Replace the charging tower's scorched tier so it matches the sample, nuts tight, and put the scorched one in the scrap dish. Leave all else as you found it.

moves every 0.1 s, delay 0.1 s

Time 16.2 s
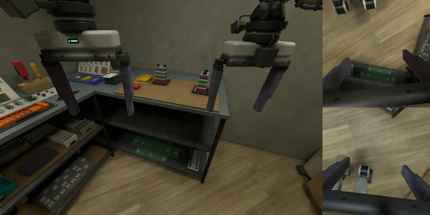C532 R552550323500600500600500500128e600495267 L463545312500600500400500500128e403492268 E500532

hold
R500498500 L500498500
R500493500e500493500 L500493500e500493500
R500485500e500485500 L500486500e500485500
R500479500e500480500 L500479500e500480500
R500475500e499478500 L500475500e501478500
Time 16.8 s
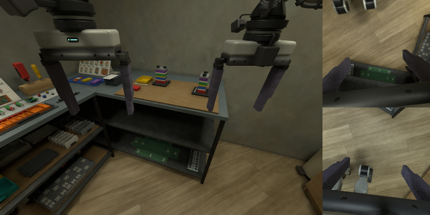C532 R552549323500600500600500500128e600495267 L463544312500600500400500500128e404492268 E500532

R500475500e499478500 L500475500e501478500
R500478500e500479500 L500478500e500479500
R500479500e500479500 L500479500e500479500
R500480500e500479500 L500479500e500479500
R500480500e500479500 L500480500e500479500
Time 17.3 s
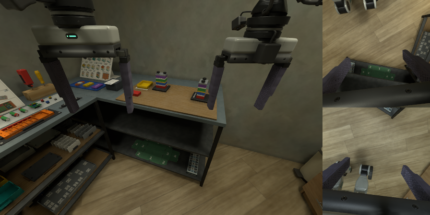C532 R552548323500600500600500500128e600496267 L463543312500600500400500500128e404492268 E500532

R500480500e500479500 L500480500e500479500
R500480500e500479500 L500480500e500479500
R500479500e500479500 L500479500e500479500
R500479500e500479500 L500479500e500479500
R500483500e501480500 L500483500e499480500
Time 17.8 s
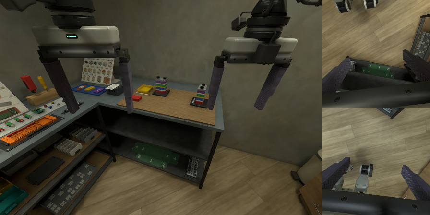C532 R552548323500600500600500500128e600495267 L463543312500600500400500500128e404491268 E500532

R500491500e502485500 L500490500e498485501
Re501494501 L500497500
R500500500
hold
hold
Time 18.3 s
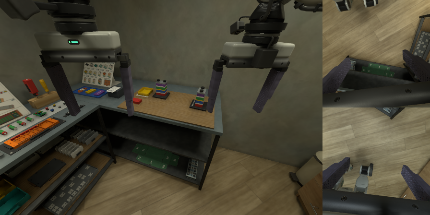C532 R552550323500600500600500500128e601495267 L463545312500600500400500500128e403492268 E500532

hold
B501500499
B506500497
B513500494
B522500490
B530500485
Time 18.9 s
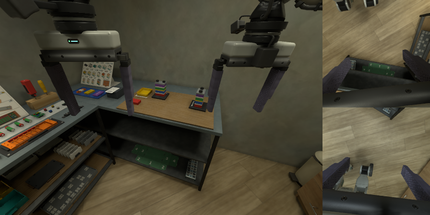C532 R552550323500600500600500500128e601495269 L463545312500600500400500500128e404492271 E500532

B537499481
B543499478
B549499476
R501500501 B555499473
B560498470
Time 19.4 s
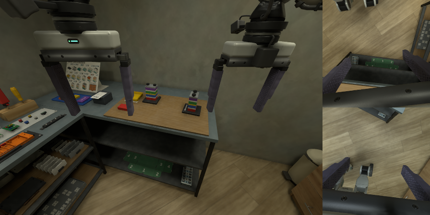C532 R552550323500600500600500500128e601495269 L463545312500600500400500500128e404492273 E500532

B564498468
B566498467
B569498466
L501500500 B570498465
B571497464
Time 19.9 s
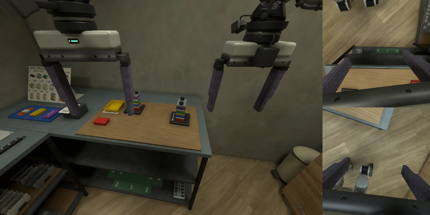C532 R552550323500600500600500500128e602495270 L463545312500600500400500500128e404492274 E500532

B571497464
B570498465
B567498467
L499500500 B564498468
B560498470
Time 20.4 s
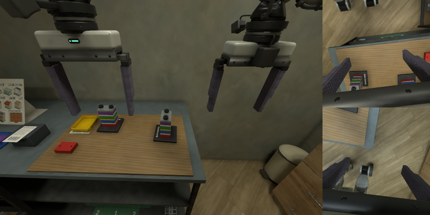C532 R552550323500600500600500500128e602495269 L463545312500600500400500500128e405492273 E500532

B555499472
R500500499 B550499475
B544499478
B538499481
B530500485
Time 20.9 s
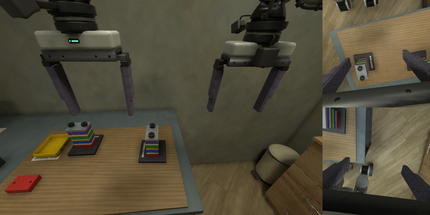C532 R552550323500600500600500500128e601495267 L463545312500600500400500500128e403492268 E500532

R499499499 B523500489
L499499498 B515500492
B507500496
hold
hold
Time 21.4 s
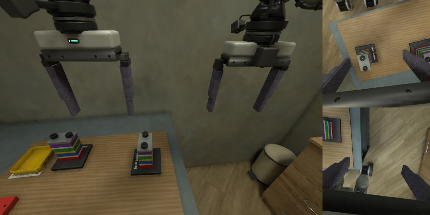C532 R552550323500600500600500500128e600495267 L463545312500600500400500500128e403492268 E500532

hold
hold
hold
E511502
E537505
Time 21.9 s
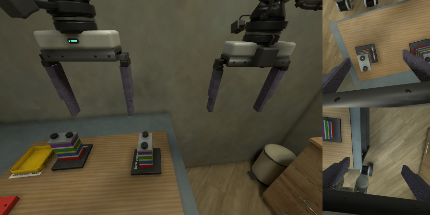C532 R552550323500600500600500500128e601495267 L463545312500600500400500500128e403492268 E500532

E571510
E602514
E622518
E627518
E616517
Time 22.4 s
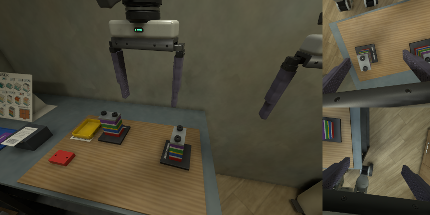C536 R590549291500600500590500456128e609494219 L504543320500600500410500544128e432490306 E526536

E589513
E553508
hold
hold
hold
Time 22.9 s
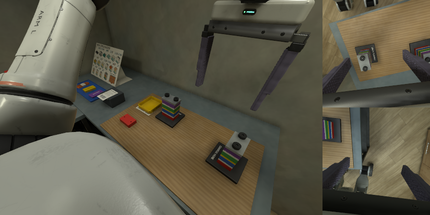C539 R607547253500600500567500426128e598492180 L539542312500600500433500574128e466489326 E548539

hold
hold
hold
L497502508500500500460
L493504518500500500460
L488507531500498500460
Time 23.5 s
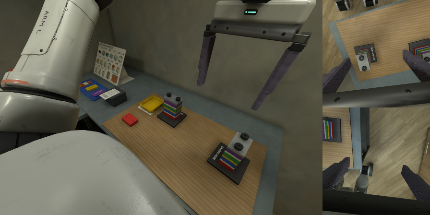C539 R607547253500600500567500426128e598492179 L538543315500600500433500574128e465490328 E548539

L484510542500497500500
L482513548500496500460e480514512
L481514550500495500460e481513510
L481514550500495500467e483514509
L481516550501495500500e485515509
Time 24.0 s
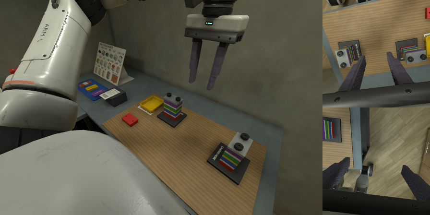C539 R607547253500600500567500426128e598492179 L528549340500600499428501569040e455498334 E548539

L481517550501495500500e487514508
L482517549501496500500
L482519549501496501500
L482521548501495500500
L483523545501495500500
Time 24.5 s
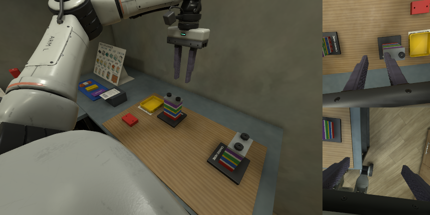C539 R607547253500600500567500426128e598492179 L518560367500600499422501562040e450507338 E548539

L484524542501496500500
L487524536500496500500
L489524530501496500500
L492524523e502507503
L494524518501498500500
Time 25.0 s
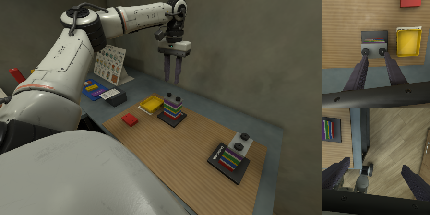C539 R607547253500600500567500426128e598492179 L511573385500600500418500557040e451513341 E548539

L496521511
L498518505
L499510502
hold
hold
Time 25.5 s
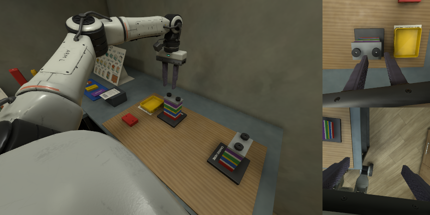C539 R607547253500600500567500426128e598492179 L510581388500600500417500556040e451516342 E548539

hold
L501506500
L501514500
L500523500500501500500
L500528500500502500500
L500525499
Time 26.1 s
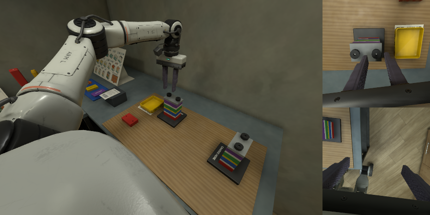C539 R607547253500600500567500426128e598492179 L510588388500600500418500557040e450519343 E548539

L500517500
L500508500
hold
hold
L500499500500500500476
L500500500
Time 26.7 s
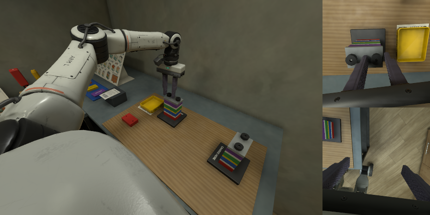C539 R607547253500600500567500426128e598492179 L510594388500600500418500557040e450521343 E548539

hold
hold
hold
hold
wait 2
L500500500500477500500
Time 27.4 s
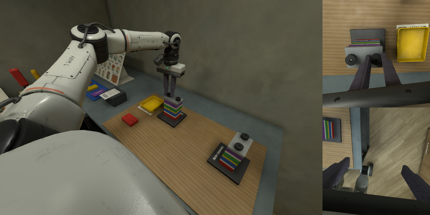C539 R607547253500600500567500426128e598492179 L510594388500600500418500557026e450521343 E548539

L500500500500454500500e502495499
L500500500500444500500
L500500500500444500500e500502501
L500500500500444500500
L500500500500444500500
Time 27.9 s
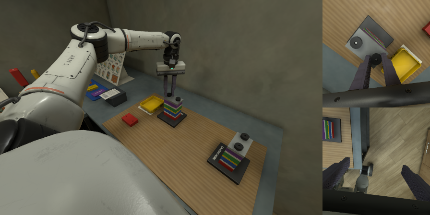C539 R607547253500600500567500426128e598492179 L510594388500600500406500465026e450521343 E548539

L500500500500444500500
L500500500500444500500
L500500500500444500500
L500500500500444500500
L500500500500444500500
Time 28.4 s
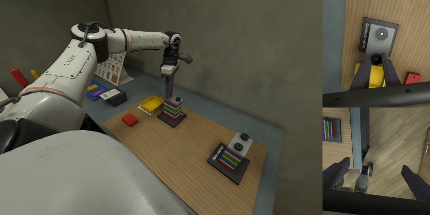C539 R607548253500600500567500426128e598492179 L510594388500600500483500401026e450521343 E548539

L500500500500444500500
L500500500500444500500
L500500500500444500500e499502500
L500500500500444500500
L500500500500444500500
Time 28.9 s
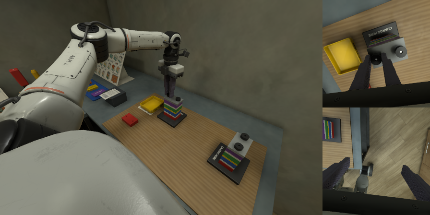C539 R608547253500600500567500426128e598492179 L510594388500600500577500436026e450520343 E548539

L500500500500444500500
L500500500500444500500
L500500500500444500500
L500500500500444500500e500503501
L500500500500445500500
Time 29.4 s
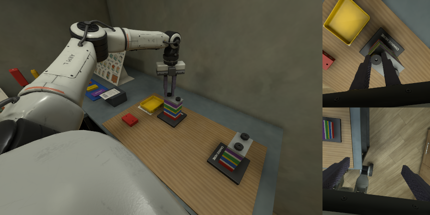C539 R607547253500600500567500426128e598492179 L510594388500600500590500544026e450520343 E548539

L500500500500444500500
L500500500500444500500
L500500500500444500500
L500500500500444500500e500502501
L500500500500448500510
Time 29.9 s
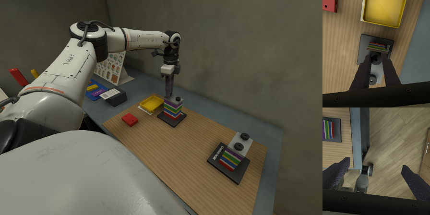C539 R607547253500600500567500426128e598492179 L510594388500600500517500599026e450520343 E548539

L500500500500466500508
L500500500500486500500
hold
hold
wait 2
L500500500500523500500
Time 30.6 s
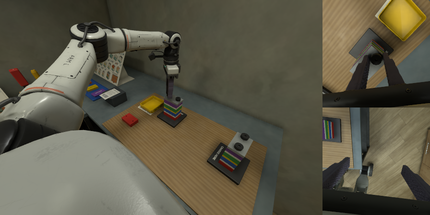C539 R607547253500600500567500426128e598492179 L510594388500600500486500599034e450521343 E548539

L500500500500546500500
L500500500500555500500
L500500500500556500500
L500500500500556500500
L500500500500556500500
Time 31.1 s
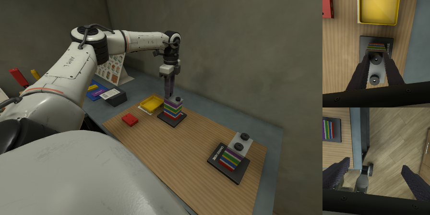C539 R607547253500600500567500426128e598492179 L510594388500600500566500575034e449523344 E548539

L500500500500556500500e501500500
L500500500500556500500
L501500500501556500500
L500500500500556500500
L500500500500556500500
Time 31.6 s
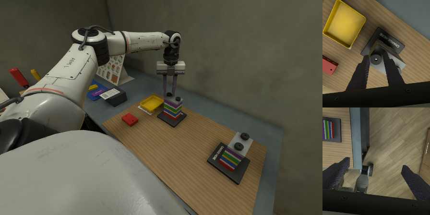C539 R607547253500600500567500426128e598492179 L510594388500600500595500470034e450524344 E548539

L500500500500556500500
L500500500500555500500e500499500
L500500500500555500500
L500500500500556500500
L500501500500556500500
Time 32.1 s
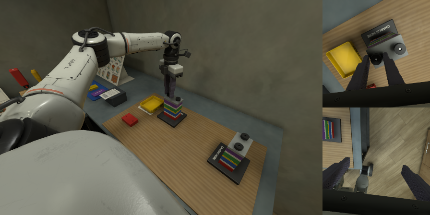C539 R607547253500600500567500426128e598492179 L510594388500600500532500405034e449525344 E548539

L500500500500556500500
L499500500500556500500
L500500500499556500500e501500500
L500500500499556500500
L501500500500556500500
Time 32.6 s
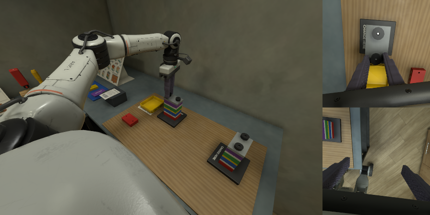C539 R607547253500600500567500426128e598492179 L510594388500600500426500432034e449526344 E548539

L500500500500555500500
L500500500500555500500
L500500500500556500500e501499500
L500500500500556500500
L500499500500552500483
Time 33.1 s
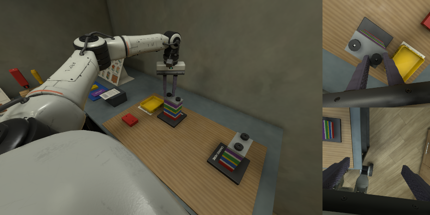C539 R608547253500600500567500426128e598492179 L510594388500600500402500519034e449527344 E548539

L499500500500534500500
L500500500500514500500
hold
hold
hold
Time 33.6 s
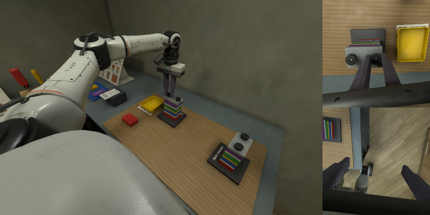C539 R607547253500600500567500426128e598492179 L510594388500600500418500557025e449527344 E548539

hold
L500500500500477500500
L500500500500454500500
L500500500500445500500
L500500500500444500490e499496499
L500500500500444500500
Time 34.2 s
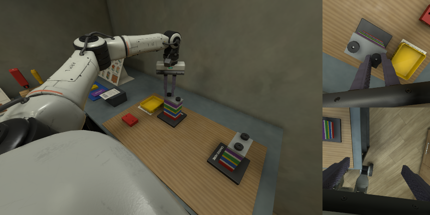C539 R607547253500600500567500426128e598492179 L510594388500600500401500486024e449527344 E548539

L500500500500444500500
L500500500500444500500
L500500500500444500500
L500500500500444500500e500495499
L500500500500444500500
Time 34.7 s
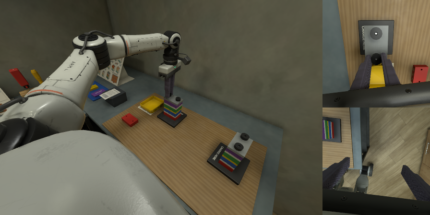C539 R607547253500600500567500426128e598492179 L510594388500600500463500407024e449526344 E548539

L500500500500444500500
L500500500500444500500
L500500500500444500500
L500500500500444500500
L500500500500444500500e502496500
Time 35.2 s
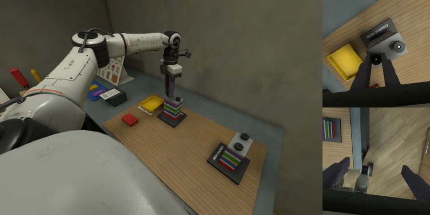C539 R607547253500600500567500426128e598492179 L510594388500600500570500428024e449525344 E548539

L500500500500444500500
L500500500500444500500
L500500500500444500500
L500500500500444500500
L500500500500444500500e502494499
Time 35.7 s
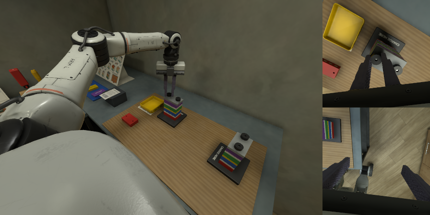C539 R607547253500600500567500426128e598492179 L510594388500600500599500514024e449524344 E548539

L500500500500445500500
L500500500500445500500
L500500500500444500500
L500500500500444500500
L500500500500444500500
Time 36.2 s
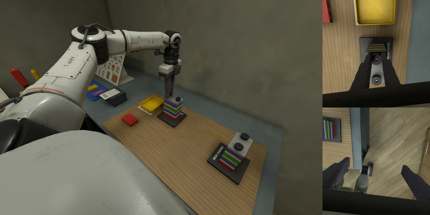C539 R607547253500600500567500426128e598492179 L510594388500600500538500593024e450522343 E548539

L500500500500447500510
L500500500500466500509e501496499
L500500500500486500500
hold
hold
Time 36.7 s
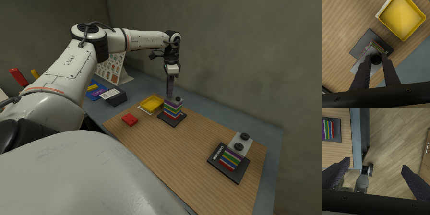C539 R607547253500600500567500426128e598492179 L510593388500600500486500599033e450521343 E548539

hold
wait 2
L500500500500523500500
L500500500500547500500
L500501500500555500500
L500501500500556500500
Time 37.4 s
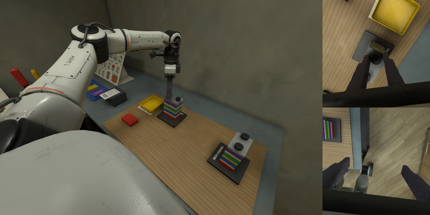C539 R607547253500600500567500426128e598492179 L510594388500600500530500595033e450522344 E548539

L500500500500556500500e499500500
L500500500500556500500
L501499500500556500500
L500500500500556500500
L500500500500556500500
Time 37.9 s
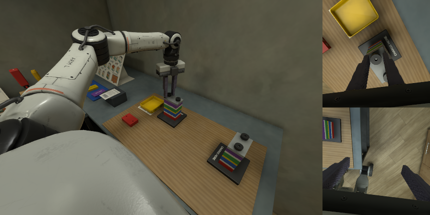C539 R607548253500600500567500426128e598492179 L510594388500600500598500522033e450524344 E548539

L500500500500556500500
L500500500500555500500
L500500500500555500500e500500500
L500500500500556500500
L500500500500556500500
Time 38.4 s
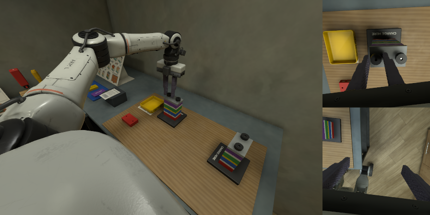C539 R608547253500600500567500426128e598492179 L510594388500600500568501427033e449524344 E548539

L500500500499556500500
L500500500499556500500
L500500500500556500500e500499500
L500500500500556500500
L500500500500556500500
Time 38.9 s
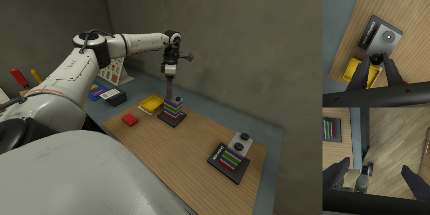C539 R607547253500600500567500426128e598492179 L510594388500600500460500408033e449525344 E548539

L500501500500555500500
L500500500500555500500
L500500500500556500500
L499500500500556500500e500499500
L500500500500556500500
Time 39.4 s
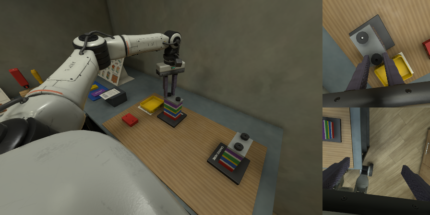C539 R607547253500600500567500426128e598492179 L510594388500600500403500478033e449527344 E548539

L501499500500556500500
L500500500500552500483
L499501500500534500500
L500500500500514501500
hold
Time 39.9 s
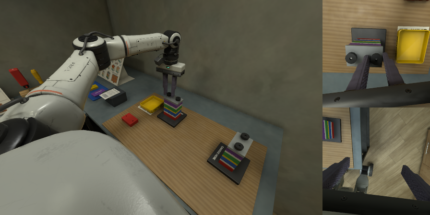C539 R607547253500600500567500426128e598492179 L510594388500600500418500557025e449527344 E548539

L500500500500500500500
hold
hold
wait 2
L500500500500477500500
L500500500500453500500
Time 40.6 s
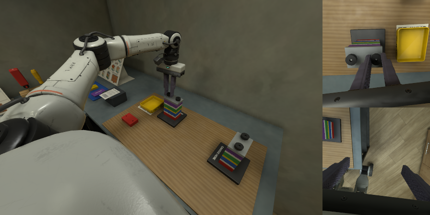C539 R607547253500600500567500426128e598492179 L510594388500600500411500546024e449527344 E548539

L500500500500445500500e499496499
L500500500500444500500
L500500500500444500500
L500500500500444500500
L500500500500444500500
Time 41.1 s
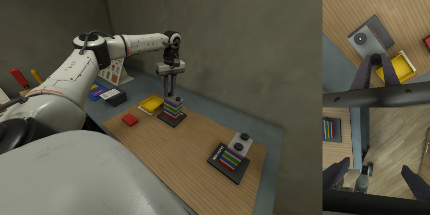C539 R607547253500600500567500426128e598492179 L510594388500600500416500446024e449527344 E548539

L500500500500444500500e500495499
L500500500500444500500
L500500500500444500500
L500500500500444500500
L500500500500444500500
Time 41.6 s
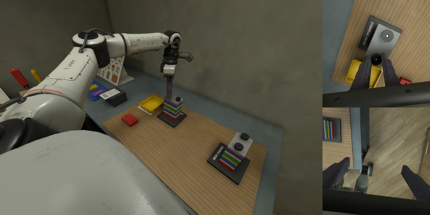C539 R607547253500600500567500426128e598492179 L510594388500600500515500401024e449525344 E548539

L500500500500444500500
L500500500500445500500e500496499
L500500500500445500500
L500500500500444500500
L500500500500444500500
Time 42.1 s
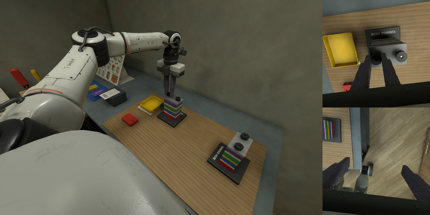C539 R607547253500600500567500426128e598492179 L510594388500600500588500453024e449524344 E548539

L500500500500444500500
L500500499500444500500e502495500
L500500499500444500500
L500500499500444500500
L500500500500444500500
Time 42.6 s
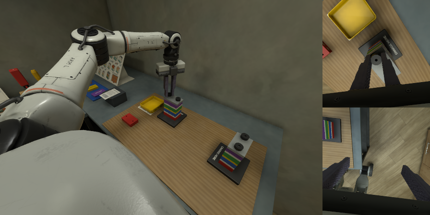C539 R607547253500600500567500426128e598492179 L510594388500600500585500553024e449523344 E548539

L500500500500444500500
L500500500500444500500e502495499
L500500500500444500500
L501500500500448500510
L501500500500466500509
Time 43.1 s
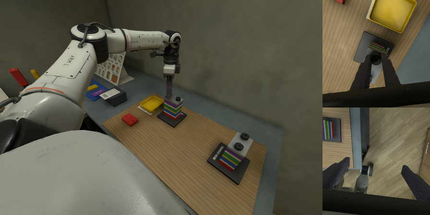C539 R607547253500600500567500426128e598492179 L510593388500600500498500600024e450521343 E548539

L500500500500486500500
hold
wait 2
L500500500
hold
hold
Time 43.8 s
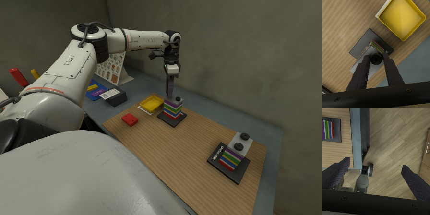C539 R607547253500600500567500426128e598492179 L510593388500600500486500599033e450521343 E548539

L500500500500523500500
L500500500500546500500
L500500500500555500500
L500500500500556500500
L500500500500556500500e500500500
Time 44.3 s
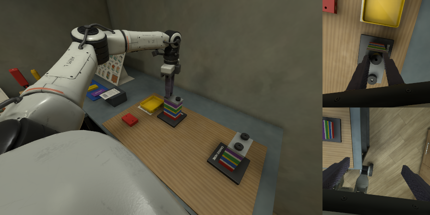C539 R607547253500600500567500426128e598492179 L510593388500600500558500582033e450523344 E548539

L500500500500556500500
L500499500500556500500
L500500500500556500500
L500500500500556500500
L500500500500556500500
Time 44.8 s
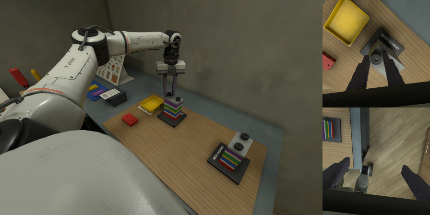C539 R607547253500600500567500426128e598492179 L510593388500600500600500491033e449524344 E548539

L500500500500556500500e500499500
L500500500500556500500
L500500500500555500500
L500501500500555500500
L500500500499556500500
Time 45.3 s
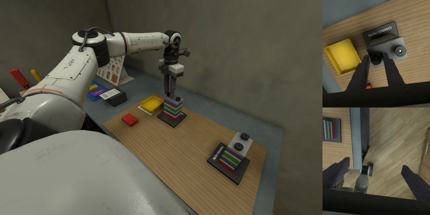C539 R607547253500600500567500426128e598492179 L510594388500600500542500409033e449525344 E548539

L500500500500556500500
L500500500500556500500
L500500500500556500500e500499500
L500500500500556500500
L500500500500556500500
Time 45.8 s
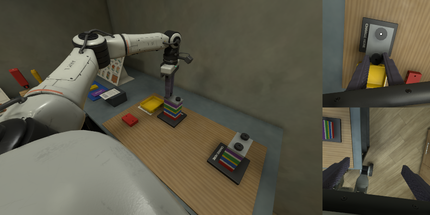C539 R607547253500600500567500426128e598492179 L510594388500600500442500418033e449526344 E548539

L500500500500555500500
L500500500500555500500
L500500500500556500500
L500500500500556500500e501498500
L500500500500556501500
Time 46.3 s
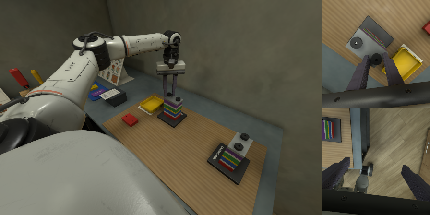C539 R608547253500600500567500426128e598492179 L510594388500600500402500519033e449527344 E548539

L500500500500552501483
L500501500500534500500
L500500500500514500500
hold
hold
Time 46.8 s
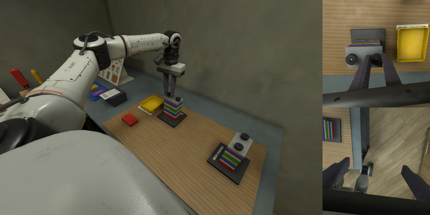C539 R607547253500600500567500426128e598492179 L510594388500600500418500557024e449527344 E548539

hold
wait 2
L500500500500477500490
L500499500500454500500
L500499500500445500500
L500500500500444500500
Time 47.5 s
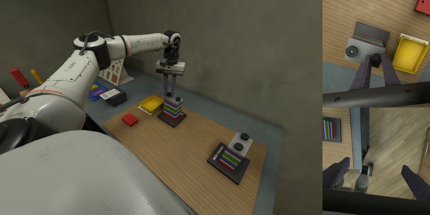C539 R607547253500600500567500426128e598492179 L510594388500600500400500507024e449527344 E548539

L500500500500444500500e501494499
L500499500500444500500
L500499500500444500500
L500499500500444500500
L500499500500444500500
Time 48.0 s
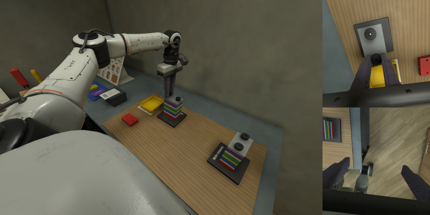C539 R607547253500600500567500426128e598492179 L510593388500600500444500417024e449526344 E548539

L500500500500444500500
L500500500500444500500
L500499500500444500500e500495499
L500499500500444500500
L500499500500444500500
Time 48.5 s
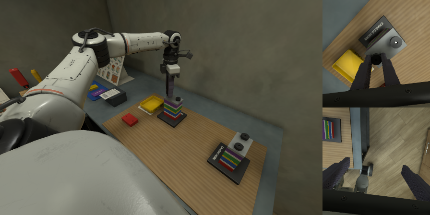C539 R607547253500600500567500426128e598492179 L510593388500600500544500410024e449524344 E548539

L500499500500444500500
L500500500500444500500
L500500500500444500500
L500499500500444500500e501495499
L500499500500444500500
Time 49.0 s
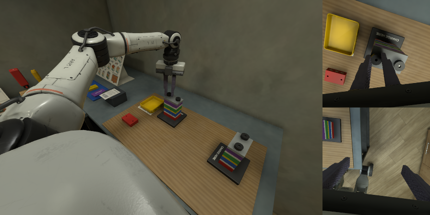C539 R607547253500600500567500426128e598492179 L510593388500600500600500494024e449523344 E548539

L500499500500445500500
L500500500500445500500
L500500500500444500500
L500500500500444500500
L500499500500444500500e502493499
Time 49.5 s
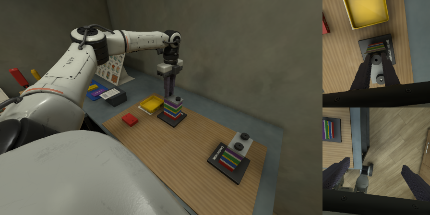C539 R607547253500600500567500426128e598492179 L510593388500600500556500583024e449522344 E548539

L500499500500444500500
L500499500500448500510
L500499500500466500509
L500500500500486500500
hold
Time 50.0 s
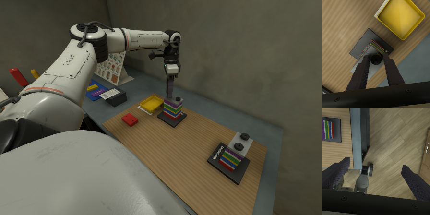C539 R607547253500600500567500426128e598492179 L510593388500600500487500599034e450521343 E548539

hold
L500500500
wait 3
L500500500500523500500
L500500500500546500500
L500500500500555500500
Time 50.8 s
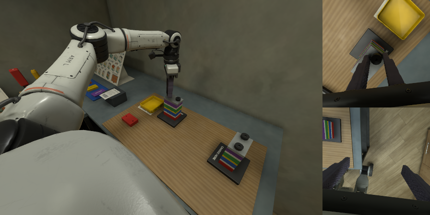C539 R607547253500600500567500426128e598492179 L510593388500600500510500600033e450521343 E548539

L500500500500555500500
L500500500500556500500
L500500500500556500500e502500501
L500500500500556500500
L501499500500556500500
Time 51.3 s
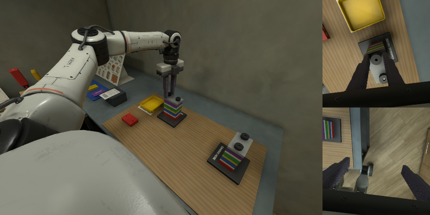C539 R607547253500600500567500426128e598492179 L510593388500600500591500542033e450523344 E548539

L499501500500556500500
L500500500500556500500
L500500500500556500500
L500500500500556500500e500500500
L500500500500555500500
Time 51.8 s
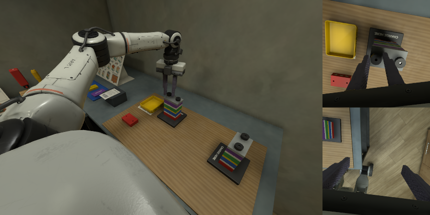C539 R607547253500600500567500426128e598492179 L510593388500600500575500434033e449524344 E548539

L500500500500555500500
L500500500500556500500
L500500500500556500500
L500500500500556500500
L500500500499556500500e500498499
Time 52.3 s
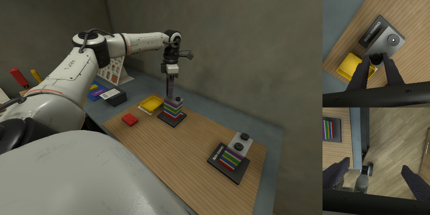C539 R607547253500600500567500426128e598492179 L510593388500600500491500400033e449526344 E548539

L500500500499556500500
L500500500500556500500
L500501500500555500500
L500500500500555500500
L500500500500556500500
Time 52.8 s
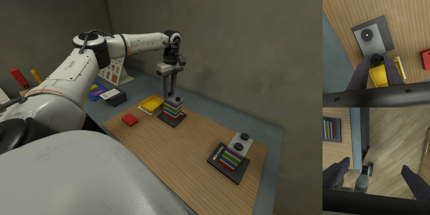C539 R607547253500600500567500426128e598492179 L510593388500600500409500458033e449527344 E548539

L499500500500556500500
L500500500500556500500e500500500
L500500500500552500483
L501500500500534500500
L500500500500514500500
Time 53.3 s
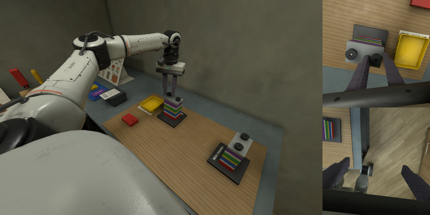C539 R607547253500600500567500426128e598492179 L510593388500600500415500552033e449527344 E548539

hold
hold
hold
hold
hold
L500500500500477500500
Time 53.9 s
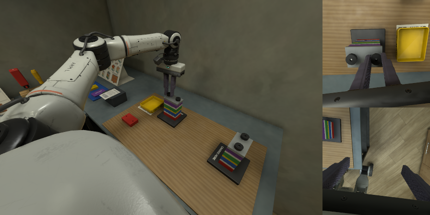C539 R607547253500600500567500426128e598492179 L510593388500600500418500557025e449527344 E548539

L500500500500454500500
L500500500500445500500e500495499
L500500500500444500500
L500500500500444500500
L500500500500444500500
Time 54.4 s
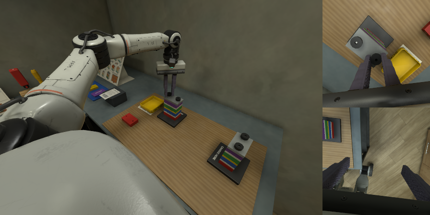C539 R607547253500600500567500426128e598492179 L510593388500600500406500465025e449526344 E548539

L500500500500444500500
L500500500500444500500
L500500500500444500500
L500500500500444500500e501494499
L500500500500444500500
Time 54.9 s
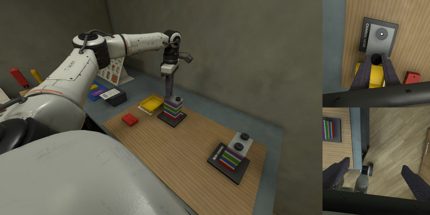C539 R607547253500600500567500426128e598492179 L510593388500600500483500401025e449525344 E548539

L500500500500444500500
L500500500500444500500
L500500500500444500500
L500500500500444500500
L500500500500444500500
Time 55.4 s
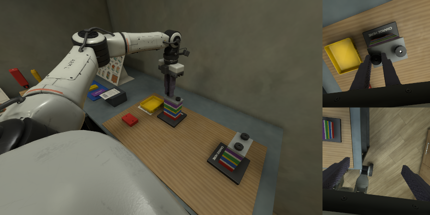C539 R607547253500600500567500426128e598492179 L510593388500600500577500436025e449524344 E548539

L500500500500444500500e500496499
L500500500500444500500
L500500500500444500500
L500500500500445500500
L500500500500445500500
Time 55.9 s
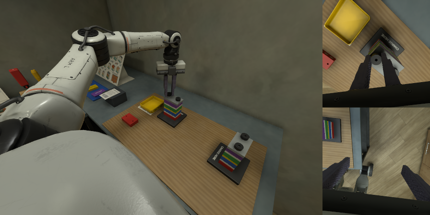C539 R607547253500600500567500426128e598492179 L510593388500600500594500534025e450523344 E548539

L500500500500444500500e501495499
L500500500500444500500
L500500500500444500500
L500500500500444500500
L500499500500448500500
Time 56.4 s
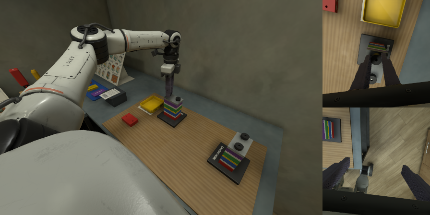C539 R607547253500600500567500426128e598492179 L510593388500600500517500598025e450522343 E548539

L500498500500467500500
L501497500
hold
hold
L500500500500500500500
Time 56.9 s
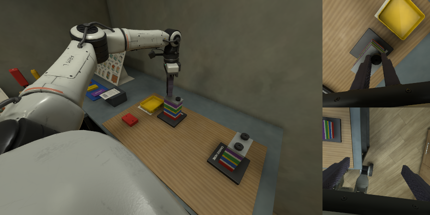C539 R607547253500600500567500426128e598492179 L510592388500600500488500599024e450521343 E548539

hold
L500499500
L500492500500502500500
L499486499500506500500
L495485496500513500500
L490489493500520500500e488495498
L483498489500531501500e479499497
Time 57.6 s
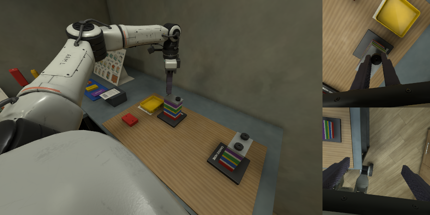C539 R607547253500600500567500426128e598492179 L508586387500600500507500600024e447519343 E548539

L478507485500542501500e471504496
L475515482499550500500
L474520482499555500500
L475524483499557500500
L477527483499557500500
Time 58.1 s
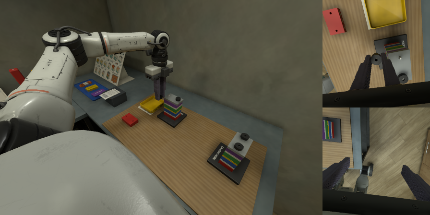C539 R607547253500600500567500426128e598492179 L495595378500600500584500554024e430525340 E548539

L479529484500557500500
L480530486500557500500
L482531488500557500500e483511493
L485533489500556500500e487507494
L489533492500555500500e490510496
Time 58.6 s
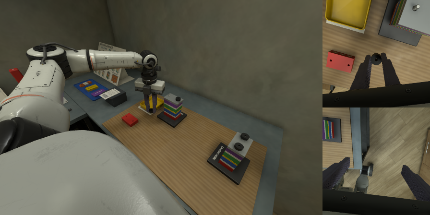C539 R607547253500600500567500426128e598492179 L485612370500600500588500452024e419533336 E548539

L491533493500551500500
L493532495500542500500
L496529498500532500500
L499521499499518500500
L500512500500507499516
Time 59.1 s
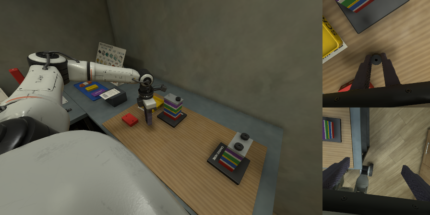C539 R607547253500600500567500426128e598492179 L482628368500600500537500407024e418536336 E548539

hold
L500501500500500500500
hold
hold
hold
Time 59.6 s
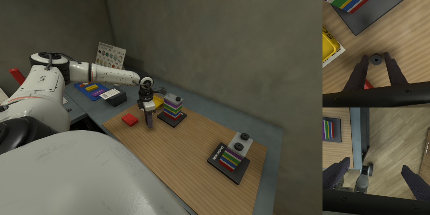C539 R607547253500600500567500426128e598492179 L482629368500600500536500407040e418537336 E548539

hold
L500500500
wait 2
L500492500500502500500
L500482500500507500500
L502475500500519500500
L503471501500531500500
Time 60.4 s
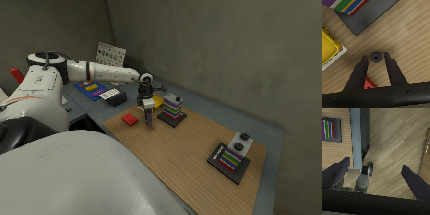C539 R607547253500600500567500426128e598492179 L482622368500600500523500403040e417536335 E548539

L507468502500539500500
L510468502500544500500
L515468504500547501500
L518469505500548501500e518486508
L521470506500550500500
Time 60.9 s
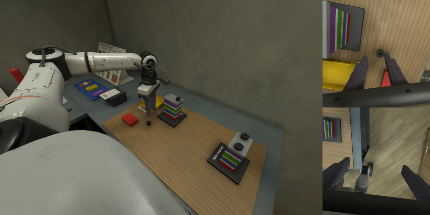C539 R607547253500600500567500426128e598492179 L488605370500600500444500417040e421532337 E548539

L524470506500551500500
L527473506500552501500
L529475507500552501500
L531477508499553500500e531485507
L532479509500553500500
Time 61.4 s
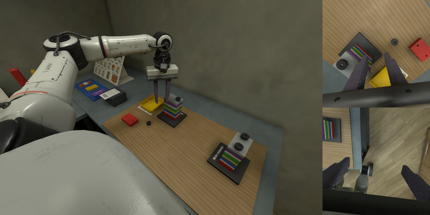C539 R607547253500600500567500426128e598492179 L503590374500600500400500499040e436525342 E548539

L532483509500550500500
L531488507500545500500
L528495507500535499500
L523500506501524499500
L514506504501513500500
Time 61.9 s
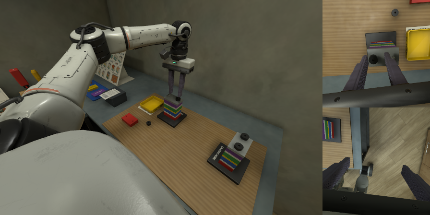C539 R607547253500600500567500426128e598492179 L519585378500600499425500566040e452522344 E548539

L508509502501506500500
L503508501
L501503501
hold
hold
L500506500
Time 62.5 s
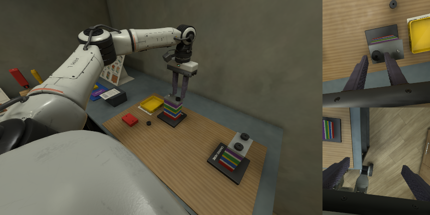C539 R607547253500600500567500426128e598492179 L521588378500600500429500570040e454523344 E548539

L500512500500501500500
L500515500
L500513500
L500508500
hold
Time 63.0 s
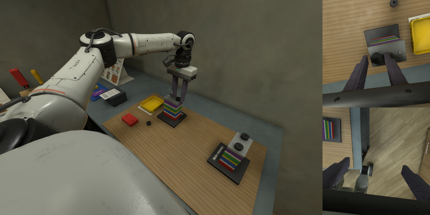C539 R607547253500600500567500426128e598492179 L521594378500600500430500571040e454526344 E548539

hold
L500500500500500500476
hold
hold
hold
hold
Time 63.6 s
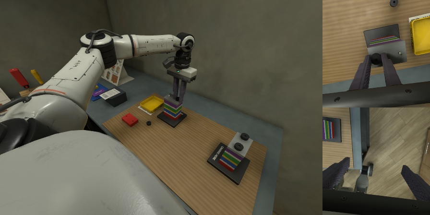C539 R607547253500600500567500426128e598492179 L521594378500600500429499571026e454526344 E548539

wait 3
L500500500499477500500e501496499
L500500500500454500500
L500500500500445500500
L500500500500444500500
L500500500500443500500e500496499
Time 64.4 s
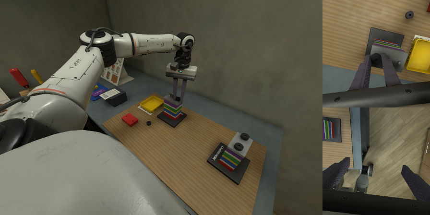C539 R607547253500600500567500426128e598492179 L521594378500600500401500514026e454524344 E548539

L501500500500444500500
L501500500500444500500
L501500500500444500500
L501500500500444500500e501495499
L501500500500444500500
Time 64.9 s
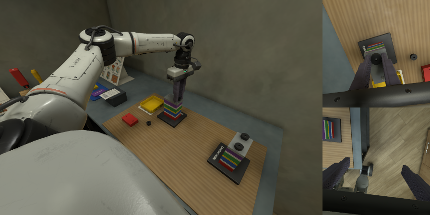C539 R607547253500600500567500426128e598492179 L521594378500600500447500415026e455522344 E548539

L501500500500444500500
L501500500500444500500
L501500500500444500500e502495499
L501500500500444500500
L501500500500444500500
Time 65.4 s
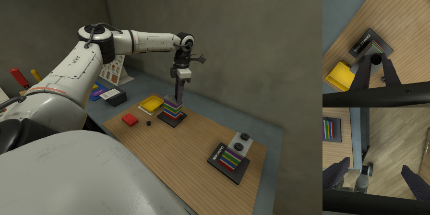C539 R608547253500600500567500426128e598492179 L521594378500600500537500407026e455520343 E548539

L501500500500444500500
L501500500500444500500
L501500500500444500500e503494499
L501500500500444500500
L501500500500444500500
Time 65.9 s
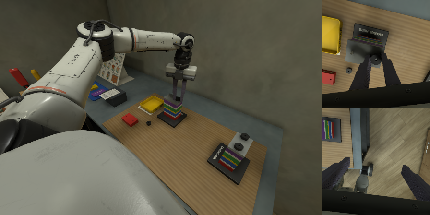C539 R607547253500600500567500426128e598492179 L521594378500600500599500486026e455518343 E548539

L501500500500444500500
L500500500500444500500e501502501
L500500500500444500500
L500500500500444500500
L500500500500444500500
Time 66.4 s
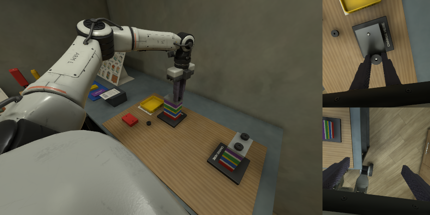C539 R607547253500600500567500426128e598492179 L521594378500600500562500579026e455518343 E548539

L500500500500448500510
L500500500500466500507
L500500500500486500500
hold
hold
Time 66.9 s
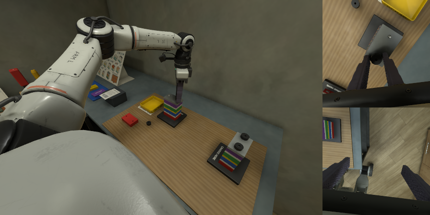C539 R607547253500600500567500426128e598492179 L521594378500600500504500600033e456517343 E548539

hold
hold
hold
L500500500500523500500e501499500
L500500500500546500500
L500500500500555500500
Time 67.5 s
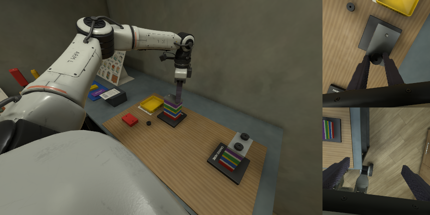C539 R607547253500600500567500426128e598492179 L521594378500600500537500593033e455518343 E548539

L500501500500556500500
L500500500500556500500
L500500500500556500500
L500500500500556500500e500501500
L500500500500556500500
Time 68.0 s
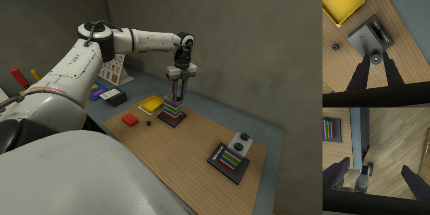C539 R608547253500600500567500426128e598492179 L521594378500600500599500515033e455520343 E548539

L500499500500556500500
L500500500500556500500
L500500501500555500500
L500501500500555500500
L500500500500556500500e499501500
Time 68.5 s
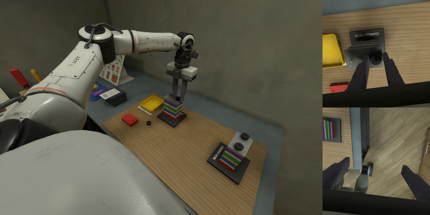C539 R607547253500600500567500426128e598492179 L521594378500600500563500422033e455522344 E548539

L500500500500556500500
L500500500500556500500
L500501500500556500500
L500500500500556500500
L500499500500556500500e500499500
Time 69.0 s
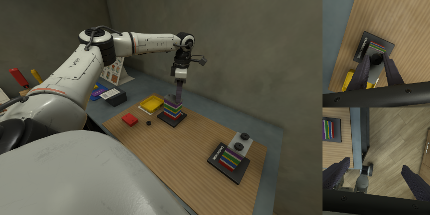C539 R607547253500600500567500426128e598492179 L521594378500600500463500407033e454524344 E548539

L500500499500556500500
L500500500500556500500
L500501500500555500500
L500500500500555500500
L500500500500556501500
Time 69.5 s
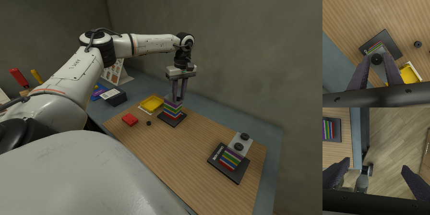C539 R607547253500600500567500426128e598492179 L521594378501600500401501485033e454525344 E548539

L500500500500556501500e502500500
L500500500500556500500
L500499500500552500483
L499501500500534500500
L500500500500514500500
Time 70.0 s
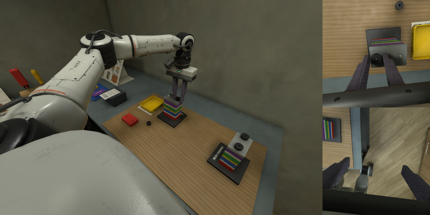C539 R607547253500600500567500426128e598492179 L521594378500600500428500569033e454526344 E548539

L500500500
hold
hold
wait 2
L501500500500477500500
L501500500500454500500e501496499
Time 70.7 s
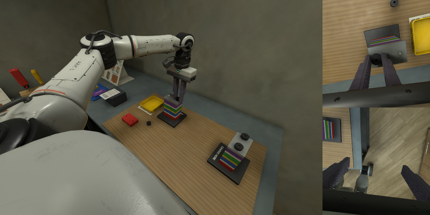C539 R607547253500600500567500426128e598492179 L521594378500600500421500561026e454526344 E548539

L501500500500445500500
L501500500500444500500
L500500500500444500500
L500500500500444500500
L500500500500444500500e500494499
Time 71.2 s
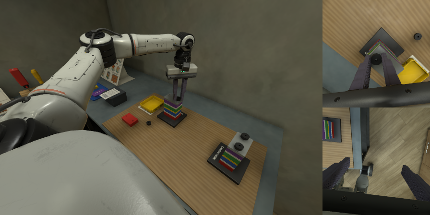C539 R607547253500600500567500426128e598492179 L521594378500600500407500463026e454525344 E548539

L500500500500444500500
L500500500500444500500
L500500500500444500500
L500500500500444500500
L500500500500444500500
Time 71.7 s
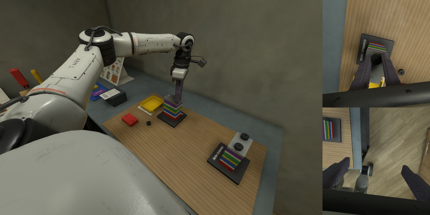C539 R607547253500600500567500426128e598492179 L521594378500600500486500401026e454524344 E548539

L500500500500444500500e501495499
L500500500500444500500
L500500500500444500500
L500500500500444500500
L500500500500444500500e501496499
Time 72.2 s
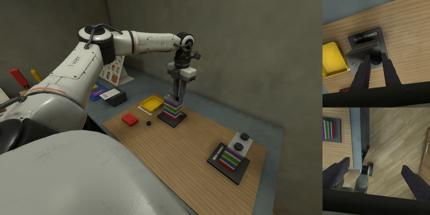C539 R607547253500600500567500426128e598492179 L521594378500600500579500439026e455522344 E548539

L500500500500445500500
L500500500500445500500
L500500500500444500500
L500500500500444500500e501493498
L501500500500444500500
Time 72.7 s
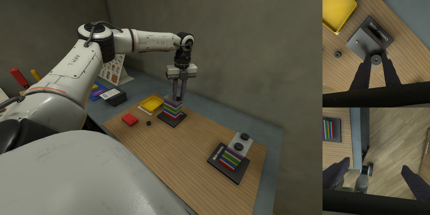C539 R607547253500600500567500426128e598492179 L521594378500600500593500537026e455519343 E548539

L501500500500444500500
L501500500500444500500
L501500500500444500500
L501500500500448500510
L501500500500466500507
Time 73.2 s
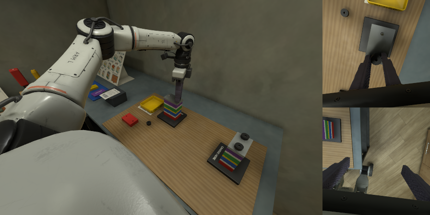C539 R607547253500600500567500426128e598492179 L521594378500600500516500599026e456518343 E548539

L501500500500486500500
hold
L500500500
hold
hold
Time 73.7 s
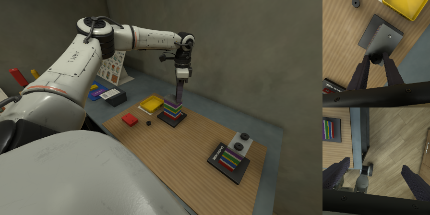C539 R607547253500600500567500426128e598492179 L521594378500600500504500600033e456517343 E548539

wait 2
L500500500500523500500e501499500
L500500500500546500500
L500500500500555500500
L500500500500556500500
L500500500500556500500
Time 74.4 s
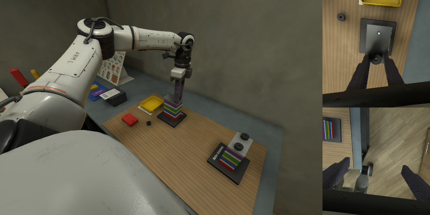C539 R607547253500600500567500426128e598492179 L521594378500600500564500577033e455519343 E548539

L500500500500556500500e499502500
L500500500500556500500
L500499500500556500500
L500500500500555500500
L500500500500556500500
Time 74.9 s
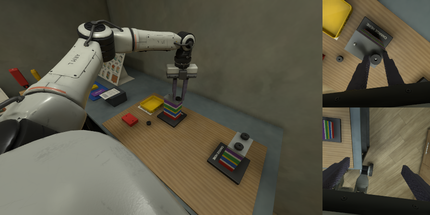C539 R607547253500600500567500426128e598492179 L521593378500600500599500483033e455521343 E548539

L500500500500556500500e500502501
L500500500500556500500
L500500500500556500500
L500501500500556500500
L500500500499556500500e500501500
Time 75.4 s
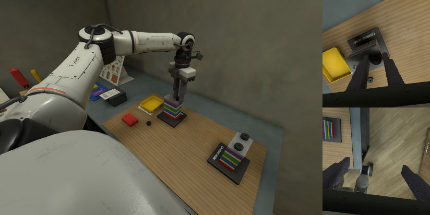C539 R607547253500600500567500426128e598492179 L521593378500600500535500406033e454523344 E548539

L500500500499555500500
L501499500500555500500
L500500500500556500500
L500500500500556500500
L500501500500556500500e499501500
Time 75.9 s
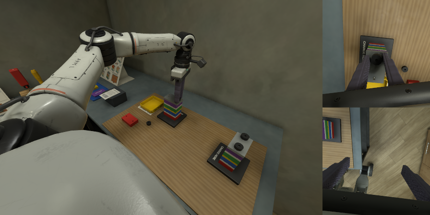C539 R607547253500600500567500426128e598492179 L521593378500600500436500423033e454525344 E548539

L499500500500556500500
L500500500500556500500
L500500500500556500500
L500500500500556500500
L500500500500555500500e500500500
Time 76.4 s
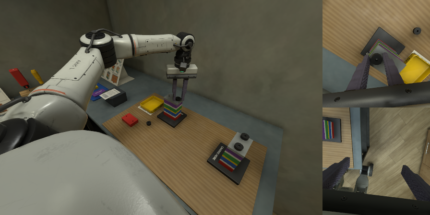C539 R607547253500600500567500426128e598492179 L521594378500600500401500517033e454526344 E548539

L500500500500552500483
L500500500500534500500
L500500500500514500500
hold
L500500500
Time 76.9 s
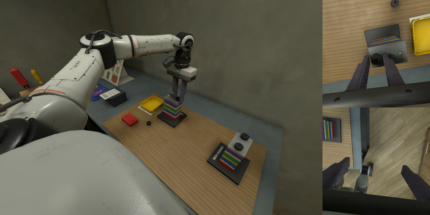C539 R607547253500600500567500426128e598492179 L521594378500600500430500571026e454526344 E548539

hold
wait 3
L500500500500477500500
L500500500500453500500
L500500500500445500500e500496499
L500500500500445500500
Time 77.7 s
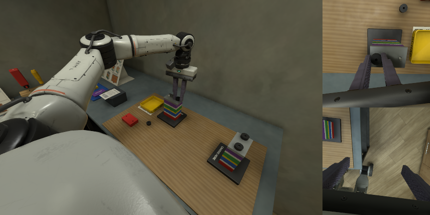C539 R607547253500600500567500426128e598492179 L521594378500600500406500534026e454525344 E548539

L500500500500444500500
L500500500500444500500
L501500500500444500500
L501500500500444500500e501495499
L501500500500444500500
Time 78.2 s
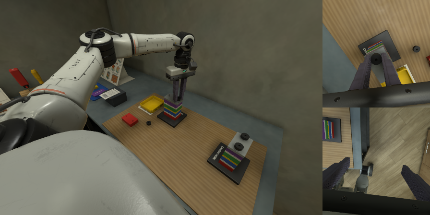C539 R607547253500600500567500426128e598492179 L521593378500600500423500436026e454524344 E548539

L500500500500444500500
L500500500500444500500
L501500500500444500500e501496499
L501500500500444500500
L501500500500444500500
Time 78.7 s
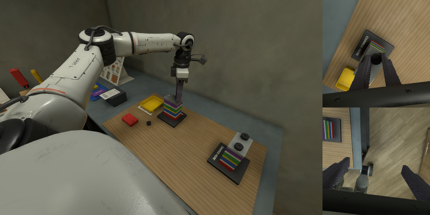C539 R607547253500600500567500426128e598492179 L521594378500600500517500402026e455523344 E548539

L501500500500444500500
L501500500500444500500e502495499
L501500500500444500500
L501500500500444500500
L500500500500444500500
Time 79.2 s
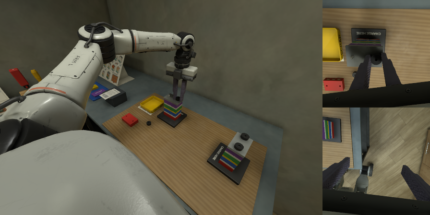C539 R607547253500600500567500426128e598492179 L521593378500600500594500466026e455521343 E548539

L500500500500445500500
L501500500500445500500e501494498
L501500500500444500500
L500500500500444500500
L500500500500444500500
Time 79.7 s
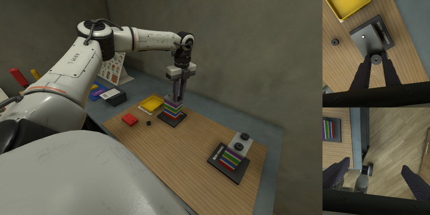C539 R607547253500600500567500426128e598492179 L521593378500600500577500564026e455519343 E548539

L500500500500444500500
L500500500500448500510e501493498
L500500500500466500507
L500500500500486500500
hold
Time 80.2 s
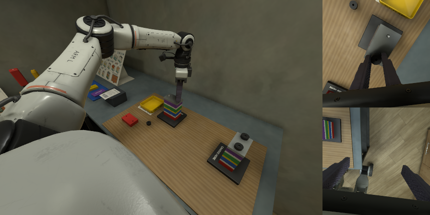C539 R607547253500600500567500426128e598492179 L521593378500600500505500600032e456517342 E548539

L500500500
hold
hold
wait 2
L500500500500523500500
L500500500500546500500
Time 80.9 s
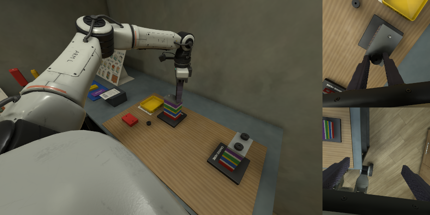C539 R607547253500600500567500426128e598492179 L521593378500600500508500600033e456517342 E548539

L500500500500555500500
L500500500500556500500
L500500500500556500500
L500500501500556500500e500501500
L500501500500556500500
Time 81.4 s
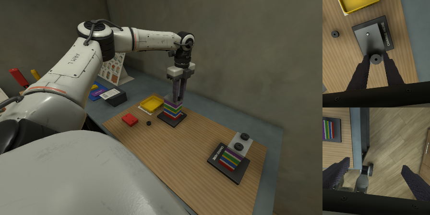C539 R607547253500600500567500426128e598492179 L521593378500600500590500544033e455520343 E548539

L500500500500555500500
L500500500500555500500
L500500500500556499500
L500500500500556499500
L500500500500556500500e500501500
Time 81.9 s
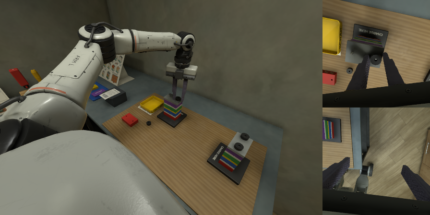C539 R607547253500600500567500426128e598492179 L521593378500600500583500445033e454522344 E548539

L500500500500556500500
L500500500500556500500
L500500500500556500500
L500500500500556500500
L500500500500555500500e500500500
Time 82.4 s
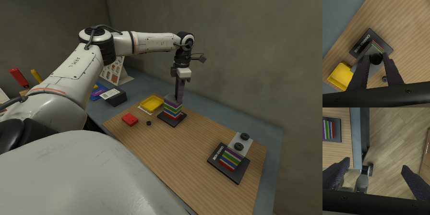C539 R607547253500600500567500426128e598492179 L521593378500600500494500400033e454524344 E548539

L500500500500555500500
L501500500500556500500
L500500500500556500500
L500500500500556500500
L499500500500556500500
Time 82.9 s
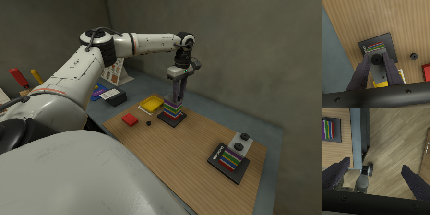C539 R607547253500600500567500426128e598492179 L521593378500600500411500455033e454525344 E548539

L500500500500556500500e500500500
L500500500500556500500
L500500500500556500500
L499501500500552500483
L500500500500533500500
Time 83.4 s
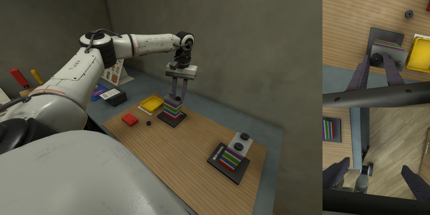C539 R607547253500600500567500426128e598492179 L521593378500600500421500562033e454526344 E548539

L500500500500514500500
hold
hold
hold
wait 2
L501500500500477500500
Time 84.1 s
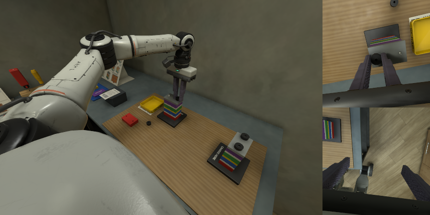C539 R607547253500600500567500426128e598492179 L521593378500600500430500571026e454526345 E548539

L501500500500453500500e501494499
L500500500500445500500
L500500500500444500500
L500500500500444500500
L500500500500444500500
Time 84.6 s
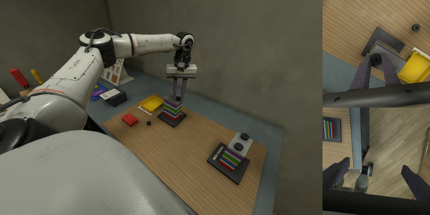C539 R607547253500600500567500426128e598492179 L521593378500600500404500472026e454525344 E548539

L500500500500444500500
L500500500500444500500e501495499
L500500500500444500500
L500500500500444500500
L500500500500444500500
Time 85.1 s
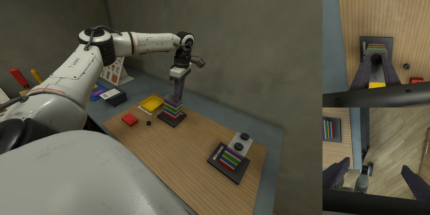C539 R607547253500600500567500426128e598492179 L521593378500600500466500406026e454523344 E548539

L500500500500444500500
L500500500500444500500e501495499
L500500500500444500500
L500500500500444500500
L500500500500444500500
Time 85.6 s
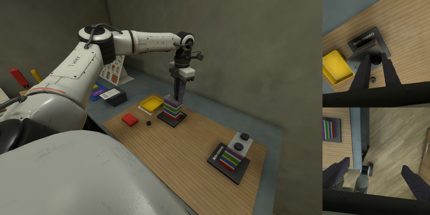C539 R607547253500600500567500426128e598492179 L521593378500600500564500424026e455522344 E548539

L500500500500445500500e501495499
L500500500500445500500
L500500500500444500500
L500500500500444500500
L500500500500444500500
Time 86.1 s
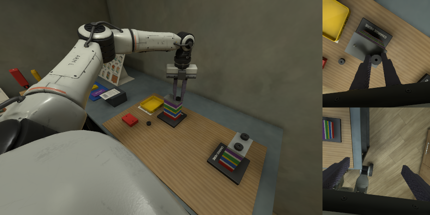C539 R607548253500600500567500426128e598492179 L521593378500600500599500517026e455520343 E548539

L500500500500444500500e501494498
L500500500500444500500
L501500500500444500500
L501500500500444500500
L501500500500448500510
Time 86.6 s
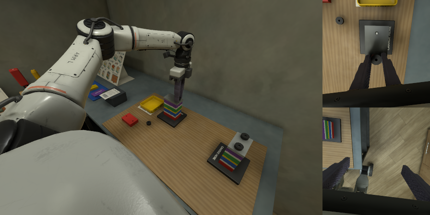C539 R607547253500600500567500426128e598492179 L521593378500600500534500594026e456518343 E548539

L500500500500466500508
L500500500500486500500
hold
hold
L500500500
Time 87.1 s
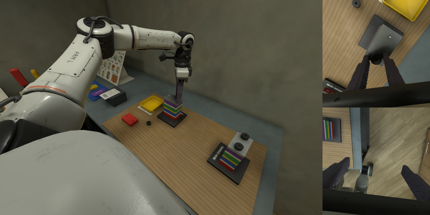C539 R607547253500600500567500426128e598492179 L521593378500600500504500600034e456517343 E548539

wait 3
L500500500500523500500
L500500500500546500500e500500500
L500500500500555500500
L500500500500556500500
L500500500500556500500
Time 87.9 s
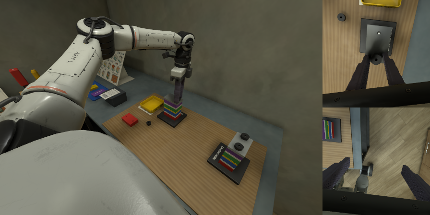C539 R607547253500600500567500426128e598492179 L521593378500600500564500577034e455519343 E548539

L500500500500556499500
L500500500500556500500
L500500500500556500500e500501500
L500500500500555500500
L500500500500555500500
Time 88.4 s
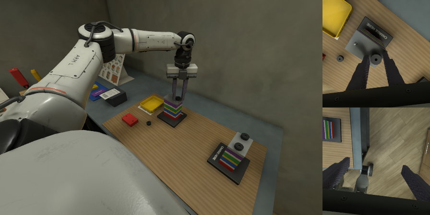C539 R607547253500600500567500426128e598492179 L521593378500600500599500483034e455520343 E548539

L500500500500556500500
L500500500500556499500
L500500500500556499500
L500500500500556500500e499501500
L500501500500556501500
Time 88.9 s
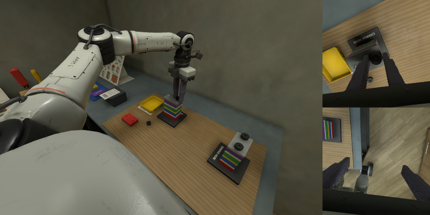C539 R607547253500600500567500426128e598492179 L521593378500600500535500406034e454523344 E548539

L501500500500556500500
L500500500500556500500
L500500500500556500500
L500500500500555500500e500500500
L499500500500555500500
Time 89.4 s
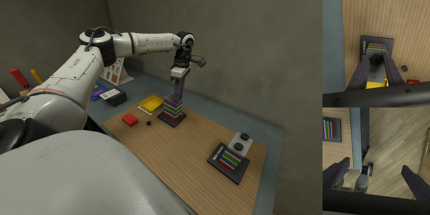C539 R607547253500600500567500426128e598492179 L521593378500600500429500430034e454524344 E548539

L500499500500556500500
L500501500500556500500
L500500501500556500500
L500500500500556500500e500500500
L500500500500556500500
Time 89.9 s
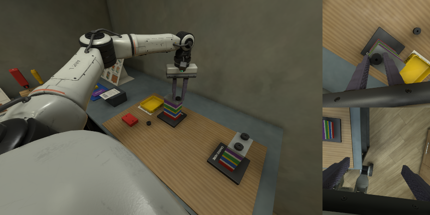C539 R607547253500600500567500426128e598492179 L521593378500600500401500516034e454525344 E548539

L500500500500552500482
L500500500500533501500
L500500500500514500500
hold
hold
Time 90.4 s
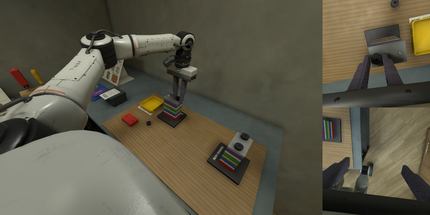C539 R607547253500600500567500426128e598492179 L521593378500600500430500571026e454526344 E548539

hold
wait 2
L500500500500477500500
L500500500500453500500
L500500499500445500500e500495499
L500500499500444500500
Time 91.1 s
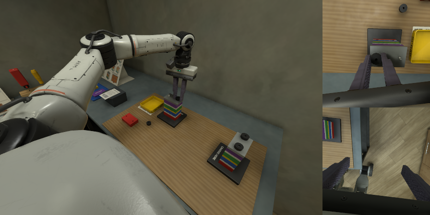C539 R607547253500600500567500426128e598492179 L521593378500600500406500534026e454525344 E548539

L500500499500444500500
L500500499500444500500
L501500499500444500500
L501500499500444500500e501496499
L501500499500445500500
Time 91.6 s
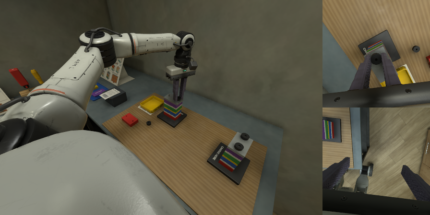C539 R607547253500600500567500426128e598492179 L521593378500600500424500435026e454524344 E548539

L501500500500445500500
L501500500500444500500
L501500500500444500500e501495499
L501500500500444500500
L501500500500444500500
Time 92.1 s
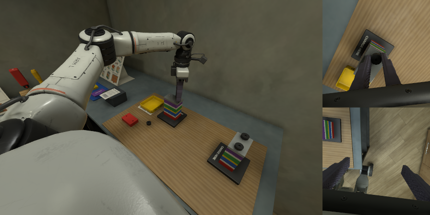C539 R607547253500600500567500426128e598492179 L521593378500600500517500401026e455522344 E548539

L501500500500444500500
L501500500500444500500
L501500500500444500500e501496499
L501500500500444500500
L501500500500444500500
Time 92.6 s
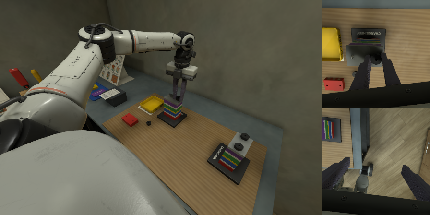C539 R607547253500600500567500426128e598492179 L521593378500600500594500466026e455521343 E548539

L501500500500444500500
L500500500500444500500e502494499
L500500500500444500500
L500500500500444501500
L500500500500444501500
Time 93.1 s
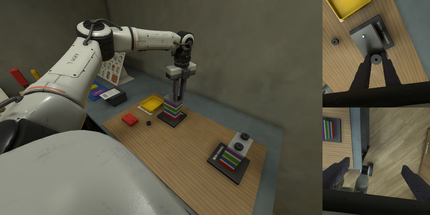C539 R607547253500600500567500426128e598492179 L521593378500600500577500564026e455519343 E548539

L500500501500444500500
L500500501500448500500e501494498
L500499500500468500500
L500497500500489500500
L500498500500498500500
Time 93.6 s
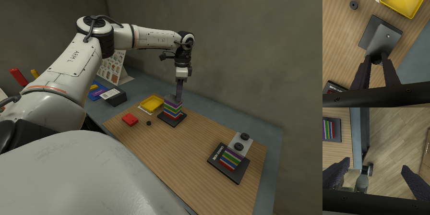C539 R607547253500600500567500426128e598492179 L521592378500600500507500600026e456517342 E548539

hold
hold
L500492500500501500500
L499485499500502500500
L496484497500503500500
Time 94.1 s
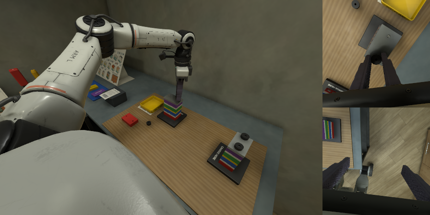C539 R607547253500600500567500426128e598492179 L521590378500600500507500600026e455515342 E548539

L492489494500504500500
L485496490500506500500
L479504485500508500500
L475512482499510500500
L472519480499512501500
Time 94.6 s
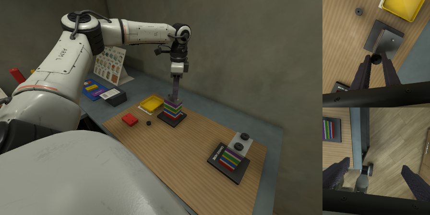C539 R607547253500600500567500426128e598492179 L514588373501600501518499598026e443516341 E548539

L471525479499513501500e466520498
L472529480500513500500
L475532483500513500500
L479532485499513500500e478522496
L482532487499512501500
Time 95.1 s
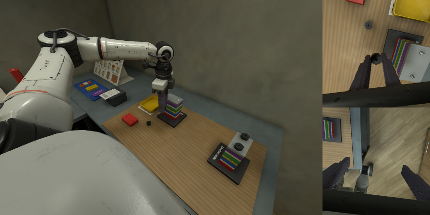C539 R607547253500600500567500426128e598492179 L499603363500600500541500591026e427528339 E548539

L486533490500511500500
L490533493500510500500
L493532495500510500500
L496532497500509500500
L498531498500507499500
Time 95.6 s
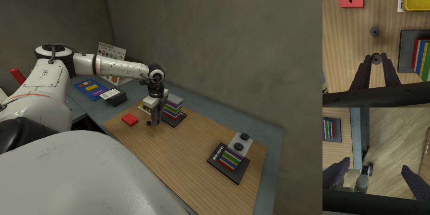C539 R607547253500600500567500426128e598492179 L493620358500600500559500581026e424533339 E548539

L499522500
L500511501500501500515
L501504500
L501501500
L500501500
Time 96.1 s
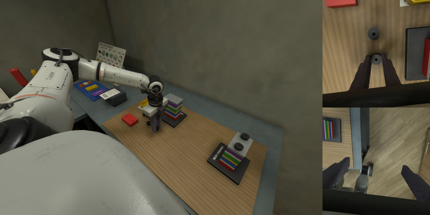C539 R607547253500600500567500426128e598492179 L493629358500600500562500578026e425535339 E548539

hold
L500500500
hold
hold
L500491500
L500481500500500500536
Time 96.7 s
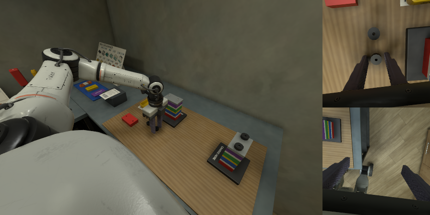C539 R607547253500600500567500426128e598492179 L493627358500600500562500578041e425535339 E548539

L500472501
L501466501
L503463502500501500500
L504464504
L505466506500501500500
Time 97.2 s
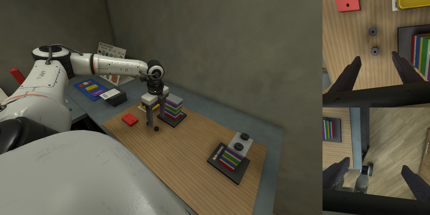C539 R607547253500600500567500426128e598492179 L494609359500600500563500578077e422532338 E548539

L507467508
L508470509500501501500
L510474510500502501500
L512477513
L514479516
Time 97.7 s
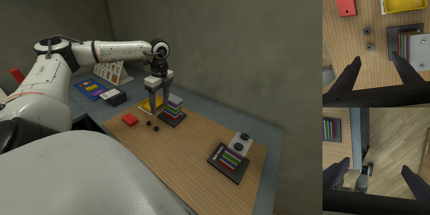C539 R607547253500600500567500426128e598492179 L499593365500600500565500576077e428527340 E548539

L516482518500501500500
L518486519
L518492521
L519496522500501500500
L521501523
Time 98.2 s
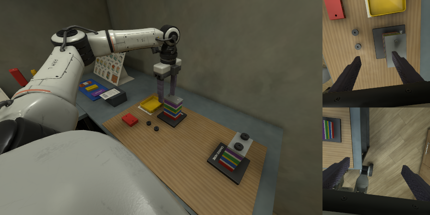C539 R607547253500600500567500426128e598492179 L508587375500600499566501575077e441523343 E548539

L521505522e528497503
L516509517e521497501
L510509512e514501501
L504506506501501500500
L501502502
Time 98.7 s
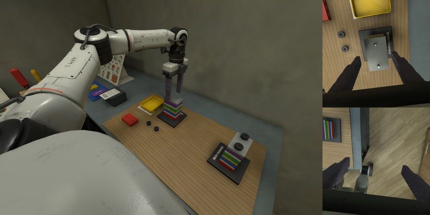C539 R607547253500600500567500426128e598492179 L515591383499600499567501574077e452523344 E548539

hold
hold
hold
L500508500500499499500
L500519500
L499531500
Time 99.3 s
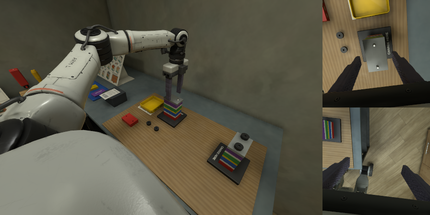C539 R607547253500600500567500426128e598492179 L516593383500600500567500575077e451525344 E548539

L500540501
L500544500
L500543500
L500534500
L500523500
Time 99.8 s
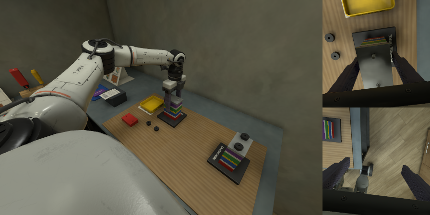C539 R607547253500600500567500426128e598492179 L515615383500600500566500575077e453533345 E548539

L500511500
hold
hold
L500500500500500500468
hold
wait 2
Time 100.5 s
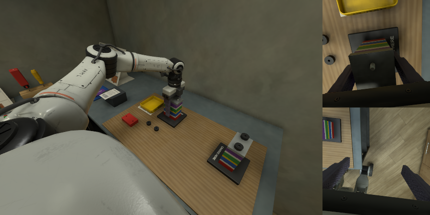C539 R607547253500600500567500426128e598492179 L515619383500600500566500575068e453534345 E548539

hold
hold
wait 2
L500493500
L500485500
L501478500
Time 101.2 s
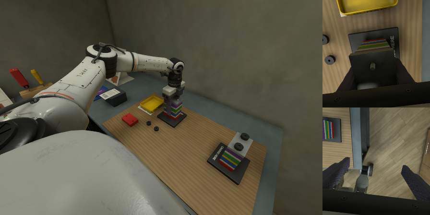C539 R607547253500600500567500426128e598492179 L515617383500600500567500575056e452533345 E548539

L501473500
L500472500e499488499
L500473500e498487498
L500474499e498489498
L500474499e500491499
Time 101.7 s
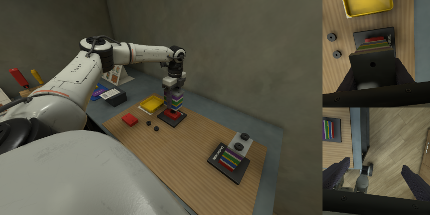C539 R607547253500600500567500426128e598492179 L515603383501600500566500575056e451527344 E548539

L500474500e500490498
L500474500
L500474500
L501474499
L505477495
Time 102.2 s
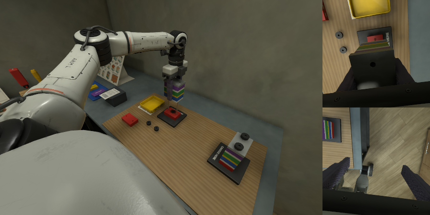C539 R607547253500600500567500426128e598492179 L515590383500600500566500575056e451522344 E548539

L511480491
L519488483
L525495478
L527504475
L528511474
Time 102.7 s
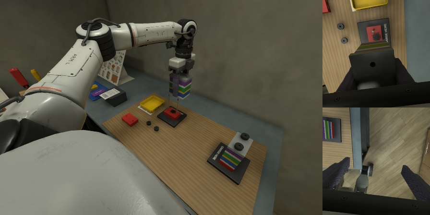C539 R607547253500600500567500426128e598492179 L524584375500600500566500575056e457519343 E548539

L527517476
L524522478
L521526481
L518529483
L515533486
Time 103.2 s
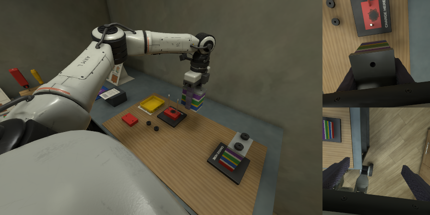C539 R607547253500600500567500426128e598492179 L538596363500600500566500575056e466523343 E548539

L513537488e513511500
L510540491
L506542494
L503542497
L501538499
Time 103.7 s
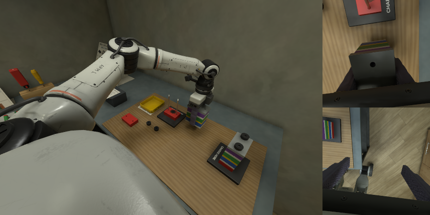C539 R607547253500600500567500426128e598492179 L543618358500600500566500575056e472532343 E548539

L500527500
L500516500501500500520
L501506500
L500501500500500500500
hold
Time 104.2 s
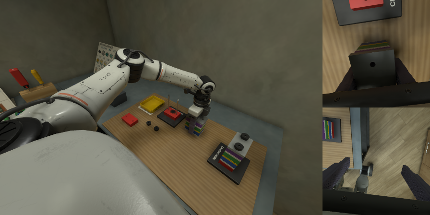C539 R607547253500600500567500426128e598492179 L544629358500600500566500575076e474536343 E548539

hold
hold
hold
hold
L500492500
L500481500
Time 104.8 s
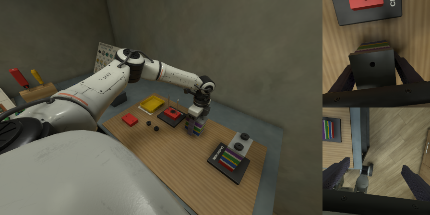C539 R607547253500600500567500426128e598492179 L543628358500600500566500575076e474536343 E548539

L500466500
L500455500
L500451500
L500454500500501500528
L498464502501507499500e494481498
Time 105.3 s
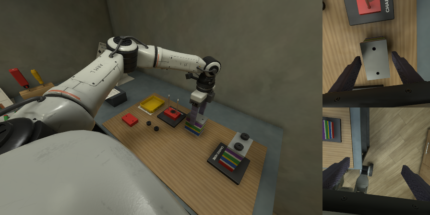C539 R607547253500600500567500426128e598492179 L543603358501600501568499573076e470526343 E548539

L497473504503513498500e490485499
L493478508505520497500
L489480512507526497500
L485482515508531497500
L482484518510534497500
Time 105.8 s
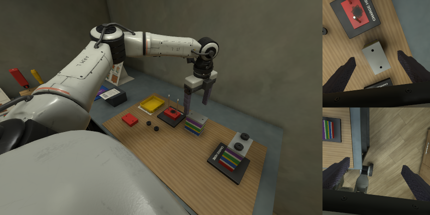C539 R607547253500600500567500426128e598492179 L539593363508599509591489541104e460521343 E548539

L479486522512537498500
L476488525514540499500
L473490527516541500500
L472493527517541501500
L474496526518538503500e461509492
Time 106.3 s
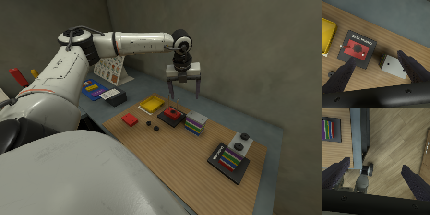C539 R607547253500600500567500426128e598492179 L525586377522594525593487465104e437525342 E548539

L477500523517533504500e466508491
L482503517511522503500
L488506511505511502500
L494505505502505501500
hold
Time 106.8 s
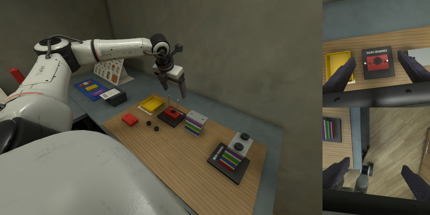C539 R607547253500600500567500426128e598492179 L517588385529590532574500433104e426529339 E548539

hold
L500500500500499500500
hold
hold
L501507500
L501516500
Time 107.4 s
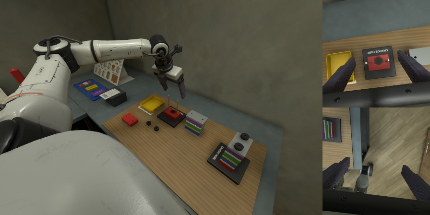C539 R607547253500600500567500426128e598492179 L517588385529590532575500434104e426529339 E548539

L500528500
L500537500
L500541500
L500542500
L500542500
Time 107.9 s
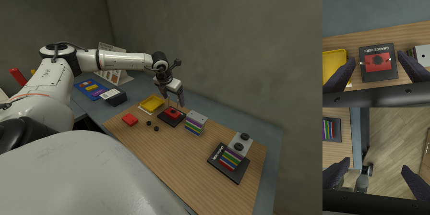C539 R607547253500600500567500426128e598492179 L517606385529590532575500434104e427533340 E548539

L500539500e507507503
L500531500e508503503
L500520500
L500510500
hold
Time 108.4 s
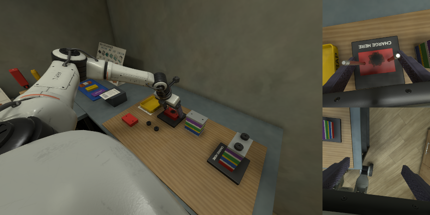C539 R607547253500600500567500426128e598492179 L517623385529590532575500434104e430536341 E548539

hold
L500499500500500500468
hold
L500500500
hold
hold
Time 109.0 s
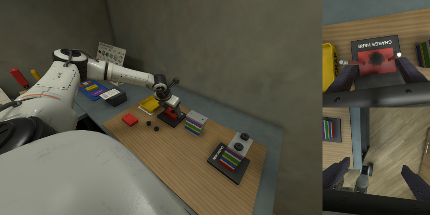C539 R607547253500600500567500426128e598492179 L517623385529590532575500434083e430536341 E548539

hold
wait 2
L500491500
L500481500
L500471500
L500466500
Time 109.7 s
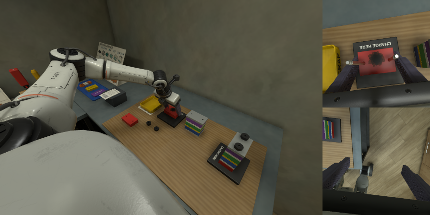C539 R607547253500600500567500426128e598492179 L517616385529590532575500434083e428535341 E548539

L500463500
L500463500
L500464500
L500464500
L500464500
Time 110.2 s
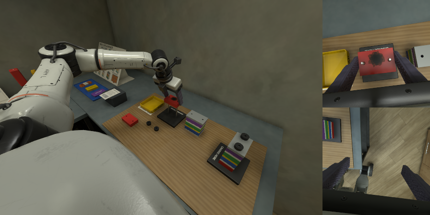C539 R607547253500600500567500426128e598492179 L517596385529590532575500434083e426531339 E548539

L499465501e501490499
L496472504500502500500e498491498
L491480507500506501500
L483488513499511502500
L476495519499516502500
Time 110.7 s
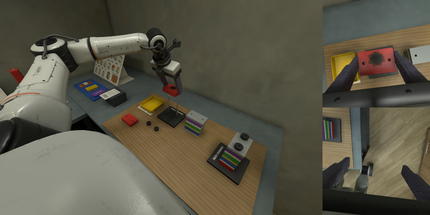C539 R607547253500600500567500426128e598492179 L513582388530591529568500427083e424529338 E548539

L472503523499520502500
L469510524499522502500
L469516524499524502500
L470521523500525501500
L473526521500525500500
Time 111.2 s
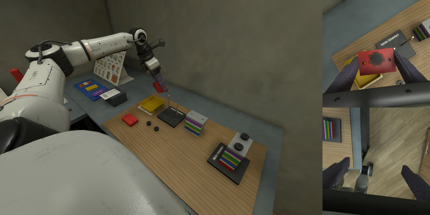C539 R607547253500600500567500426128e598492179 L497588400537592512533499406083e421532337 E548539

L476530518500524500500
L480532515501523499500
L484534512501522498500
L488535509501521498500
L491535505501519498500
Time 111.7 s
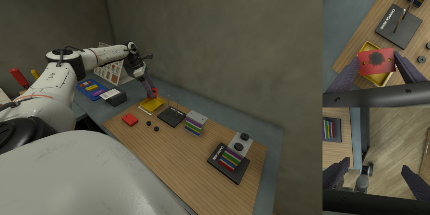C539 R607547253500600500567500426128e598492179 L487606408542591495491499400083e431537342 E548539

L495530503501513498500
L497522502501507499500
L499511501
L500503500
hold
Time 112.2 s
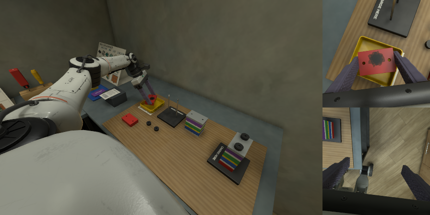C539 R607547253500600500567500426128e598492179 L485616408542590490478500402083e438542343 E548539

hold
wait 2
L501504503500501500500
L502510505
L502516504
L501519502
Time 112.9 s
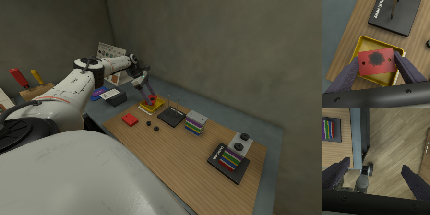C539 R607547253500600500567500426128e598492179 L486619410542590490477500403083e443545344 E548539

L500518501
L500515501500500500510
L500508500500501500507
L500503500
L500501500500500500500
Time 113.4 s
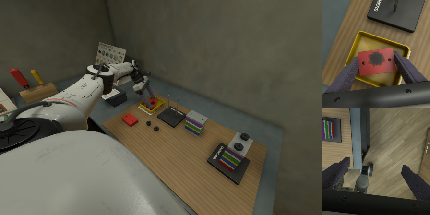C539 R607547253500600500567500426128e598492179 L486626410542590490476500403083e447549344 E548539

hold
hold
hold
hold
L500496501
L500491500
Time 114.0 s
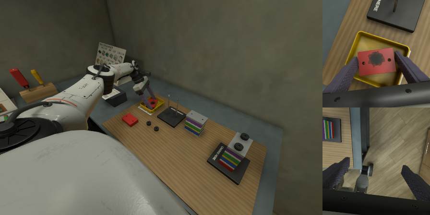C539 R607547253500600500567500426128e598492179 L486626410542590490476500403090e447549344 E548539

L500485500
L499481500500499500514
L497480497500497501500
L494481494500494501500e468480495
L489484489500489502500
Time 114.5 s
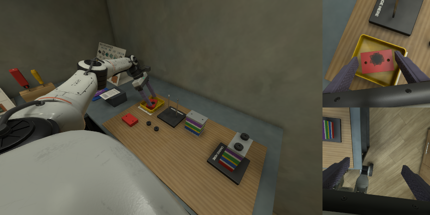C539 R607548253500600500567500426128e598492179 L485617409542590491480500402103e437541343 E548539

L485488484499484502500
L481491478499480502500
L478494474500477502500
L474498469500474502500
L471500465500471501500e449516457
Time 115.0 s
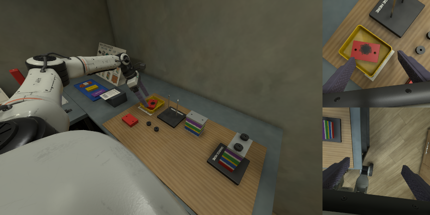C539 R607548253500600500567500426128e598493179 L475613399538592506515500401104e407539329 E548539

L470503464500468499500
L470507464501468498500
L471509467501471497500
L475510471501475496500e477508460
L483511479500484497500e486507472
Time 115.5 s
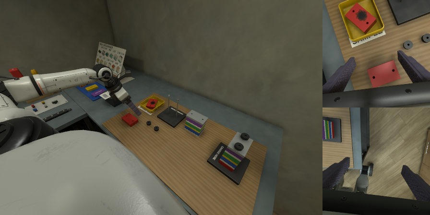C539 R607547253500600500567500426128e598492179 L459615381531591529566501425104e387545304 E548539

L490511487500492499500
L495507494499497500500
hold
hold
hold
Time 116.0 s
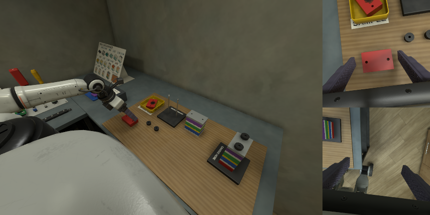C539 R607547253500600500567500426128e598492179 L455618376529590532574500433104e385546299 E548539

L501509501
L502518501
L501522501
L501520500
L500512500
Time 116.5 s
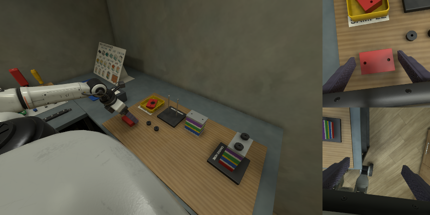C539 R607547253500600500567500426128e598492179 L455625376529590532574500433104e386545302 E548539

hold
L500500500
L500500500500500500468
hold
hold
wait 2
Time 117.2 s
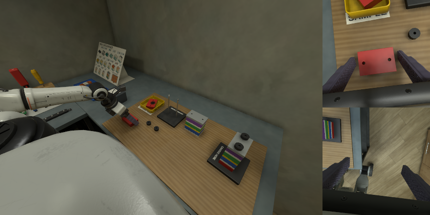C539 R607547253500600500567500426128e598492179 L455627376529590532574500433087e386545302 E548539

hold
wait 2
L500496500
L501490500e499504497
L502481500
L504473500
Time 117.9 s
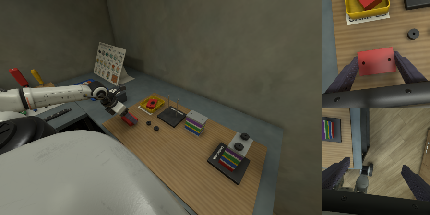C539 R607547253500600500567500426128e598492179 L456624376529590532574500433083e386546301 E548539

L508470501
L513470502
L519471503
L524471503e509499517
L528472504e512499521
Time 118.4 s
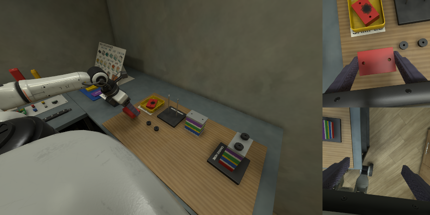C539 R607547253500600500567500426128e598492179 L462608377529590532574500433083e388545306 E548539

L532473505e515495525
L536475506e520494529
L540477506
L544477507
L547479507
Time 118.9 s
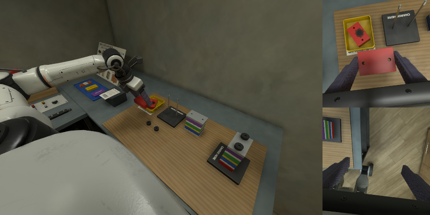C539 R607547253500600500567500426128e598492179 L482595380529590532574500433083e400541322 E548539

L550482507
L551485507
L550488507501500499500
L546492506
L535498505
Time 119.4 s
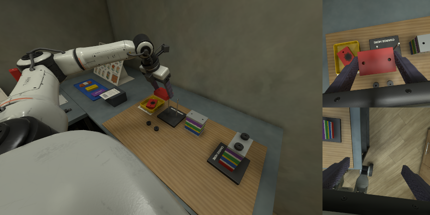C539 R607547253500600500567500426128e598492179 L508586384529590532574500433083e421534337 E548539

L522503504
L510503502
hold
hold
hold
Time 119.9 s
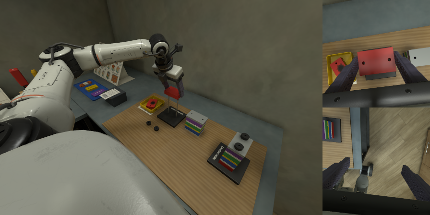C539 R607547253500600500567500426128e598492179 L517587385529590533574500433083e426533340 E548539

hold
L500503499
L500507499
L500510499
L500510500e501498500
L499510500
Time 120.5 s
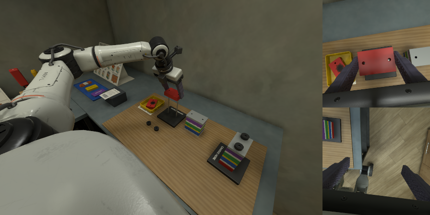C539 R607547253500600500567500426128e598492179 L517590385529590533574500433083e426534339 E548539

L500508500
L500506500
L500502500
hold
hold
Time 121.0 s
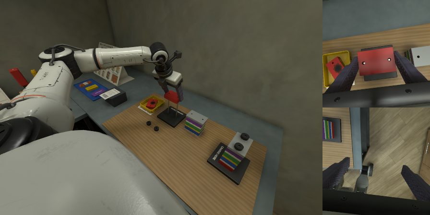C539 R607547253500600500567500426128e598492179 L517593385529590533574500433083e425534339 E548539

L500507500
L500515500
L500521500
L500524500
L500525500
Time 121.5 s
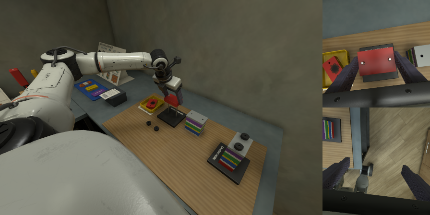C539 R607547253500600500567500426128e598492179 L517603385529590533574500433083e426536340 E548539

L500525500
L500525500
L500524500
L500524500
L500524500
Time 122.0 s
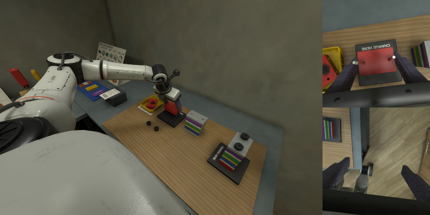C539 R607547253500600500567500426128e598492179 L517615385529590533574500433083e427539340 E548539

L500522500
L500518500500500500521
L500510500
hold
hold
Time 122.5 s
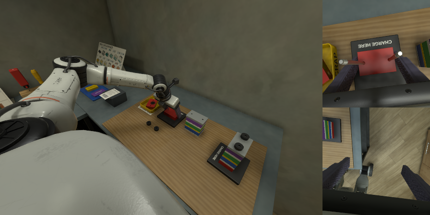C539 R607547253500600500567500426128e598492179 L517623385529590533574500433104e428541341 E548539

hold
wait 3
L500497500
L500492500
L500486499
L499479499
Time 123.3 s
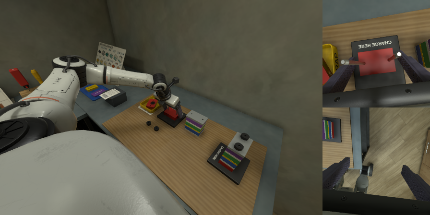C539 R607547253500600500567500426128e598492179 L517620385530590533574500433104e428540340 E548539

Re500500500 L500465500e496489499
L500453501
L500448500
L500450499499499500472
L501457499496494500500
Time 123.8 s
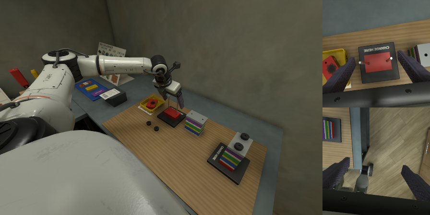C539 R607547253500600500567500426128e598492179 L517598385530590533574500433104e425535339 E548539

L503465497493488499500
L507472493491482498500
L511478489490479498500
L515483486489477499500e525486506
L518488483488475499500
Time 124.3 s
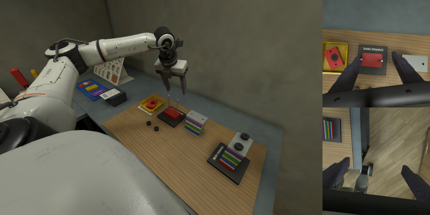C539 R607547253500600500567500426128e598492179 L520582381524593527590489458076e435529342 E548539

L522494479488472499500
L525501476488470500500
L527509474488468500500
L527514474488466501500
L524520476489465502500
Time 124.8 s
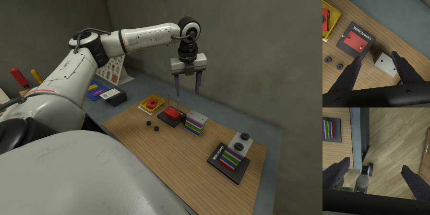C539 R607547253500600500567500426128e598492179 L533582369513598515598485515076e454525344 E548539

L522524479490466503500e534501499
L517529483491466504500
L513530486492468504500
L508528491494478503500
L503521496497489501500
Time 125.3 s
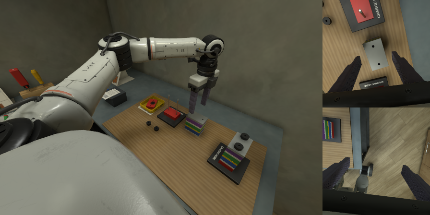C539 R607547253500600500567500426128e598492179 L543596359501600501571499570076e469529344 E548539

L501511499499496500500
hold
L500500500
hold
L500501500
L500505500
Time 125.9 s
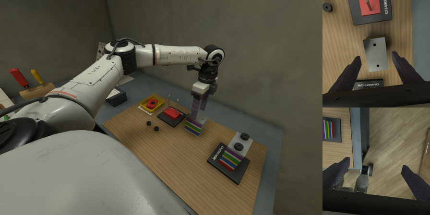C539 R607547253500600500567500426128e598492179 L543600358500600500567500575076e470530344 E548539

L500512500
L500522500
L500531500
L501535500
L500536500
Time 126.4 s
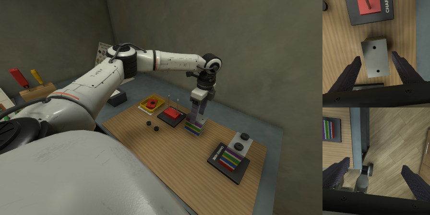C539 R607547253500600500567500426128e598492179 L543611358500600500567500575076e470536344 E548539

L500535500
L500532500
L500525500
L500516500
L500507500
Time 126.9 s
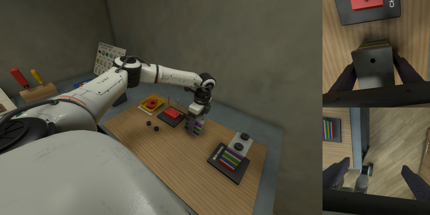C539 R607547253500600500567500426128e598492179 L543628358500600499567501575076e472543344 E548539

L500502500
hold
L500500500500500500468
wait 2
L500500500
hold
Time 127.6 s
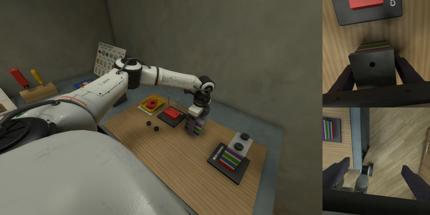C539 R607547253500600500567500426128e598492179 L543629358500600500567500574068e472543344 E548539

hold
hold
hold
L500495500
L500488500
L500473501
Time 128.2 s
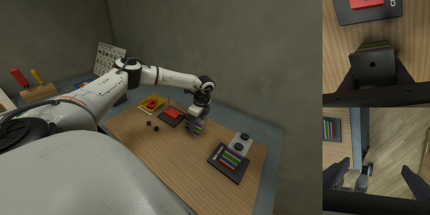C539 R607547253500600500567500426128e598492179 L543627358500600500567500575056e471542344 E548539

L499461501
L498455502e495479501
L495457504e493477500
L494460506e493482500
L492464507e493486500
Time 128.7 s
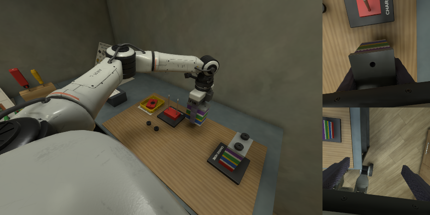C539 R607547253500600500567500426128e598492179 L541605360500600500567500574056e468532344 E548539

L490466509
L488470510
L486472513
L483475515
L480479518
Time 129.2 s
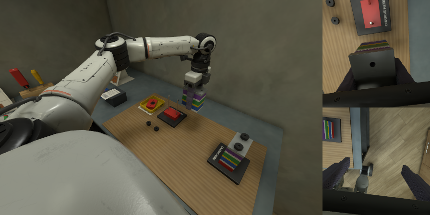C539 R607548253500600500567500426128e598492179 L534590366500600500567500574056e462527344 E548539

L479483520
L477488521
L476493522
L475499522
L475504522
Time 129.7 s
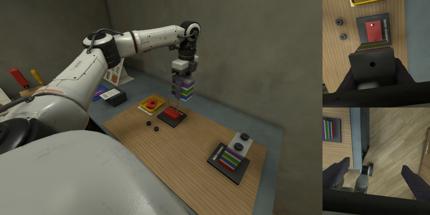C539 R607547253500600500567500426128e598492179 L522585378500600499567500575056e455526344 E548539

L480509518
L487510512
L494506505
hold
hold
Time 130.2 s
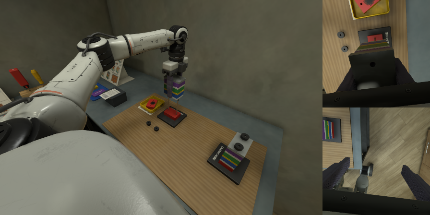C539 R607547253500600500567500426128e598492179 L515589383500600500567500575056e451528345 E548539

L500498500
hold
L501500500
L501504499
L500507499
L500508500
L500508500
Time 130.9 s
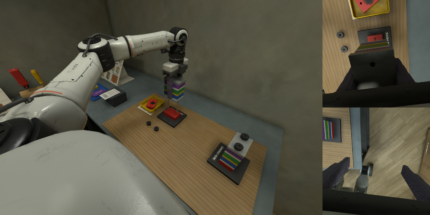C539 R607547253500600500567500426128e598492179 L515591383500600500567500574056e451529345 E548539

L500509500
L500507500
hold
hold
hold
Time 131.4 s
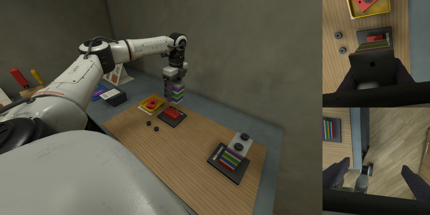C539 R607547253500600500567500426128e598492179 L516595383500600500567500574056e451531345 E548539

hold
hold
L499498499
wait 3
L500503500
L500506500
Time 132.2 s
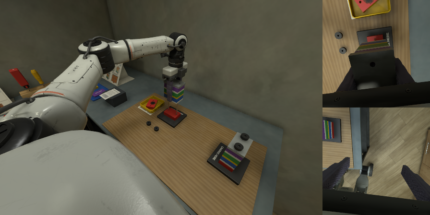C539 R607547253500600500567500426128e598492179 L515595383500600500567500575056e451531345 E548539

L500505500
hold
hold
hold
L500502499
L500506499
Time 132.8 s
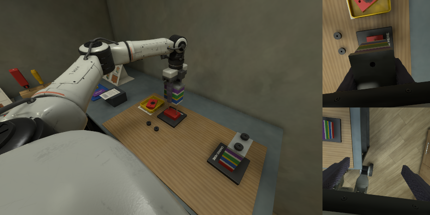C539 R607547253500600500567500426128e598492179 L515598383500600500567500575056e451531345 E548539

L500508500
L500507500
L500507500
L500507500
L500508500
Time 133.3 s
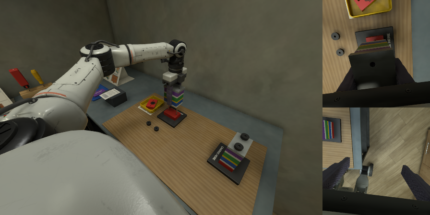C539 R607547253500600500567500426128e598492179 L515602383500600500567500574056e451533345 E548539

L500507500
hold
L500500499
hold
hold
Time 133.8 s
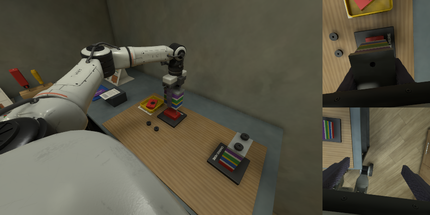C539 R607547253500600500567500426128e598492179 L515604383500600500567500574056e451534345 E548539

L500502500
L500505500
L500507500
L500508500
L500508500
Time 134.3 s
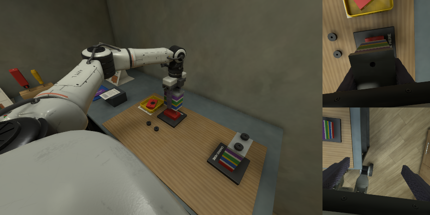C539 R607547253500600500567500426128e598492179 L515608383500600500567500575056e451535345 E548539

L500506500
L500503500
hold
hold
hold
L500502500
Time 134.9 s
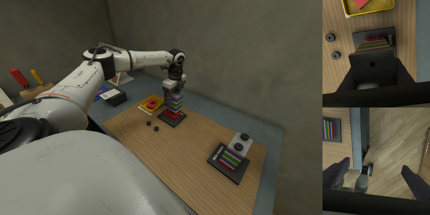C539 R607547253500600500567500426128e598492179 L515610383500600500567500574056e451536345 E548539

L500506500
hold
hold
hold
L500502499
L500506500e501500500
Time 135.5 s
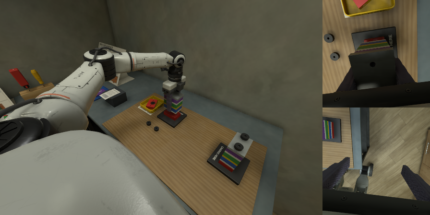C539 R607547253500600500567500426128e598492179 L515612383500600500567500574056e451537345 E548539

L500508500e502498500
L500507500e501499500
L500507499e500502500
L500507500e500504500
L500504500
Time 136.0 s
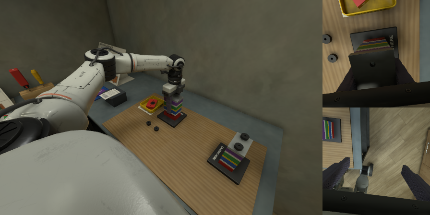C539 R607547253500600500567500426128e598492179 L515616383500600500567500574056e451537345 E548539

hold
hold
L500502500
L500506500500500500520
hold
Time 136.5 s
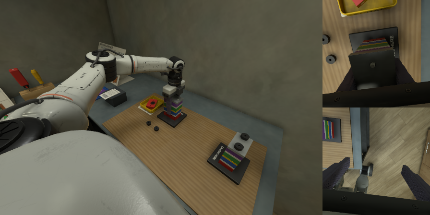C539 R607547253500600500567500426128e598492179 L515619383500600500567500574056e452538345 E548539

hold
L500499500
hold
hold
hold
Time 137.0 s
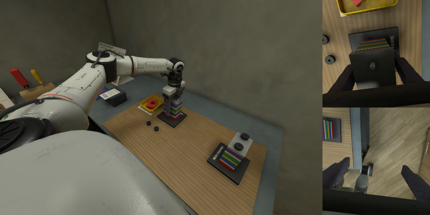C539 R607547253500600500567500426128e598492179 L515619383500600500567500574076e452538345 E548539

hold
L500495499
L500488500
L500478500
L500471500
L500463500
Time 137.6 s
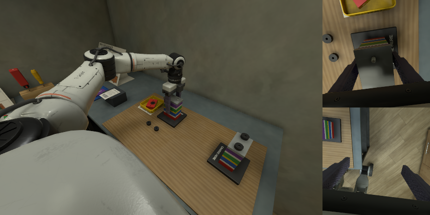C539 R607547253500600500567500426128e598492179 L515610383500600500567500575076e451535345 E548539

L500460500
L500463499
L499469499500500500464
L496476496
L492481491500499501500
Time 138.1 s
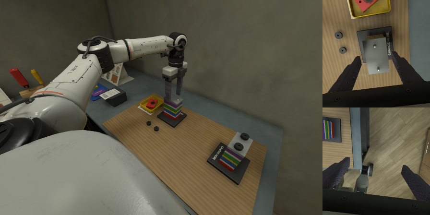C539 R607547253500600500567500426128e598492179 L515592382501600500567500575074e449529345 E548539

L486488484500498501500
L481495479500497500500
L477503476500496500500
L476508474499496500500
L477515474499496500500
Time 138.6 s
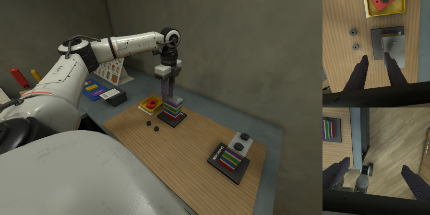C539 R607547253500600500567500426128e598492179 L504590371500600501562499578040e435530342 E548539

L479521476499496500500
L482525480499496500500
L484528483499496501500
L488531486499496500500e486505494
L491533489500497500500
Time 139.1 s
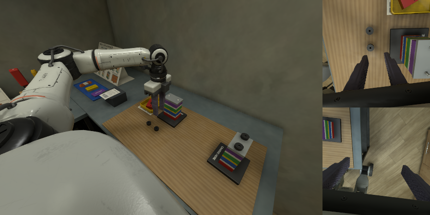C539 R607547253500600500567500426128e598492179 L495604361500600500556500583040e423535338 E548539

L493533493500497500500
L494534495500496500500
L497529497
L499521499500499500500
L500510500
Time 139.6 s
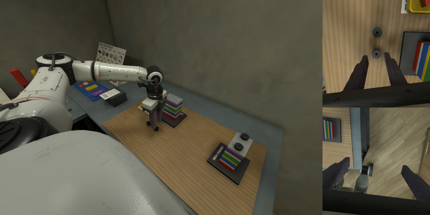C539 R607547253500600500567500426128e598492179 L493620358500600500552500585040e422538338 E548539

L500503500
hold
hold
L500507500
L500514500
L499517500
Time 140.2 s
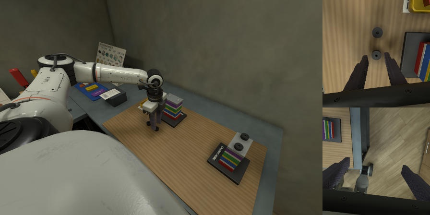C539 R607547253500600500567500426128e598492179 L493623358500600500552500585040e422539338 E548539

L499516500
L500510500
hold
hold
L500500500500500500476
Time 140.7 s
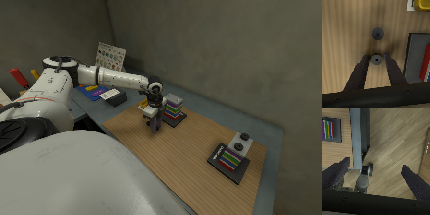C539 R607547253500600500567500426128e598492179 L493629358500600500552500585040e423540338 E548539

hold
hold
hold
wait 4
L500497500
L500492500
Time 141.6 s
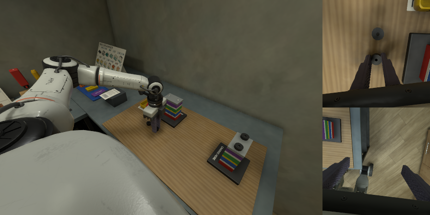C539 R607547253500600500567500426128e598492179 L493629358500600500552500585024e423540338 E548539

L500481500500497500500
L501471501500493500500
L503466502500491500500
L505466503499490500500
L508467506499489500500e508491503
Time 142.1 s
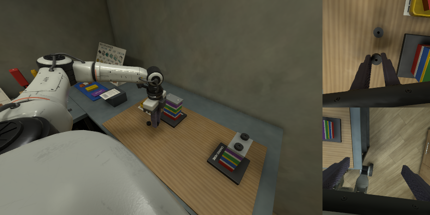C539 R607547253500600500567500426128e598492179 L493615359500600500543499590024e422538338 E548539

L511469508500489501500e513488505
L513471510500489501500
L516473511500489500500
L520474514500489500500
L523476516500489500500
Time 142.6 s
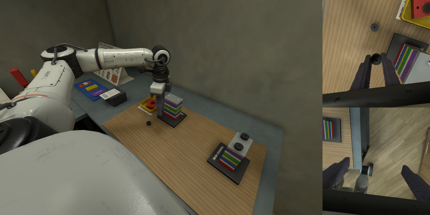C539 R607547253500600500567500426128e598492179 L500599364500600500523500597024e431532341 E548539

L527478519501488500500
L528481520501487500500
L529485521501488500500
L529490520500490500500
L523497516500493500500
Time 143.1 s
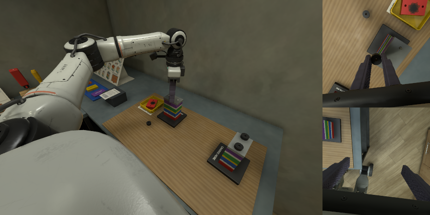C539 R607547253500600500567500426128e598492179 L515589374500600500501500600024e449528344 E548539

L515502511
L507502506
L502501502501500499500
hold
hold
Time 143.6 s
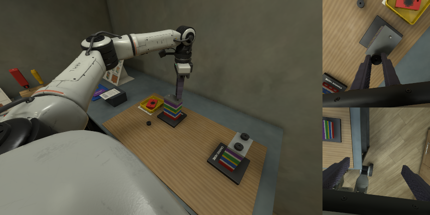C539 R607547253500600500567500426128e598492179 L521589378500600500496500600024e454528345 E548539

hold
hold
L500504500500496500500
L500508500500492500500
L500510500
L500510500
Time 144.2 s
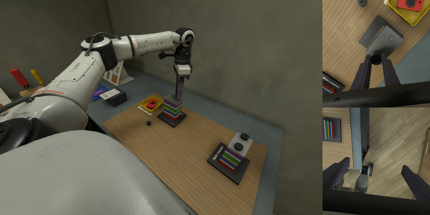C539 R607547253500600500567500426128e598492179 L521591378500600500489500599024e454529345 E548539

L500507500
hold
hold
L500501500500522500500
L500501500500545500500
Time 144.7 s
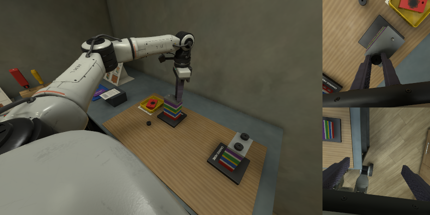C539 R607547253500600500567500426128e598492179 L521593378500600500493500600024e454529345 E548539

L500501500500554500500e500500500
L500501500500554500500
L500501499500555500500
L500501499500555500500
L500501499500555500500
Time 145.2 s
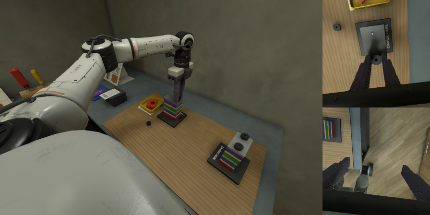C539 R607547253500600500567500426128e598492179 L521593378500600500586500551024e454530345 E548539

L500501499500554500500e500499500
L500501499500554500500
L500501499500555500500
L500501499500555500500
L500501499500555500500
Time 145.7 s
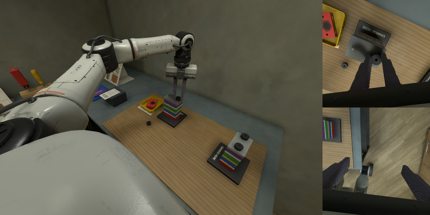C539 R607547253500600500567500426128e598492179 L521593378500600500593500463024e454530345 E548539

L500501499500555500500
L500501499500554500500
L500501499500554500500e500498500
L500501499500555500500
L500501500500555500500
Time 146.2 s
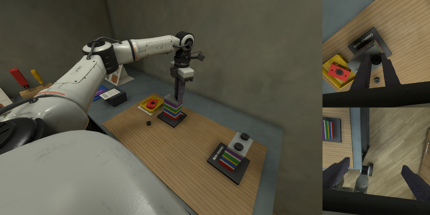C539 R607547253500600500567500426128e598492179 L521593378500600500517500401024e454530345 E548539

L500501500500555500500
L500501500500554500500
L500501500500554500500
L500501500500555500500
L500501500500555500500
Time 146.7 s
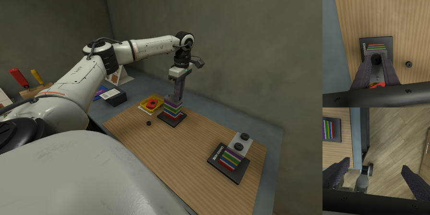C539 R607547253500600500567500426128e598492179 L521593378500600500425500434024e454532345 E548539

L500501500500554500500e501498500
L500501500500554500500
L500501500501555500500
L500501500500555500500
L500501500500555500500
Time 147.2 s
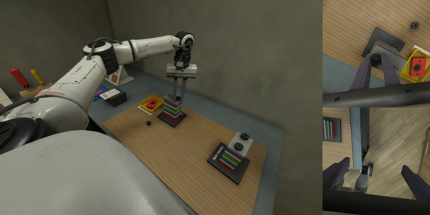C539 R607547253500600500567500426128e598492179 L521593378500600500405500530024e454532345 E548539

L500501500500551500510
L500500500500533500509
L500500500500513500500
L500500500500503500500
hold
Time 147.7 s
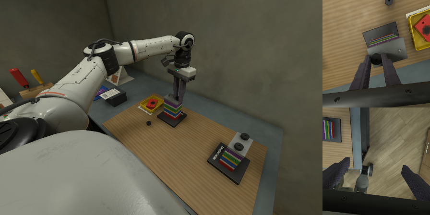C539 R607547253500600500567500426128e598492179 L521593378500600500439500579034e454532345 E548539

hold
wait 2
L500500500500478500500
L500500500500456500500e501495500
L500500500500447500500
L501500500500447500500
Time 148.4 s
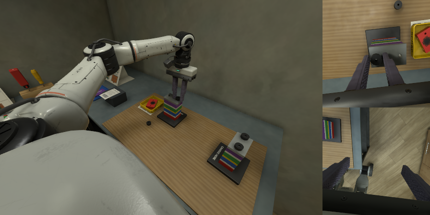C539 R607547253500600500567500426128e598492179 L521593378500600500412500548033e454531345 E548539

L500500500500447500500
L500500500500447500500
L500500500500447500500
L500500500500447500500
L500500500500446500500
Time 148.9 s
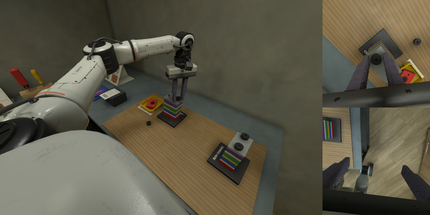C539 R607547253500600500567500426128e598492179 L521593378500600500412500452033e454531345 E548539

L500500500500446500500
L500500500500447500500e498496499
L500500500500447500500
L500499500500447500500
L500500500500447500500
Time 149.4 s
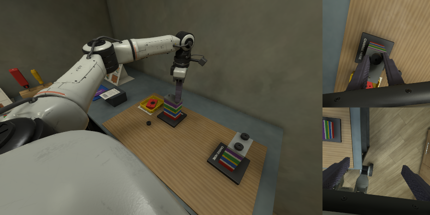C539 R607547253500600500567500426128e598492179 L521593378500600500503500400033e454530345 E548539

L500500500500447500500
L500500500500447500500
L500500500500447500500
L500501500500447500500
L500500500500447500500e501495500
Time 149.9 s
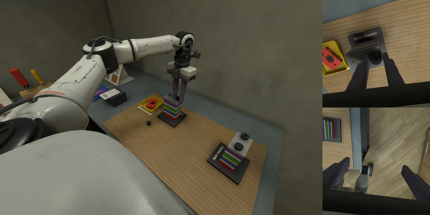C539 R607547253500600500567500426128e598492179 L521593378500600500580500440033e454531345 E548539

L500500500500447500500
L500499500500447500500
L500500500500447500500
L500500500500446500500
L500500500500446501500
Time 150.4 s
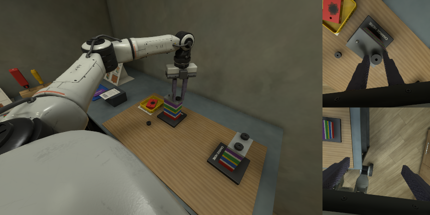C539 R607547253500600500567500426128e598492179 L521593378501600500594500534033e453530345 E548539

L500500500500447501500
L500500500500447500500
L500500500500447500500e499495499
L500500500500450500483
L500500500500468500500
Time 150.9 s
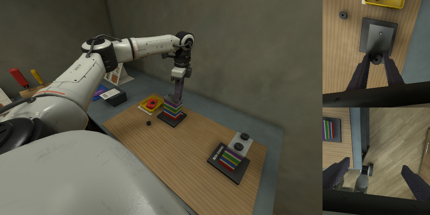C539 R607547253500600500567500426128e598492179 L521593378500600500522500597033e454528345 E548539

L500501500500487500500
hold
hold
hold
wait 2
L500500500500522500500
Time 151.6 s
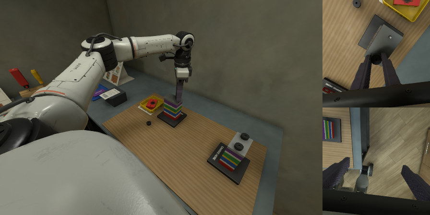C539 R607547253500600500567500426128e598492179 L521593378500600500502500600025e454528345 E548539

L500500500500544500500
L500500500500553500500
L500500500500553500500
L500500500500553500490
L500500500500553500500
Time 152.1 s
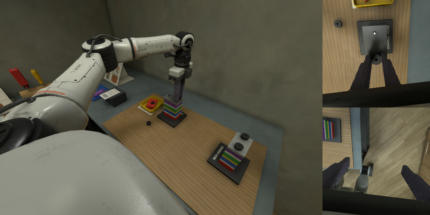C539 R607547253500600500567500426128e598492179 L521593378500600500581500559024e454530345 E548539

L500500500500553500500
L500500500500553500500
L500500500500554500500e498498499
L500500500500554500500
L500500500500553500500
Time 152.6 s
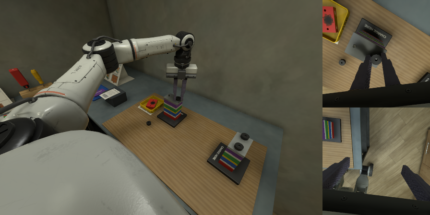C539 R607547253500600500567500426128e598492179 L521593378500600500596500473024e454530345 E548539

L500500500500553500500
L500500500500553500500
L500500500500553500500
L500500500500553500500
L500500500500553500500
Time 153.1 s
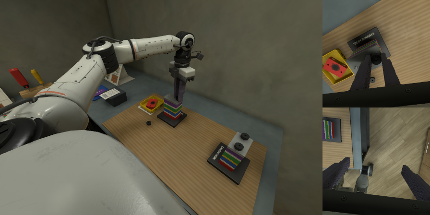C539 R607547253500600500567500426128e598492179 L521593378500600500530500405024e454531345 E548539

L500500500500554500500e500498500
L500500500500554500500
L500500500500553500500
L500500500500553500500
L500500500500553500500
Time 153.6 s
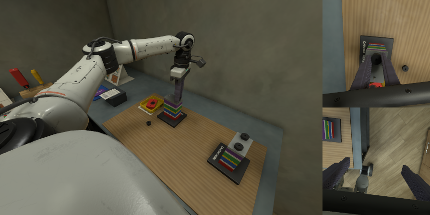C539 R607547253500600500567500426128e598492179 L521593378500600500436500423024e454531345 E548539

L500500500500553500500
L500500500500553500500
L500500500500553500500e501497500
L500500500500554500500
L500500500500554500500
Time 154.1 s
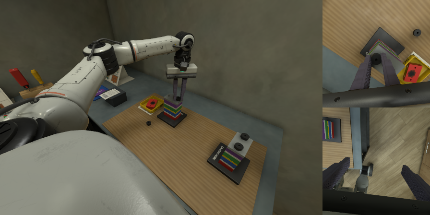C539 R607547253500600500567500426128e598492179 L521593378500600500401500511024e454531345 E548539

L500500500500553500500
L500500500500549500510
L500500500500532500509
L500500500500514500500
hold
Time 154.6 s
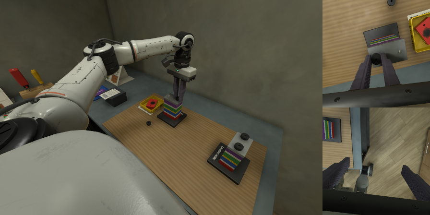C539 R607547253500600500567500426128e598492179 L521593378500600500438500578024e454532345 E548539

hold
hold
hold
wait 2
L500500500500478500500
L500500500500456500500
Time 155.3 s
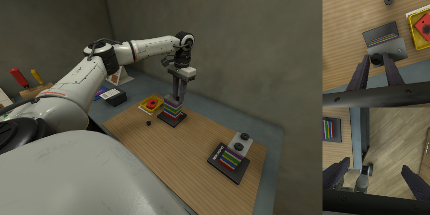C539 R607547253500600500567500426128e598492179 L521593378500600500430500571033e454532345 E548539

L500500500500447500500
L500500500500447500500e500498500
L500500500500447500500
L500500499500447500500
L500500499500447500500
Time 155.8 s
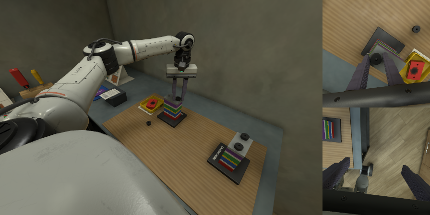C539 R607547253500600500567500426128e598492179 L521593378500600500402500480033e454532345 E548539

L500500500500447500500e501497500
L500500500500446500500
L500500500500446500500
L500500500500447500500
L500500501500447500500
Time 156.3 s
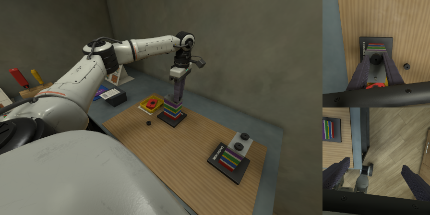C539 R607547253500600500567500426128e598492179 L521593378500600500473500404033e454531345 E548539

L500500500500447500500
L500500500500447500500e498497499
L500500500500447500500
L500500500500447500500
L500500500500447500500
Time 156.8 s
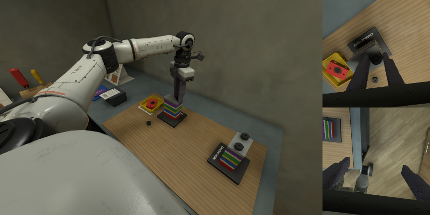C539 R607547253500600500567500426128e598492179 L521593378500600500566500425033e454530345 E548539

L500500500500447500500
L500500500500447500500
L500500500500447500500e498496499
L500500500500447500500
L500500500500447500500
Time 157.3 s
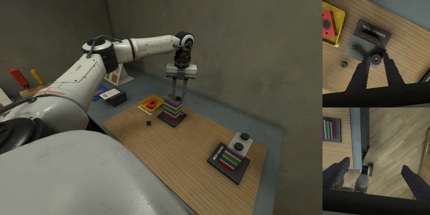C539 R607547253500600500567500426128e598492179 L521593378500600500600500505033e454529345 E548539

L500500500500447500500
L500500500500446500500
L500500500500446500500
L500500500500447500500
L500500500500447501500
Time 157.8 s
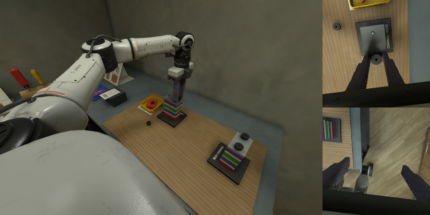C539 R607547253500600500567500426128e598492179 L521593378500600500541500591033e453530345 E548539

L500500500500451501483e501495499
L500500500500468500500
L500500500500487500500
hold
hold
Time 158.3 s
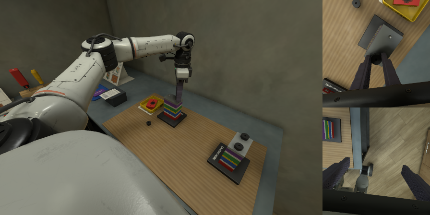C539 R607547253500600500567500426128e598492179 L521593378500600500503500600025e454529345 E548539

L500500500500500500500
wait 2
L500500500500522500500
L500501500500544500500
L500501500500552500500
L500500500500553500500
L500501500500553500500
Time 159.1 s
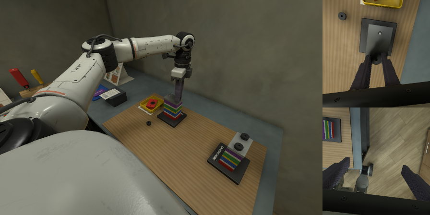C539 R607547253500600500567500426128e598492179 L521593378500600500560500580024e454530345 E548539

L500501500500553500500
L500501500500553500500
L500501500500554500500e500498500
L500501500500554500500
L500501500500553500500
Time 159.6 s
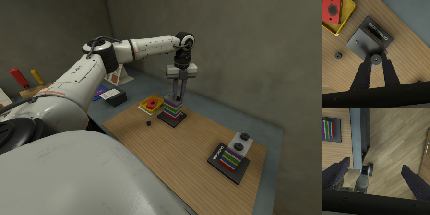C539 R607547253500600500567500426128e598492179 L521593378500600500600500493024e454530345 E548539

L500501500500553500500
L500501500500553500500
L500501500500553500500
L500500500500553500500
L500500500500553500500
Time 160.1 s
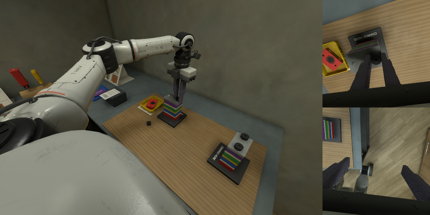C539 R607547253500600500567500426128e598492179 L521593378500600500549500413024e454531345 E548539

L500501500500554500500
L500501500500554500500e501498500
L500501500500553500500
L500501500500553500500
L500500500500553500500
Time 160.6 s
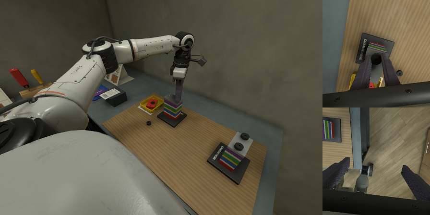C539 R607547253500600500567500426128e598492179 L521593378500600500453500412024e453531345 E548539

L500501500500553500500
L500501499500553500500
L500501499500553500500
L500501499500554500500
L500501499500554500500e500499500
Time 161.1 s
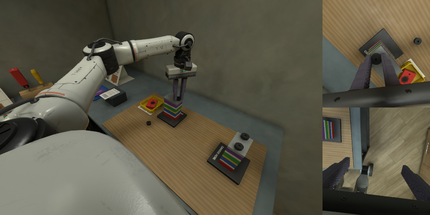C539 R607547253500600500567500426128e598492179 L521593378500600500400500492024e454532345 E548539

L500501499500553500500
L500501499500553500500
L500501499500550500510
L500500499500532500509
L500500500500513500500
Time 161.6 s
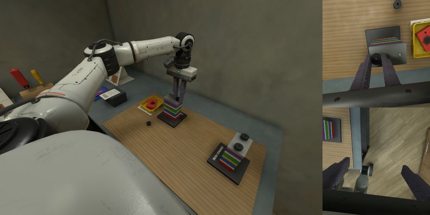C539 R607548253500600500567500426128e598492179 L521594378500600500434500575024e454533345 E548539

hold
L500500500
hold
hold
L500500500
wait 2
L500500500500478500500
L500500500500456500500e498497499
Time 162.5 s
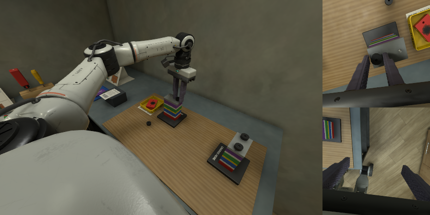C539 R607548253500600500567500426128e598492179 L521594378500600500436500576033e454533345 E548539

L500500500500448500500
L500500500500448500500
L500500500500447500500
L500500500500447500500
L500500500500447500500
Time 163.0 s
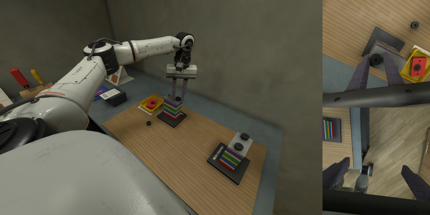C539 R607547253500600500567500426128e598492179 L521594378500600500401500490033e454532345 E548539

L500500500500447500500
L500500500500447500500e498496499
L500500500500447500500
L501500500500447500500
L500500500500447500500
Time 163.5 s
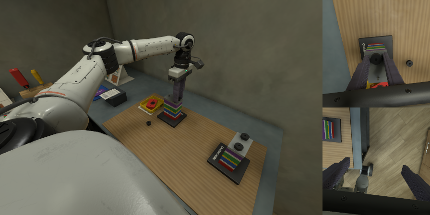C539 R607547253500600500567500426128e598492179 L521594378500600500454500411033e454531345 E548539

L500500500500447500500
L500500500500447500500
L500500500500447500500
L500500500501447500500e500496500
L500500500501447500500
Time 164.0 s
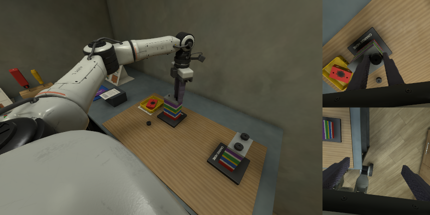C539 R607547253500600500567500426128e598492179 L521594378500600500558500418033e454531345 E548539

L500500500500447500500
L500500500500447500500
L500500500500447500500
L500500499500448500500
L500500500500447500500
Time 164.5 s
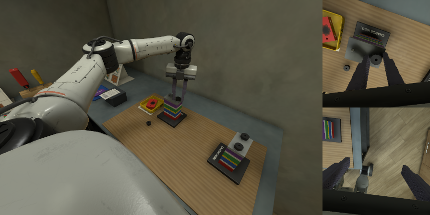C539 R607547253500600500567500426128e598492179 L521594378500600500600500494033e454530345 E548539

L500500500500447500500e499495499
L500500500500447500500
L500499500500447500500
L500500500500447500500
L500500500500447500500
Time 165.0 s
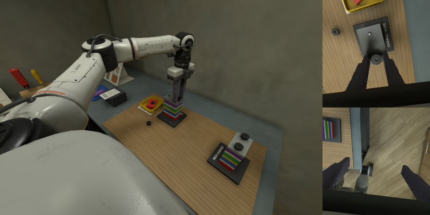C539 R607547253500600500567500426128e598492179 L521593378500600500560500580033e454529345 E548539

L500500500500451500483
L500500500500468500500
L500500500500487500500
hold
hold
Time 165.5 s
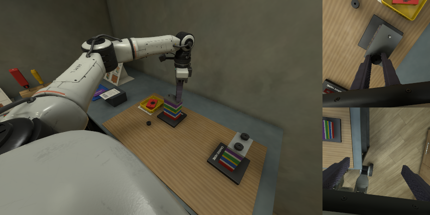C539 R607547253500600500567500426128e598492179 L521593378500600500505500600024e454529345 E548539

L500501500500500500500
L500501500500500500490
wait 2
L500501500500522500500
L500501500500544500500
L500501500500552500500
L500501500500553500500
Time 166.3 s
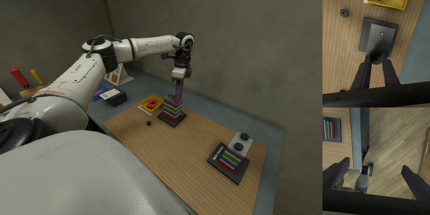C539 R607547253500600500567500426128e598492179 L521593378500600500561500579024e454530345 E548539

L500501500500553500500e501497500
L500501500500553500500
L500501500500553500500
L500501500500553500500
L500501500500553500500
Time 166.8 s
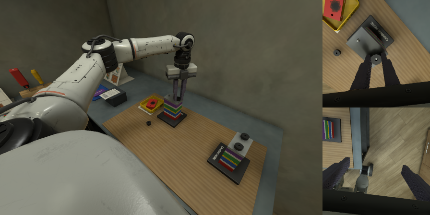C539 R607547253500600500567500426128e598492179 L521593378500600500600500502024e454530345 E548539

L500501500500553500500
L500501500500553500500
L500501500500553500500
L500501500500553500500
L500501500500553500500
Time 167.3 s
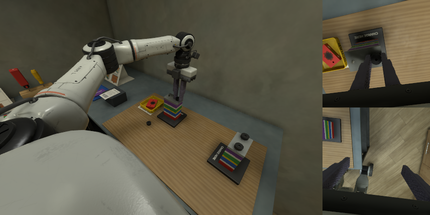C539 R607547253500600500567500426128e598492179 L521594378500600500556500417024e454531345 E548539

L500501500500553500500e500499500
L500501500500553500500
L500501500500554500500
L500501500500554500500
L500501500500553500500
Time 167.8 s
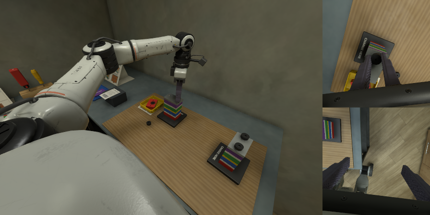C539 R607547253500600500567500426128e598492179 L521594378500600500460500408024e454531345 E548539

L500501500500553500500
L500501500500553500500e500498500
L500501499500553500500
L500501499500553500500
L500501499500553500500
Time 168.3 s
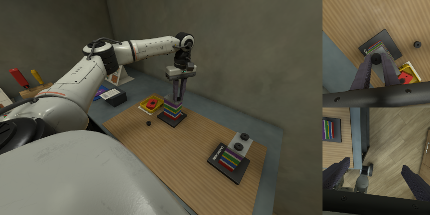C539 R607547253500600500567500426128e598492179 L521594378500600500402500483024e454532345 E548539

L500501499500553500500
L500501499500553500500
L500501499500553500500
L500501499500550500510
L500501499500532500509
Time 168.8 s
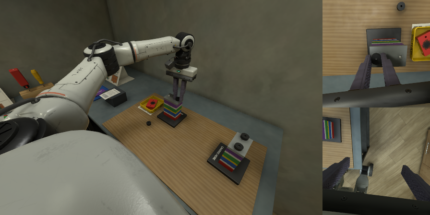C539 R607547253500600500567500426128e598492179 L521594378500600500430500572024e454533345 E548539

L500501499500513500500
hold
L500500500
L500499501
hold
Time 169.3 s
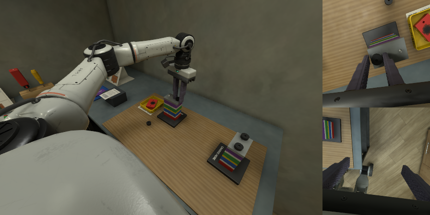C539 R607547253500600500567500426128e598492179 L521594378500600500439500579033e454533345 E548539

hold
hold
L500500500500478500500e501496500
L500500500500456500500
L500500500500448500500
L500500500499448500500
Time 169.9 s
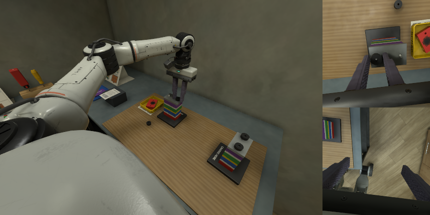C539 R607547253500600500567500426128e598492179 L521594378500600500412500548033e454532345 E548539

L500500500500447500500
L500500500500447500500
L500500500500447499500
L500500500500447499500e499496500
L500500500500447500500
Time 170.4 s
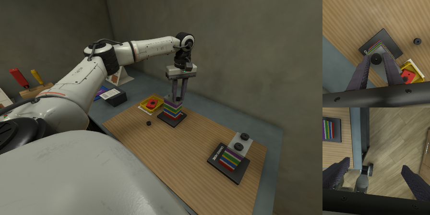C539 R607547253500600500567500426128e598492179 L521594378500600500412500453033e454532345 E548539

L500500500500447500500
L500501500500447500500
L500500500500448500500
L500500500500448500500
L500500500500447500500
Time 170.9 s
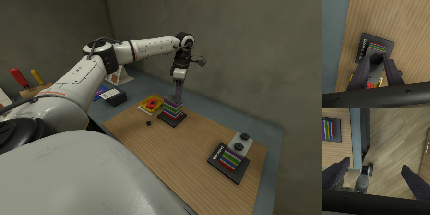C539 R607547253500600500567500426128e598492179 L521594378500600500491500400033e454531345 E548539

L500500500500447500500
L500500500500447500500e498496499
L500500500500447500500
L500500500500447500500
L500500500500447500500
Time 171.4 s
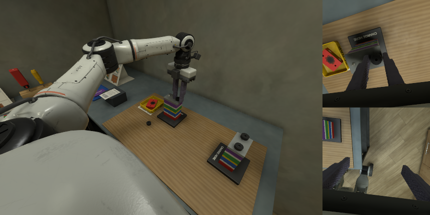C539 R607547253500600500567500426128e598492179 L521594378500600500579500438033e454531345 E548539

L500500500500447500500
L500500500500447500500
L500500500500447500500
L500500500500448500500e501497500
L500500500500448500500
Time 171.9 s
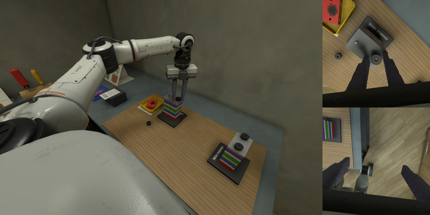C539 R607547253500600500567500426128e598492179 L521594378500600500595500532033e454530345 E548539

L500500500500447500500
L500500500500447500500
L500500500500447500500
L500500500500451500483e501497500
L500500500500468500500
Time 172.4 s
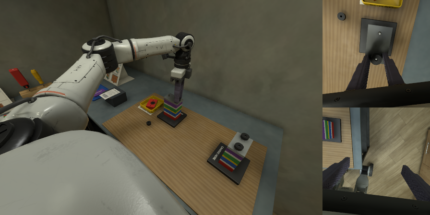C539 R607547253500600500567500426128e598492179 L521594378500600500526500597033e454529345 E548539

L500500500500487500500
L500500499500497500500
hold
hold
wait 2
L500500500500522500500
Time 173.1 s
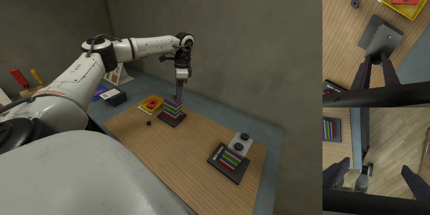C539 R607547253500600500567500426128e598492179 L521594378500600500506500600024e453529345 E548539

L500500500500544500500
L500500500500552500500
L500500500500552500500
L500500500500553500500
L500500500500553500500e501498500
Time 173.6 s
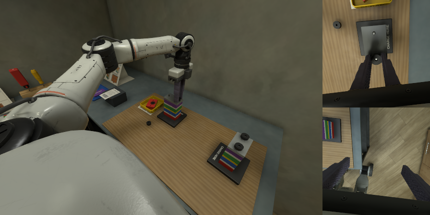C539 R607547253500600500567500426128e598492179 L521594378500600500576500565024e454530345 E548539

L500500500500553500500
L500500500500553500500
L500500500500553500500
L500500500500553500500
L500500500500553500500
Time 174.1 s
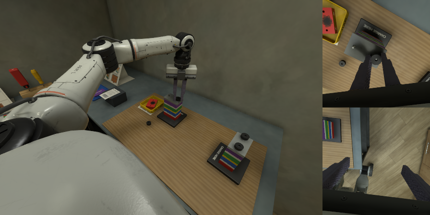C539 R607547253500600500567500426128e598492179 L521594378500600500596500472024e454531345 E548539

L500500500500553500500
L500500500500553500500
L500500500500553500500e498498499
L500500500500553500500
L500500500500553500500
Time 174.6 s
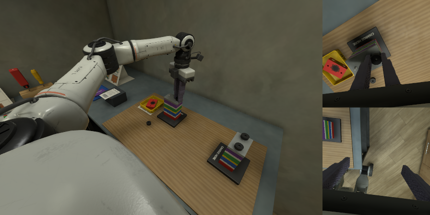C539 R607547253500600500567500426128e598492179 L521594378500600500529500404024e454531345 E548539

L500500500500553500500
L500500500500553500500
L500500500500553500500
L500500500500553500500
L500500500500554500500e500498500
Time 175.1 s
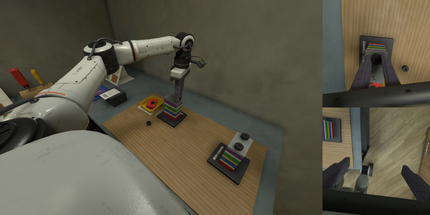C539 R607547253500600500567500426128e598492179 L521594378500600500436500423024e454532345 E548539

L500500500500554500500
L500500500500553500500
L500500500500553500500
L500500500500553500500
L500500500500553500500
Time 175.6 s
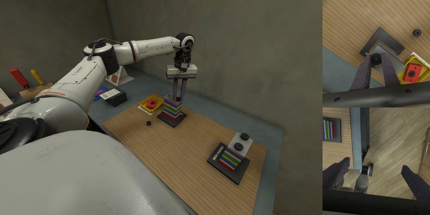C539 R607547253500600500567500426128e598492179 L521594378500600500401500511024e454532345 E548539

L500500500500554500500
L500500500500550500516
L500500500500533500500
L500500500500514500500
hold
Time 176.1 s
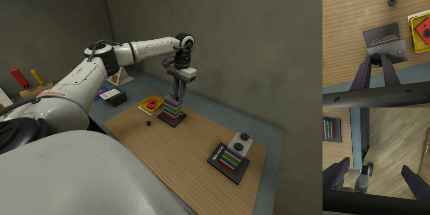C539 R607547253500600500567500426128e598492179 L521594378500600500437500578024e454533345 E548539

hold
hold
hold
hold
hold
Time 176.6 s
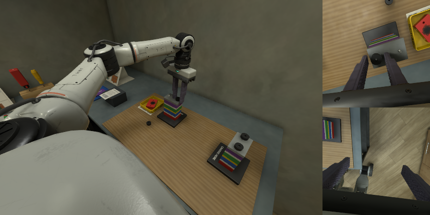C539 R607547253500600500567500426128e598492179 L521594378500600500438500579040e454533345 E548539

L500500500500479500500e498496499
L500500500500457500500
L500499500500448500500
L500500499499448500500
L500500499500448500500
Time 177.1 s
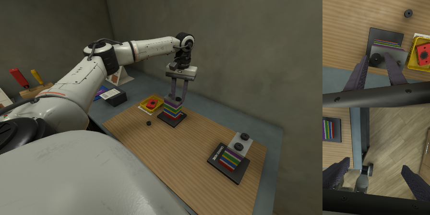C539 R607547253500600500567500426128e598492179 L521594378500600500402500520040e454532345 E548539

L500501500500448500500
L500500500500448500500
L500500500500448500500e498497499
L500500500500448500500
L500500500500447500500
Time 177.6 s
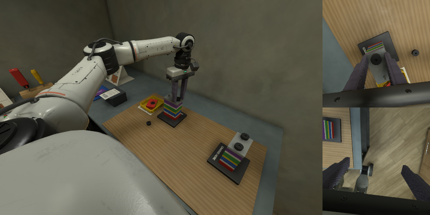C539 R607547253500600500567500426128e598492179 L521594378500600500429500430040e454531345 E548539

L500500500500447500500
L500500500500448500500
L500500500500448500500
L500500500501448500500e500496500
L500500500501448500500
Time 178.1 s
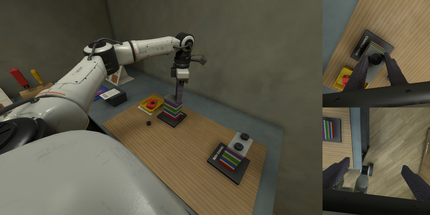C539 R607547253500600500567500426128e598492179 L521594378500600500528500404040e454531345 E548539

L500499500500448500500
L500500500500448499500
L500500500500448500500
L500500500500448500500
L500500500500448500500
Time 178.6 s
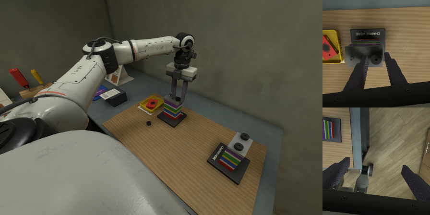C539 R607547253500600500567500426128e598492179 L521594378500600500592500460040e454531345 E548539

L500500500500448500500e501497500
L500500500500447500500
L500500500500447500500
L500500500500448500500
L500500500500448500500
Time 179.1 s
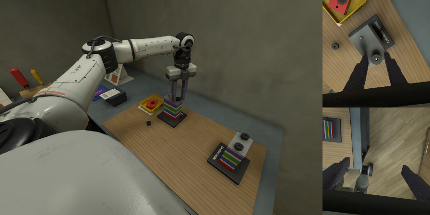C539 R607547253500600500567500426128e598492179 L521594378500600500584500554040e454530345 E548539

L500500500500448500500
L500500500500448500500e501497500
L500500500500451500476
L500500500500469500500
L500501500500487500500
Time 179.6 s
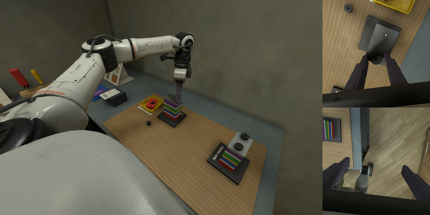C539 R607547253500600500567500426128e598492179 L521594378500600500515500599040e453529345 E548539

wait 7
L500501500
hold
hold
L500501500500522500500
L500501500500544500500
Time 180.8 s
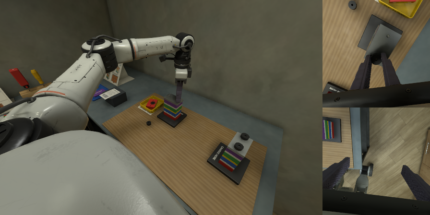C539 R607547253500600500567500426128e598492179 L521594378500600500523500597025e453530345 E548539

L500501500500553500500
L500501500500554500500e500500500
L500500500500554500500
L500500500500554500500
L500500500500554500500
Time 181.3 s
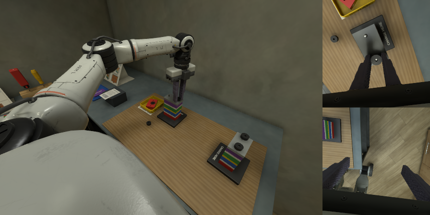C539 R607547253500600500567500426128e598492179 L521594378500600500593500536026e454530345 E548539

L500500500501554500500
L500500500501554500500
L500500500500553500500e501498500
L500500500500553500500
L500500500500554500500
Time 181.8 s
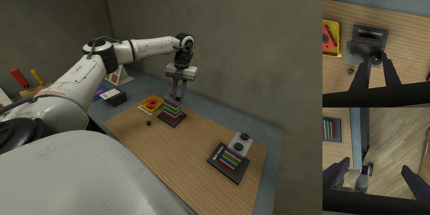C539 R607547253500600500567500426128e598492179 L521594378500600500582500443026e454530345 E548539

L500500500500554500500
L500500500500553500500
L500500500500553500500
L500500500500554500500
L500500500500554500500e500498500
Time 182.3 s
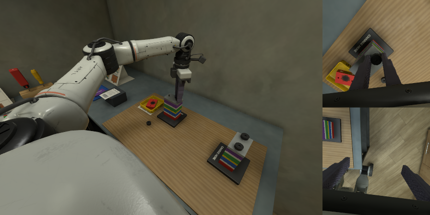C539 R607547253500600500567500426128e598492179 L521594378500600500498500400025e454532345 E548539

L500500500500553500500
L500500500500554500500
L500500500500555500500
L500500500500554500500
L500500500500553500500
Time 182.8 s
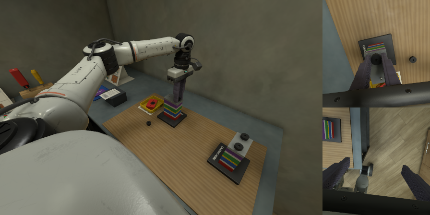C539 R607547253500600500567500426128e598492179 L521594378500600500411500454026e454532345 E548539

L500500500500553500500
L500500500500554500500
L500500500500554500500e501498500
L500500500500553500500
L500500499500554500500
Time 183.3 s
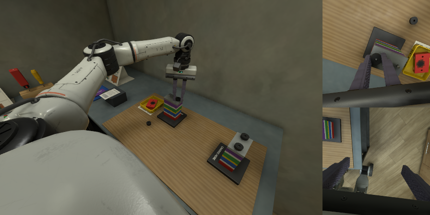C539 R607547253500600500567500426128e598492179 L521594378500600500408501538026e454532345 E548539

L500500499501551500514
L500500500501533500500
L500500500500514500500
L500500500500504500500
hold
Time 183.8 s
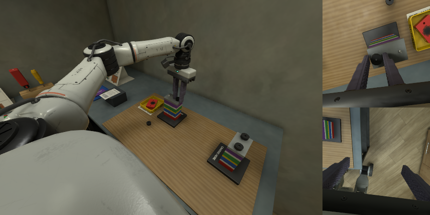C539 R607547253500600500567500426128e598492179 L521594378500600500438500579040e453533345 E548539

hold
hold
hold
L500492500500497500500
L500484500500494500500
L497481499500488500500
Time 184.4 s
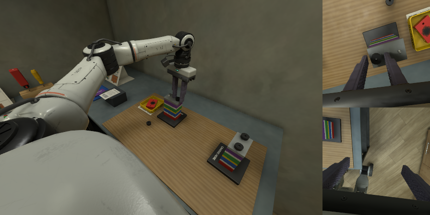C539 R607547253500600500567500426128e598492179 L521591378500600500435500576040e454531345 E548539

L492484498500481500500
L485489496500473500500
L478494495499466500500
L474499494499461500500e474499497
L471504492500458500500e471500496
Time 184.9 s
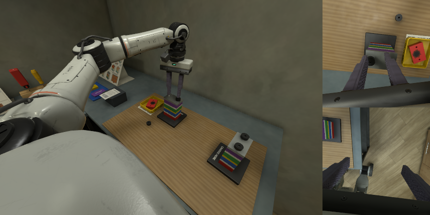C539 R607547253500600500567500426128e598492179 L512586376500600500405500531040e445530344 E548539

L470509492500455500500
L470513493499453500500
L470516493499451500500
L471518492499451500500
L474521493500452500500
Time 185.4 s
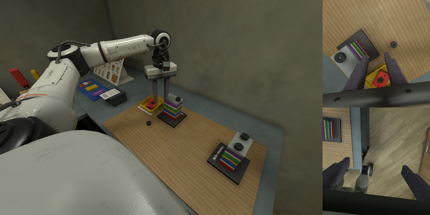C539 R607547253500600500567500426128e598492179 L496593372500600500415500447040e428534340 E548539

L476523494500453500500
L479524495499454500500
L482525495499455500500
L486527496500456500500
L488528497500457500500
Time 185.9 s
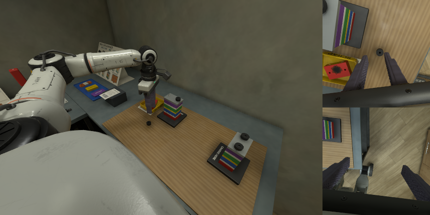C539 R607547253500600500567500426128e598492179 L485607369500600500485500401040e417538336 E548539

L490529498500459500500
L493529498500463500500
L496525499500476500500
L499519499500489500500
L500510500
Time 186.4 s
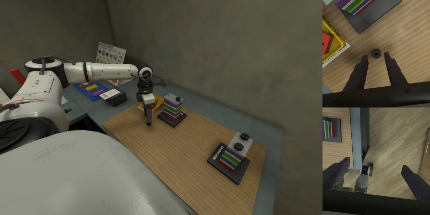C539 R607547253500600500567500426128e598492179 L482620368500600500538500407040e416540335 E548539

hold
hold
hold
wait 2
L501507500e502498502
L501515500e504499503
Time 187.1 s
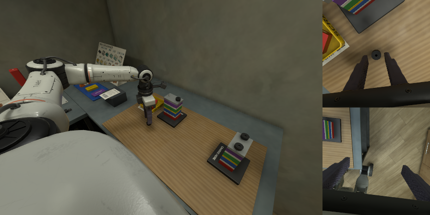C539 R607547253500600500567500426128e598492179 L482623368500600500538500408040e416540335 E548539

L500518500e504501503
L500516500
L501509500
L500503500
hold
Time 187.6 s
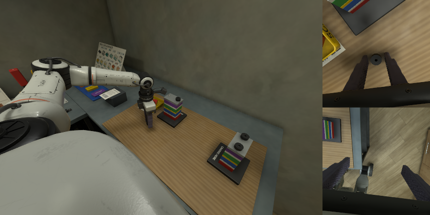C539 R607547253500600500567500426128e598492179 L482629368500600500538500408040e418541336 E548539

L500500500500500500476
hold
hold
hold
hold
hold
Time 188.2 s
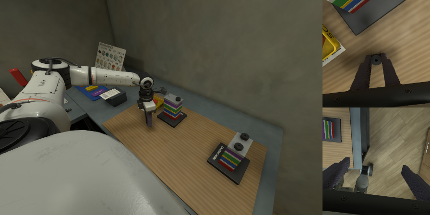C539 R607547253500600500567500426128e598492179 L482629368500600500538500408024e418541336 E548539

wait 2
L500497500500500500490
L500492500500497500500
L500482500500486500500
L500474501500473500500
L502470502500461500500
L504469503500453500500
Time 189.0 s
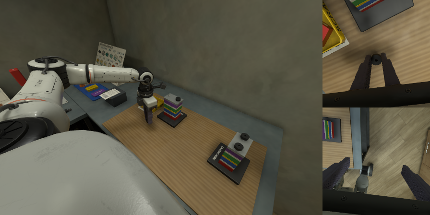C539 R607547253500600500567500426128e598492179 L482620368500600500563500422024e416539335 E548539

L506471504500451500500
L508472506500451500500
L511473508500451500500
Re500500501 L513474509499450500500e515491508
L515475511500448500500
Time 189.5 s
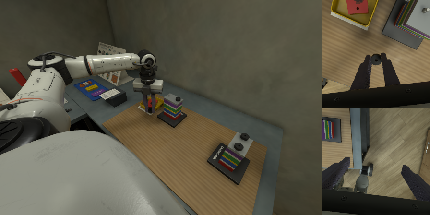C539 R607547253500600500567500426128e598492179 L487603372500600500599500512024e421537337 E548539

L518476513500447500500
L520480514500447500500
L522481516500447500500
L523483517500446501500
L524485517500447501500e532489508
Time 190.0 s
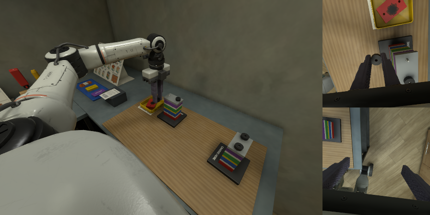C539 R607547253500600500567500426128e598492179 L498592380500600499543501590024e434533342 E548539

L525489517501451500500
L524493517501457500500
L519498514501472500500
L513502510501488500500
L507502505501496499500
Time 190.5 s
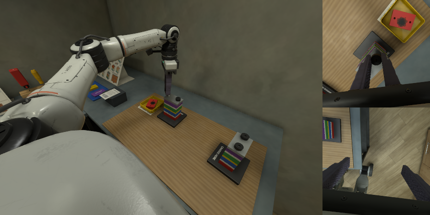C539 R607547253500600500567500426128e598492179 L509589387499600500483500598024e449530345 E548539

L502501502
hold
hold
L500505500500496500500
L500509500500493500500
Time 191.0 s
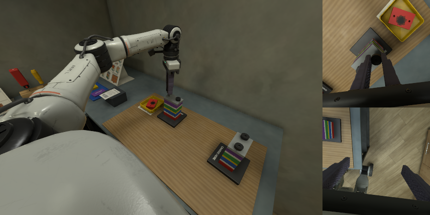C539 R607547253500600500567500426128e598492179 L510589388500600500480500598024e449530345 E548539

L500511500499495500500
L500511499
L500507499
hold
hold
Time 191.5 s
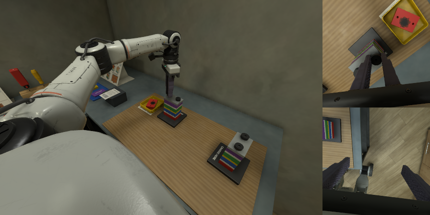C539 R607547253500600500567500426128e598492179 L510593388500600500474500596024e449532345 E548539

L500502500500523500500
L500502500500545500500
L500502500500554500500
L500502500501555500500
L500502500501555500500e499498500
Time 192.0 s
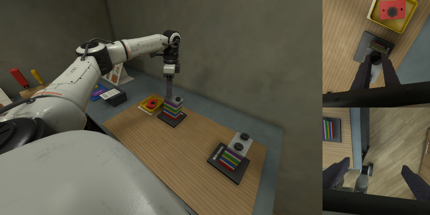C539 R607547253500600500567500426128e598492179 L510593388500600500535500594024e449532345 E548539

L500502500500556500500
L500502500500556500500
L500502500500555500500
L500502499500555500500
L500502499500555500500
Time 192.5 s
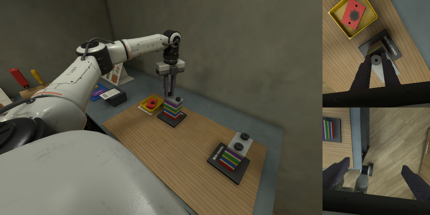C539 R607547253500600500567500426128e598492179 L510593389500600500598500519024e449532345 E548539

L500502499500556500500
L500502499500556500500
L500502499500555500500
L499502499500555500500e499497500
L499502500500556500500
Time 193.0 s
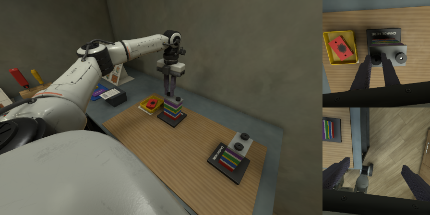C539 R607547253500600500567500426128e598492179 L510593388500600500568500427024e449532345 E548539

L499502500500556500500
L499502500500555500500
L499502500500555500500
L499502500500555500500
L499502500500555500500
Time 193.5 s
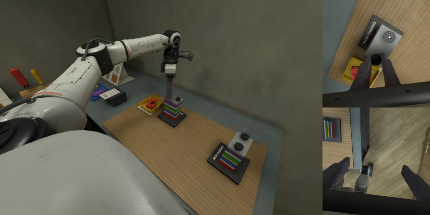C539 R607547253500600500567500426128e598492179 L510593388500600500473500404024e449532345 E548539

L499502500500556500500
L499502500500556500500
L499502500500555500500
L499502500500555500500e499498500
L500502501500555500500
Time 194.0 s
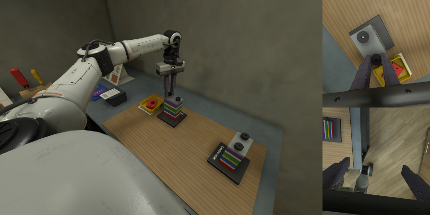C539 R607547253500600500567500426128e598492179 L510593388500600500401500483024e449533345 E548539

L500502501500555500500
L500502501500556500500
L500502500500552500510
L500502500500534500509
L500502500500515500500
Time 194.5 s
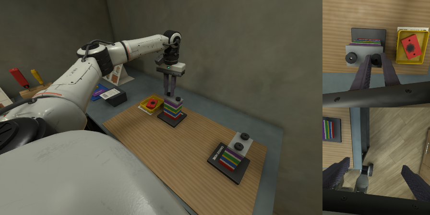C539 R607547253500600500567500426128e598492179 L510594388500600500425500566034e449533345 E548539

hold
L500499500
hold
hold
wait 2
L500500500500478500500
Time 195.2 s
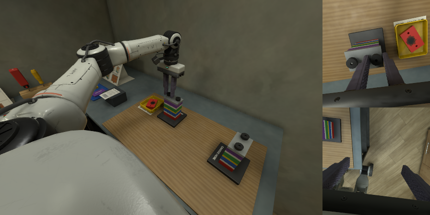C539 R607547253500600500567500426128e598492179 L510594388500600500427500569033e449533345 E548539

L500500500500456500500
L500500500500447500500e501496500
L500500500500447500500
L500499500500447499500
L500500500500447499500
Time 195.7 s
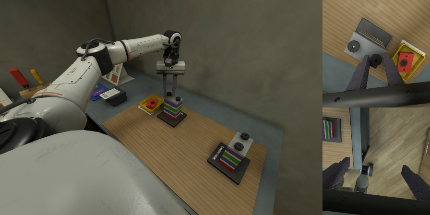C539 R607547253500600500567500426128e598492179 L510593388500600500401500484033e449532345 E548539

L500500500500447500500
L500500500500447500500
L500500500500447500500
L500500500500446500500
L500500500500446500500
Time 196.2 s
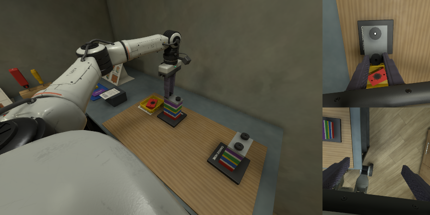C539 R607547253500600500567500426128e598492179 L510593388500600500460500408033e449533345 E548539

L500500500500447500500e500498500
L500500500500447500500
L500500500500447500500
L500500500500447500500
L500500500500447500500
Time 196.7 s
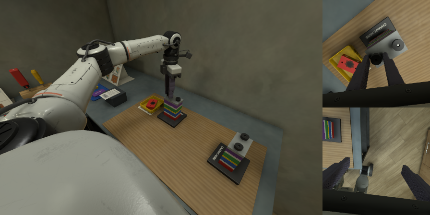C539 R607548253500600500567500426128e598492179 L510594388500600500555500417033e449533345 E548539

L500500500500447500500e499496499
L500500500500447500500
L500499500500447500500
L500500500500447500500
L500500500500447500500
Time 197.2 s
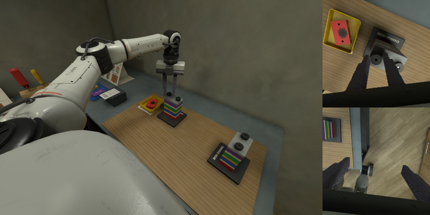C539 R607547253500600500567500426128e598492179 L510593388500600500600500501033e449532345 E548539

L500500500500447500500
L500500500500447500500
L500500500500447500500
L500500500500447500500
L500500500500446500500
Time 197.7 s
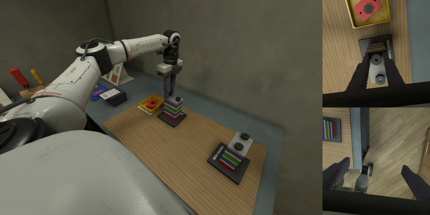C539 R607547253500600500567500426128e598492179 L510593388500600500554500584033e448532345 E548539

L500500500500446500500e500497500
L500499500500450500483
L500499500500468500500
L500500500499487501500
hold
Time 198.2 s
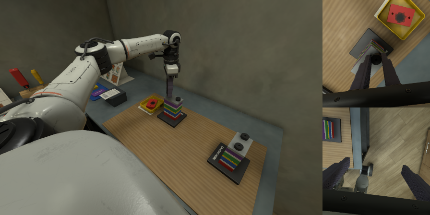C539 R607547253500600500567500426128e598492179 L510593388500600500487500599024e449531345 E548539

L500501500500500500500
hold
hold
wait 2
L500501500500522500500
L500501500500544500500
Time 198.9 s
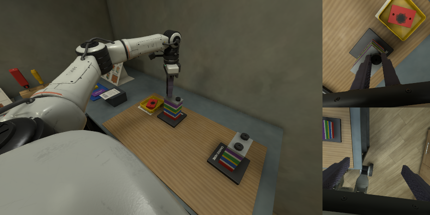C539 R607547253500600500567500426128e598492179 L510593388500600500490500600024e449532345 E548539

L500501500500553500500
L500501500500553500500
L500501500500553500500
L500501500500553500500e500498500
L500501500500554500500
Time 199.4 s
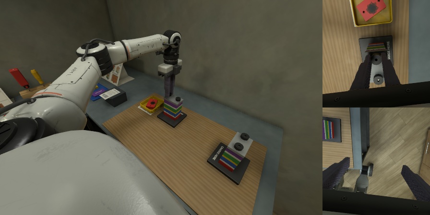C539 R607547253500600500567500426128e598492179 L510593388500600500577500564024e449532345 E548539

L500501500500554500500
L500501500500553500500
L500501500500553500500
L500501500500553500500
L500501500500553500500
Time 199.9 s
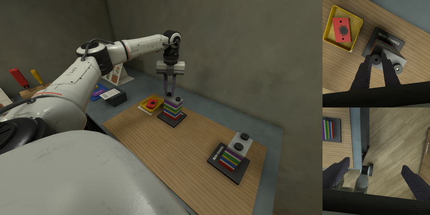C539 R607547253500600500567500426128e598492179 L510593388500600500595500470024e449532345 E548539

L500501500500554500500
L500501500500554500500e500498500
L500501500500553500500
L500501500500553500500
L500501500500553500500
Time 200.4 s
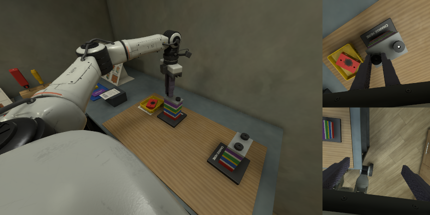C539 R607547253500600500567500426128e598492179 L510593388500600500526500403024e449532345 E548539

L500501500500553500500
L500501500500554500500
L500501500500554500500
L500501500500553500500
L500501500500553500500e500498500
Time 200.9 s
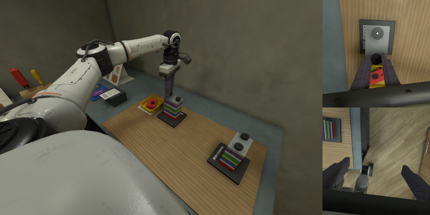C539 R607547253500600500567500426128e598492179 L510593388500600500433500426024e449533345 E548539

L500501500500553500500
L500501500500553500500
L500501500500553500500
L500501500500554500500
L500501500500554500500
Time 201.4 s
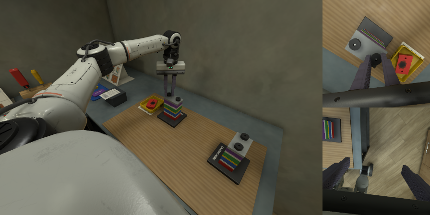C539 R607547253500600500567500426128e598492179 L510594388500600500401500516024e449533345 E548539

L500501500500550500510
L500501500500532500509
L500501500500513500500
hold
hold
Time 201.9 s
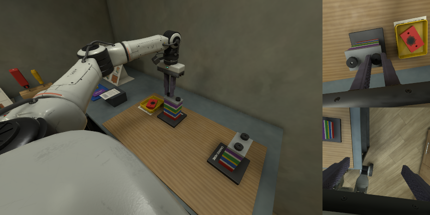C539 R607547253500600500567500426128e598492179 L510594388500600500428500569034e449534345 E548539

hold
hold
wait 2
L500500500500478500500
L500500500500456500500e500497500
L500500500500448500500
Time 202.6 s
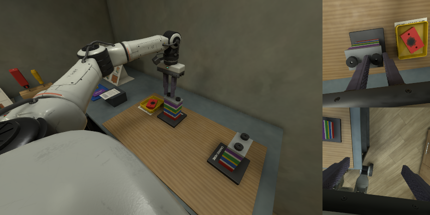C539 R607547253500600500567500426128e598492179 L510594388500600500414500551033e449533345 E548539

L500499500500447500500
L500500500500446500500
L500500500500447500500
L500500500500447500500
L500500500500447500500e499496499
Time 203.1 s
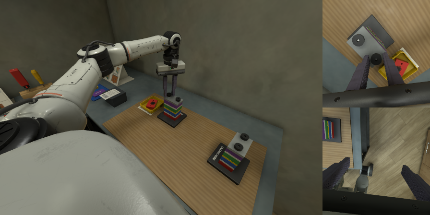C539 R607548253500600500567500426128e598492179 L510594388500600500410500456033e449534345 E548539

L500500500500447500500
L500499500500447500500
L500500500500447500500
L500500500500447500500
L500500500500447500500
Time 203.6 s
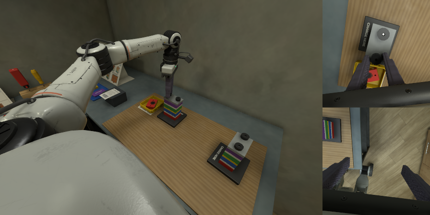C539 R607547253500600500567500426128e598492179 L510594388500600500488500401033e449532345 E548539

L500500500500447500500
L500501500500446500500
L500500500501446500500
L500500500501447500500
L500500500500447500500e499495499
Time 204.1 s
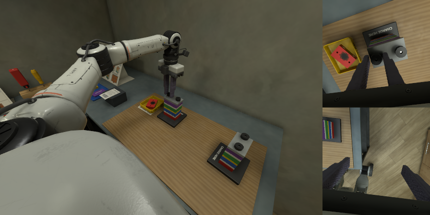C539 R607547253500600500567500426128e598492179 L510594388500600500577500436033e449533345 E548539

L500500500500447500500
L500499500500447500500
L500500500500447500500
L500501500500447500500
L500500500500447500500
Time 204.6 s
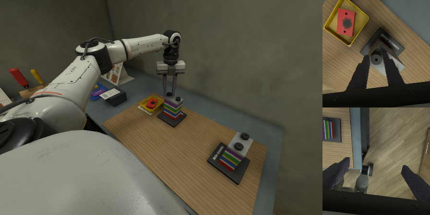C539 R607547253500600500567500426128e598492179 L510593388500600500595500530033e449531345 E548539

L500500500500447500500
L500500500500447500500
L500500500500447500500
L500500500500447500500
L500500500500450500483
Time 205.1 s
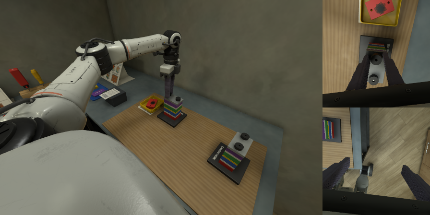C539 R607547253500600500567500426128e598492179 L510593388500600500527500596033e449532345 E548539

L500500500500467500500
L500500500500487500500
L500500500500497500500
Le500497500
hold
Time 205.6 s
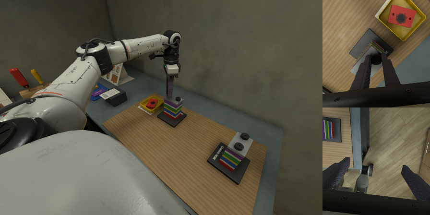C539 R607547253500600500567500426128e598492179 L510593388500600500487500599024e449532345 E548539

hold
L500500500500500500490
hold
hold
L500500500500522500500
L500500500500545500500
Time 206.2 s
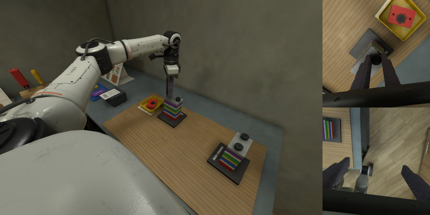C539 R607548253500600500567500426128e598492179 L510594388500600500490500600024e449532345 E548539

L500500500500553500500
L500500500500553500500
L500500500500553500500
L500500500500553500500
L500500500500553500500e501496500
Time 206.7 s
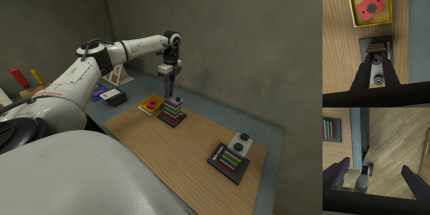C539 R607548253500600500567500426128e598492179 L510594388500600500577500563024e449533345 E548539

L500500500500554500500
L500500500500554500500
L500500500500553500500
L500500500500553500500
L500500500500553500500
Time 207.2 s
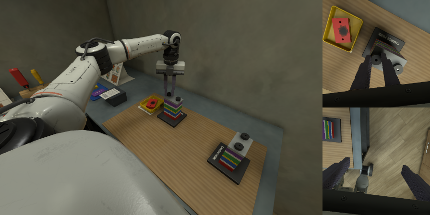C539 R607547253500600500567500426128e598492179 L510593388500600500595500469024e449532345 E548539

L500500500500553500500
L500500500500553500500
L500500500500554500500
L499500500500554500500
L499500500500553500500
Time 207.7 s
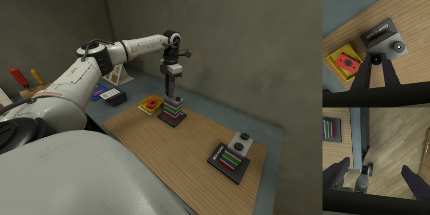C539 R607547253500600500567500426128e598492179 L510594388500600500525500403024e449533345 E548539

L499500500500553500500e500497500
L500500500500553500500
L500500500500553500500
L500500500500553500500
L499500500500553500500
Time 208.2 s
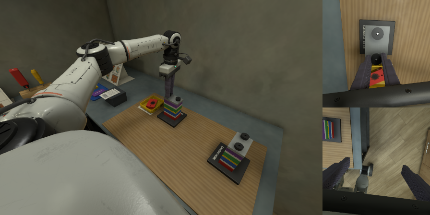C539 R607547253500600500567500426128e598492179 L510594388500600500433500426024e449533345 E548539

L499500500500554500500
L500500500500554500500
L500500500500553500500
L500500500500553500500
L500500500500553500500e500498500
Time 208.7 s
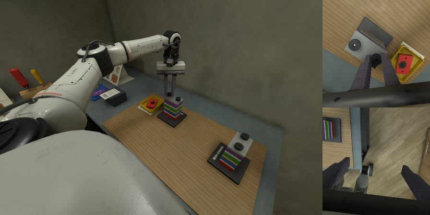C539 R607547253500600500567500426128e598492179 L510594388500600500401500516024e449533345 E548539

L500500500500550500510
L500500500500532500509
L500500500500513500500
hold
L500500500500501500500
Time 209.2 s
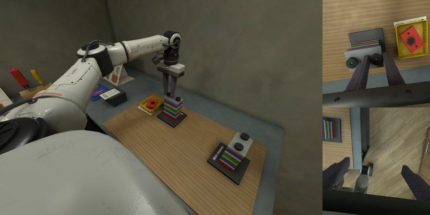C539 R607547253500600500567500426128e598492179 L510594388500600500428500569033e449533345 E548539

hold
hold
hold
hold
L500500500500478500500
L500500500500455500500
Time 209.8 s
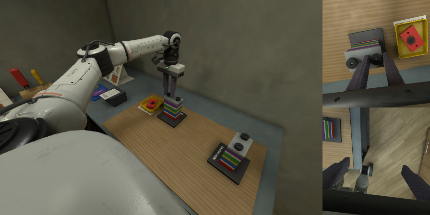C539 R607547253500600500567500426128e598492179 L510594388500600500420500560033e449533345 E548539

L500500500500447500500
L500500500500447500500
L500500500500447500500e500497500
L500500500500447500500
L500500500500447500500
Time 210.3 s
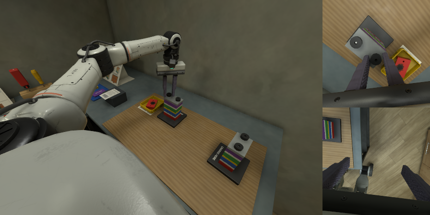C539 R607548253500600500567500426128e598492179 L510594388500600500406500465033e449533345 E548539

L500500500500447500500
L500500500500447500500
L500500500500447500500
L500500500500447500500
L500500500501447500500e498496499
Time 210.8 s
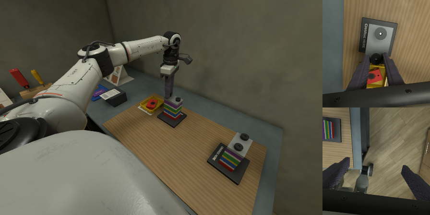C539 R607548253500600500567500426128e598492179 L510594388500600500478500402033e449534345 E548539

L500500500501447500500
L500499500500447500500
L500500500500447499500
L500501500500447500500
L500500500500447500500
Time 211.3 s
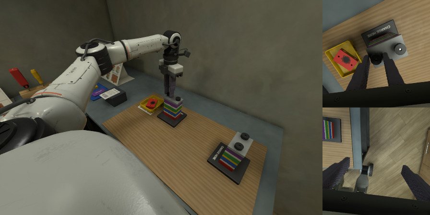C539 R607547253500600500567500426128e598492179 L510594388500600500570500428033e449532345 E548539

L501499500500447500500
L500500500500446500500
L500500500500446500500
L500500500500447500500e500496500
L500500500500447500500
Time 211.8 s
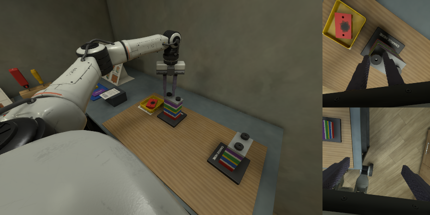C539 R607547253500600500567500426128e598492179 L510594388500600500598500520033e449532345 E548539

L500500500500447500500
L499501500500447500500
L500500500500447500500
L500500500500447500500
L500500500500447500500
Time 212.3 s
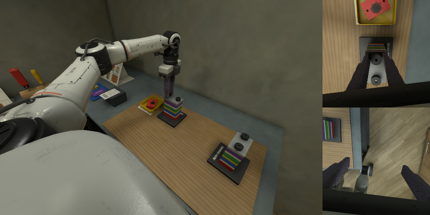C539 R607547253500600500567500426128e598492179 L510594388500600500537500593033e448532345 E548539

L500500500500450500483
L500500500499468500500
L500500500499487500500
L500500500500497500500
hold
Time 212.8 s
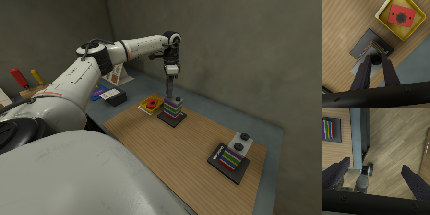C539 R607547253500600500567500426128e598492179 L510594388500600500488500599024e449532345 E548539

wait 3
L500500500500522500500e501495500
L500500500500544500500
L500500500500553500500
L500500500500553500500
L500500500500553500500
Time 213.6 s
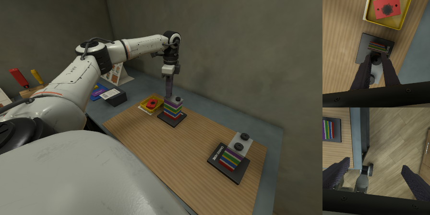C539 R607547253500600500567500426128e598492179 L510594388500600500548500588024e449532345 E548539

L500500500500553500500
L500500500500553500500
L500500500500553500500
L500500499500553500500
L500500499500553500500
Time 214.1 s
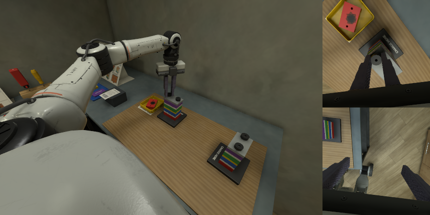C539 R607547253500600500567500426128e598492179 L510594388500600500600500508024e449533345 E548539

L500500499500553500500
L500500499500554500500e500498500
L500500500500554500500
L500500500500553500500
L499500500500553500500
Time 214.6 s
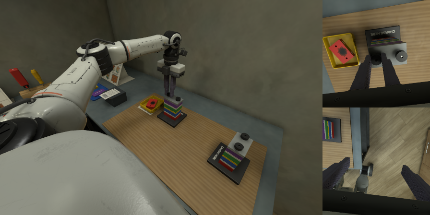C539 R607547253500600500567500426128e598492179 L510594388500600500553500415024e449532345 E548539

L499500500500553500500
L499500500500553500500
L499500500500553500500
L499500500500553500500
L499500500500553500500e499498500
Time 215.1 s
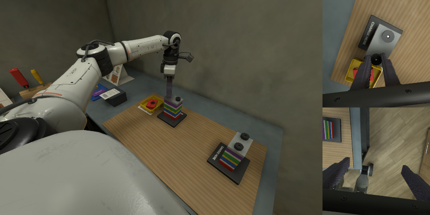C539 R607547253500600500567500426128e598492179 L510594388500600500467500406024e448533345 E548539

L499500500500553500500
L499500500500553500500
L499500500500553500500
L500500500500553501500
L500500500500553501500
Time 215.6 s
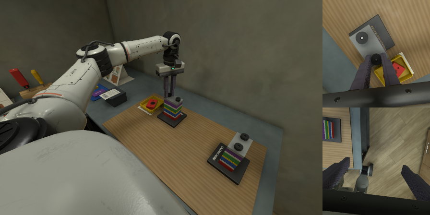C539 R607548253500600500567500426128e598492179 L510594388500600500403501477024e448534345 E548539

L500500500500553500500
L500500500500553500500
L500500500500550500510e501497500
L500500500500533500509
L500500500500513500500
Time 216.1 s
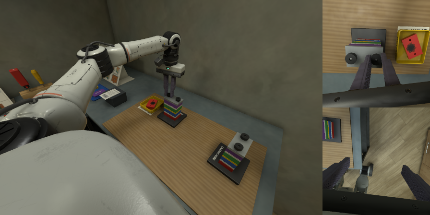C539 R608547253500600500567500426128e598492179 L510594388500600500424500565024e448533345 E548539

L500500500500503500500
hold
hold
hold
hold
L500500500500478500500
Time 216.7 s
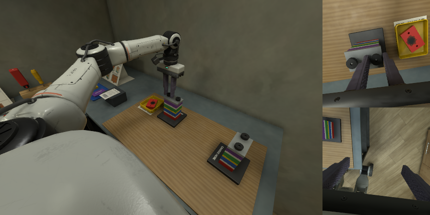C539 R607547253500600500567500426128e598492179 L510594388500600500427500569033e448533345 E548539

L500500500500456500500
L500500500500448500500
L500500500500447500500
L500500500500447500500
L500500500500447500500
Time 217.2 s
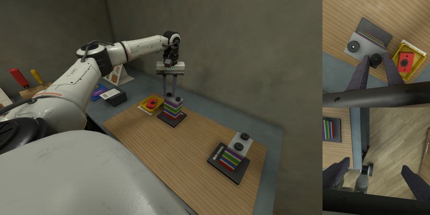C539 R607547253500600500567500426128e598492179 L510594388500600500401500485033e448533345 E548539

L500500500500447500500e501496500
L500500500500447500500
L500499500500447500500
L500500500500447500500
L500500500500448500500
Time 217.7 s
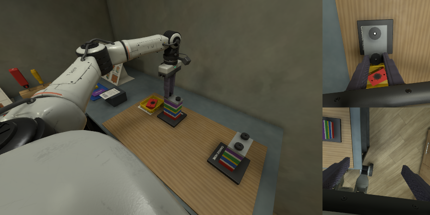C539 R607547253500600500567500426128e598492179 L510594388500600500459500409033e449532345 E548539

L500500500500448499500
L500500500500447499500
L500500500500447500500
L500500500500447500500
L500500500500447500500e500496500
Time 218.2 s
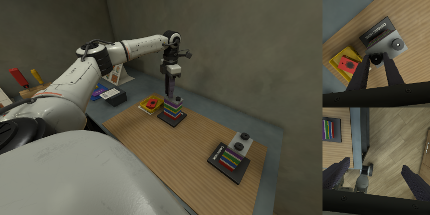C539 R607547253500600500567500426128e598492179 L510594388500600500553500416033e448533345 E548539

L500500500500447500500
L500500500500447500500
L500500500500447500500
L500500500500447500500
L500500500500447500500
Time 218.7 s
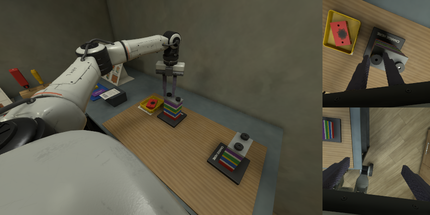C539 R607547253500600500567500426128e598492179 L510594388500600500600500499033e448532345 E548539

L500500500500448500500
L500500500500448500500
L500500500500447500500
L500500500500447500500e501495500
L500500500500447500500
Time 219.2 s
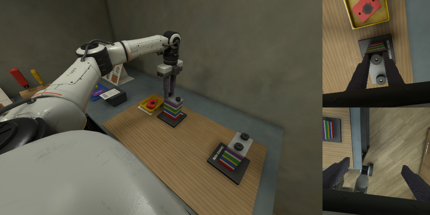C539 R607547253500600500567500426128e598492179 L510594388500600500556500583033e448532345 E548539

L500499500500447500500
L500500500499451500483
L500501500499468500500
L500500500500487500500
L500500500
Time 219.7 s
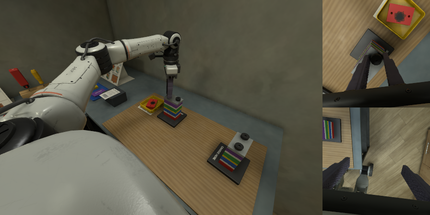C539 R607547253500600500567500426128e598492179 L510594388500600500490500600025e449531345 E548539

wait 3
L500500500500500500490
hold
hold
L500500500500522500500
L500500500500544500500
L500500500500552500500
L500500500500552500500
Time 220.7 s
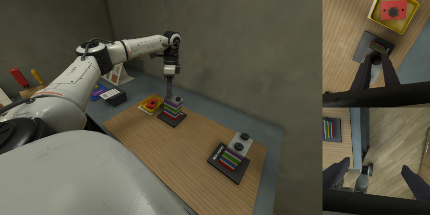C539 R607547253500600500567500426128e598492179 L510594388500600500532500595024e449532345 E548539

L500500500500552500500
L500500500500553500500
L500500500500553500500
L500500500500553500500e499496499
L500500500500553500500
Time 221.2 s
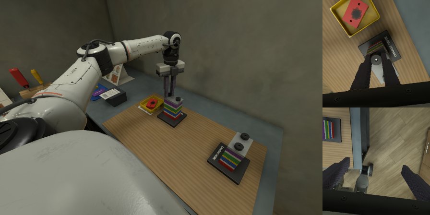C539 R607547253500600500567500426128e598492179 L510594388500600500597500526024e449532345 E548539

L500500500500552500500
L500500500500552500500
L500500500500553500500
L500500500500553500500
L500500500500553500500
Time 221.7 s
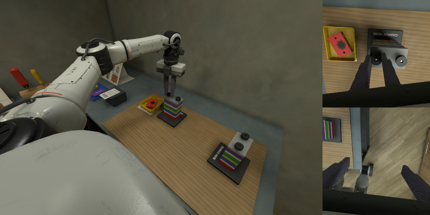C539 R607547253500600500567500426128e598492179 L510594388500600500575500434024e449532345 E548539

L500500500500553500500
L500500500500553500500
L499500500500553500500
L499500500500553500500
L500500500500553500500e500497500
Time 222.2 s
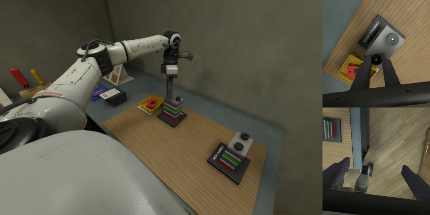C539 R607547253500600500567500426128e598492179 L510594388500600500486500401024e449533345 E548539

L500500500500553500500
L500500500500553500500
L500500500500553500500
L499500500500553500500
L500500500500553500500
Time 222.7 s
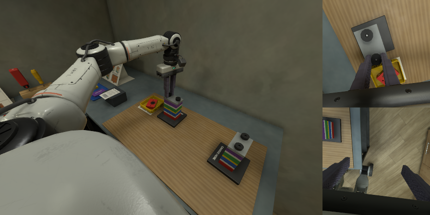C539 R607547253500600500567500426128e598492179 L510594388500600500410500457024e448533345 E548539

L500500500500553500500
L500500500500553500500
L500500500500553500500
L500500500500550500516e501496500
L500500500500533500500
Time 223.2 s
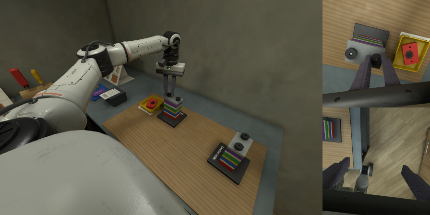C539 R607547253500600500567500426128e598492179 L510594388500600500414500551024e449533345 E548539

L500500500500514500500
hold
hold
hold
hold
L500491500
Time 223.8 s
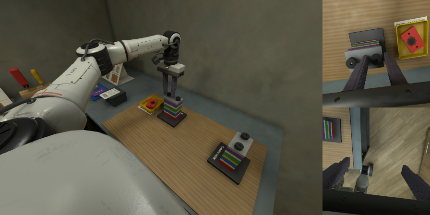C539 R607547253500600500567500426128e598492179 L510594388500600500426500568040e449532345 E548539

L500483500500500500530
L501480498
L501482495
L502482491
L503484486
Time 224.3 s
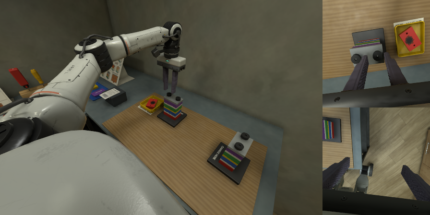C539 R607547253500600500567500426128e598492179 L510584386500600500426500568057e449529345 E548539

L504486481
L505488477500501500500
L506491472
L507492468
L509494464
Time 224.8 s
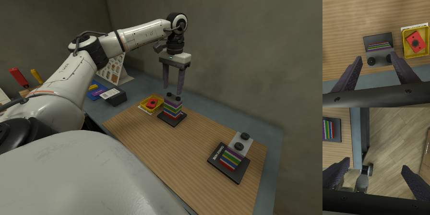C539 R607547253500600500567500426128e598492179 L513578373500600501427500568070e446527344 E548539

L509496461499501500500
L509500458
L510502457499501500500
L509505461
L508507467
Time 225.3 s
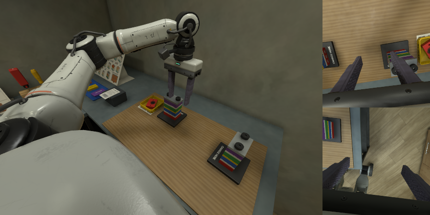C539 R607547253500600500567500426128e598492179 L518578351500600501428500569070e445528344 E548539

L506508476
L504508486
L502505494
L500502498
hold
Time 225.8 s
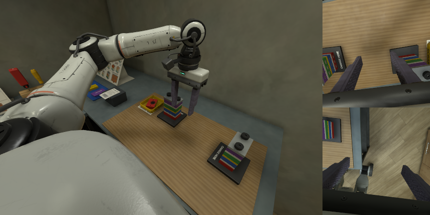C539 R607547253500600500567500426128e598492179 L520581344500600500428500569070e446528344 E548539

hold
hold
hold
hold
hold
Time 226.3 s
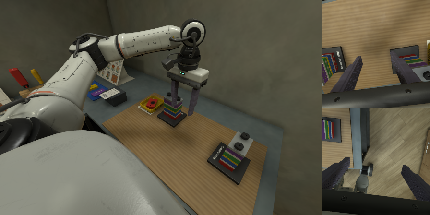C539 R607547253500600500567500426128e598492179 L520581344500600500428500569070e446528344 E548539

hold
hold
hold
hold
hold
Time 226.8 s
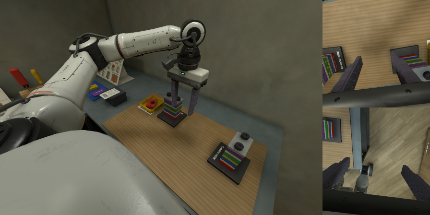C539 R607547253500600500567500426128e598492179 L520581344500600500428500569070e446528344 E548539

done
